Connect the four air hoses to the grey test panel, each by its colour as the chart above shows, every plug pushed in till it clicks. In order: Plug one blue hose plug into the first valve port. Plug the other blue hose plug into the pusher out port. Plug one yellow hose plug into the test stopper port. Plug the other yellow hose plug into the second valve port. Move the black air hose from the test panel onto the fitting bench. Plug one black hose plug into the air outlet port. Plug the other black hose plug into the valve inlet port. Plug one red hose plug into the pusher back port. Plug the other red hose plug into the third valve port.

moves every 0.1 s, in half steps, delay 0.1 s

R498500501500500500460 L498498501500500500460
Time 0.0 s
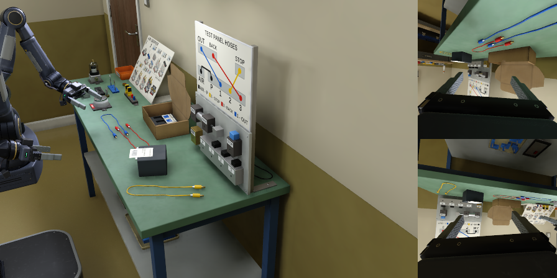C527 R357689595575539553438515577110e322590580 L363689712586536463540499592110e283596732

R498502501500496504460 L501500502506504499460
R499506503499488510460 L507502505519508496460
R501512506500478516500 L517502509532514495500
R502518508501470522460 L520502511543520494460
R502520508502466524460 L523502512546524492460
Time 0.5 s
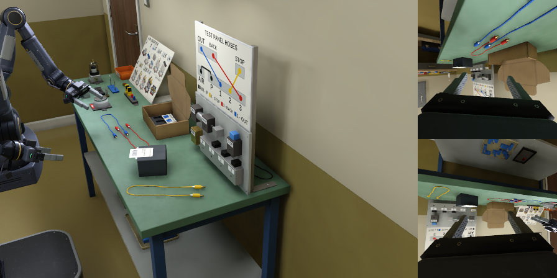C527 R357692596564546561428509569086e321590581 L366689714584540463547482586084e283596732

R501522509504464523460 L524504514546528492461
R502522511506462522500 L524504514548528491500
R503520510508462523500 L524504514548528491500
R502520511512462521500 L524502514545530490500
R502520511514464517500 L525504516543532491500
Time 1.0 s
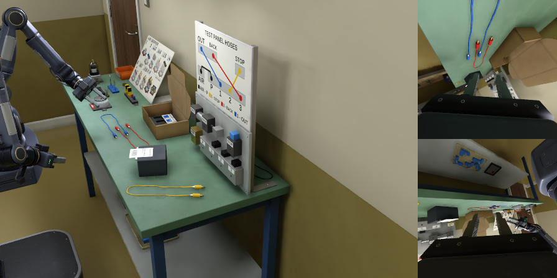C527 R358697598528552581409488539038e325593575 L373691717577551462563445555038e286595730

R503520512512464516500 L524504514543532491500
R504520514506464519500 L524502514543534491500
R505518518498464517500 L522502515543534491500
R509516520493464516500 L523504517541536490500
R511512524486464515500 L522504515539536491500
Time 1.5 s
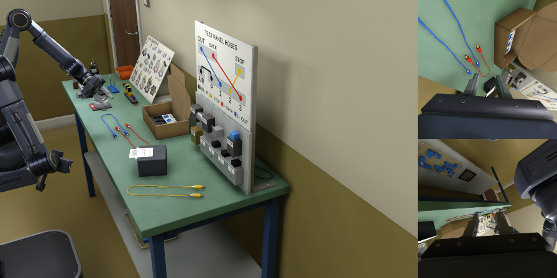C527 R360703603490549587405470506038e337602565 L380692721569561461568427507038e291597728

R512510525478464515500 L522504515539536491500
R512510525477462513500 L522502515540538489500
R512510525478464515500 L522504515538540490500
R513508527478464515500 L524502514536540491500e532512488
R515506530480462514500 L524502514534542492500
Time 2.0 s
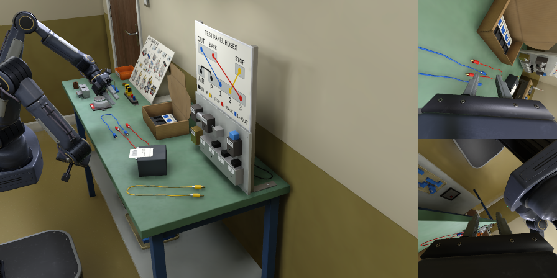C527 R364706609455559567413455481038e347605568 L387693725561569461555428457038e297599727

R519504537477464508500 L524504514534544492500
R523502544471464503500e544514537 L522504515533544490500
R526500550467466496500 L522504515531544489500
R528496553464470489500 L522504515529544490500
R530494556462470482500 L524502514530546492500
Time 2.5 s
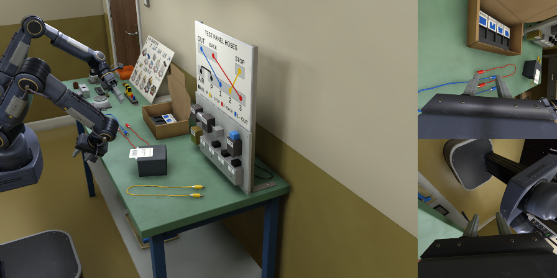C527 R371707620436570532423445467038e359609577 L394695729551577461523444421038e305603726

R531492558461470481500 L524502514529546490500
R529488562462472478500 L524504514526546490500
R527482575463474473500 L523504517526548490500
R524474586468476468500 L522502515525548491500
R519466593474480462500 L524502514525548491500
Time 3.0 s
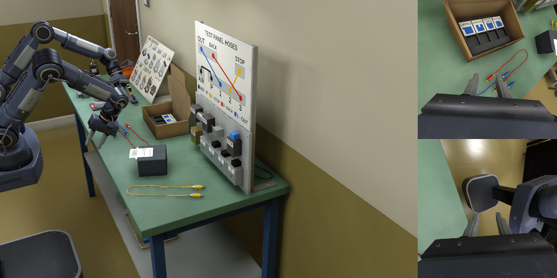C527 R379704639451586488421450465038e364607597 L401696733540583461479467408038e313610727

R513462594481484458500 L523504512523550492500
R509458596486486455500e479486568 L523504512520550491500e539542503
R507458597488488456500 L524504514518550492500
R507460597490488455500 L524504514518550492500
R508472594489488458500 L524504514517550490500
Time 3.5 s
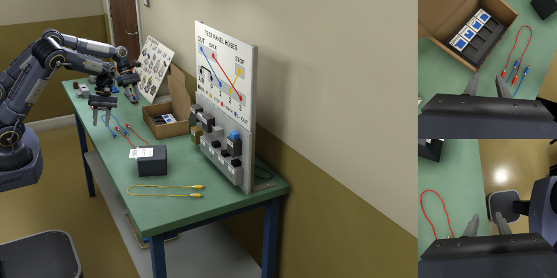C527 R383694665490594469411478460038e360603617 L408697737528588462437487424038e322620729

R508490594490490462500 L523502512516550491500
R511516584492492470500 L520502511512544493500
R512540565496494481500 L515502505508532493500
R512560549498498489500 L508500502505520497500
R510570538e521550553
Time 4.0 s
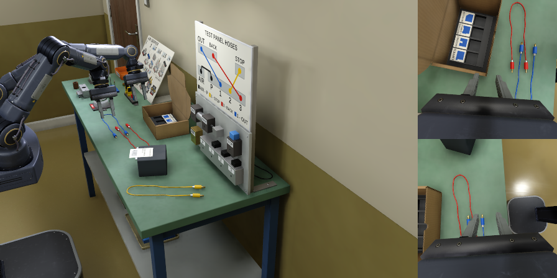C527 R386697687518591462411499454038e355607640 L414698741520590462412500453038e330633731

R509566532
R507554524
R504534514
hold
hold
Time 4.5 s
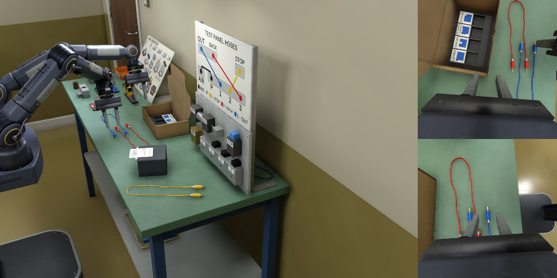C527 R388711694519590462411500454038e359618650 L414698741519591462411500454038e331635731

hold
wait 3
L496498498
R496496498 L495498496
hold
R499498498
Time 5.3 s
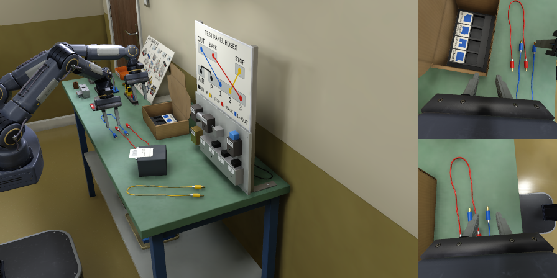C527 R388711694519591462411500454038e359618650 L414698740519591462411500454038e331635731

hold
R499504498
R497520499
R496536500
R497540499
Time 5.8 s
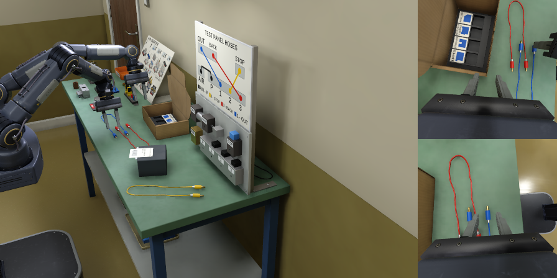C527 R388714694519591462411500454038e359619651 L414698740519591462411500454038e331635731

R497534499500502500500
R499530498
R499526498500500500461
R499514498
hold
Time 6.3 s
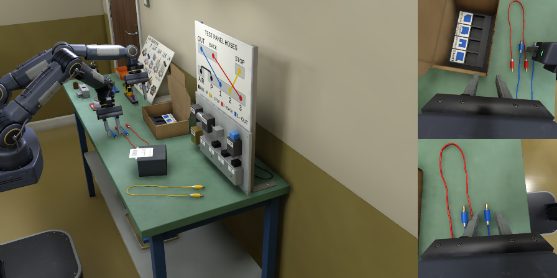C527 R387722694519590462411500455038e360623654 L414698740519591462411500454038e331635731

hold
hold
hold
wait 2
R496496498
R496486498
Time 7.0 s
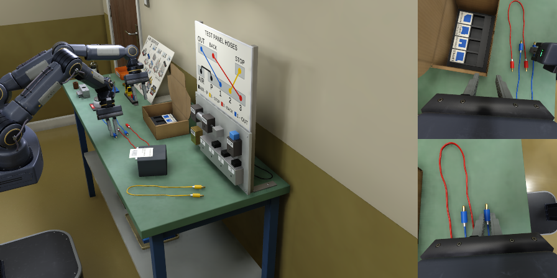C527 R387722694519590462411500455012e360623655 L414698740519591462411500454038e331635731

R499474498502500499500 L496498493499500498484
R496466498505500493500 L491496475
R490462494508500482500e483464482 L482492453
R483470491515500466500e465452483 L471490429
R481482488520500459500 L466490420
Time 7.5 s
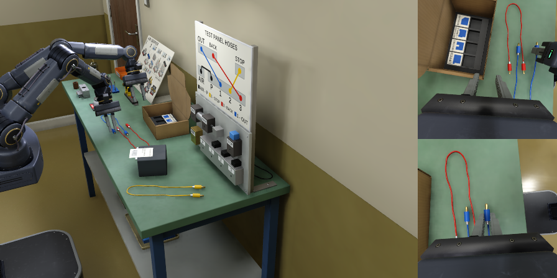C527 R386716694525590465411507455012e358618652 L412698735520590462411500454031e329629729

R482490489519500464500 L470492432
R485494495513500474500e434470517 L479494447
R485498495510500478500e392470541 L483498454
R487494494510500478500e350476556 L479498452
R489490493512500477500e338494559 L474502439502502499500
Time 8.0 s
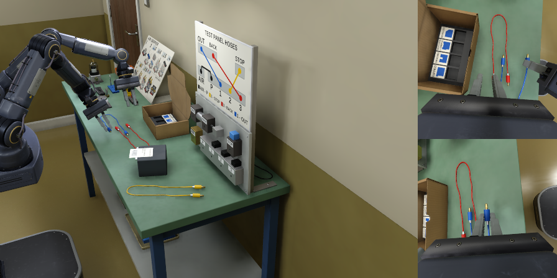C527 R382714692551583478418539458012e339607654 L406697719520590462411500454022e322616722

R490490494512500477500e355512549 L473514428
R495492496507500484500e412514527 L476536438
Re469508511 L483552454
L490552471
R499498498 L492542482
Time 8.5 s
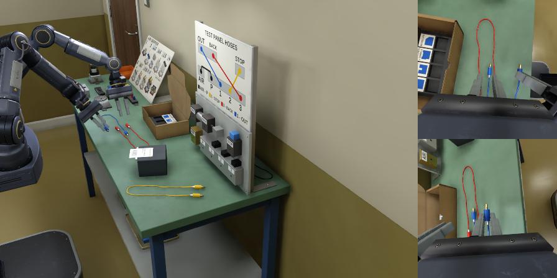C527 R380712691563576484425554462012e309607664 L400704704520591463411501455022e320612716

L492524491
hold
hold
hold
hold
L497514511e508508502
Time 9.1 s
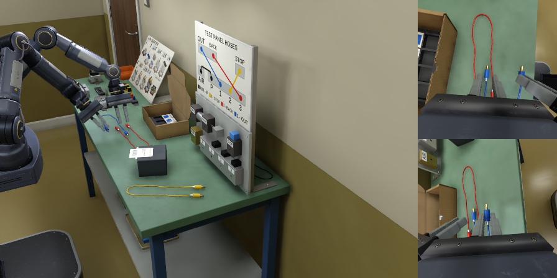C527 R380712691563576484425554462012e309607664 L399710701520591462411501455022e322613716

L497528523
L496536525498498501500
L495532519
L495528512
R499498498 L498524504
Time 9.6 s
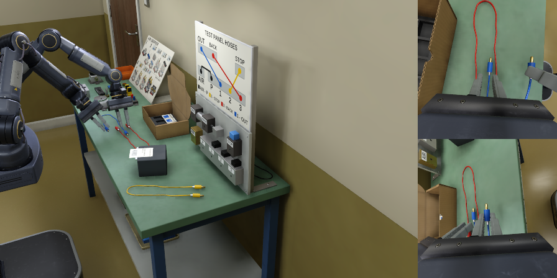C527 R381712691563576484425554462012e309607664 L398717706519590462411500454022e324616719

L499524498
L498522497
L499512491
L500504484
L503500477
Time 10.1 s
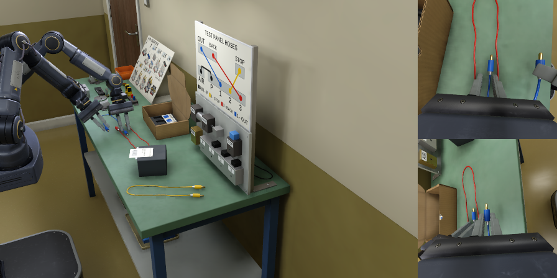C527 R381712691563576484425554462012e309607664 L398722706520590462411500454022e326620720

L505498476
L508498474
L509498476500500500478
hold
L501498495
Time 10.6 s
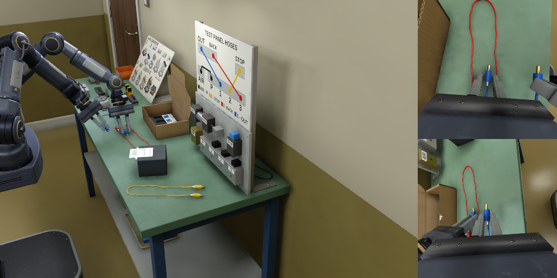C527 R381712691563576484425554462012e309607664 L400722700519590462411500454022e327620717

hold
hold
hold
R501494497500498500500
R507476489496490505500e501484481 L498488501
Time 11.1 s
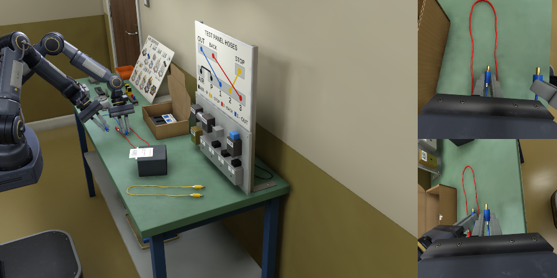C527 R381712691563576484425554462012e309607664 L400722700519590462411500454013e328620717

R515452478491480508500e500466461 L497472499
R522426466485468511500e516446428 L499452498
R528408461482460513500e541434398 L500438500501498502500
R533404458481458515500e554438381 L501426509502490503500
R536402458478454515500e556450376 L500416521505478504500
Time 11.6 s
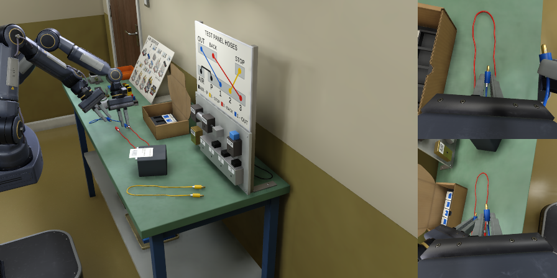C527 R386695684559580491434542437012e313596649 L400712701519591463412499453013e324616716

R537410465479452512500 L499410535507466508500
R541420472479448512500 L501408546508456509500
R542436481481448511500 L502410547507452508500e473470469
R544450488481446511500 L502408547507448508500e474472467
R543466498482446508500 L500420539506448506500e479478471
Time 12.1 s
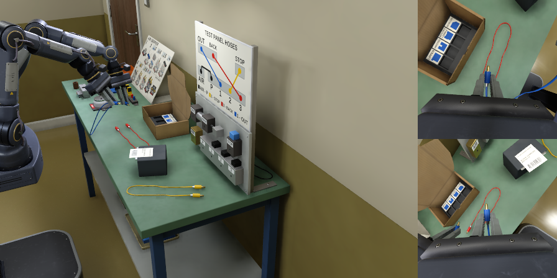C527 R398674676551586502467521408012e326588620 L401688711525594476435498424013e315605709

R546474504483444507500 L498428536506446503500e479480471
R547478505487444505500 L497444527505446501500e482484469
R546478504486444504500 L497456518504446500500e485486465
R546478504487444501500 L496466509502446496500e486488460
R542480506489446502500 L494476506503446494500e485490458
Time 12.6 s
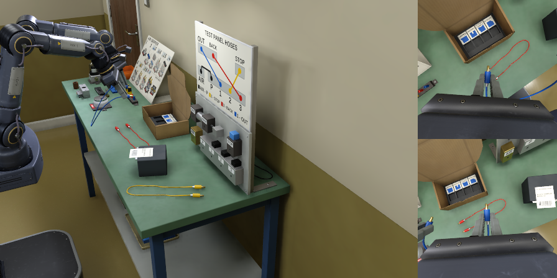C527 R410667677542590513517506402012e336590614 L401672719530595494480500402013e310599701

R534484503491456501500 L493478504503446494500e487492457
R524488502493468500500 L493478504502446492500e488494456
R510492501497482499500 L493480504501450490500e490496455
L493482504500452488500
R498498501 L495484503500460488500
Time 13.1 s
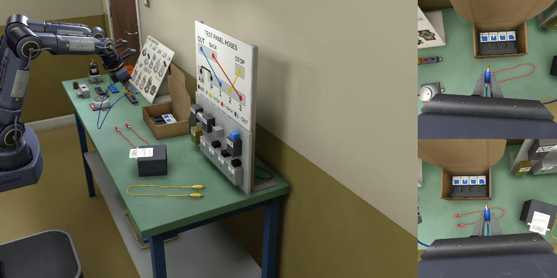C527 R418664678537591519546500411012e342592612 L399666720536592512529501404012e305597689

L497488502500472493500
L497492502500486496500
L497496499501496497500
hold
hold
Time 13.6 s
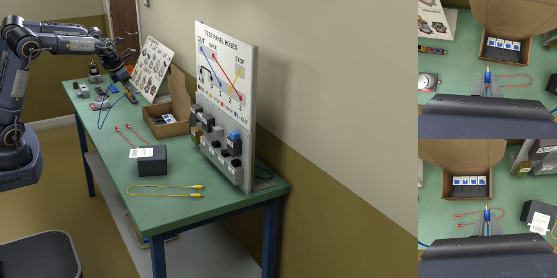C527 R418664678537591519545500411012e343592612 L399664720538590519545500411012e304597683

hold
hold
R496498500 L497500502
hold
R497498502
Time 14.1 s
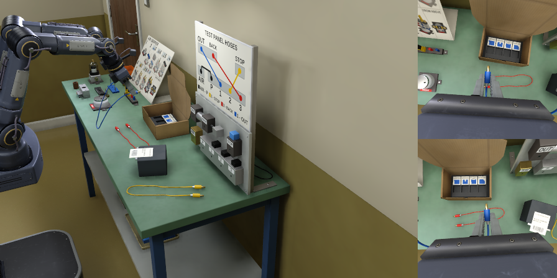C527 R418664678537591519545500411012e342592612 L399665721538590519545500411012e304597683

L498498501
hold
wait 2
B500498500
B502491500
B504480500
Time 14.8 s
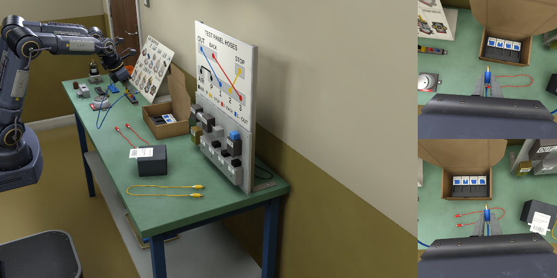C527 R418664678537591519545500411012e343592612 L399665721538590519545500411012e304597683

B505469500
B506461500
B508453499
B509445499
B510440500
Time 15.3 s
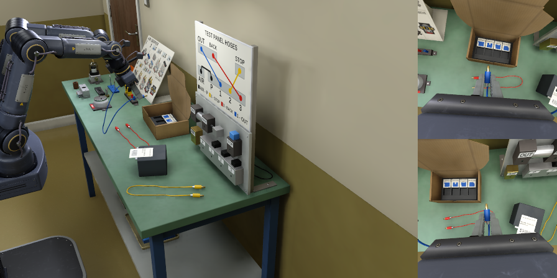C527 R428664664537591519545500411012e353592598 L410664707538590519545500411012e315597669

B511436500
B512433500
B511435499
B511436499
B510437500
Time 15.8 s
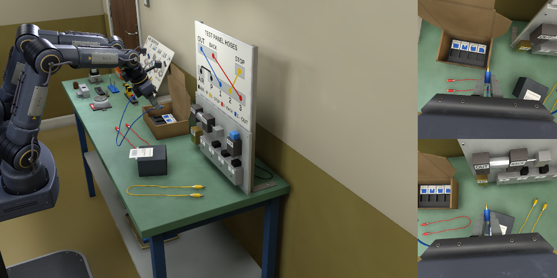C527 R450665635537591519545501411012e374592570 L431665678538590519545500411012e336597641

B509443500
B509448500
B507457499
B506465499
B504475500
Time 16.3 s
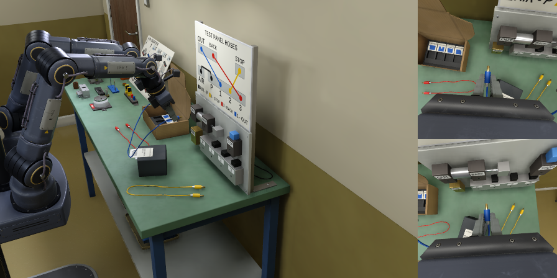C527 R467665611537591519545501411012e392592546 L449665654538590519545500411012e353597617

B502486500
hold
hold
hold
hold
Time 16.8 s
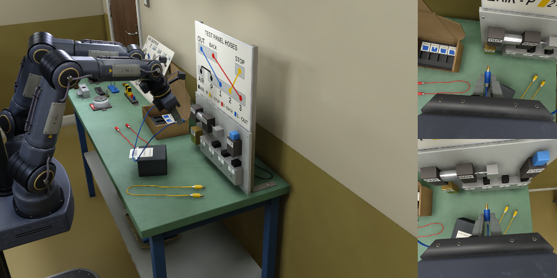C527 R471664605537591519545500411012e396592540 L453664648538590519545500411012e357597611

hold
hold
hold
R510522506 L494514497
R524548509 L489530493
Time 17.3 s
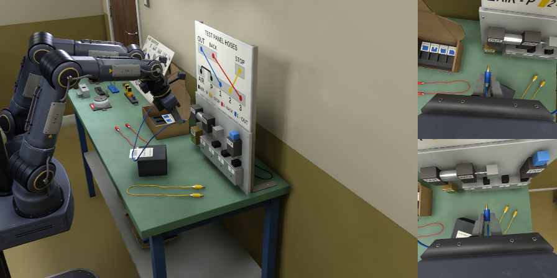C527 R471664605537591519545500411012e396592540 L453665648538590519545500411012e358597611

R533574513499502498500 L489536493500502500500
R537590516 L489530493
R535598517 L493516495
R533598518
R527588515 L497500499
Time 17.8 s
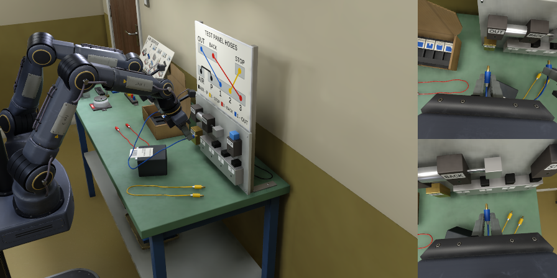C527 R480685609538591518544500410012e406599550 L451672646539590519544500410012e357597610

R520576511
R516558507
R509544504
R504538502
R502532503
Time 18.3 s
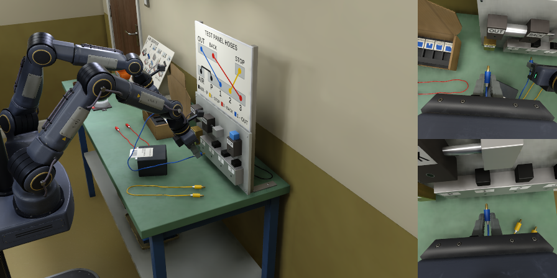C527 R486704612538591518544500410012e414608558 L451672646538590519544500410012e357597610

R501520502
hold
hold
hold
hold
R508496507
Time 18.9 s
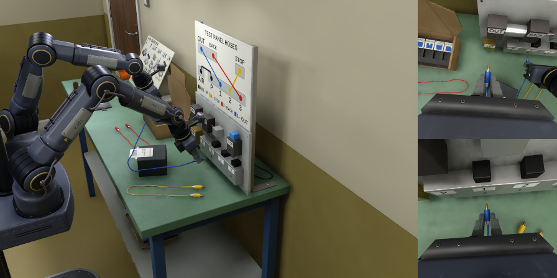C527 R487709612538591519544500410012e416610560 L451672646538590519544500410012e357597610

R518494511
R519496510501502502500
R514498508
R511498507500500500500
R510498506
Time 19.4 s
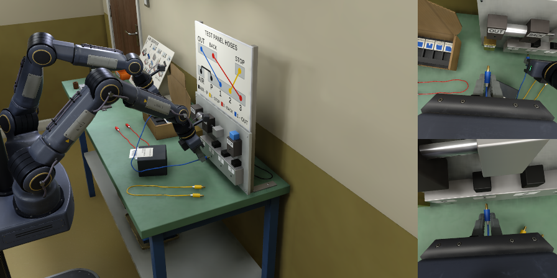C527 R491709614537591519543501410012e419613561 L451672646538590519544500410012e357597610

R510498506
R511498507
R511498507
R513498506
R512498505
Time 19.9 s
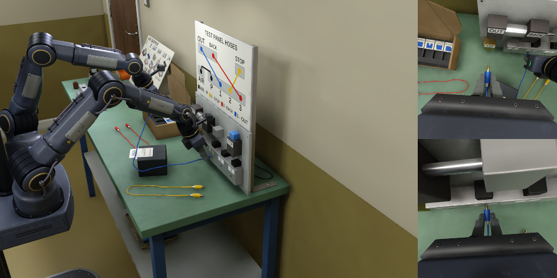C527 R494709616537591518544500410012e420615562 L451672646538590519544500410012e357597610

hold
hold
R512498505
R516500507
R519500510501500495500
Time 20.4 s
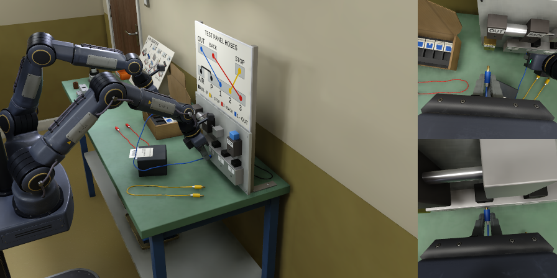C527 R495709617536592518544500410012e421616562 L451672646538590519544500410012e357597610

R522500510
R518500508
hold
R509498504
R503498501
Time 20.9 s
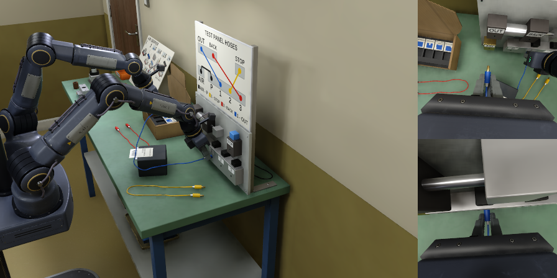C527 R496709617536592517544500410012e422618563 L451672646539590519544500410012e358597610

hold
hold
R503496501
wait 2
R500496500
R497496499 L497498499
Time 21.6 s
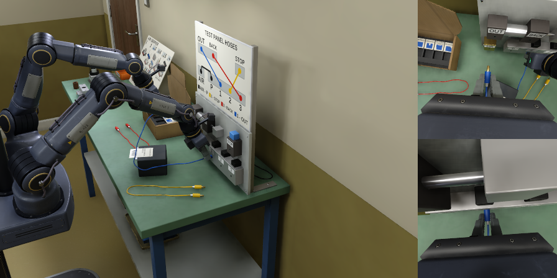C527 R496709617537591518544500410012e421617563 L451672646538590519544500410012e357597610

R496496498500500500500
hold
R497496499
R498496501
hold
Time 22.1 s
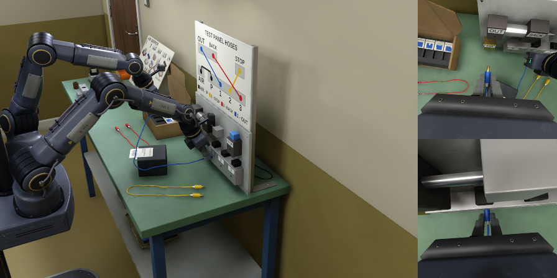C527 R496709617537591518544500410012e421617562 L451672646538590519544500410012e357597610

hold
R500496500501500497525
hold
hold
hold
R497498499
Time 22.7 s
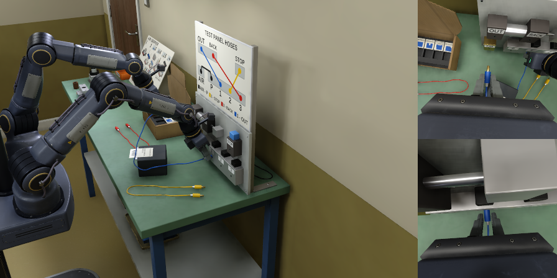C527 R496709617538591518544500410025e421617562 L451672646538590519544500410012e357597610

hold
R495496499
R488482495
R481464490
R474450487
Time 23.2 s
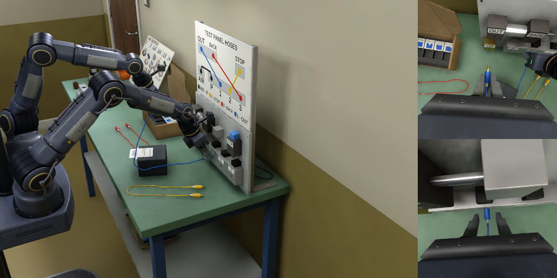C527 R495706616538591519544500410037e420615562 L451672646538590519544500410012e357597610

R470440485 L499498498
R468428484 L513504495499500503500
R464412481 L530510492
R461406481 L548522503
R458410478 L556532516498500501500
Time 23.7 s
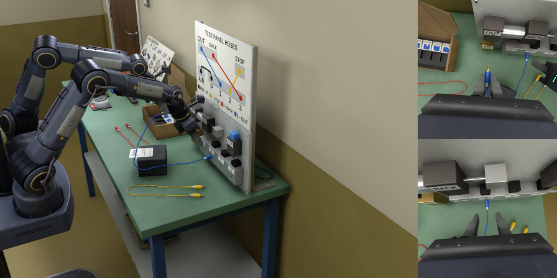C527 R486687612538590519544500410037e411604554 L456674645537591518544500410012e361599609

R450420469 L553534525
R447438459500500500500 L542530522
R453466458 L529522514501500497500
R464488465 L519516510
R479500480 L511508507
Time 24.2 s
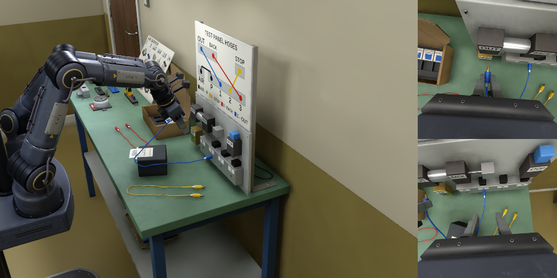C527 R474672603538590519544500410037e399594541 L468682650536591518544500410012e374608614

hold
hold
L498498501
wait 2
L508498507
L519498512
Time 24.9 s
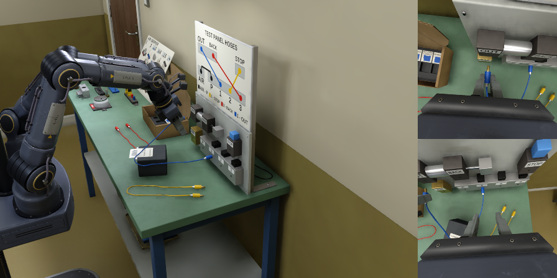C527 R473672601538591519544500410037e397593539 L469683651537591518544500410012e375610614

L520498514
L519496512
L517496513
L517494513
L517494513
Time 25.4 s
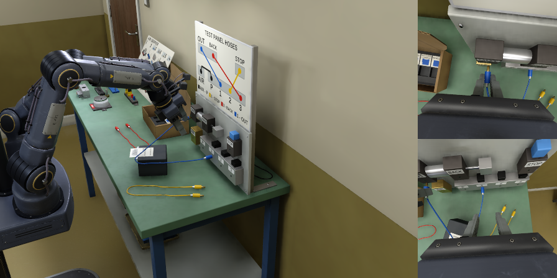C527 R473672601538590519544500410037e397593539 L473684653536592517544500410012e379614617

L515494514
L515494514
L519494517
hold
hold
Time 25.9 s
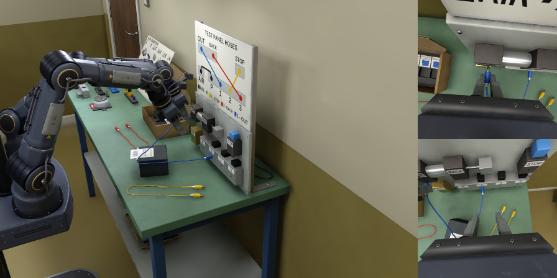C527 R473672601538590519544500410037e397593539 L475683653534593516544500410012e382617619

hold
L511494512
L502494508
L492494502
L480494498e483482478
L474496492e483484478
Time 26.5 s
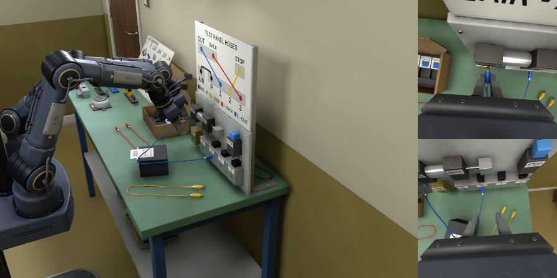C527 R473672601538591519544500410037e397593539 L474683653536592517544500410012e380614618

L478496490e486488487
L485498495e494494497
hold
hold
hold
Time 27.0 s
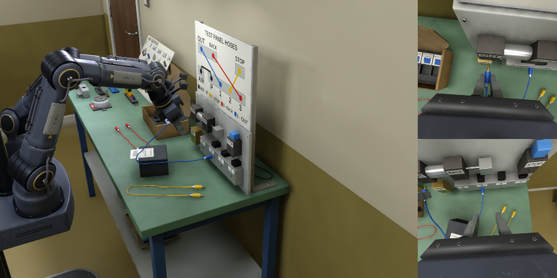C527 R473672601538591519544500410037e397593539 L471683652537591518544500410012e377611615

L506496503
L514496508
L517498509
L514498508
L511496507
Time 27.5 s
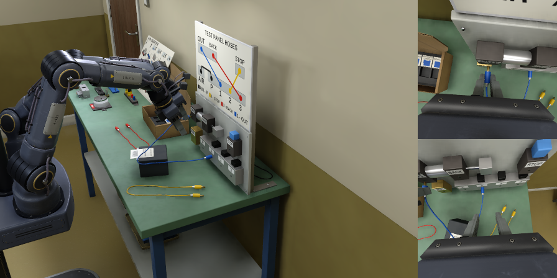C527 R473672601538591519544500410037e397593539 L473683653536591518544500410012e379614616

L511496507
L512498509
L517496509
L514496508
hold
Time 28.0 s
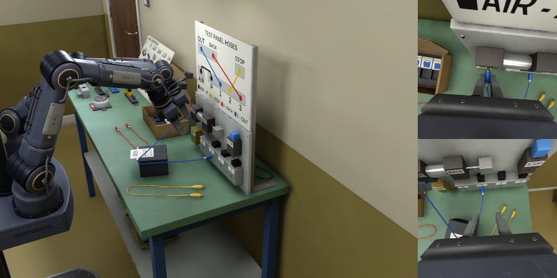C527 R473672601538590519544500410037e397593539 L476683654535592518545500411013e382617618

hold
hold
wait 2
L514498508501500495500
L520498511
L523498512503502494500
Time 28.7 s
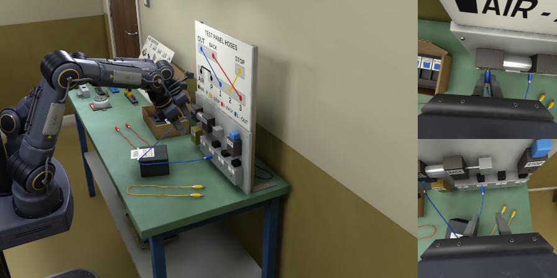C527 R473672601538590519544500410037e397593539 L476683655535592518545500411013e383617619

L524498514
L523498512
hold
L511498507
L505496504501500495500
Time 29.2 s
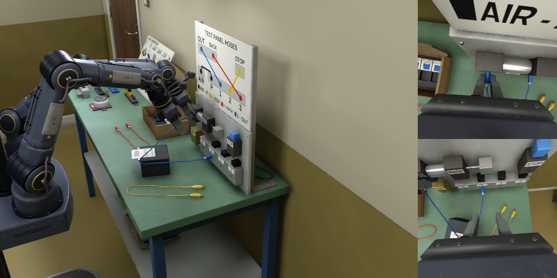C527 R473672601538590519544500410037e397593539 L478683655535592518545500411013e384619620

L504496502
hold
hold
L501496502
L497496499
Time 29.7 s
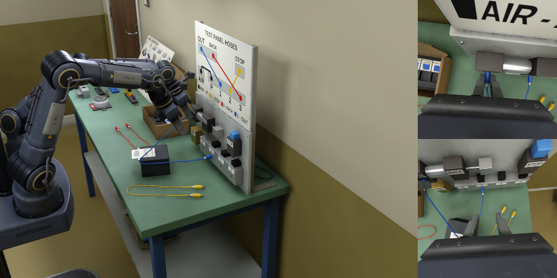C527 R473672601538591519544500410037e397593539 L478683655536592518545500411013e383618619

L496494498
L495494499
L497494499
L498494501
hold
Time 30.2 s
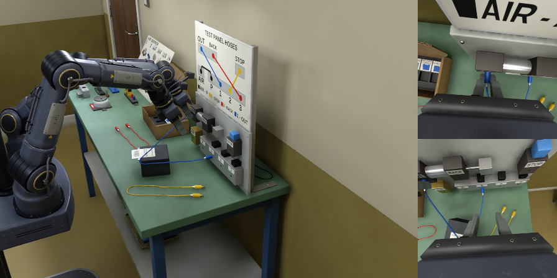C527 R473672601538591519544500410037e397593539 L478683655537591518545500411013e382617618

hold
L500496500500500500525
hold
hold
L498496501
hold
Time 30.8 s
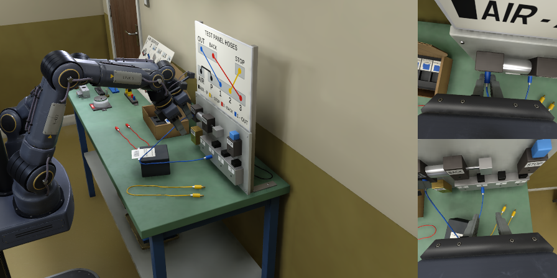C527 R473672601538591519544500410037e397593539 L478683655536591518545500411017e383618619

hold
L496496498
L487482494
L478464490
L466454485
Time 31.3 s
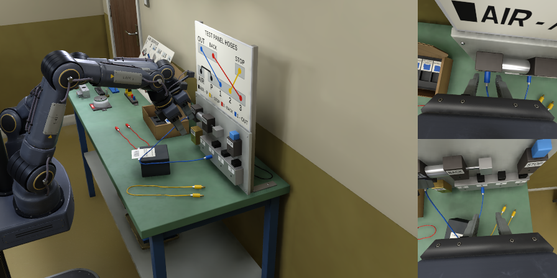C527 R473672601538591519544500410037e397593539 L477681655537591518545500411038e382616618

L458450483500502500500
L440452484500508500500
R497500502502502499500 L425460490501518502500
R488504516500512500500 L428492511501532502500
R481510532498522501500 L441524534498544501500e457466554
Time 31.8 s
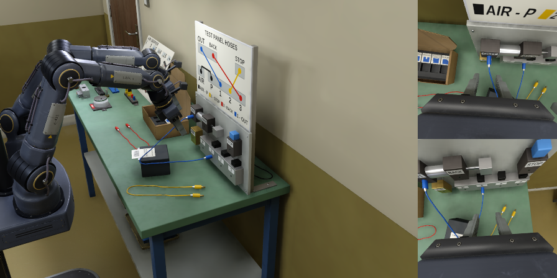C527 R473672601538590519543501410037e397593539 L464669651538591516538500408038e368603616

R473518550498534501500 L450544549498550501500
R468524560498544501500 L458544547499548498500
R463526565500548500500 L466536538501540497500
R464524562501546497500 L476524526501530497500
R472518548501536497500 L487512510501516497500
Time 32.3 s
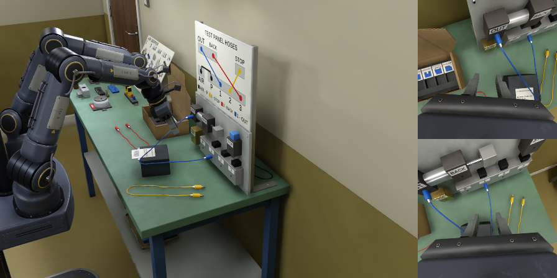C527 R466678614541591505512500401037e394595556 L451679661542591499498500400038e359597633

R480512534501526497500 L495502503
R490506515500514500500
R495502503500504500500
hold
hold
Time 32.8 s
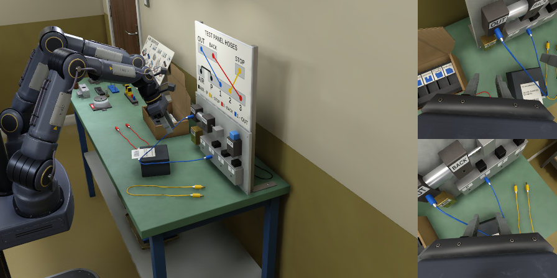C527 R462681622543590496491500400037e392598568 L450680663543590496491500400038e358597637

hold
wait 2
R500498496 L499500498
hold
hold
L499498498
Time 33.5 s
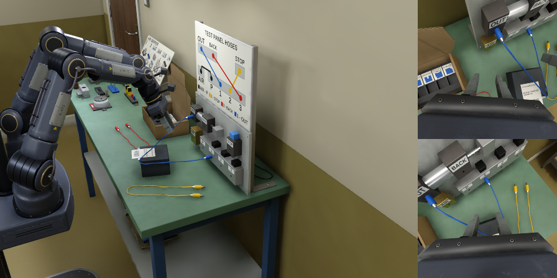C527 R462681622543590496491500400037e392598567 L450681663543590496491500400038e358597637

hold
B500497500
B499487500
B499473499
B498460499
B498450499
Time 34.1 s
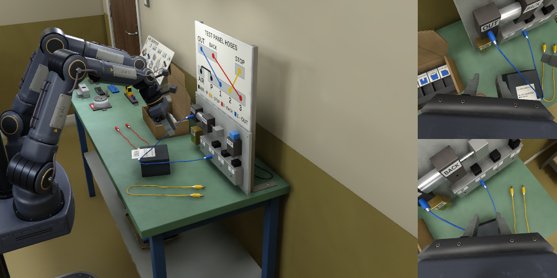C527 R465681615543590496491500400037e394598562 L453681656543590496491500400038e361597631

B497442499
B497440498
B497440498
B497443498
B498452499
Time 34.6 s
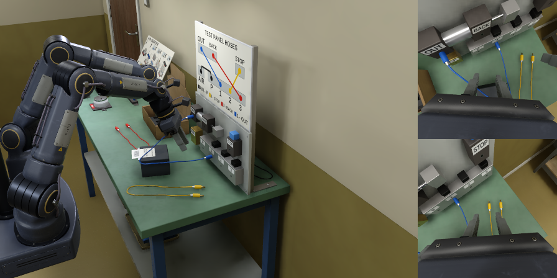C527 R478681585543590496491500400037e406598534 L467680626543590496491500400038e373597604

B498461499
L497498502 B499475499
B500489500
hold
hold
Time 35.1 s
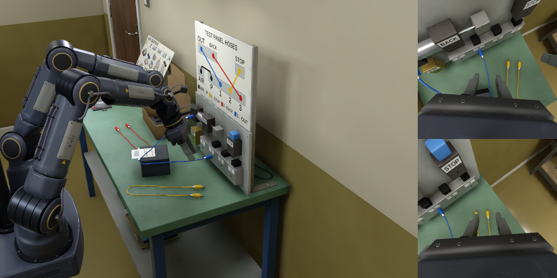C527 R484681572543590496491500400037e413598518 L473680612543590496490500400038e380597587

hold
hold
hold
hold
hold
R497518499 L497516499
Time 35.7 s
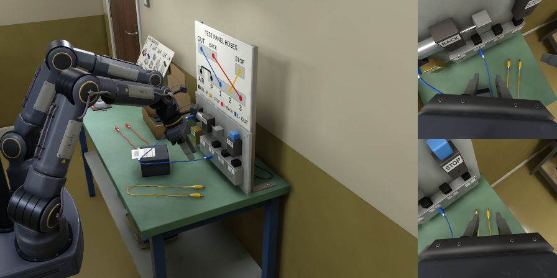C527 R484681572543590496491500400037e413598518 L473680613543590496490500400038e380597587

R497542499 L496538498
R499566498 L496558498
R499584498500498500500 L495566496
R499586498 L495556499
R497582499 L496540498
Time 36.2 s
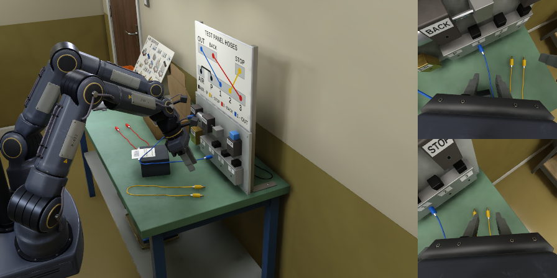C527 R484694572543590496491500400037e415601523 L472692613543590496490500400038e384600589

R497566499 L496520498
R496544498501498502500
R496522498
hold
hold
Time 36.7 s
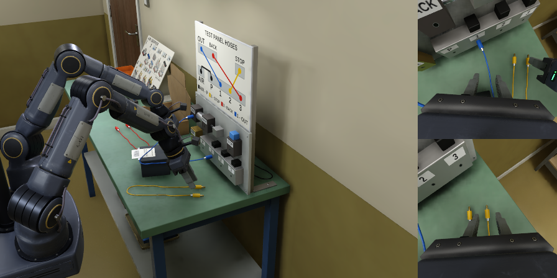C527 R484710572542591497492500400037e418607529 L472697612543590496490500400038e386601590

hold
R503520498500502500500
R506540499
R506544499
R501534497501502497500
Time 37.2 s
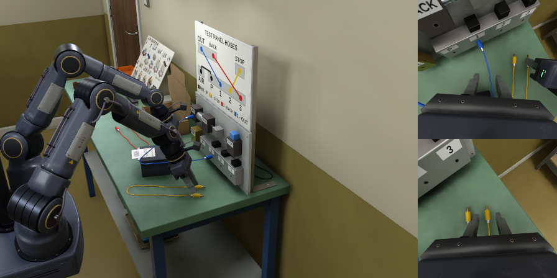C527 R485716572542591496491500400037e419609532 L472697612543590496490500400038e386601590

R499530498
R497526499500500500462
R499518498
hold
hold
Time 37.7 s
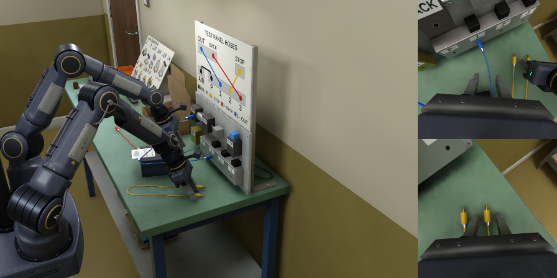C527 R485722572542591496491500400037e420613536 L472697612543590496490500400038e386601590

hold
hold
L499498498
hold
R499498498
R499488498
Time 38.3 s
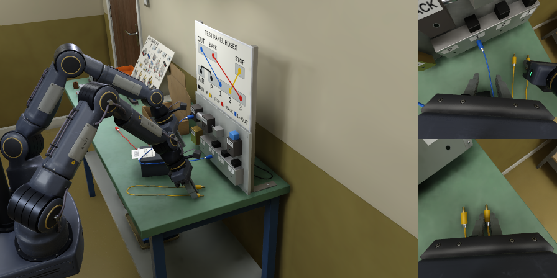C527 R485722572542591496491500400012e420613536 L472697612543590496490500400038e386601590

R499476498502500499500 L500498496
R497464495509500499500 L507500480
R497460490517500497500 L516502463
R499470482535500496500 L526504441501500502500
R499482478548500495500 L533506428
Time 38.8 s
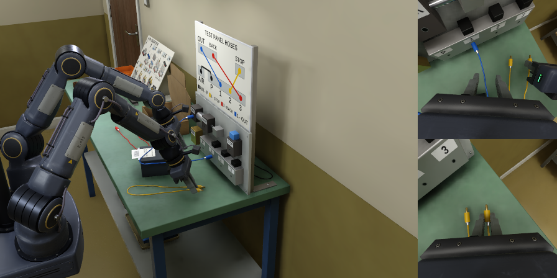C527 R485715571543590505491510401012e419608531 L475698607542590496490500400038e387601588

R498488473553500495500 L536510422500498500500
R495488475553500495500 L533516426e530522448
R495490480544500496500 L529528437
R497492488530500496500 L521540453
R497494495515500498500 L514542471
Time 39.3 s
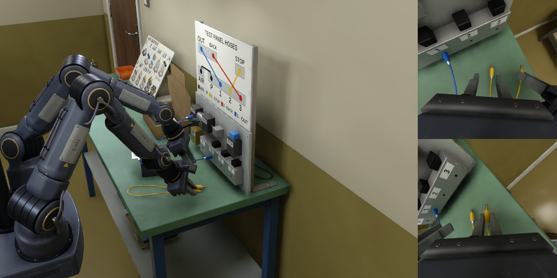C527 R485712565547578542492551414012e422601516 L484703589542591497491500400038e394606575

L506536483
L500520493
hold
hold
hold
L497498499
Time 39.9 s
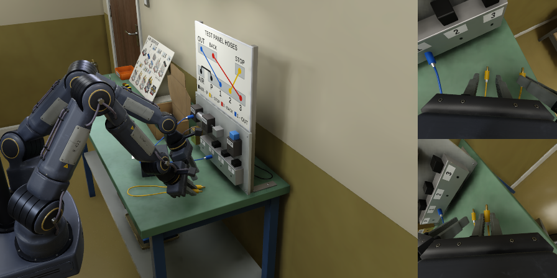C527 R484712564547576545492555417012e423601513 L485710585542591496491500400038e399610574

hold
R498500501
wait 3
L500520500
L504542500500498500500
L504546500
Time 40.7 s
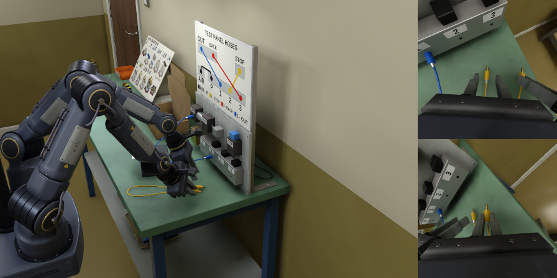C527 R484712565547576545492555417012e423601514 L485712585542591496491500400038e399611574

L502538499
L498530501
L497528499500500500463
L497516499
hold
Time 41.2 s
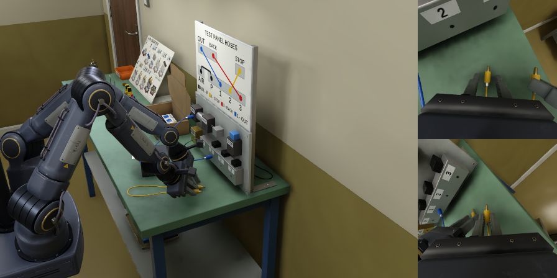C527 R484712565547576545492554417012e423601514 L486722585542591497492500400038e404616575

hold
hold
hold
hold
L498488501
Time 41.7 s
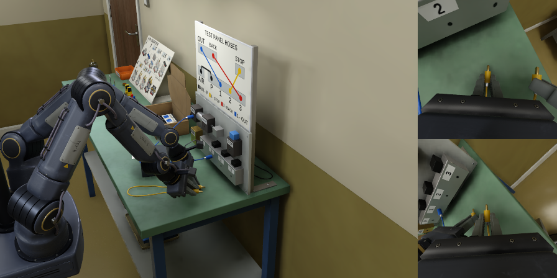C527 R484712565547576545492554417012e423601514 L486723585542591497492500400013e404617575

R497494499 L498472501
R501472497497496499500 L499450498
R505446493492492498500 L499432498500496500500
R508418486489490497500 L499416503500486500500
R511398482486488496500 L500402507500474500500e469470453
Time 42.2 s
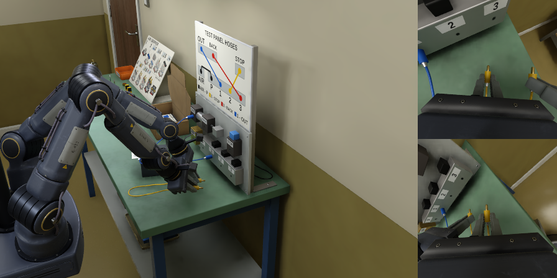C527 R485707564546577544495552415012e423598508 L486714585542591497493500400013e400612573

R516388479482486497500 L499394510501462502500e470476439
R518392476478482494500 L500394512501454502500e474486439
R526406464471474494500 L505410518500450500500e487502445
R532424456461466492500 L515436522501450497500
R540452449455460494500 L525504523501466497500
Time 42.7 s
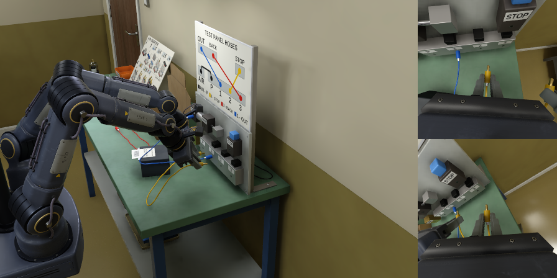C527 R490679557544582537511535407012e420593483 L487687589540591512529500404013e393607559

R538476450456460495500 L532566523501484497500
R533490460464466498500 L530588520
R523492471476474498500 L521576513
R509496483487486498500 L514556508
L507542505
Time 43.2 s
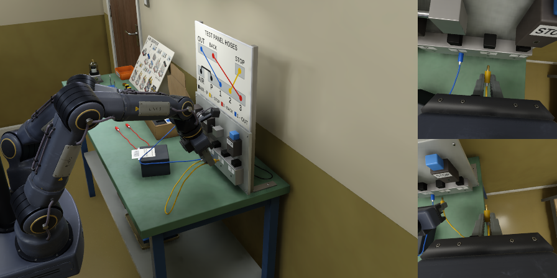C527 R500672546538590520543502410012e424596481 L494700594538590519544500410013e403618558

L505538504
L502534503
L501520502
hold
hold
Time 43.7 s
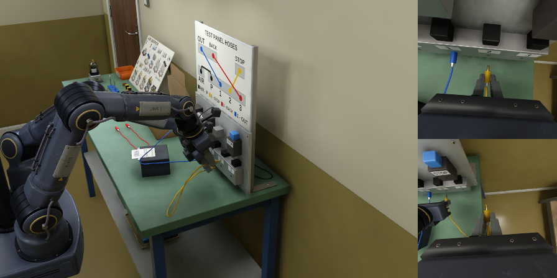C527 R500672545538591519544500410012e424596481 L496709594539590519544500410013e407623559

hold
hold
hold
R497496502 L497498502
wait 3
L508498507
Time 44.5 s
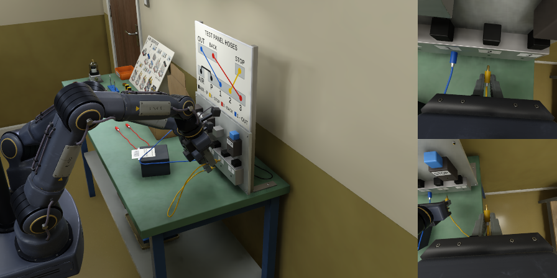C527 R500672545538591519544501410012e424596481 L496709595539590519544500410013e407622559

L519498512
L519498512
L514498508500500500500
L510498506
L510498506
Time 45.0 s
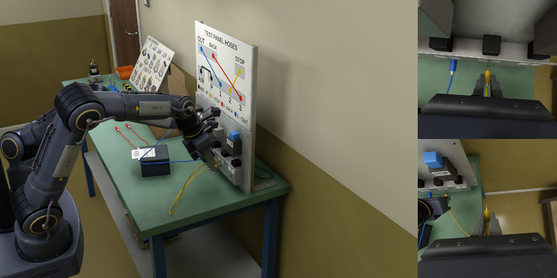C527 R500672545538591519544501410012e424596481 L501709597538591519544500410013e409626562

L509498508
L509498508
L511496507
L514496508
hold
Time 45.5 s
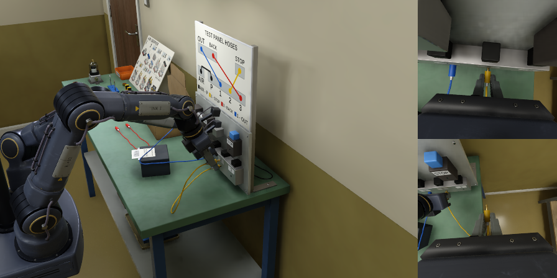C527 R500672545538591519544501410012e424596481 L503709598537591518544500410013e411628564

hold
hold
L512498509
L518498511
L520500511
L520500511503500494500
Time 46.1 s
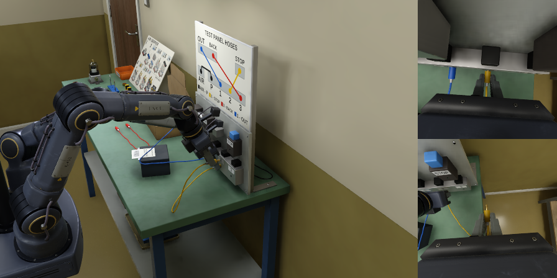C527 R500672545538591519544501410012e424596481 L505709599537591518544500410013e412630565

L518500511
hold
L511498507501502495500
R501500502 L505498504
L502498503
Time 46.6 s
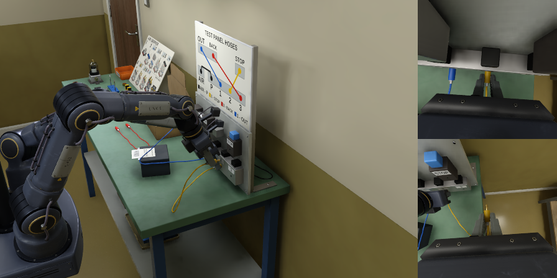C527 R500672545538591519544501410012e425596481 L505709599537591518544500410013e413631565

hold
hold
L499498503
L496496500502500499500
Le499502491
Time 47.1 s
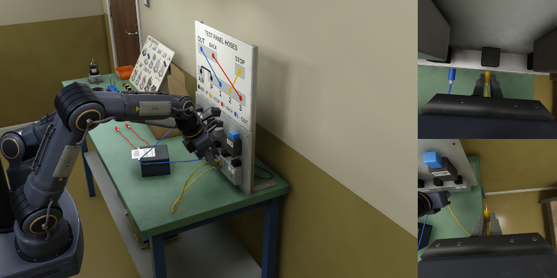C527 R501672545538591519544501410012e425596481 L505709599538591518544500410013e412630565

L495496499500500500500
L496496500
L498496501
hold
hold
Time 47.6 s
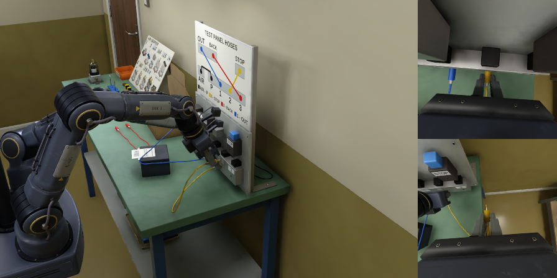C527 R500672545538591519544501410012e424596481 L505709599538591518544500410013e412630564

hold
L498496501502500499525
hold
hold
L496498500499500498500
L496500500
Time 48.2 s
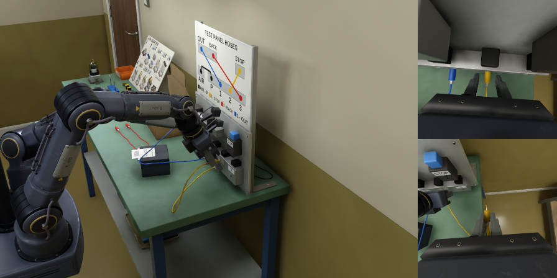C527 R500672545538591519544501410012e424596481 L505709599538591519544501410038e412630564

hold
L492490498
L482472492
L475452489
L470438487
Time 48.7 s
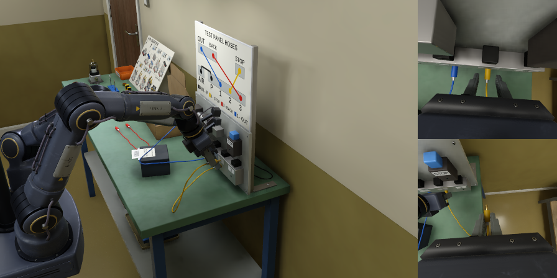C527 R500672545538591519544501410012e424596481 L503705598538590519544500410038e410627563

L466426485
L462408482
L455402486e452448484
L449402495
R492498514 L436418514
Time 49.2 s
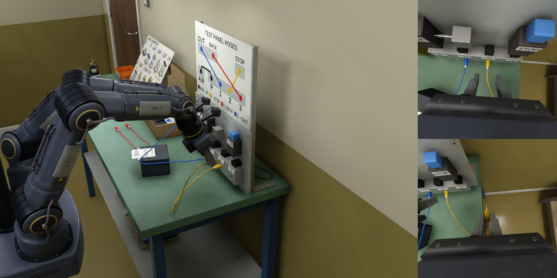C527 R500672545538591519544501410012e424596481 L493683594539590519544500410038e399613559

R480498537 L423438539
R466498566 L418466558
R457498589 L418486570
R467504600499498498500 L429498566
R490518603 L445500552e471480521
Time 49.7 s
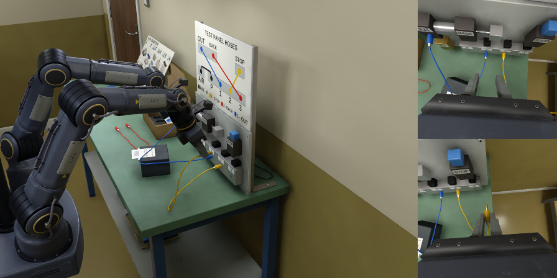C527 R493672560538591519544500410012e425596488 L473672607539590518544500410038e383598564

R519532589 L465500532
R544540560 L484498512
R549536534 L496498500
R540530518
R524518509
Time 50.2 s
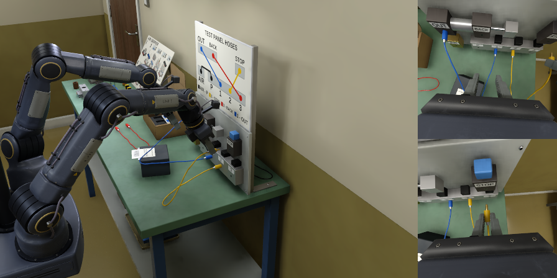C527 R501681578538591519545500411012e434605505 L467672612538590519544500410038e378595567

R509508504 L497498499
hold
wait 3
R498498497
hold
L499498498
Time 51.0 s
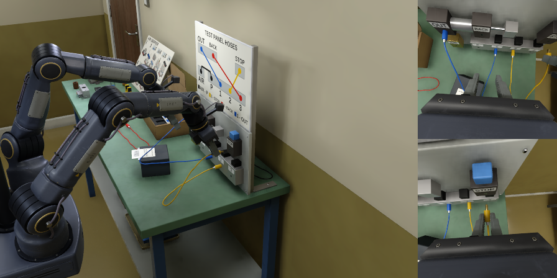C527 R504683579538590519545500411012e436607507 L467672612538590519544500410038e378595567

hold
hold
hold
R508496507
R519496512500502500500
R519500512
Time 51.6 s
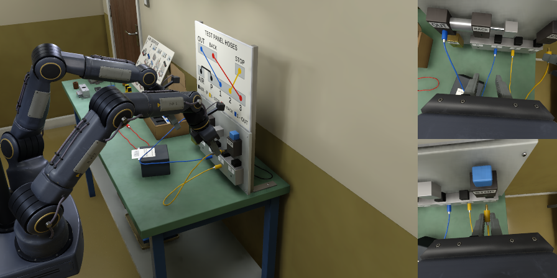C527 R505682580538590519545500411012e436608508 L467672612538590519544500410038e378595567

R517498509
R513498506
R512498505
R510498506
R510498506
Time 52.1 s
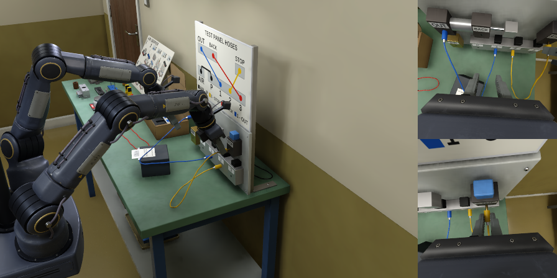C527 R510683582538591519544500410012e439612511 L467672612538590519544500410038e378595567

R513496506
R514498508
hold
R506498503
hold
hold
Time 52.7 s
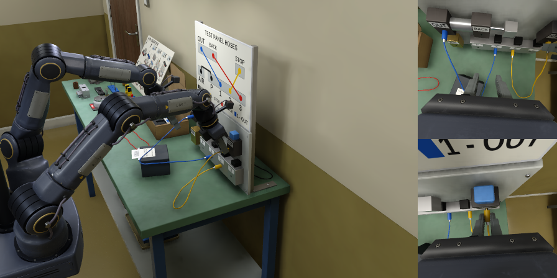C527 R511683583537591518544500410012e440614513 L467672612538590519544500410038e378595567

R513498506
R518498508
R520500511
R520500511503500494500
R519500510
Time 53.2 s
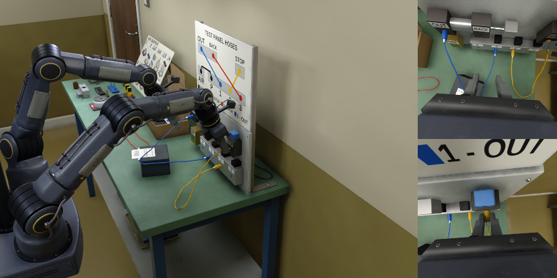C527 R513683584537591518544500410012e441616514 L467672612538590519544500410038e378595567

hold
R513500506
R506498503502500496500
R504498502
hold
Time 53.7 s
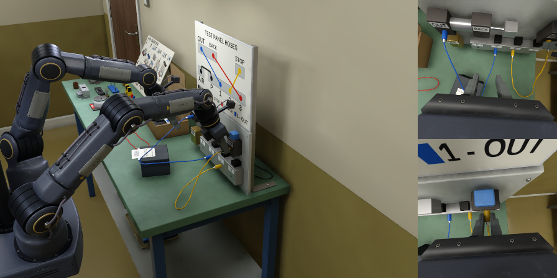C527 R513683583537591518544500410012e441616514 L467672612538590519544500410038e378595567

hold
R501498502
R497498499
R496496500
hold
R497496499
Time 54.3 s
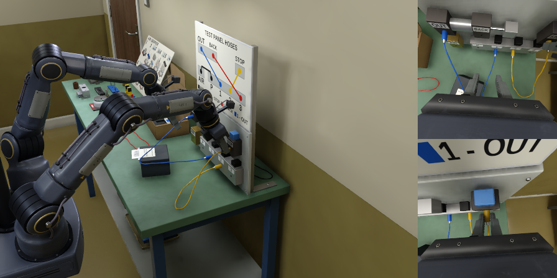C527 R513683584538591519544500410012e441614513 L467672612538591519544500410038e378595567

R498496501
hold
hold
R498498501500500500525
hold
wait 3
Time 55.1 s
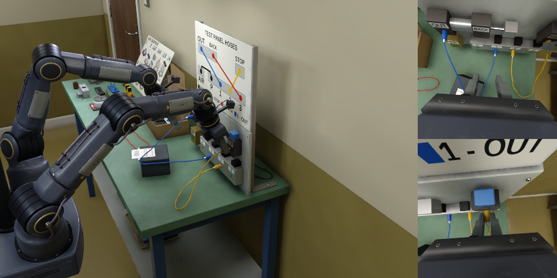C527 R513683584538591518544500410019e441615514 L467672612538590519544500410038e378595567

R499498498
R496496498 L495498499500498500500
R489480493 L482496501498486501500
R477462488 L466494501498474504500
R463450480 L448490502496460505500
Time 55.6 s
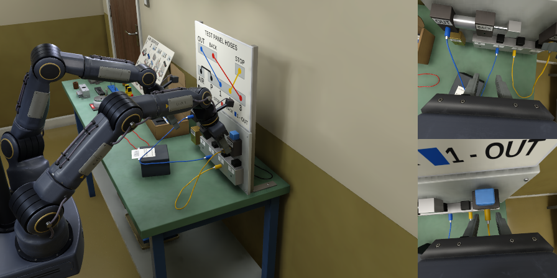C527 R511680583538591518544500410037e440614513 L465672613536591520550499413038e377595566

R451448475 L436488502496450505500
R436448465e464452449 L433488504499446505500
R421450455 L431488505499444505500
R417464444 L433488504502446503500
R414478439499500503500 L433488504504446502500e498518444
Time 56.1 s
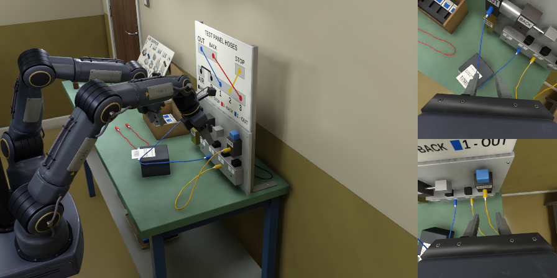C527 R495667574538590519544500410037e430601501 L448669613520593531584500446038e373595554

R413490432 L433488504505446501500e498522441
R414496430498500504500 L431488505506446499500e499524445
R412498431498500504500 L431488505510446497500e499526445
R410496432498500504500 L436488505512448497500
R415496431498500504500 L446490503511460498500
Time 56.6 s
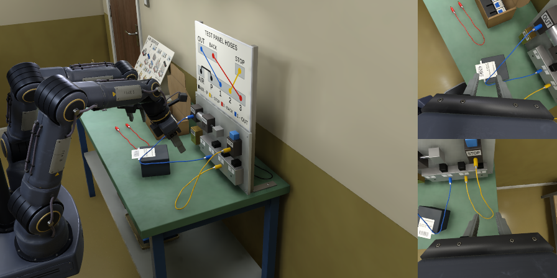C527 R473665555537591518544500410037e415591481 L431666614502590543600501493038e372601539

R418498434499500505500 L461494504508472498500
R433498448 L480496502503484498500
R451498463
R474500483 L498500501
R490500494498500501500
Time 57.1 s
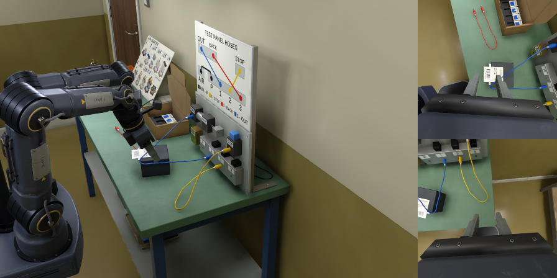C527 R456664541535592518544500410037e401589465 L424665615495588547599499512038e372605532

hold
R498498501
hold
hold
B500498500
B501491500
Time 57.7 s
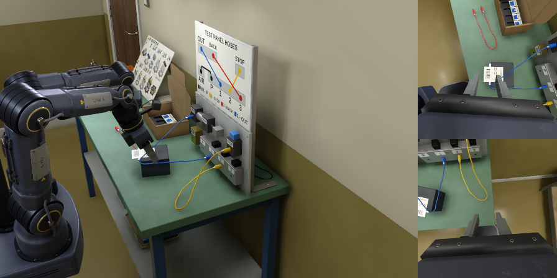C527 R455665541534592517544500410037e400589464 L424665615495588547599500512038e372605532

B503482500
B504473500
B505464500
B506457500
B507449500
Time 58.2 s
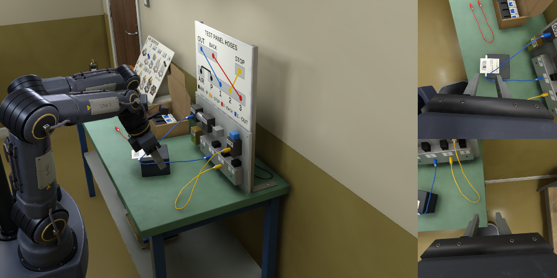C527 R463665530534592517544500410037e407589455 L432665604495588547599500511038e378605523

B508443500
B508437500
B509433500
B509433500
B509433500
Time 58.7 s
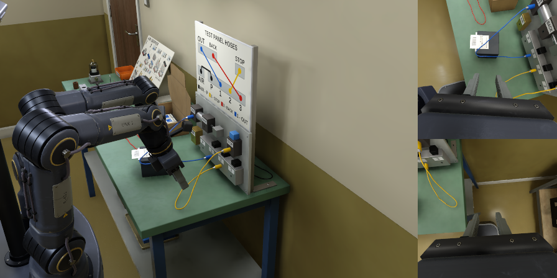C527 R482665502534592517544500410037e425589429 L451665576495588547599500511038e396605497

B509432500
B509433500
B509436500
B508442500
B508445500
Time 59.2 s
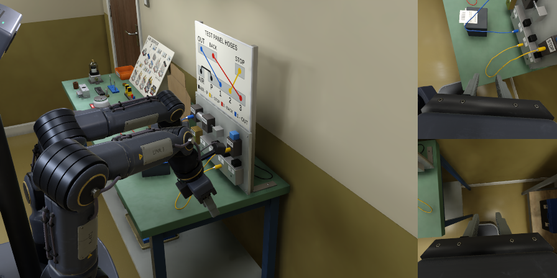C527 R502665472534592517544500410037e445589399 L471665546495588547599500511038e416605467

B507452500
B505460500
B504470500
B503478500
B502487500
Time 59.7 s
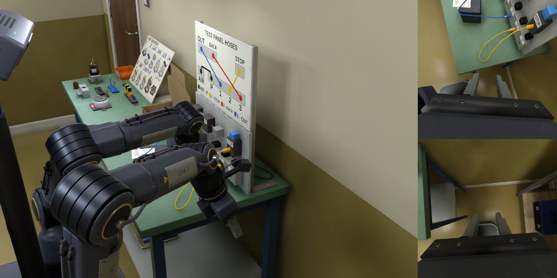C527 R514665454534592517544500410037e459589379 L483665528495588547599500512038e430605447

B502495500
B509497500
B520493500
B532488500
B543484500
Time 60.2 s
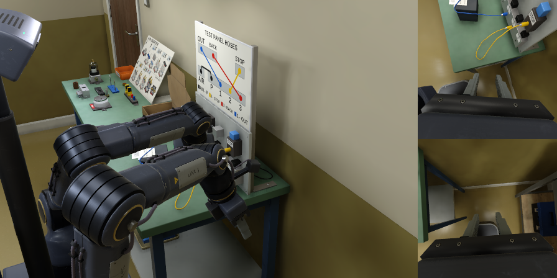C527 R521664453535592517544500410037e465589377 L489665527495588547599499512038e436605444

B551482499
B556480499
B558479500
B559478500
B557479500
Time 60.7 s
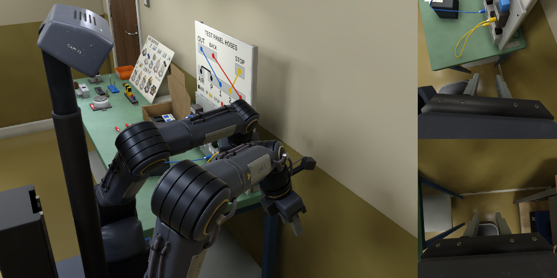C527 R552665457534592517544500410037e494589380 L521665530495588547599500511038e465605448

B553481500
L494498501 B547483499
B538486499
B526490500
B514495500
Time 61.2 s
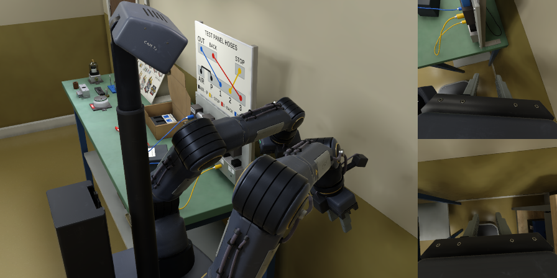C527 R579665459534593517544500410037e522589382 L548665533495588547599500511038e493605450

hold
hold
hold
hold
L506512522504494502500
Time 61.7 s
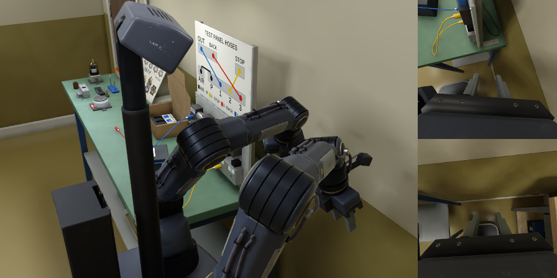C527 R581664459534592517544500410037e525589383 L550665533495588547599500511038e497605451

L509526543506486503500
R497498502 L516540564512480505500
L521550580515476505500
L524552586516476504500
L524552586518476503500
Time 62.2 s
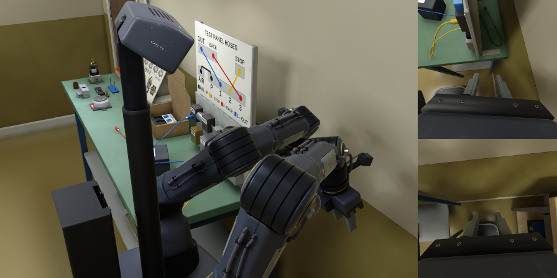C527 R581665460534592517544500410037e526589383 L554674549483583553596502527038e513612456

L520554583518478503500
R497498499 L514556580515482503500
L505556573512488500500
L499552563507494500500
L491552556
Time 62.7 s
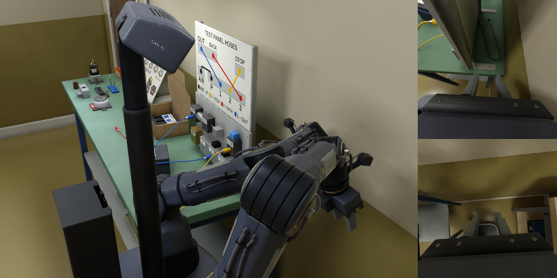C527 R581664459534592517544500410037e525589383 L558690570471575560590501543038e534629468

L488554551
L488548544e521528532
L489536536
L493518520
hold
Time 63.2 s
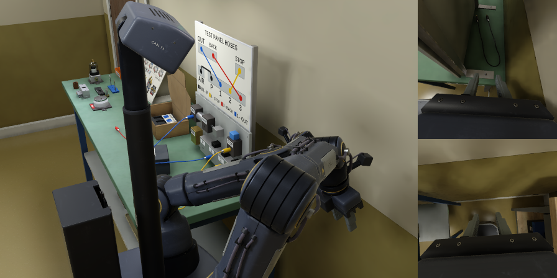C527 R581664459534592517544500410037e525589383 L556702582470574560590501544038e540637478

hold
hold
L489512518500498500495
L480524537
L474532547499500498500
L472534551
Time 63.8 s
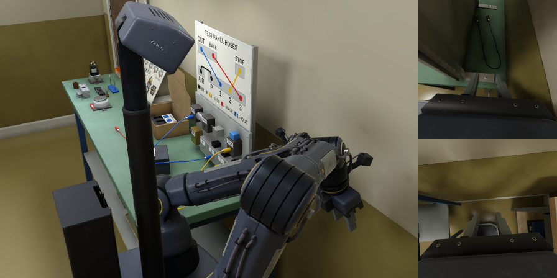C527 R581664459534592517544500410037e525589383 L554705586470574560590501545037e541638482

L471536554
L473536550
L480530537
L486524524502500499500
L491524517
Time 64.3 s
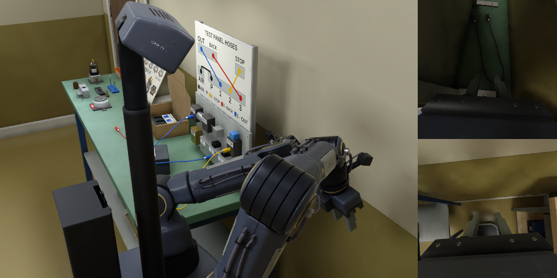C527 R581664460534592517544500410037e525589383 L547715599470575560590500544033e544642494

L492526514
L493526511
L493522508
L494514506
L497504502
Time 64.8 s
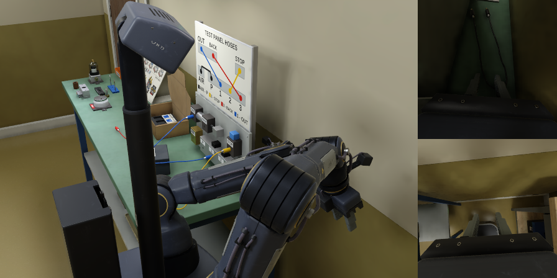C527 R581664460534592517544500410037e525589383 L546721602471574560590500544033e545646498

hold
L497500499500500500468
hold
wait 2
L500500500
hold
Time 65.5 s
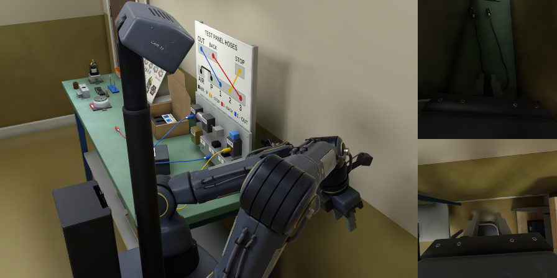C527 R581664459534592517544500410037e525589383 L545722603470574560590500544007e545646498

hold
hold
L500496500
L500486500
L500472496
L504466484
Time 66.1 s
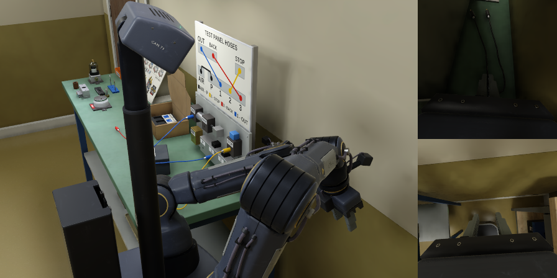C527 R581664460534592517544500410037e525589383 L546720603471574560590500544002e545645498

L511464471
L518460460
L519460452
L518462451e493488456
L519462452e493490460
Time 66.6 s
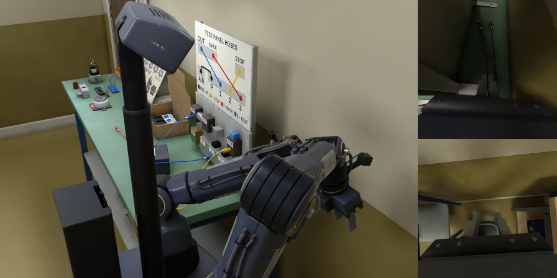C527 R581664459534592517544500410037e525589383 L550710593471574560590499544002e543640490

L520460454e491488461
L519456457499500498500e489484465
L517450458497500499500
L515444457496500498500
L514438460496498498500
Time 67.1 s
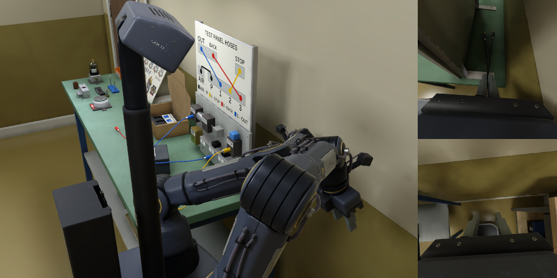C527 R581664459534592517544500410037e525589383 L555699581471575559590500544002e540635479

L512434461495498499500
L513432463495500499500
L511440466495500499500
L504462479
hold
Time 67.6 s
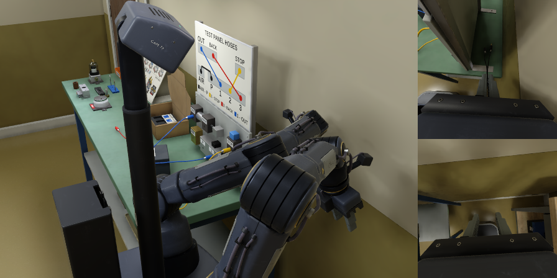C527 R581664459534592517544500410037e525589383 L559682571473578556590500544002e533626473

L498498501
hold
hold
hold
hold
L497500502
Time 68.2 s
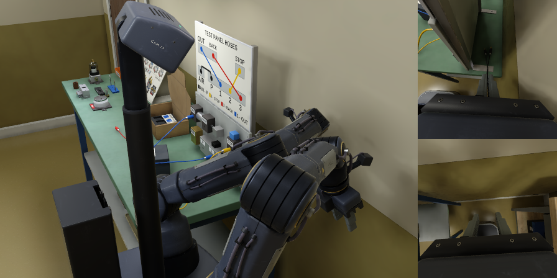C527 R581664459534592517544500410037e525589383 L559681571472578556590500545002e533625473

hold
hold
hold
hold
hold
L504472484498500497500
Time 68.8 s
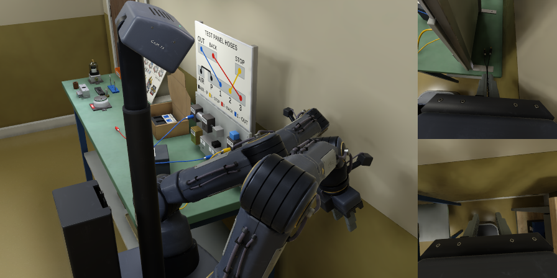C527 R581664459534592517544500410037e525589383 L559682571472578556590500545002e533625473

L510444469495502496500
L512430461494506497500
L512434461493508500500
L512436461493514500500
L512436461493520500500e468468488
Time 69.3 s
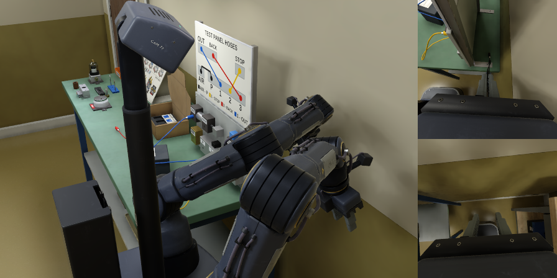C527 R581664459534592517544500410037e525589383 L562669563476581553591500541002e527618471

L512434461493524500500e464466489
L512436461493528500500e459464493
L512436461493530500500e456464495
L511436459493532500500e456464495
L511434459495532499500e457466497
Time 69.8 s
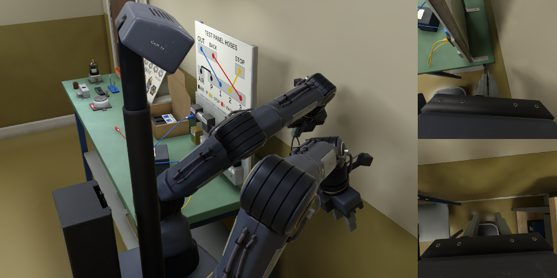C527 R581665459534592517544500410037e525589383 L566651553489585552598501519002e516608468

L511436459495532499500
L508438458495534499500
L503442461496536500500
L497446463495538503500
L493452465495536503500
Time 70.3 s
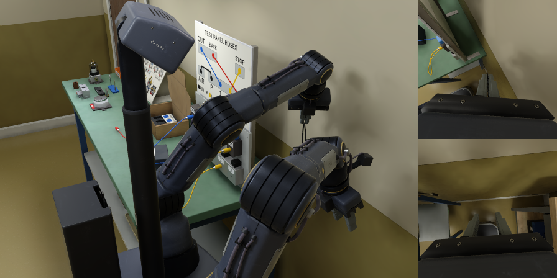C527 R581664459534592517544500410037e525589383 L569635542506587548599501487002e503599468

L488460468494536501500
L483466471493538504500
L480468473493538504500
L481468472495538503500
L481468472495538503500
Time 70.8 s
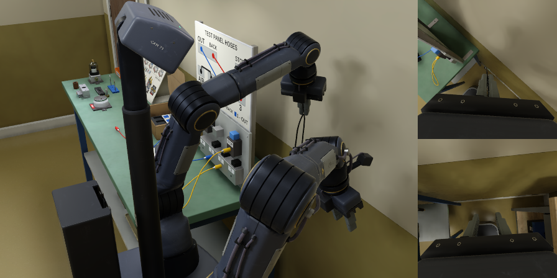C527 R581664459534592517544500410037e525589383 L566624533519590539588502453002e490592472

L481468472497536502500e457484518
L481468472497536499500e457486518
L480468470497538499500e455486521
L480470473499538498500e455488526
L482470473499536498500
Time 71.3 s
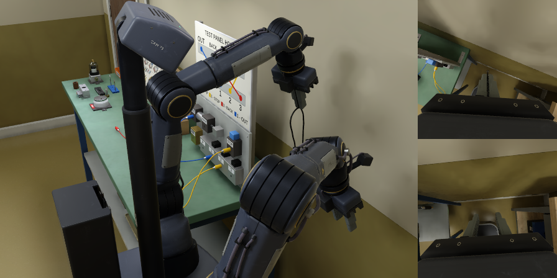C527 R581664459534592517544500410037e525589383 L562616525530591527566501425002e477587478

L483472475499532498500
L486476480501526497500
L491488489501516497500
L495496496
hold
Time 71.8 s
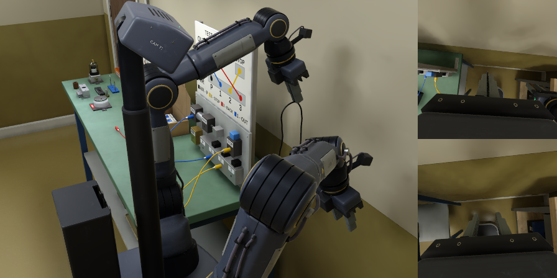C527 R581664459534592517544500410037e526589383 L559610520538591519545500410002e468585484

hold
hold
hold
hold
hold
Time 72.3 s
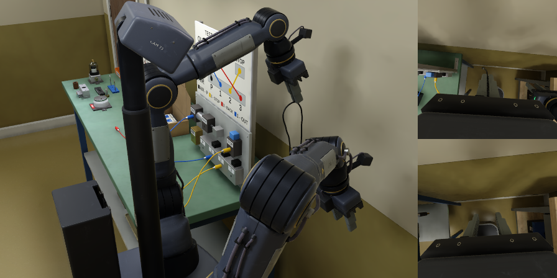C527 R581664459534592517544500410037e525589383 L559610520538591518544500410002e468585484

hold
hold
hold
hold
hold
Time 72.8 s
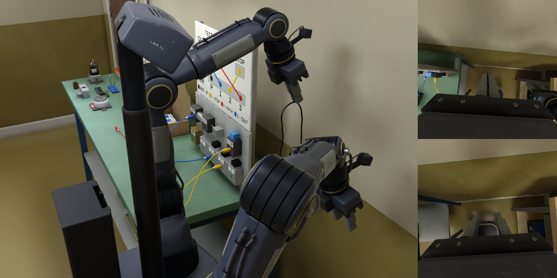C527 R581664459534592517544500410037e525589383 L559610520538591518544500410002e468585484

hold
hold
hold
hold
hold
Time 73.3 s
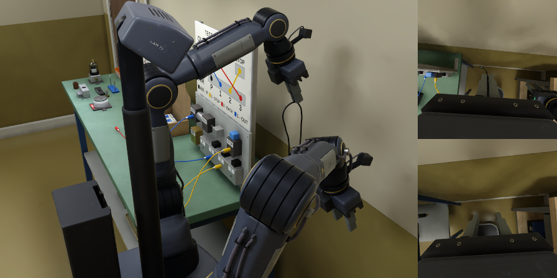C527 R581664459534592517544500410037e525589383 L559610520538591518544500410002e468585484

hold
hold
hold
hold
hold
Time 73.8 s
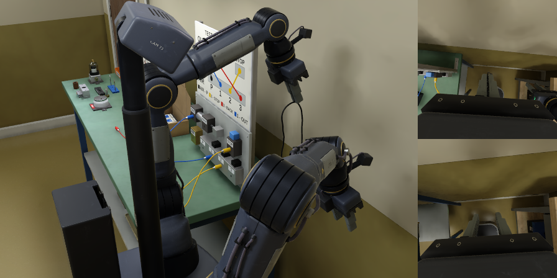C527 R581664459534592517544500410037e525589383 L559610520538591518544500410002e468585484

hold
hold
hold
hold
hold
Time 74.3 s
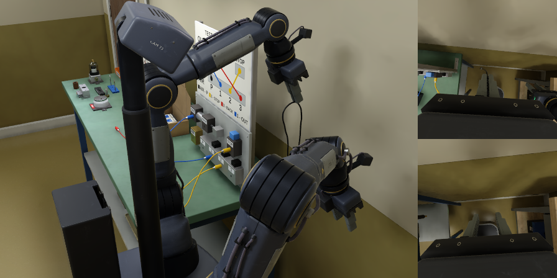C527 R581664459534592517544500410037e525589383 L559610520538591518544500410002e468585484

hold
hold
hold
hold
hold
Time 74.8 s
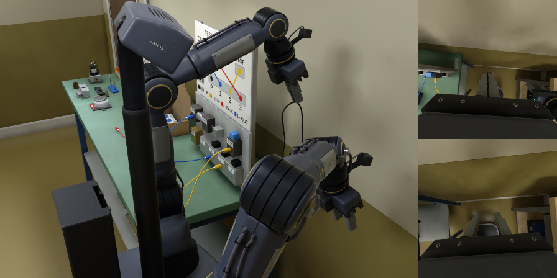C527 R581664459534592517544500410037e525589383 L559610520538591518544500410002e468585484

hold
hold
hold
hold
hold
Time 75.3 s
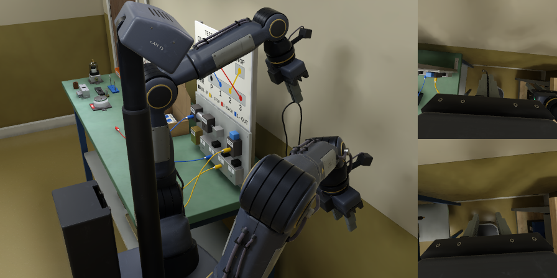C527 R581664459534592517544500410037e525589383 L559610520538591518544500410002e468585484

hold
hold
hold
hold
hold
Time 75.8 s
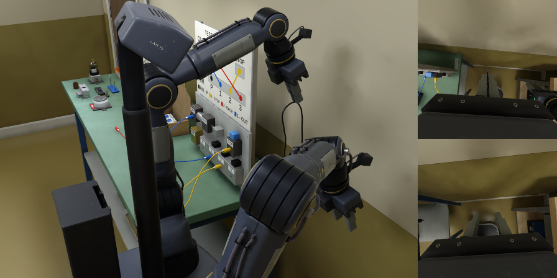C527 R581664459534592517544500410037e525589383 L559610520538591518544500410002e468585484

hold
hold
hold
hold
hold
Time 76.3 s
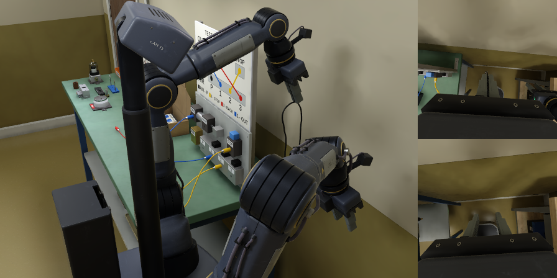C527 R581664459534592517544500410037e525589383 L559610520538591518544500410002e468585484

hold
hold
hold
hold
hold
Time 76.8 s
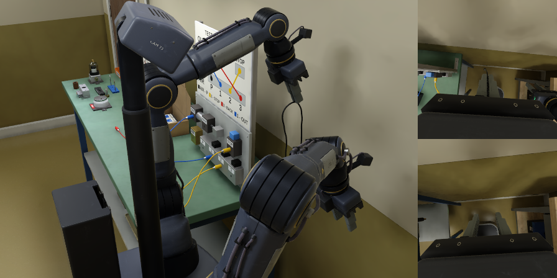C527 R581664459534592517544500410037e525589383 L559610520538591518544500410002e468585484

hold
hold
hold
hold
hold
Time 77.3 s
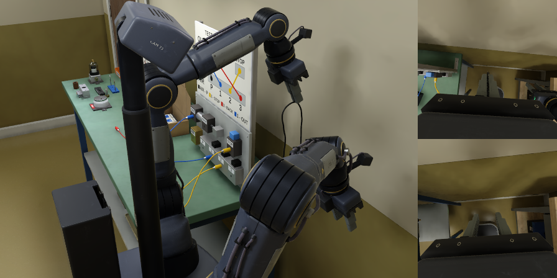C527 R581664459534592517544500410037e525589383 L559610520538591518544500410002e468585484

hold
hold
hold
hold
hold
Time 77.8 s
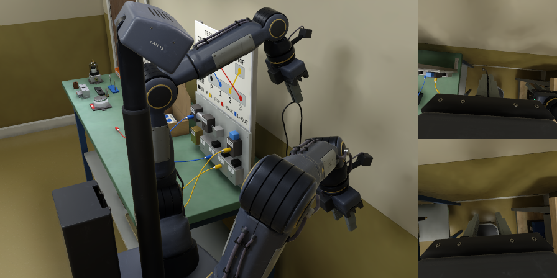C527 R581664459534592517544500410037e525589383 L559610520538591518544500410002e468585484

hold
hold
hold
hold
hold
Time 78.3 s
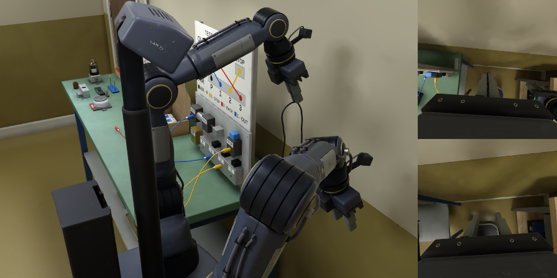C527 R581664459534592517544500410037e525589383 L559610520538591518544500410002e468585484

hold
hold
hold
hold
hold
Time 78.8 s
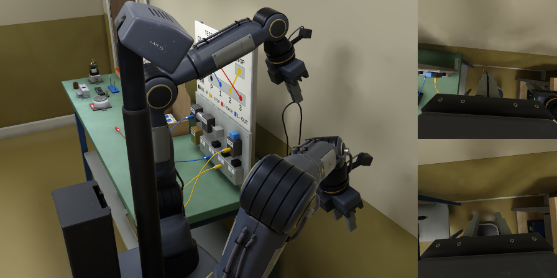C527 R581664459534592517544500410037e525589383 L559610520538591518544500410002e468585484

hold
hold
hold
hold
hold
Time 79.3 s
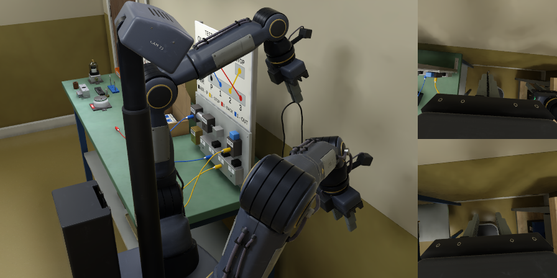C527 R581664459534592517544500410037e525589383 L559610520538591518544500410002e468585484

hold
hold
hold
hold
hold
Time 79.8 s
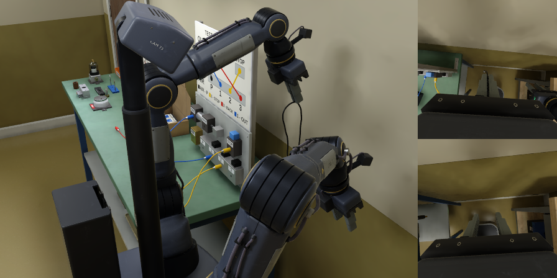C527 R581664459534592517544500410037e525589383 L559610520538591518544500410002e468585484

hold
hold
hold
hold
hold
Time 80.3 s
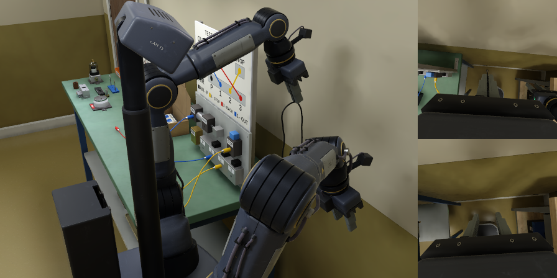C527 R581664459534592517544500410037e525589383 L559610520538591518544500410002e468585484

hold
hold
hold
hold
hold
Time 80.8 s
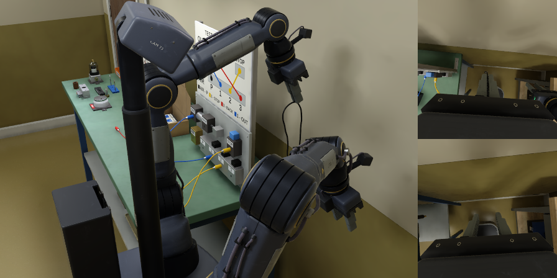C527 R581664459534592517544500410037e525589383 L559610520538591518544500410002e468585484

hold
hold
hold
hold
hold
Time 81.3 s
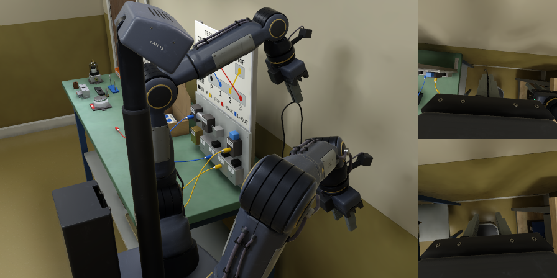C527 R581664459534592517544500410037e525589383 L559610520538591518544500410002e468585484

hold
hold
hold
hold
hold
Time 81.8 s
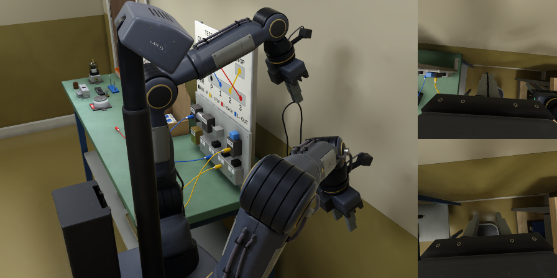C527 R581664459534592517544500410037e525589383 L559610520538591518544500410002e468585484

hold
hold
hold
hold
hold
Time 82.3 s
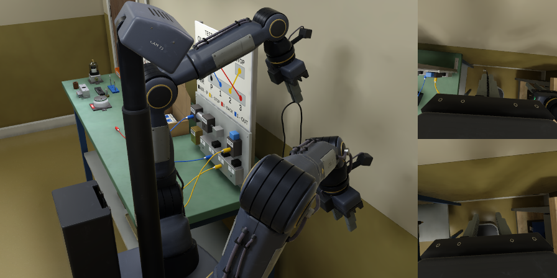C527 R581664459534592517544500410037e525589383 L559610520538591518544500410002e468585484

hold
hold
hold
hold
hold
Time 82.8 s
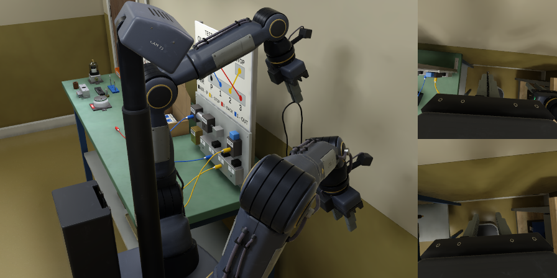C527 R581664459534592517544500410037e525589383 L559610520538591518544500410002e468585484

hold
hold
hold
hold
hold
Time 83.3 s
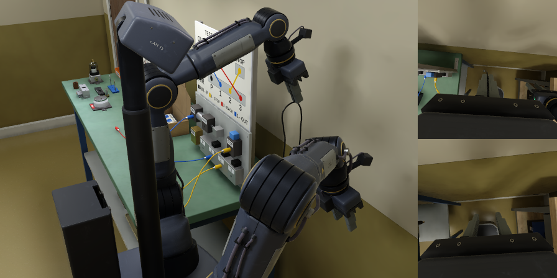C527 R581664459534592517544500410037e525589383 L559610520538591518544500410002e468585484

hold
hold
hold
hold
hold
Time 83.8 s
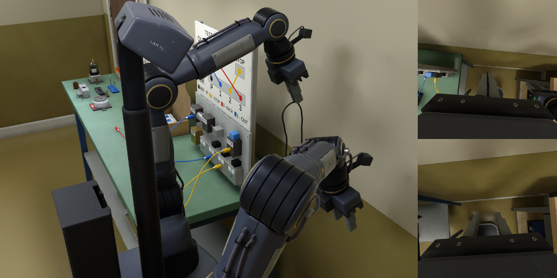C527 R581664459534592517544500410037e525589383 L559610520538591518544500410002e468585484

hold
hold
hold
hold
hold
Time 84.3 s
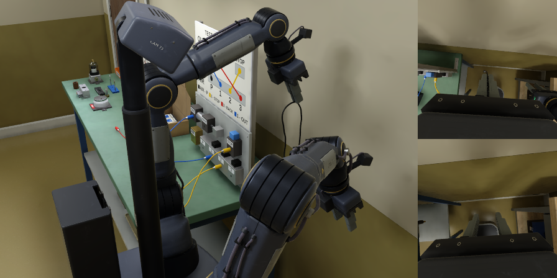C527 R581664459534592517544500410037e525589383 L559610520538591518544500410002e468585484

hold
hold
hold
hold
hold
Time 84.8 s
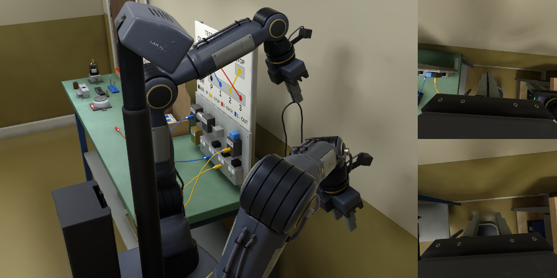C527 R581664459534592517544500410037e525589383 L559610520538591518544500410002e468585484

hold
hold
hold
hold
hold
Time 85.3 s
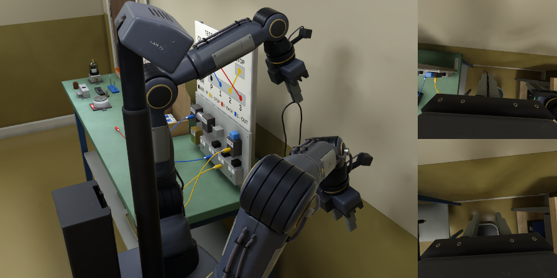C527 R581664459534592517544500410037e525589383 L559610520538591518544500410002e468585484

hold
hold
hold
hold
hold
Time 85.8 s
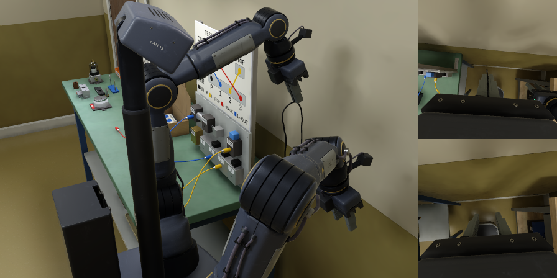C527 R581664459534592517544500410037e525589383 L559610520538591518544500410002e468585484

hold
hold
hold
hold
hold
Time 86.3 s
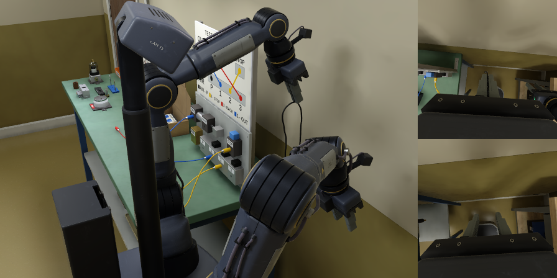C527 R581664459534592517544500410037e525589383 L559610520538591518544500410002e468585484

B499500500
B493502500
B484505500
B474508500
B465510501
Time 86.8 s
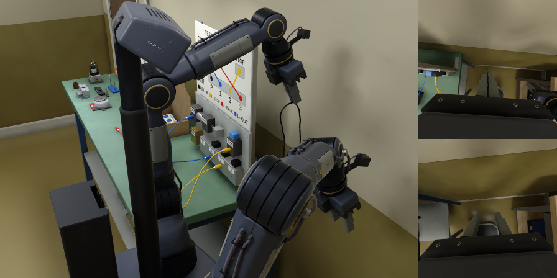C527 R578665459534593517544500410037e522589382 L556610519538591518544500410002e465585483

B457513501
B449515500
B443517500
L495498499 B440518501
B436519501
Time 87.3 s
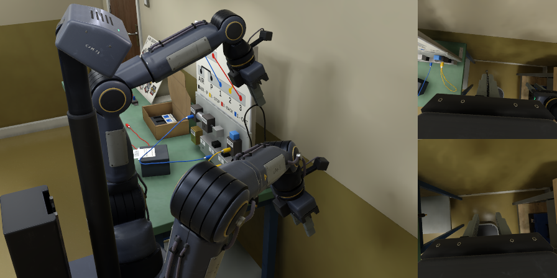C527 R552664455534592517544500410037e497589378 L530610515538591518545500410002e440585479

B435519501
B435519501
B435520501
B438519501
B443517500
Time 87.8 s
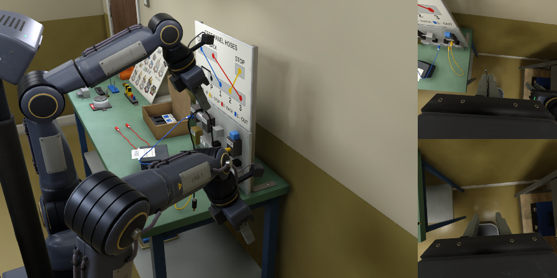C527 R516664449534592517545500410037e462589372 L494610509538591519545500411002e403585473

B449515500
B454513501
B462511501
B471509500
B480506500
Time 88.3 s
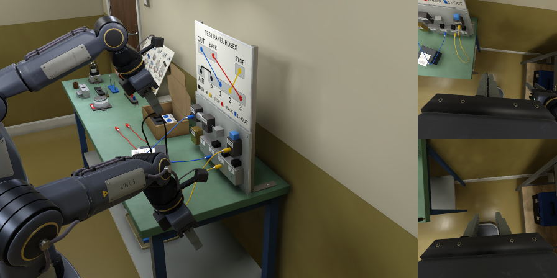C527 R489664444534592517545500411037e435589368 L466609504538591519545500411002e376585468

B489503500
B498505500
B502516500
B504532500
B506545501
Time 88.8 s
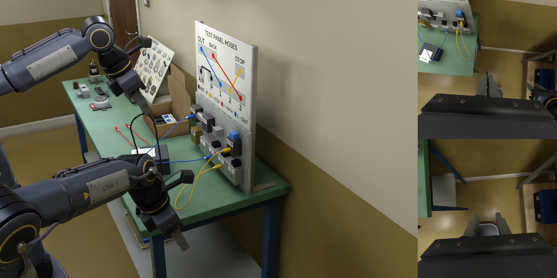C527 R483665445534592517545500411037e428589369 L461610505538591519545500411002e370585470

B507552501
B507554500
B507552500
B506542501
B504531501
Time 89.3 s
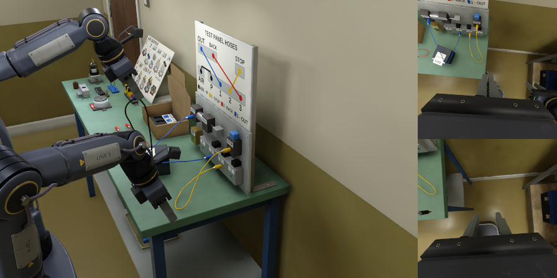C527 R473664472534592517545500411037e419589394 L451610532538591518545499411002e361585495

B501515500
hold
B500500500
B501501500
B501504500
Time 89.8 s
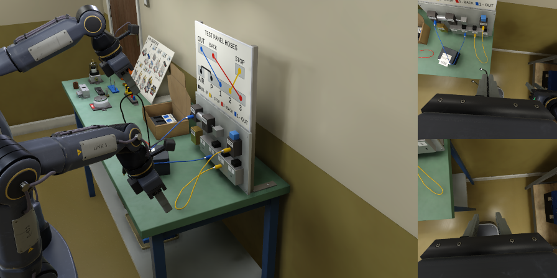C527 R471664479534592517545500411037e416589402 L448610539538591519545500411002e358585503

B501505500
B500505500
B500506500
B501507500
B501508500
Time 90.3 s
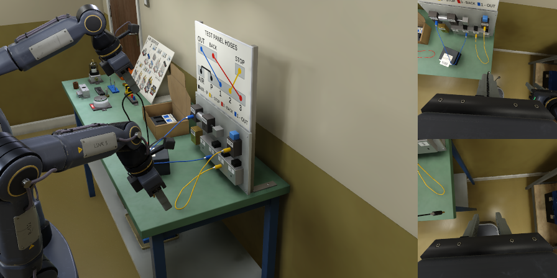C527 R470664482534592517545500411037e415589405 L447610542538591519545500411002e357585505

B501508500
B501509500
B502510500
B502510500
B501510501
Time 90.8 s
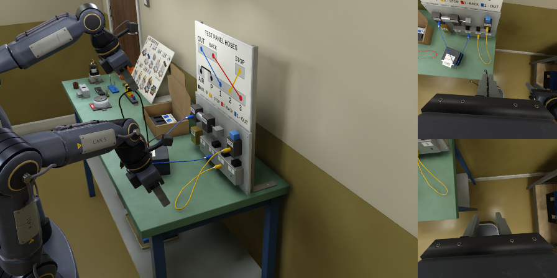C527 R468664486534592517545500411037e414589409 L446610546538591519545500411002e355585510

B501510501
B501511500
B501511500
B501511500
B502510500
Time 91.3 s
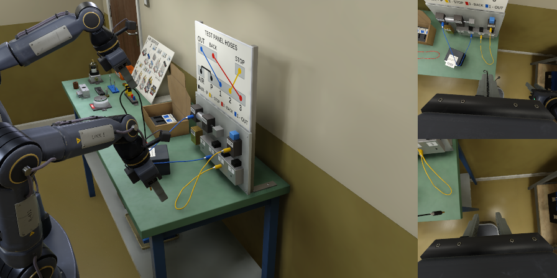C527 R466664492534592517545500411037e412589415 L444610552538591519545500411002e353585515

B502510500
B501510500
B501510500
B501509500
B501508500
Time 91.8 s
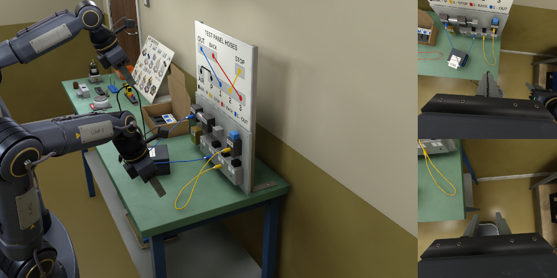C527 R464664497534592517545500411037e410589420 L442610557538591519545500411002e352585520

B501507500
B501506500
B501506500
B500505500
B500504500
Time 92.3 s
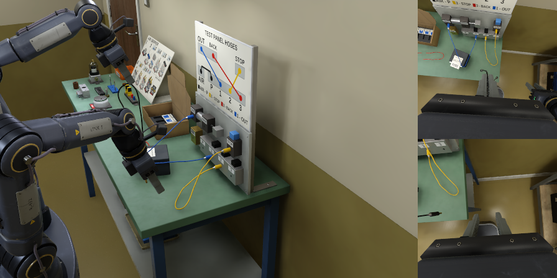C527 R463664501534592517545500411037e409589424 L441610560538591519545500411002e350585524

hold
B501502500
hold
hold
hold
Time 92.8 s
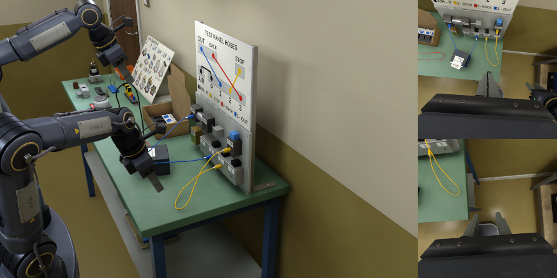C527 R463664502534592517545500411037e409589425 L440610562538591519545500411002e350585525

hold
B500501500
B500502500
B500502500
B500502500
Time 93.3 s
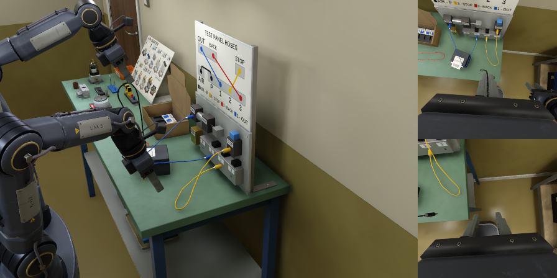C527 R463664502534592517545500411037e408589425 L440610562538591519545500411002e350585526

B500503500
B500503500
B501503500
B501504500
B500504500
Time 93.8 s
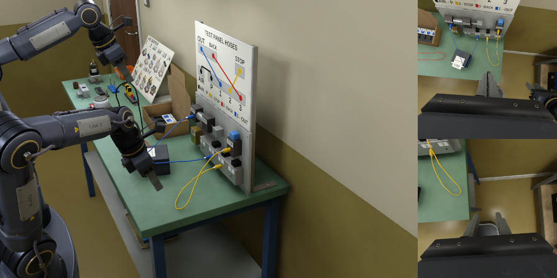C527 R462664504534592517545500411037e408589427 L439610564538591519545500411002e349585527

B500504500
B501504500
B501505500
B501505500
B500505500
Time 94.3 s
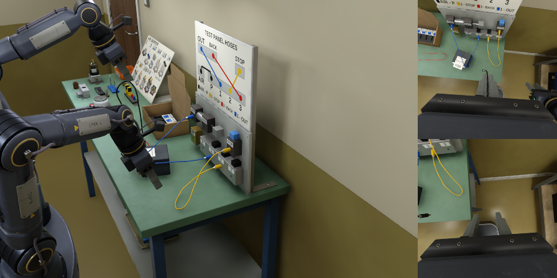C527 R461664506534592517545500411037e407589429 L439610566538591519545500411002e348585529

B500505500
B501505500
B501505501
B501506501
B501506500
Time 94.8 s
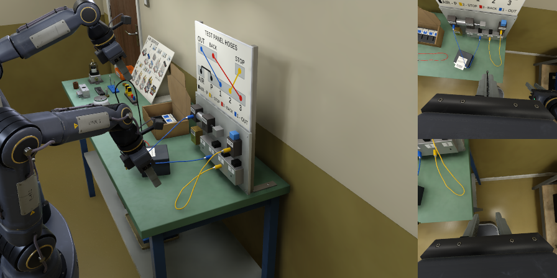C527 R461664509534592517545500411037e406589432 L438610568538591519546500411002e347585532

B501505500
B500505500
B500506500
B501506500
B501505500
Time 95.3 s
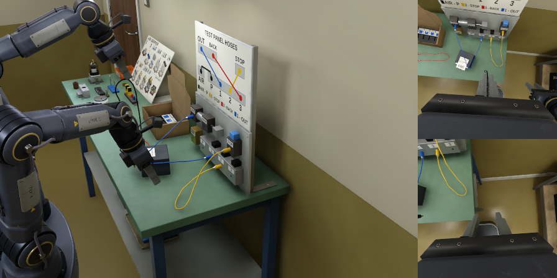C527 R459664512534592517545500411037e405589434 L437610571538591519546500411002e346585535

B501505500
B500505500
B500505500
B501505500
B501505500
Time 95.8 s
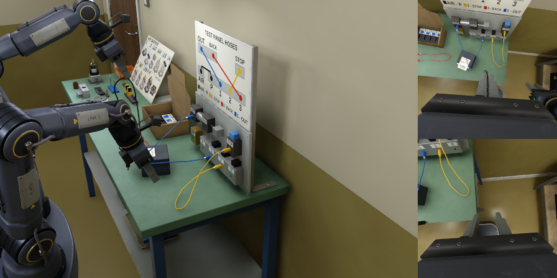C527 R458664514534592517545500411037e404589437 L436610574538591519546500411002e345585537

B501504500
B500504500
B500504500
B500504500
B501503500
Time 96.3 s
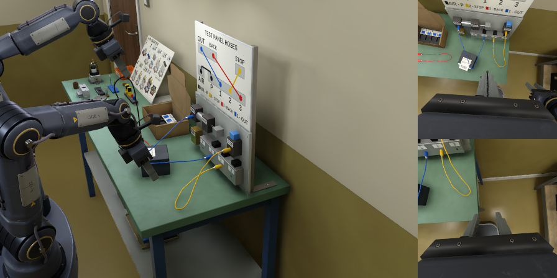C527 R458664517534592517545500411037e403589439 L435610576538591519546500411002e345585540

B501503500
B500503500
hold
B500502500
hold
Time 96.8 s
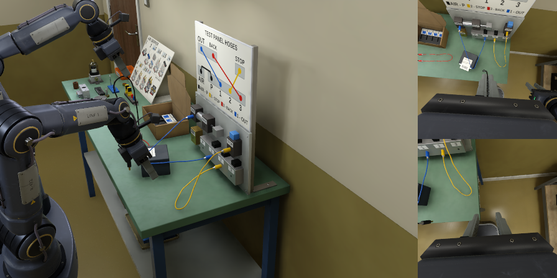C527 R457664518534592517545500411037e403589441 L434610578538591519546500411002e344585541

B501501500
hold
B500501500
hold
B500504500
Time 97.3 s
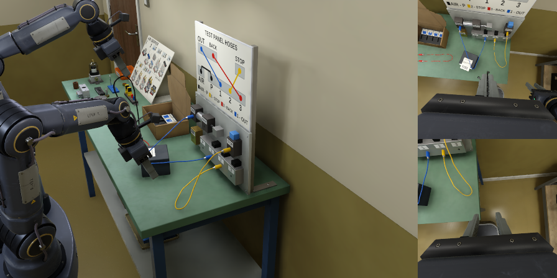C527 R457664519534592517545500411037e403589441 L434610578538591519546500411002e344585542

B501510500
B502518500
B504526500
B505533501
B505538501
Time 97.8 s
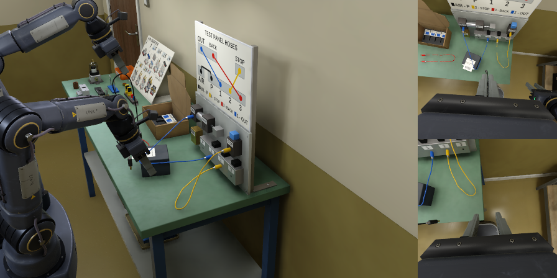C527 R455664525534592517545500411037e400589448 L432610585538591519546500411002e341585549

B505545500
B506551500
B507556501
B508560501
B508564501
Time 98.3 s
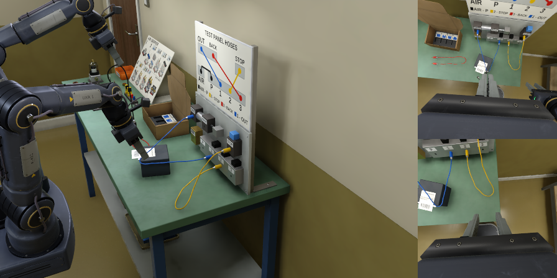C527 R446664550534592517545500411037e392589472 L423610609538591519546500411002e333585572

B508567500
B509568501
B509572501
B509572501
B509572501
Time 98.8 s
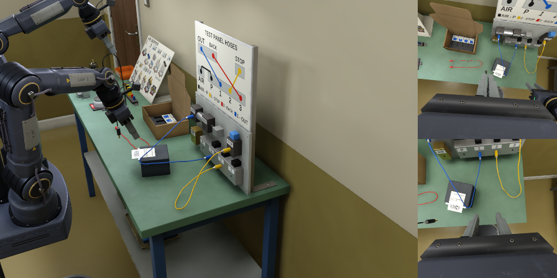C527 R433664584534592517546500411037e379589507 L410610644537591519546500411002e320585607

B509571501
B509569500
B509567500
B508563501
B507560501
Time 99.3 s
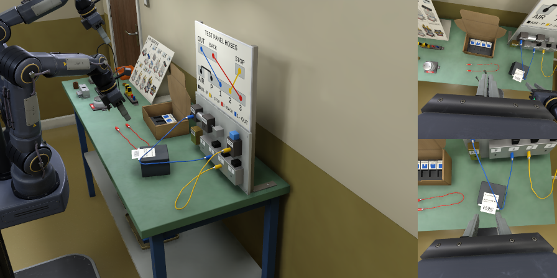C527 R420664621534592517546500411037e367589543 L397610680537591519546499411002e307585642

B507556501
B506549500
B506545500
B505538501
B504531501
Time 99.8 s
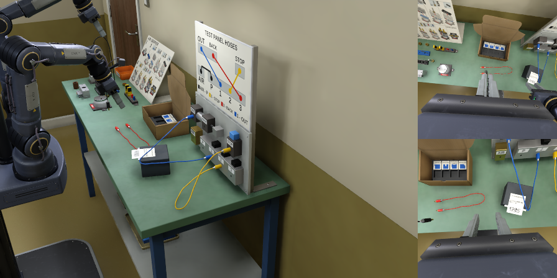C527 R410664648534592517546500411037e357589570 L387610708537591519546499411002e297585670

B503524500
B502517500
B501509500
hold
hold
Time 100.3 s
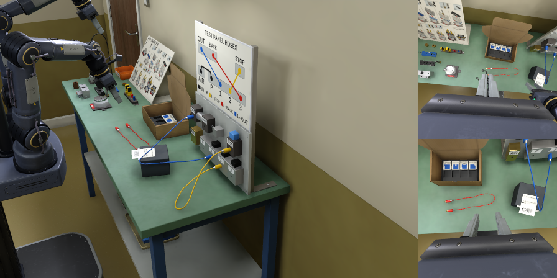C527 R406664660534592517546500411037e353589581 L382610719537591519547499412002e293585681

hold
hold
hold
hold
hold
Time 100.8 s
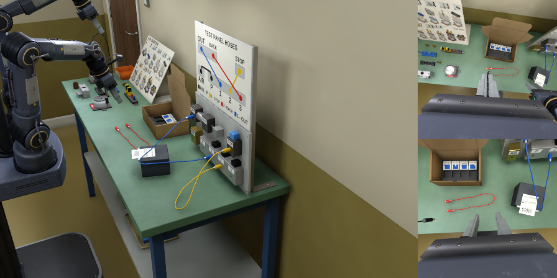C527 R406664659534592518546500411037e353589581 L383610718537591519547500412002e293585681

hold
hold
hold
hold
hold
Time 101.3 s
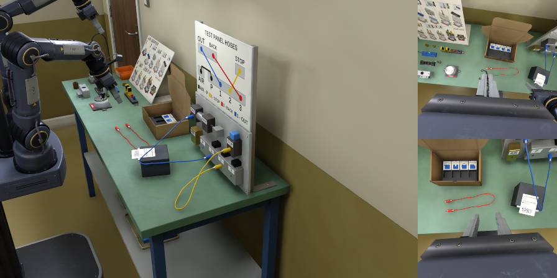C527 R406664659534592518546500411037e353589581 L383610718537591519547500412002e293585681

L486506520
L473516541
L461522557500502500500
L457524562
L456526564
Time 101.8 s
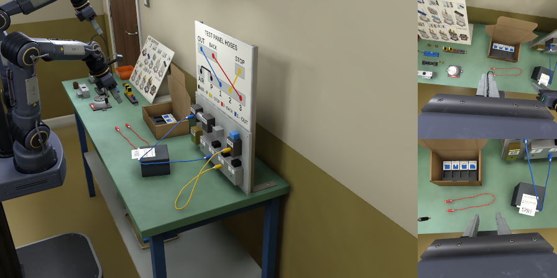C527 R406664659534592518546500411037e353589581 L378613726538591519546500411002e288585685

L457526566
L457524566500502500500e470502529
L458524563e475502521
L458526563e480504518
L458528563
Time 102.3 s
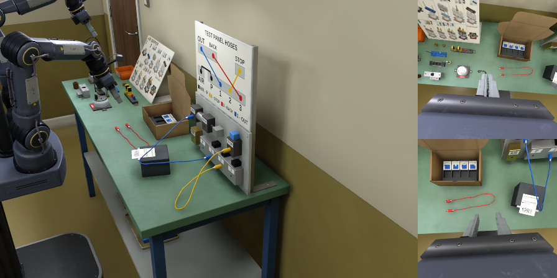C527 R406664659534592518546500411037e353589581 L367620744538591518545499411002e279585695

L461534557503502501500e500500496
L469540546e505498488
L479550528
L491560512e508498486
L503562494e515498478
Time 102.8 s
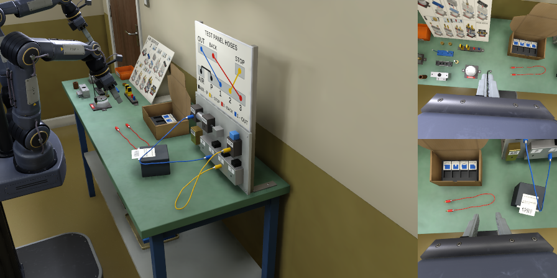C527 R406664659534592518546500411037e353589581 L359631757538591519544500410002e278585695

L513560479500500500500
L520558470
L522556466
L522556466
L524558465
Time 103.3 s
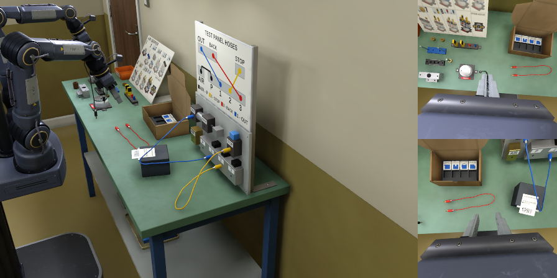C527 R406664659534592518546500411037e353589581 L363648753538591519544500410002e281585692

L524556465
L523556459e509500511
L522550450e507500505
L523546443e516498488
L522544439e524498474
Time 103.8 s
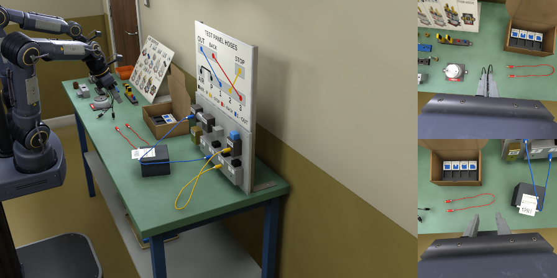C527 R406664659534592518546500411037e353589581 L370663742538591519544500410002e284585693

L523544436
L520542435
L520542435
L521542437
L522544434
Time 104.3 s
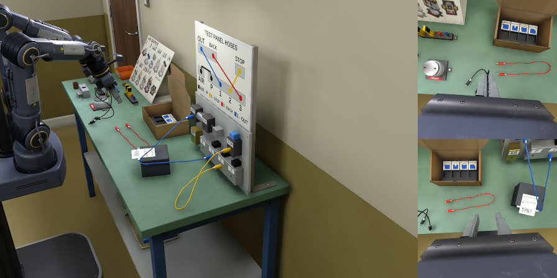C527 R406664659534592518546500411037e353589581 L376676725538591519544500410002e292585684

L521542437
L521544440
L519544441
L518544443
L517544446
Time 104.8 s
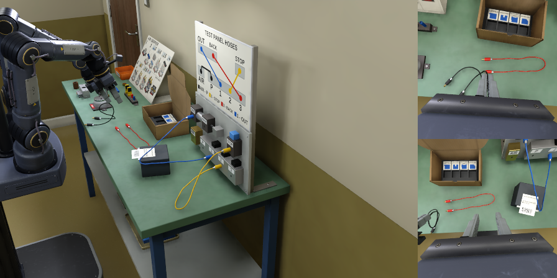C527 R406664659534592518546500411037e353589581 L383688709538591519544501410002e303588673

L515544450
L516542452
L515542454
L515546454
L515546454
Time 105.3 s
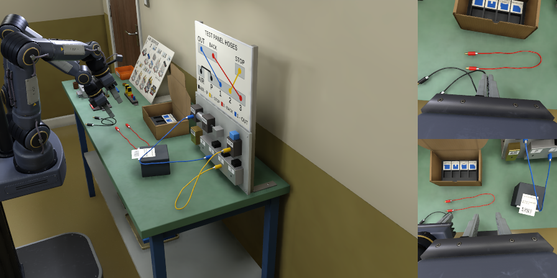C527 R406664659534592518546500411037e353589581 L388701695538591519544500410002e313593664

L515544454
L514544455
L512546456
L515544457
L512542461
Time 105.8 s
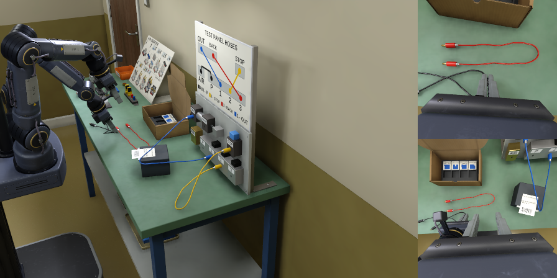C527 R406664659534592518546500411037e353589581 L392713683538591519544500410002e322601655

L509532467
L503518482
hold
L497498499
hold
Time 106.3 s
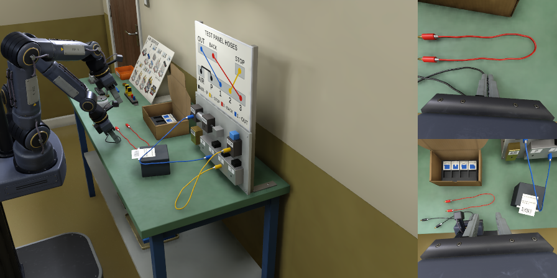C527 R406664659534592518546500411037e353589581 L395721676538591519544500410002e327606649

hold
hold
R497500495500488500500 L504498495500490500500
R498502489500476500500 L507498489498478501500
R500502484500472500500 L510498485500472500500e488540440
R502502483500470500500 L510500485500472500500e488546440
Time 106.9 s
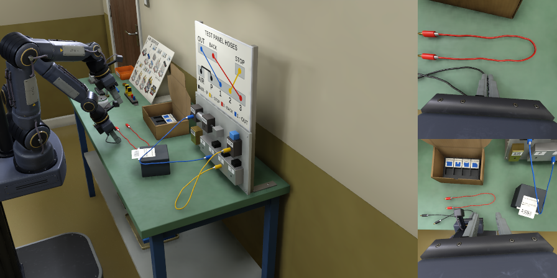C527 R406665658532592521554500416037e351589580 L396721675536591521551500414002e326609645

R502502483500468500500 L512500484500470500500
R500504484502468499500 L510500485500470500500
R498502485502468499500 L510498485500470500500
R500502484502468499500 L510498485501470497500
R500502484503468498500 L509500488501474497500
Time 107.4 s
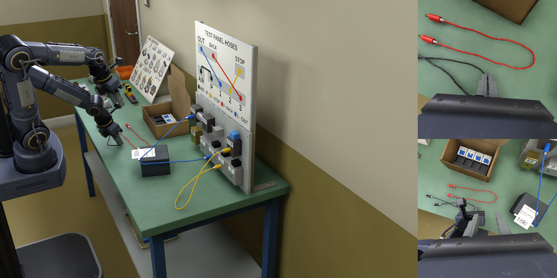C527 R407666653525592530576500435037e348590575 L399721670528591530573500432002e323621631

R500504484502470496500 L507500489502478499500
R499502487502472496500
R500502488503476498500 L499500498500496500500
R497500495503486498500
L498498501
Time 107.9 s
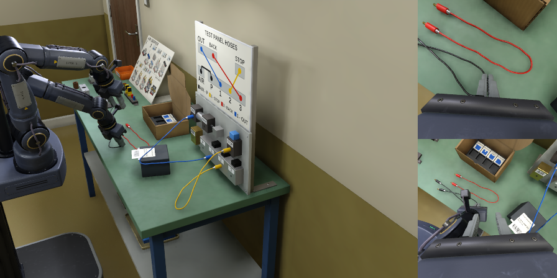C527 R408667649518591538591500458037e345590573 L401721668524591535583500444002e323628626

hold
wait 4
R497500502
hold
hold
hold
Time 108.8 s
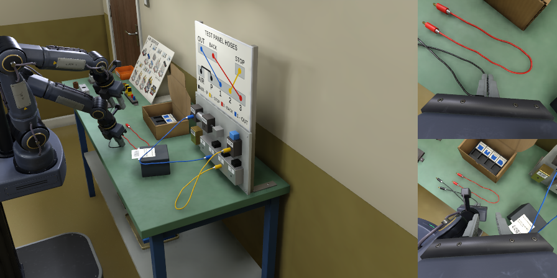C527 R408667649517590539591500459037e345590573 L401721668524591535583500444002e323628626

L498498501499500498536
hold
hold
hold
hold
hold
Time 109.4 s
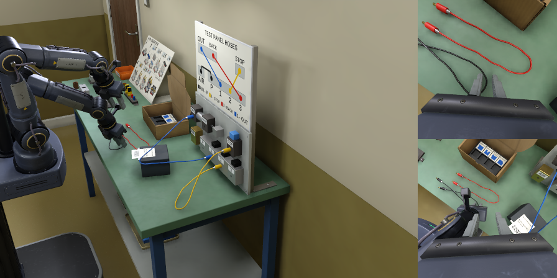C527 R408667649517590539591500459037e345590573 L402721668524591535583499444029e323628626

hold
hold
R499504514497496499500
R500512537497488499500
R502522564497480499500 L498500501
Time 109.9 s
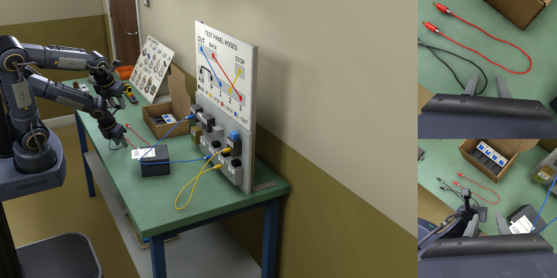C527 R408668651517591539592500461037e346590574 L402721668524591535583499444038e323628626

R505530585496474500500
R504538599497470502500 L498488501
R505538601498468501500 L497466502
R506538603498466501500 L495446503500498500488
R504538604500468500500 L492438507500492500500
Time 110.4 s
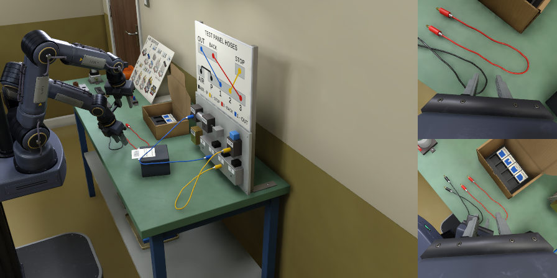C527 R410677675505592539599500487037e364590591 L401717668524591535583499444038e322626626

R504538604500468500500 L483440519496482500500
R505536601502468499500 L471446533492466502500
R505536601502468499500 L463458544490456503500e501488509
R507538600503468501500 L460470551492450502500
R507538600504468500500 L459478553494448501500
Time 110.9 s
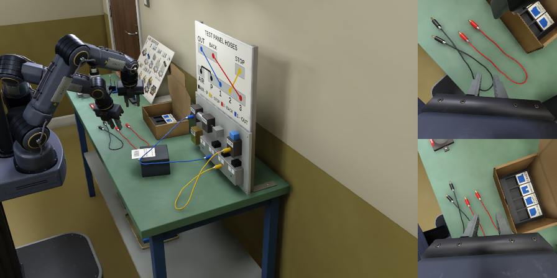C527 R411688702493592538598500517037e382600614 L395703676513593534595498469026e319620629

R507538600504470500500 L459478553495446503500
R503530586504474500500 L460478551498448504500
R504524567504480500500 L458478552500448504500
R502514540504488500500 L456480553502448503500
R500506516 L458480552502446503500e527512507
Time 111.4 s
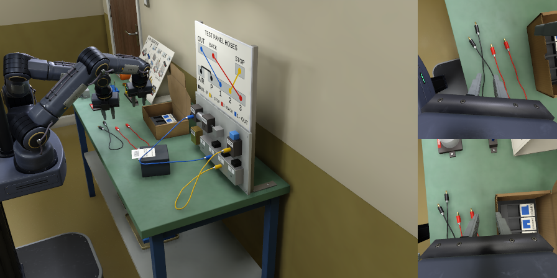C527 R413697725483591538592500540037e392617634 L385697690494594534598500518026e323619632

L458480552505448504500
L458482552507448505500
L458496552509452504500
L458516552509458504500
L462540547508468502500
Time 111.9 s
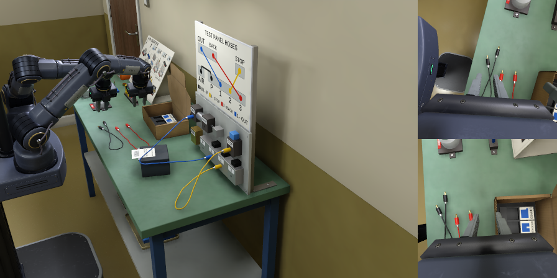C527 R413697726483591539591500541037e393618635 L374694704475592531579501561026e330622634

L472560535505484501500
L479564524e531532501
L484554516500500500500
L490534510
L496516505
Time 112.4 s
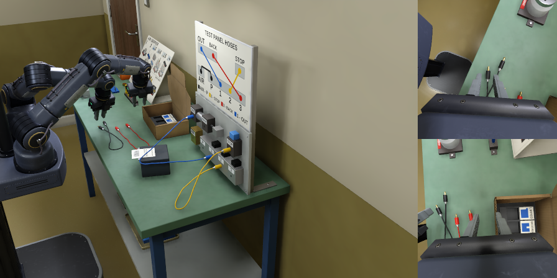C527 R413697726483591539591500541037e393618635 L368709711470590531572500570026e338630635

hold
hold
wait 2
L499520503500498500500
L500542504500496500500
L499546505
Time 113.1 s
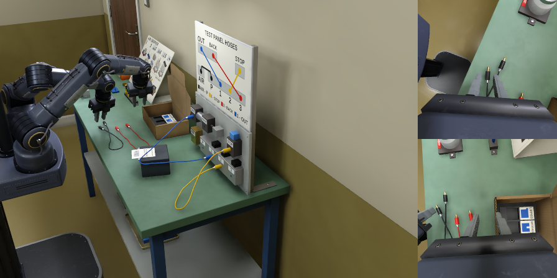C527 R413697726483591539591500541037e393618635 L368711712470590531572500570026e340631636

L499536503e516506512
L498532501e513494518
L497528499499500498474
L497516499
hold
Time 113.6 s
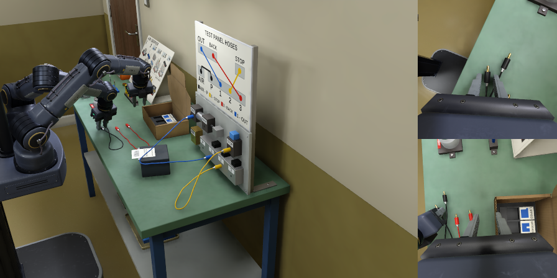C527 R413698726483591539591500541037e393618635 L368722713470591530571500571026e344633639

hold
hold
hold
hold
Le503470526
Le502440552
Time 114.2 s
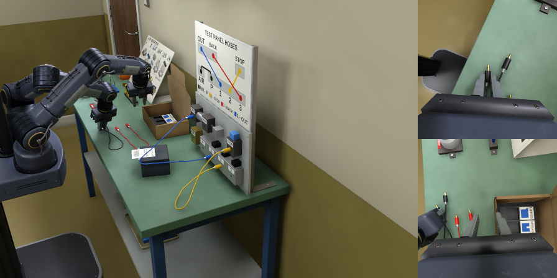C527 R413697726483591539591500541037e393618635 L368723713470591530571500571013e344633639

Le500432564
Le499440567
Le500446569
Le501452571
Le501458573
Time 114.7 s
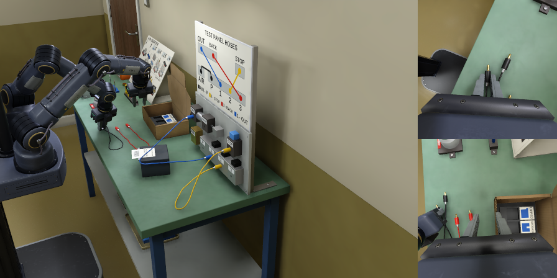C527 R413698726483591539591500541037e393618635 L368723713470590530571500571013e344617654

Le501464573
Le501470573
Le500474576
Le499480570
L497490499
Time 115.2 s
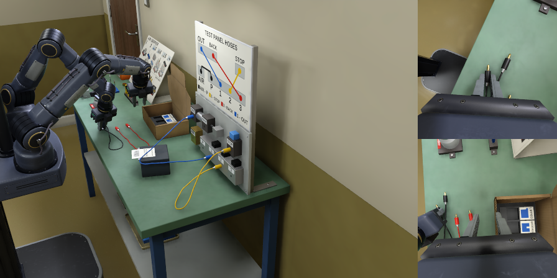C527 R413698726483591539591500541037e393618635 L368723713470590530571500571013e343607673

R493498500 L496478498
R474496499500498500500 L492466491501504497500
R451492498 L488462479505510493500e457470490
R424490500 L478468457509520483500e435466463
R403490500499498498500 L466480437514528476500e420468433
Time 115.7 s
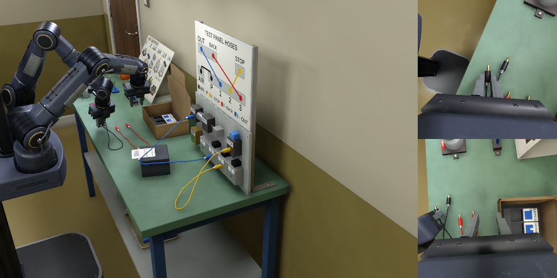C527 R408697726482591538591500542037e391616635 L367717711474591532573497568013e336601677

R395492498 L461486428518532476500e412480415
R398496499500498500500 L466488432518532478500e414492415
R401506499501496502500 L472492447515526482500e425500426
R412516500 L479494464509516488500e443506441
R428538500 L489498481505508493500e468508465
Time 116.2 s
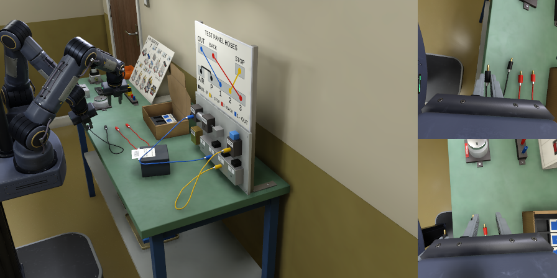C527 R382696725482591538590500544037e381607635 L358713694503587548585473544013e314596656

R449554499
R467556498
R478548499 L499498498
R487526498
hold
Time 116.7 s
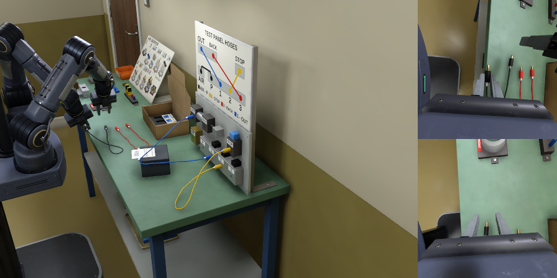C527 R369709725481591538590500544037e379609640 L357713692507586550586469541013e310597652

hold
hold
hold
R500498500
R502498499 L499500498
hold
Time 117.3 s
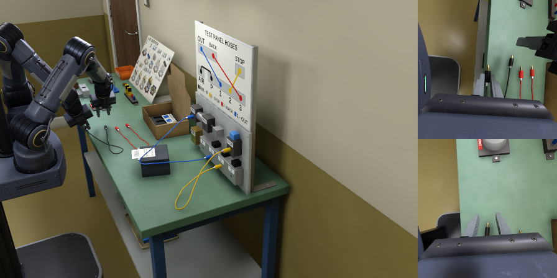C527 R369710725481591538590500544037e379609641 L357712692508586550586469541013e310597652

hold
hold
R502498483499504498500 L509498479
R508500465499510498500 L519498457
R513500454500516500500 L528498436e510510485
R514500453500518500500 L533500428e514514485
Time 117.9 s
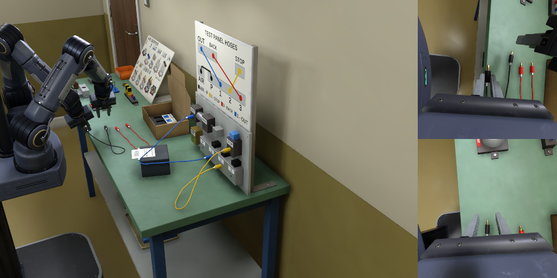C527 R370710722483591538591499541037e378607639 L360712687508586550586469541013e310598650

R511500459500514500500 L530500439e513514486
R508500465500510500500 L520500454e512510493
R503498482500506500500 L509498476e510502501
hold
hold
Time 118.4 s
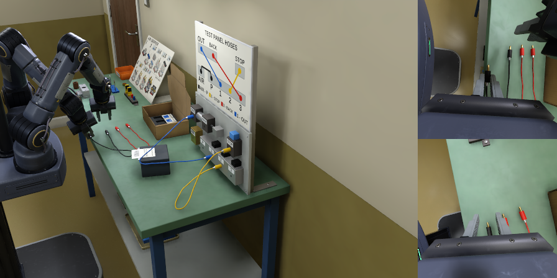C527 R373710712488591540595500530037e377603632 L366712673507586550586469541013e313601648

hold
R504510479500494500500
R511522459500488500500
R516528452500484500500
R514532453500484500500
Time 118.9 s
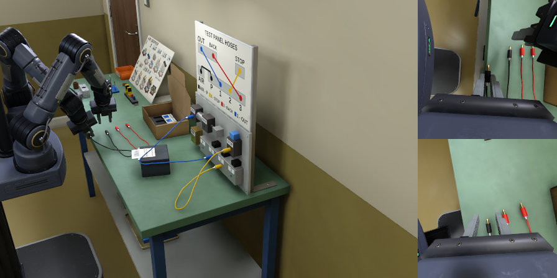C527 R375712708486591540594500534037e380604629 L366712673508586550586469541013e313601648

R508542465500488500500
R503546482500494500463
R499534494
hold
hold
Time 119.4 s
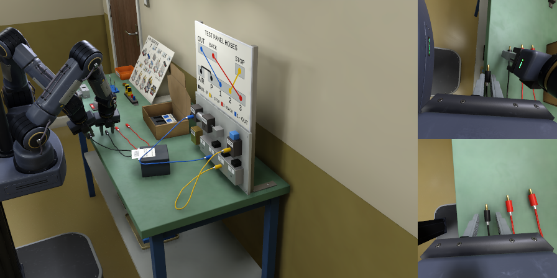C527 R377722701482591538591500542036e388609628 L366712673507586550586469541013e313601648

hold
hold
R498498501
R498488501
R498472501
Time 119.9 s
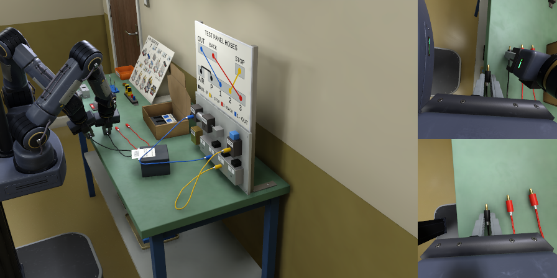C527 R377722700482591538591500542012e388609628 L366713673507586550586469541013e313601648

R498454501
R504440502499498498500
R525434511499496494500
R547432521498494489500 L500498500501502502500
R568438530498490485500 L508494502501512506500
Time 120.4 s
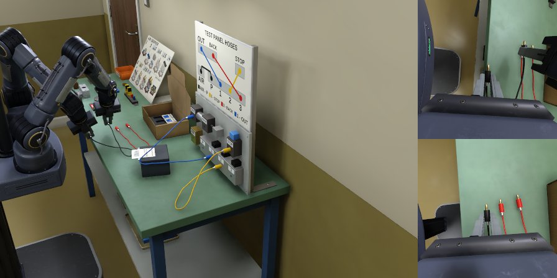C527 R381708702484591538590497544012e384604622 L366712673507586550586469541013e313601648

R580444535497488483500 L519490505501526513500
R584448535496490481500e497504518 L530484508502538520500
R586448529496494481500 L537480509502548524500
R583446508495504484500 L541478507501552525500
R586444485495516491500 L542478508503554526500
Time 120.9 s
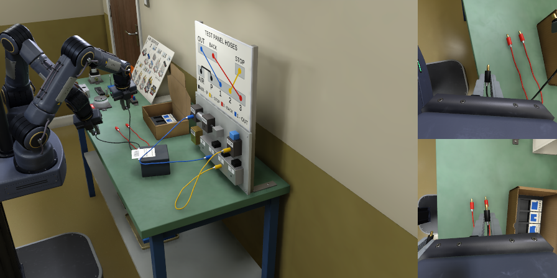C527 R403693710496594534585486551012e383604624 L374709675509587549598484510013e317599654

R577450458496530498500 L542478508505552525500
R567454436498542504500 L541478507503552526500
R559456427499548505500 L539478508503552526500
R560458424499548505500 L540478509504554523500
R557460423500548507500 L542478508504554523500
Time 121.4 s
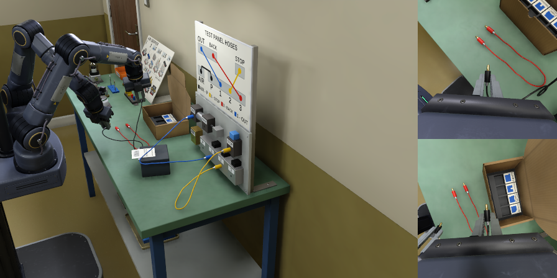C527 R423681696506595531597487520012e381600616 L386703677511588546592508462013e324597666

R557458423501550506500 L542478508505554525500
R560456419501550506500 L542478508505554525500
R559458422501548506500 L542478508506554522500
R557458423503548505500 L542478508506554522500
R559458422505550504500 L543478510507554524500
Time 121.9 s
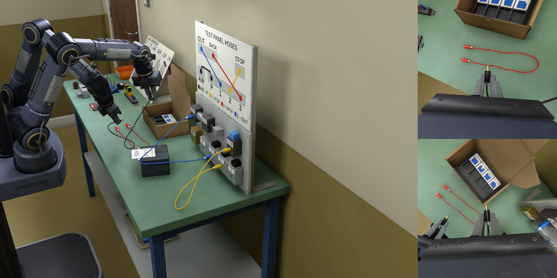C527 R440670675513595528596494474012e377596606 L398697679514589544558528423013e330598675

R557460423505550504500 L543476515506554522500
R558464420505550504500 L545472527504552519500
R556476417506548503500 L544468553501538509500
R553492412506546499500 L542466582495520499500
R544514412504542495500 L534468596490502490500
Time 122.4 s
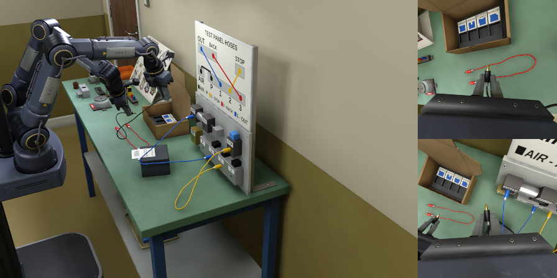C527 R456662653522594525575500434012e376595600 L410690688519590539517536408013e334599686

R538534414505538493500 L533466594486488483500
R536550417504534491500 L556454549477478476500
R535560425504530491500 L581444497472474472500
R534576443505524493500 L575454445478480478500
R536588466504518495500 L552472415488488486500
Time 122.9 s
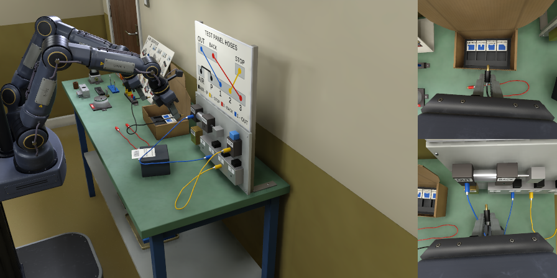C527 R467674631535591520550500413012e375596594 L426679701531592526536514408013e334599698

R534594487 L541480398492494491500
R530592504499504498500 L538482397492494493500
R523580512 L538482402492494493500
R518564511 L535484408492496493500
R512550509 L528486424493496492500
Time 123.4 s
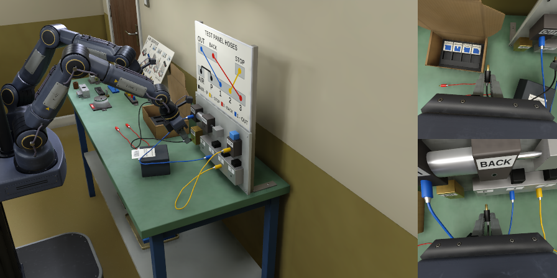C527 R476698629538591518543500410012e388604599 L438674674536591521542504410013e342604686

R506540506 L519488445
R503534505 L509492472496498498500
R502530503 L502498492497500499500
R502516503 L497500502
hold
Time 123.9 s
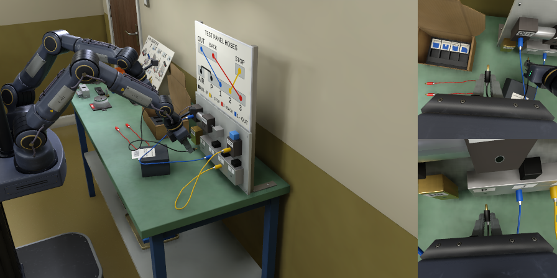C527 R478709631538591518544500410012e394609601 L442672664538591519544500410013e346609679

hold
hold
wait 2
L498498504
R496498500
L498496504
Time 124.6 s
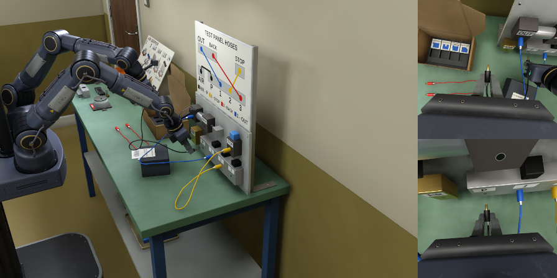C527 R478709631538591518544500410012e395610601 L442672664538591519544500410013e346609679

R497496502
hold
hold
hold
R510498506502498499500
R519498510
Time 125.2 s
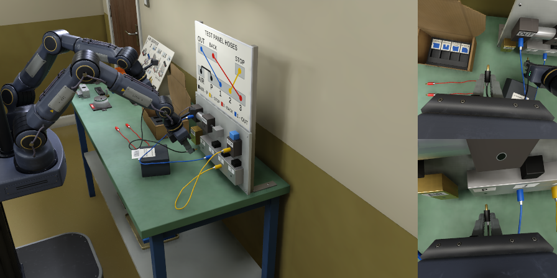C527 R478709631538591518544500410012e395610601 L442672664538591519544500410013e346609679

R518498511
R513498511
R512496509
R510498506 L496498500
R510498506
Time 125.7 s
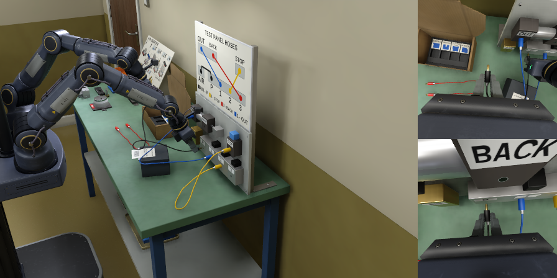C527 R483709633538590519544500410012e398613602 L442672664538591519544500410013e346609679

R510498506
R511496507
R512496509499500498500
R511496507
hold
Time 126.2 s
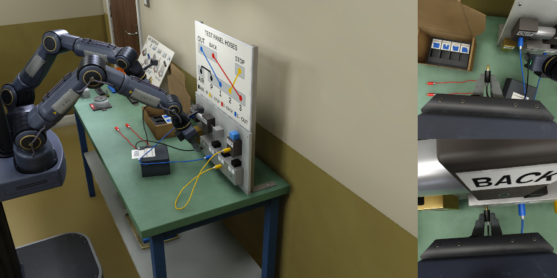C527 R486709634537591519544500410012e399615604 L442672664538591519544500410013e346609679

hold
R511498507
R517498509
R520500511501500495500
R521500513
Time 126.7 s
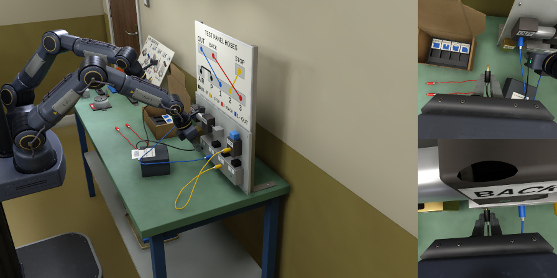C527 R487709635537591519545500410012e400616604 L442672664538591519544500410013e346609679

R517500509
hold
R510498506
R504498502
R501498502
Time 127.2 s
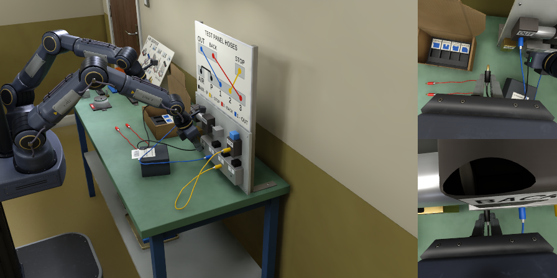C527 R487709635537591519544500410012e401617605 L442672664538591519544500410013e346609679

R502498503501500497500
hold
hold
R499496503
R496496500
hold
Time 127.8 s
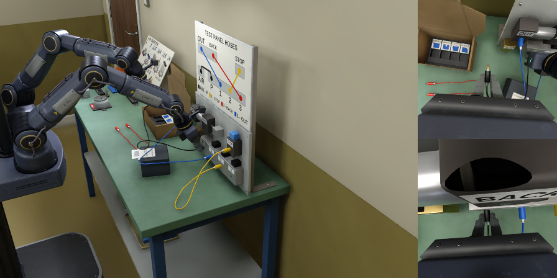C527 R487709635538591519544500410012e400616605 L442672664538591519544500410013e346609679

hold
hold
R498496501
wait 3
R498496501500500500525
hold
hold
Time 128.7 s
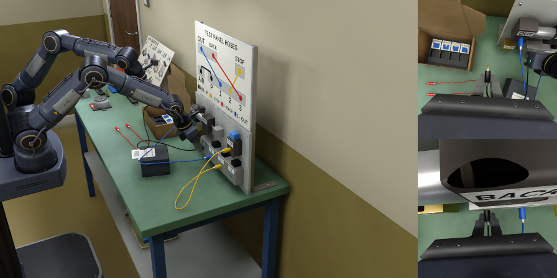C527 R487709635538591519544500410012e400616604 L442672664538591519544500410013e346609679

hold
hold
hold
R488496495
R470488487
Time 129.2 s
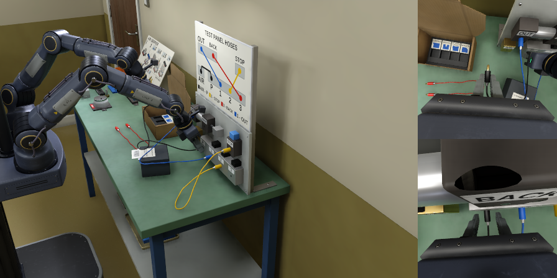C527 R487709635538590519544500410037e400616604 L442672664538591519544500410013e346609679

R459476480
R457464481
R461444483 L499504503495500496500
R470420487 L502514508483500491500
R474400487 L504524514470500485500
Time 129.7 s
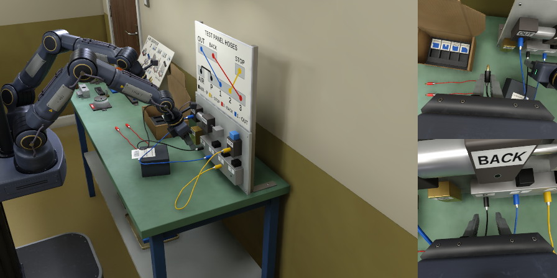C527 R479701630538590519544500410037e392607600 L442673664539590518544499410013e346608680

R474398487 L506532519459500477500
R475400473 L513542515451500475500
R479414452 L520552511448500474500
R486438427 L533560497456500479500
R492470410 L546566480469500486500
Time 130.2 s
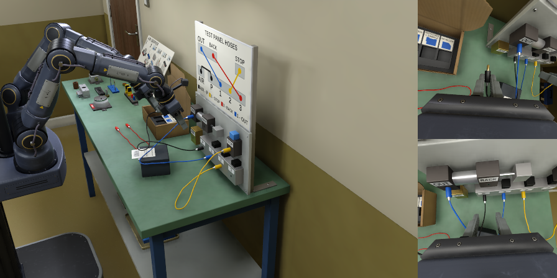C527 R472676623538590519544500410037e378597592 L446683668556582485540458419013e343606698

R496490412 L554568466482500489500
R497496430 L557564458
R497498458 L549554460
R497498483 L537542467
R496498498 L527532475
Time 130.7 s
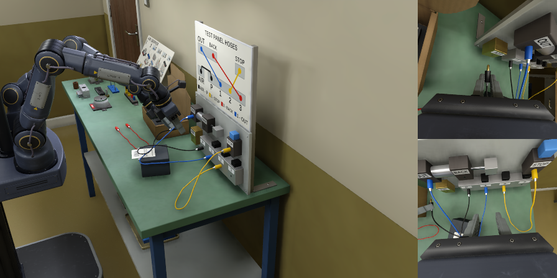C527 R472672604538590519544500410037e374596585 L460700659562574473537443426013e357621698

L521526476
L516522479
L512522481
L508516486
L503506494
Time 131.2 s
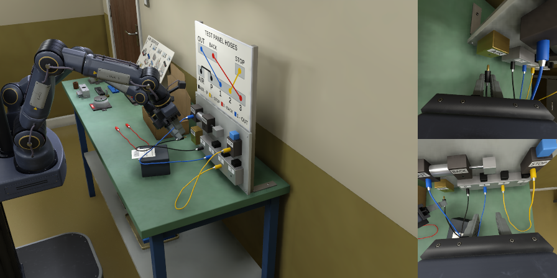C527 R472672603538590519544500410037e374596585 L466708653562574473536443426013e363630692

hold
L498496501
hold
L503496505498500501500
L513498511497500502500
L520498514
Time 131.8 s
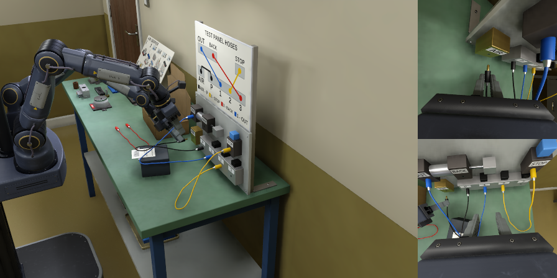C527 R472672603538591519544500410037e374596585 L468709653562574473537443426013e364632692

L516498512
L512496509
L510498506
L510498506
L509498508
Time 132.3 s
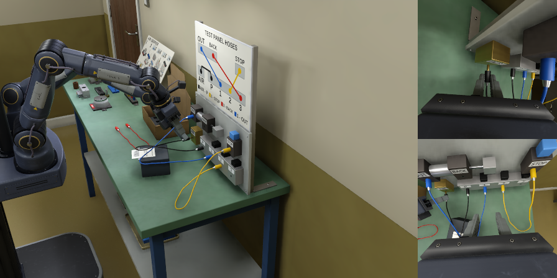C527 R472672603538590519544500410037e374596585 L473709655561574472537443427013e366637693

L509498508
L511496512499500498500
L510496510
hold
L504498507
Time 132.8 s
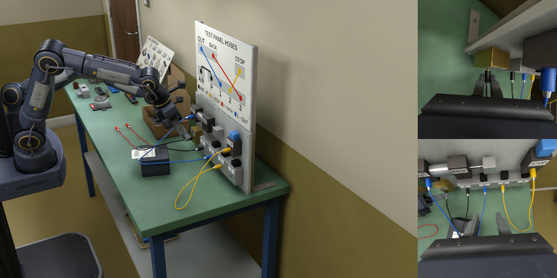C527 R472672603538590519544500410037e374596585 L475709656560574471537442427013e368641694

hold
hold
L510498510
L516498512
L519498512502498496500
L521498513
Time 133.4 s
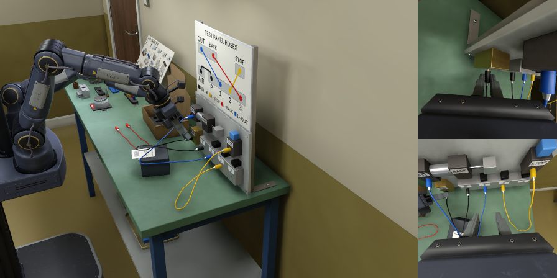C527 R471672603538590519544500410037e374596585 L476709657560575471537442427013e368642694

L518498511
L516498512501496495500
L509498508501496495500
L503498505
L500498504501498497500
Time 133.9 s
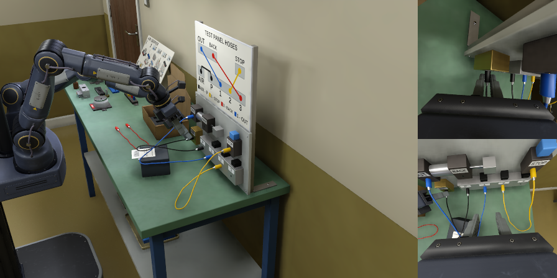C527 R472672603538591519544500410037e374596585 L476709657560575471537442427013e368643693

hold
hold
L499496503
L497496502
L495496503
hold
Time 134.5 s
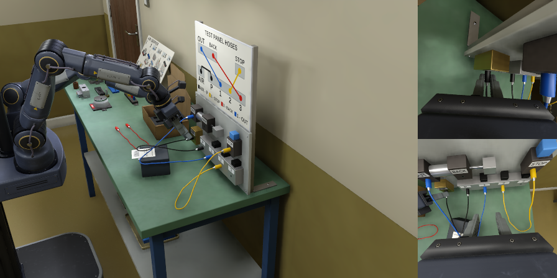C527 R472672603538591519544500410037e374596585 L476709657561574472537442427013e368642693

L497496502
L498496504
hold
hold
L498496504500500500525
hold
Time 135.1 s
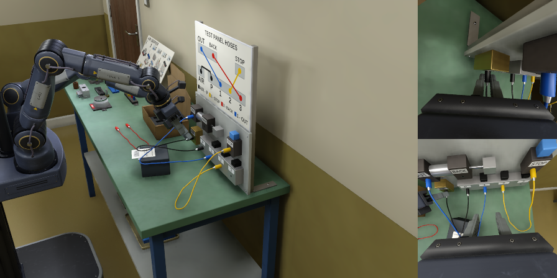C527 R472672603538590519544500410037e374596585 L476709657561574472537442427013e368642693

hold
hold
hold
hold
L486496496
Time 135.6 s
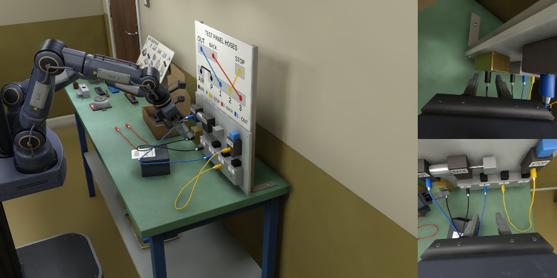C527 R472672603538591519544500410037e374596585 L476709657561574472537442427038e368642694

L470490492
L454480492
L447472500e473442518
R496492514498494501500 L444460516e466436529
R493482536495484503500 L446444538e458434540
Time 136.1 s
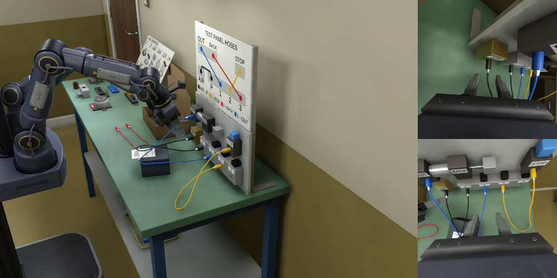C527 R472672603538591519545500411037e374596585 L467705656561574472536442427038e363631696

R489472562493472504500 L445434552e451434547
R485464582491462505500 L442430556e445438548
R483460595490456506500 L436434557499494505500e441440541
R479462600492454507500 L427448558499488514500e439444530
R475468602494454506500 L418464558499480522500
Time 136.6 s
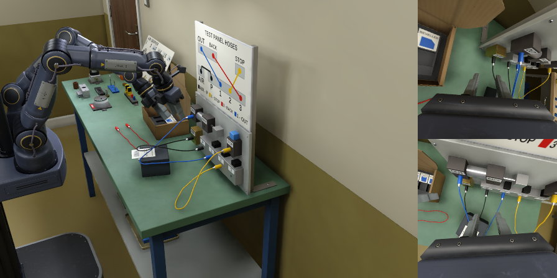C527 R469664623527594522571497429037e377597589 L451688670560575473540443429038e349613707

R470480600496458505500 L414486554500472528500
R465490603498462504500 L408500553498466533500
R461498601498466504500 L411510554499460535500
R457502598499468503500 L416512555501456534500
R456506599499468503500 L420508557502454531500
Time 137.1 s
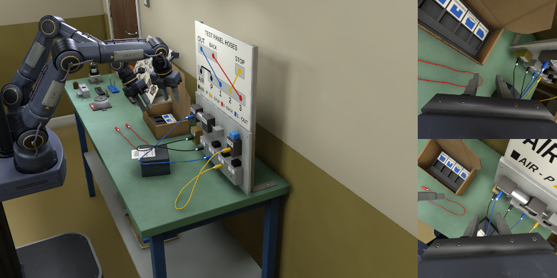C527 R460661650513596526591498460037e382599598 L428686685543589488573457446038e334600706

R456506599500468500500e512508544 L424504564501450530500
R457506598501468502500e512510549 L430504568502450527500
R457506598501468502500 L433502568504448523500
R457506598503468501500 L434500566505448520500
R457506601504468500500 L434500566508448518500
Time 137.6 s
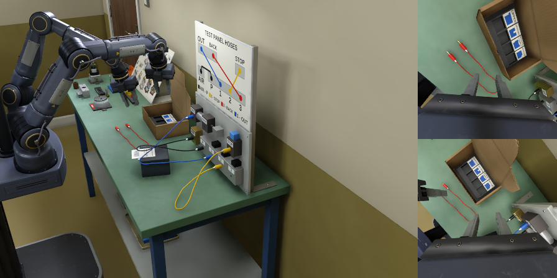C527 R449663677504596529599500489037e385602610 L409688702523597504597478486038e327595703

R457506601505466501500 L436500562511448519500
R456508597506464503500 L448496542515450519500
R456510597506460503500 L460494518521452520500
R457510598509456504500 L473494493525456523500
R458510596513454502500 L487500469528462525500
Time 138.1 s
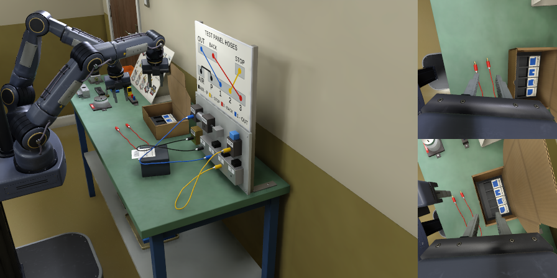C527 R437665704491594533597502524037e390609624 L395687713499597523595494531038e325593696

R465508580513460502500 L488520463526470522500
R470506564511468503500 L482550473521480516500
R481504539508482502500 L475570496511490507500
R489502518503492501500 L474578508e529522495
L476570511e524518505
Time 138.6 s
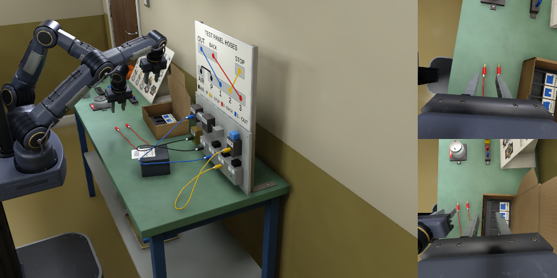C527 R430667721478591536587501550037e393621639 L391699708479591537587500549038e337601682

L480558509500500500500e522516501
L487536505e516512500
L494514501
R497498499
hold
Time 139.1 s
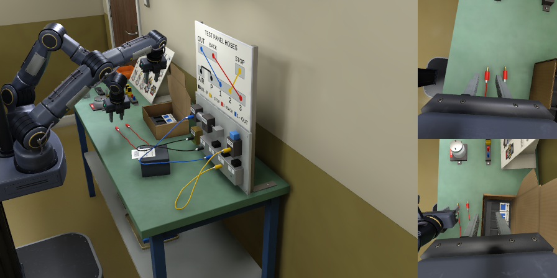C527 R430667721478591536586501550037e393622639 L388710709479590537587500549038e341604682

hold
hold
hold
L499500498
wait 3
L497520502
L496542505500498500500
R499500498 L496548505
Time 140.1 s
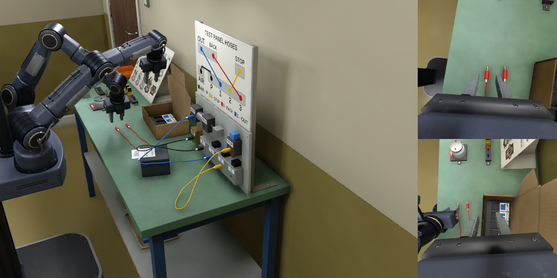C527 R430667721478591536586501550037e393622640 L388711709479591537587500549038e342605682

L498538501
L497532499
L497528499499500498462
L497518499
hold
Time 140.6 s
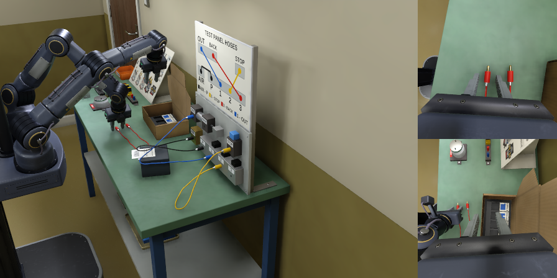C527 R430667721478591536586501550037e393622639 L387722710479591537587500550038e348610681

hold
hold
hold
hold
hold
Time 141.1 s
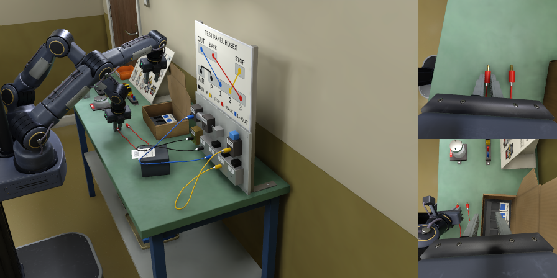C527 R430667721478591536586501550037e394622639 L387723710479591536587500550013e348610681

L498498501
L498488501
R495502499 L498476501502500499500
R480516498 L496466498505500493500
R465534495502498499500 L490462494510498485500
R448552490 L483470491518500471500
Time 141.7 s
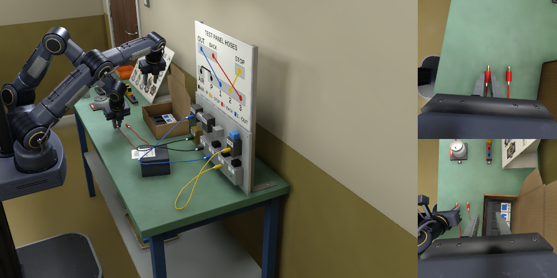C527 R428670721478591536586501551037e393620638 L387717710483591539587495550013e345608680

R438566489502498499500 L480480489525500460500
R431576489500498500500 L478486485529500454500
R430578490500496500500 L479490487527500455500e436518364
R432578490 L481490490520502463500e444536371
R438576489500498500500 L487490494515500473500e457538400
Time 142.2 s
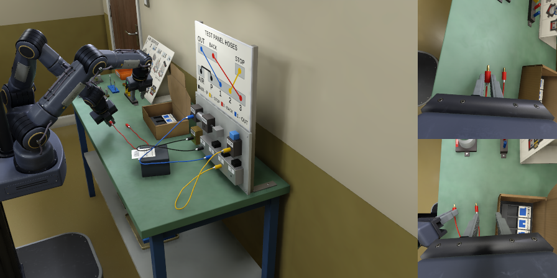C527 R411690719478591536585500553037e391613630 L382713707514580558577454544013e330604656

R448572493500498500500 L494494497508500486500e477526448
R455572494
R468558497 L498500501
R479546496
R489524497
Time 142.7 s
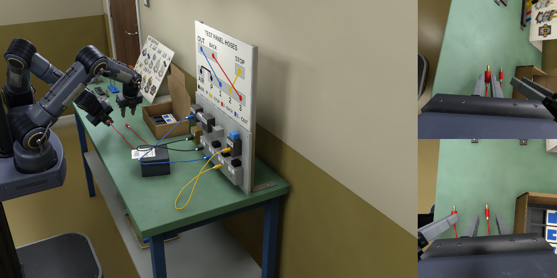C527 R400708717477590536584500554037e392615631 L381712706522576562573445541013e323610642

hold
hold
R499520505
R497540511
R498544508499498498500
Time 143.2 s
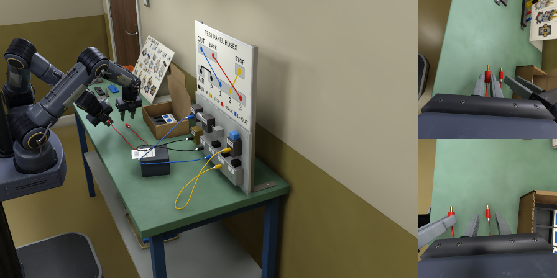C527 R399713717477591536584500554037e393616633 L381712706521576562573446541013e323610642

R498534504
R498530501 L497498499499500498500
R498528501500500500462
R497516499
R497504499
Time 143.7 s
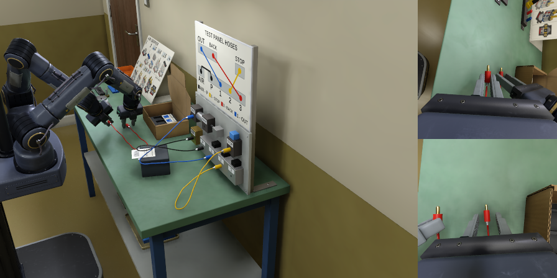C527 R399722718477591535584500555037e395622637 L381712706522576561573445542013e323610642

hold
hold
hold
R498496501
R498486501
R499474498
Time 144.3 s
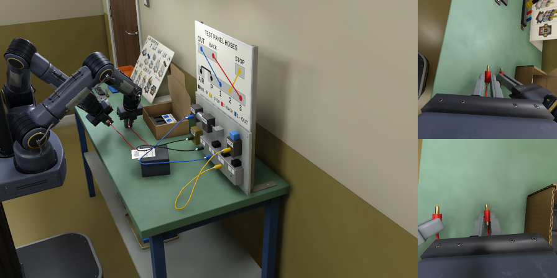C527 R399722718477591535584500555012e395622637 L381712706522576561573445542013e323610642

R499456498
R501442497500502500500
R517434486499514503500
R536432470499526505500
R553442456498536508500
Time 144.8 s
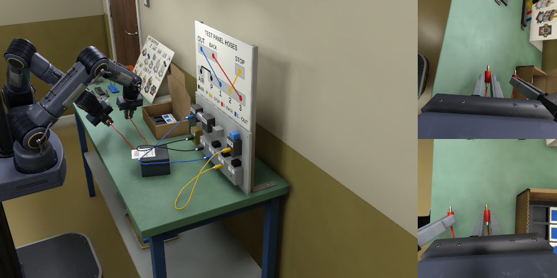C527 R402708716479591537588501548012e392616632 L381712706522576561573445542013e323610642

R564448447497542511500 L500496500501502502500
R569450444498546513500 L505478504502510508500e496486514
R569448444500546512500 L514458508502522515500e487468533
R569448440500548512500 L521436513501534522500e479446563
R566448439501548513500 L525422516503544529500
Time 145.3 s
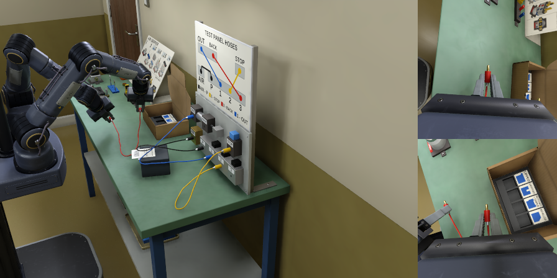C527 R420694701486589543599511510012e390608619 L383706707523577560581451532013e322606646

R560448436504548514500 L528414516504548530500
R555448431505548513500 L531414517504548528500
R549448428507548512500 L532422512503548526500
R547446425510550513500 L536428507503552526500
R546448423511548515500 L539442500504552523500
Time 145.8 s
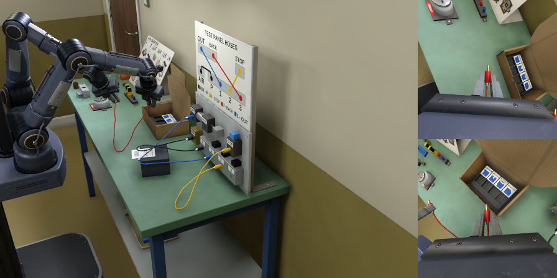C527 R436680683496586552591524466012e385602605 L392685711526582550596475490013e314591671

R547452422512546516500 L541454495503552521500
R552452422512542516500 L544462488500552521500
R553454423512538516500 L548464486498552517500
R553456423511536515500 L552460491499554514500
R553458423511534515500 L556452498501556513500
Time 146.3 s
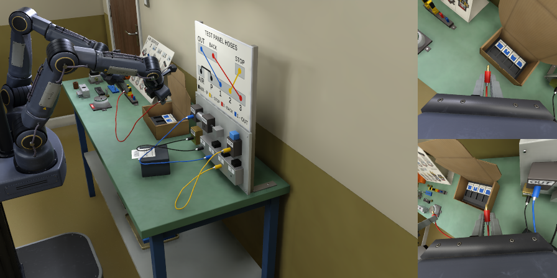C527 R450668662506580560566542438012e380598593 L404673709532587537583493445013e314589687

R553458423513534515500 L562442504502554511500
R551462429513532515500 L562438508502552508500
R540468445509524511500 L549448509503542505500
R528476461505516509500 L535460510501530502500
R511486480503508505500 L517476506500516500500
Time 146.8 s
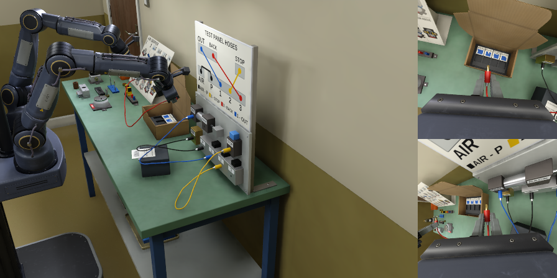C527 R464658644514575565541556428012e380599588 L420659710538590523552500414013e320591698

L504492502500506500500
hold
hold
R498498501
hold
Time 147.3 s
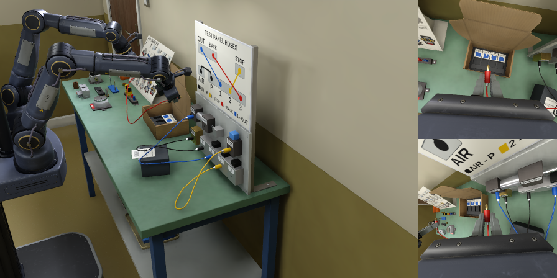C527 R465657642514574566538557427012e381600587 L422657710539590521548500412013e321592699

hold
hold
hold
hold
hold
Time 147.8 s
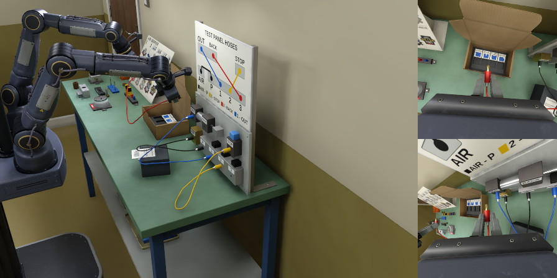C527 R465657642514574566538557427012e381600587 L422657711539590521548500412013e321592699

B500498500
B500491500
L496498500 B499481500
B499470499
L499498494 B498461499
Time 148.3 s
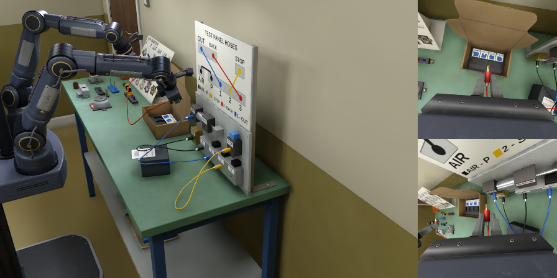C527 R467657638514574565539557427012e383600584 L424657706539590520548499412013e323592696

B498452499
B498446499
B498440499
B497435499
B497432498
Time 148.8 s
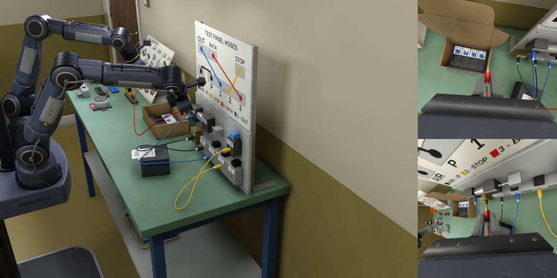C527 R479657612514574565538557427012e394600560 L436657680539590520547500412013e334592672

B497431498
B498433498
B498436499
B497439499
B497444499
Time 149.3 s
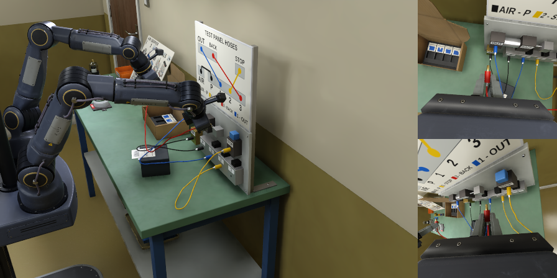C527 R495657577514574565538557427012e409600526 L452657646539590520547500412013e350592639

B498449499
B499457499
B499466499
B499477499
B499487500
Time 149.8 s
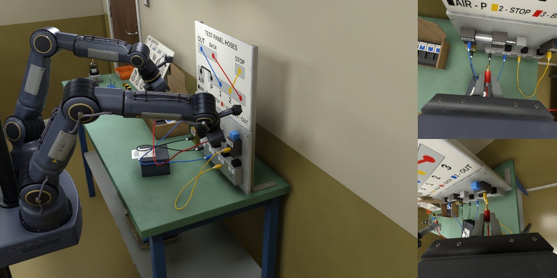C527 R505657555515574565537557427012e419600503 L462657624539590520546500411013e361592616

hold
hold
hold
hold
hold
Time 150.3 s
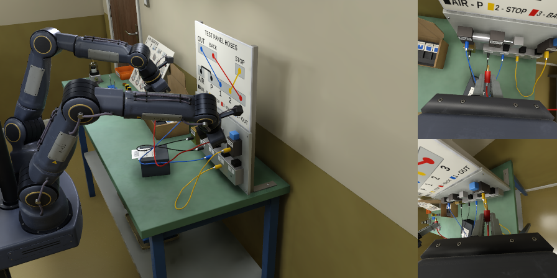C527 R505657554515574565538557427012e420600500 L462657623539590520547500411013e362592613

hold
R497498502
hold
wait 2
R498520497 L500518496
R498546492 L506538490500502500500
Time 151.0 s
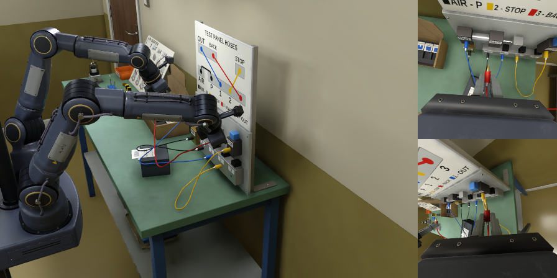C527 R505657554515574565538557427012e420600500 L463657622539590520546500411013e362592613

R500572488502502499500 L516560488499504503500
R502586487502504499500 L527572491499504503500
R501594495 L541570504
R501596509 L551560517500502500500
R497590532500502500500 L551544524
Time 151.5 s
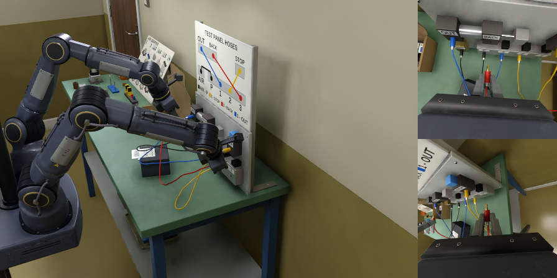C527 R506679552516574566536557427012e425604498 L471675621538591519544501410013e372597611

R497584550 L543534523
R497572564 L531524517
R499562570 L520518511
R495548560 L508508507
R494538550
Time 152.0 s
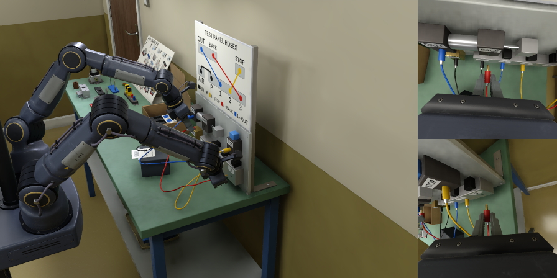C527 R506700567516574566536558427012e435612503 L480683626538591519544500410013e383605612

R496528537
R495524531
R493520527
R491518524
R495510515
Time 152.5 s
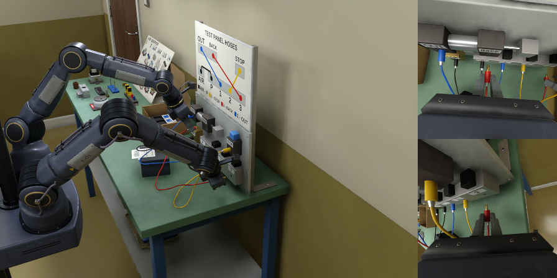C527 R505708576516574566536558427012e440616508 L480683626538591519544500410013e383605613

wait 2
R497498499
R498498501 L500498500
R508500507499500498500 L510498506
R518502511499502498500 L519500510
R518502511 L520502511
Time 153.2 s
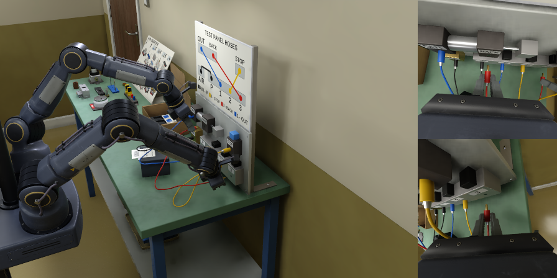C527 R506709577517574566536557426012e441618509 L482683626538591519544500410013e384606613

R514498508 L514500508499500498500
R510496506 L510496506
R510496506 L510496506
R511498507 L510500506
R511498507 L511500507
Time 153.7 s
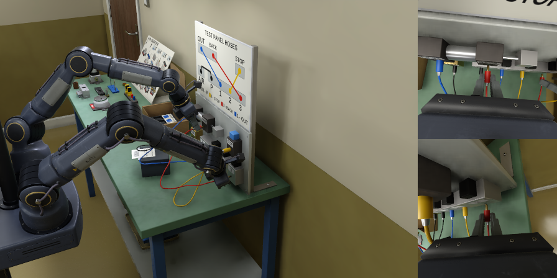C527 R510709580517574565536557426012e443620512 L486683629538591519544500410013e388609614

R511498507 L513498506
R513500506 L514498508
R512500505 L510498506
hold
hold
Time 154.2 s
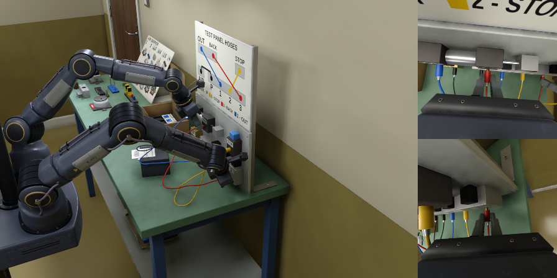C527 R512709581517574565536557426012e444622514 L488683630537591518544500410013e390612614

hold
R510500506 L513498506
R517500509501502497500 L519500510
R519502510 L522500510501502495500
R522502510500504496500 L523500512
R519502510 L519500510
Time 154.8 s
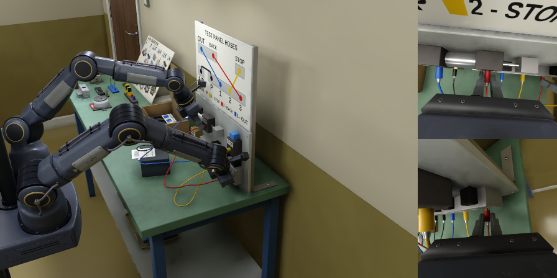C527 R513709581516574566536557426012e445623515 L489683630537591518544500410013e392614615

hold
R510500506 L513500506
R503500501501502497500 L506500503
L504498502500500496500
R501500502 L504498502501500497500
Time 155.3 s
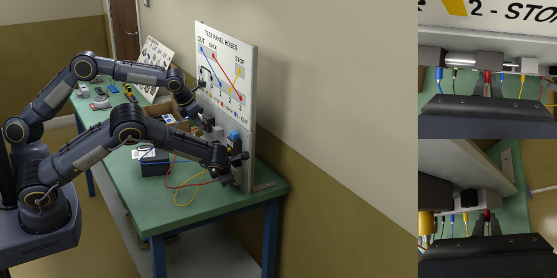C527 R513709582517574565536557426012e445623515 L489683630537591518544500410013e391613615

hold
hold
R500500500 L501498502
R496500498 L497498499
R496500498500502500500
L496498498
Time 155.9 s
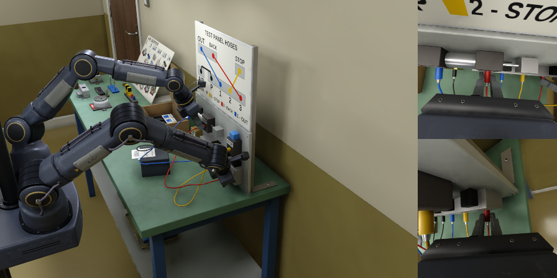C527 R513709582517574565536557426012e445622514 L489683630538591518544500410013e391612615

L497498499
R499500498 L498498501
hold
L500498500
hold
hold
R499500498500500500525 L500498500500500500525
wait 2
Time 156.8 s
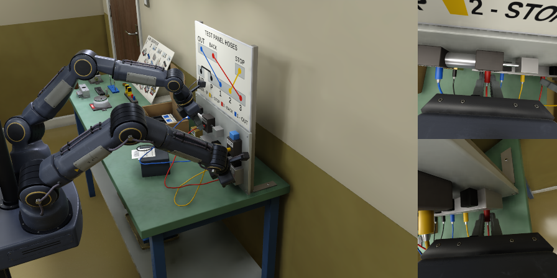C527 R513709582517573566536557426012e445622514 L489683630538591519544500410013e390612614

hold
hold
hold
hold
hold
R488494495 L490488499
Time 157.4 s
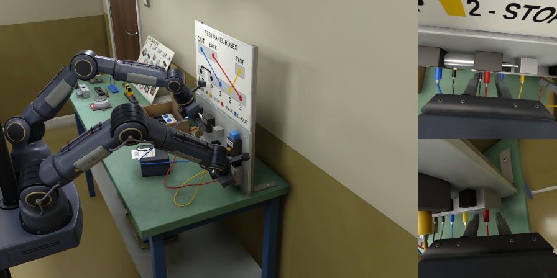C527 R514709581517574565536557426037e445622514 L490683630538591519544500410038e391612614

R472490484 L480470493
R464482470 L469454486
R465474460 L459448480
R477460448 L442446480
R494444437 L424448479498500501500
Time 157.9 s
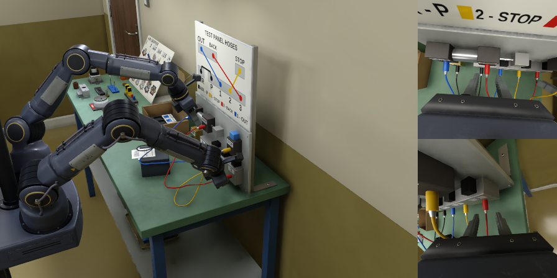C527 R508706575518574565536557426037e440617508 L484675627538590519544500410038e384606613

R503432429 L406456485
R504424426497500499500 L393470499498500504500
R489422437492500498500 L389484511499500505500
R466420462483500494500 L390492517497500506500
R440424493473498490500 L401496520
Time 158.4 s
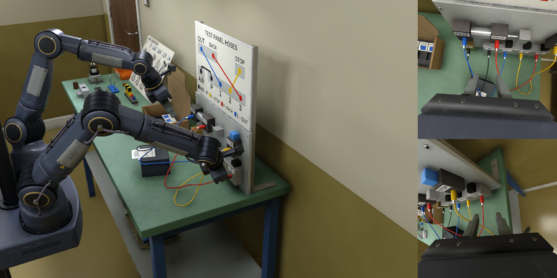C527 R507689557518575564536555425037e430607500 L460665625537591517543500410038e362592616

R423440523468498488500 L424498516498498504500
R416452542463498487500 L452498509
R412458548461498488500 L480498505
R412460548464498489500 L494500501501500502500
R416460546464498489500
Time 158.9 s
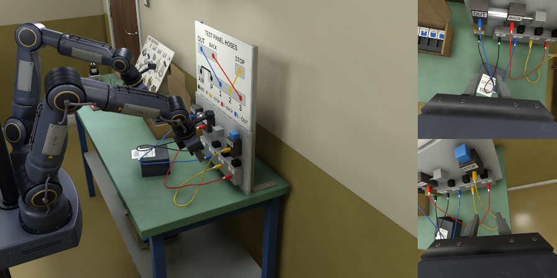C527 R487673562526588539542526413037e408592504 L443664628535592516544499410038e347588620

R426464540469498490500
R445472532477500492500
R465484520485500495500
R483492507492500498500
R496498500
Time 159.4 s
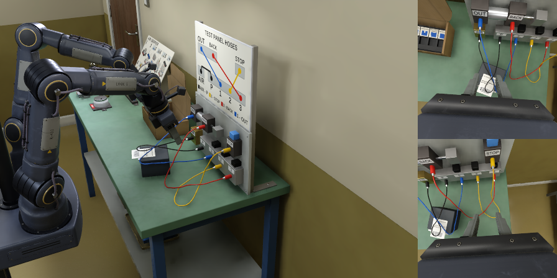C527 R471665572534592517544501410037e399589507 L443665628534593516544500410038e348588620

hold
hold
hold
hold
hold
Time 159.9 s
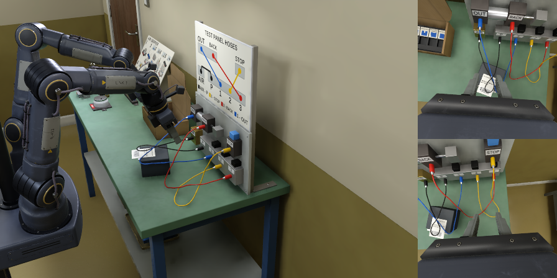C527 R471665572534593516544500410037e399589507 L443665628534593516544500410038e348588620

hold
hold
hold
hold
hold
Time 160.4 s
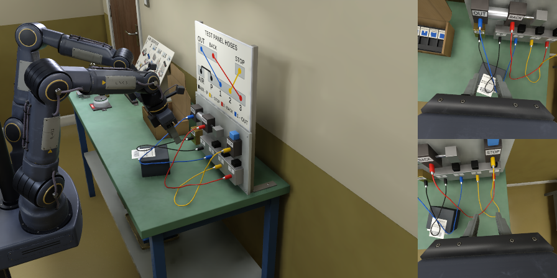C527 R471665572534593516544500410037e399589507 L443665628534593516544500410038e348588620

done
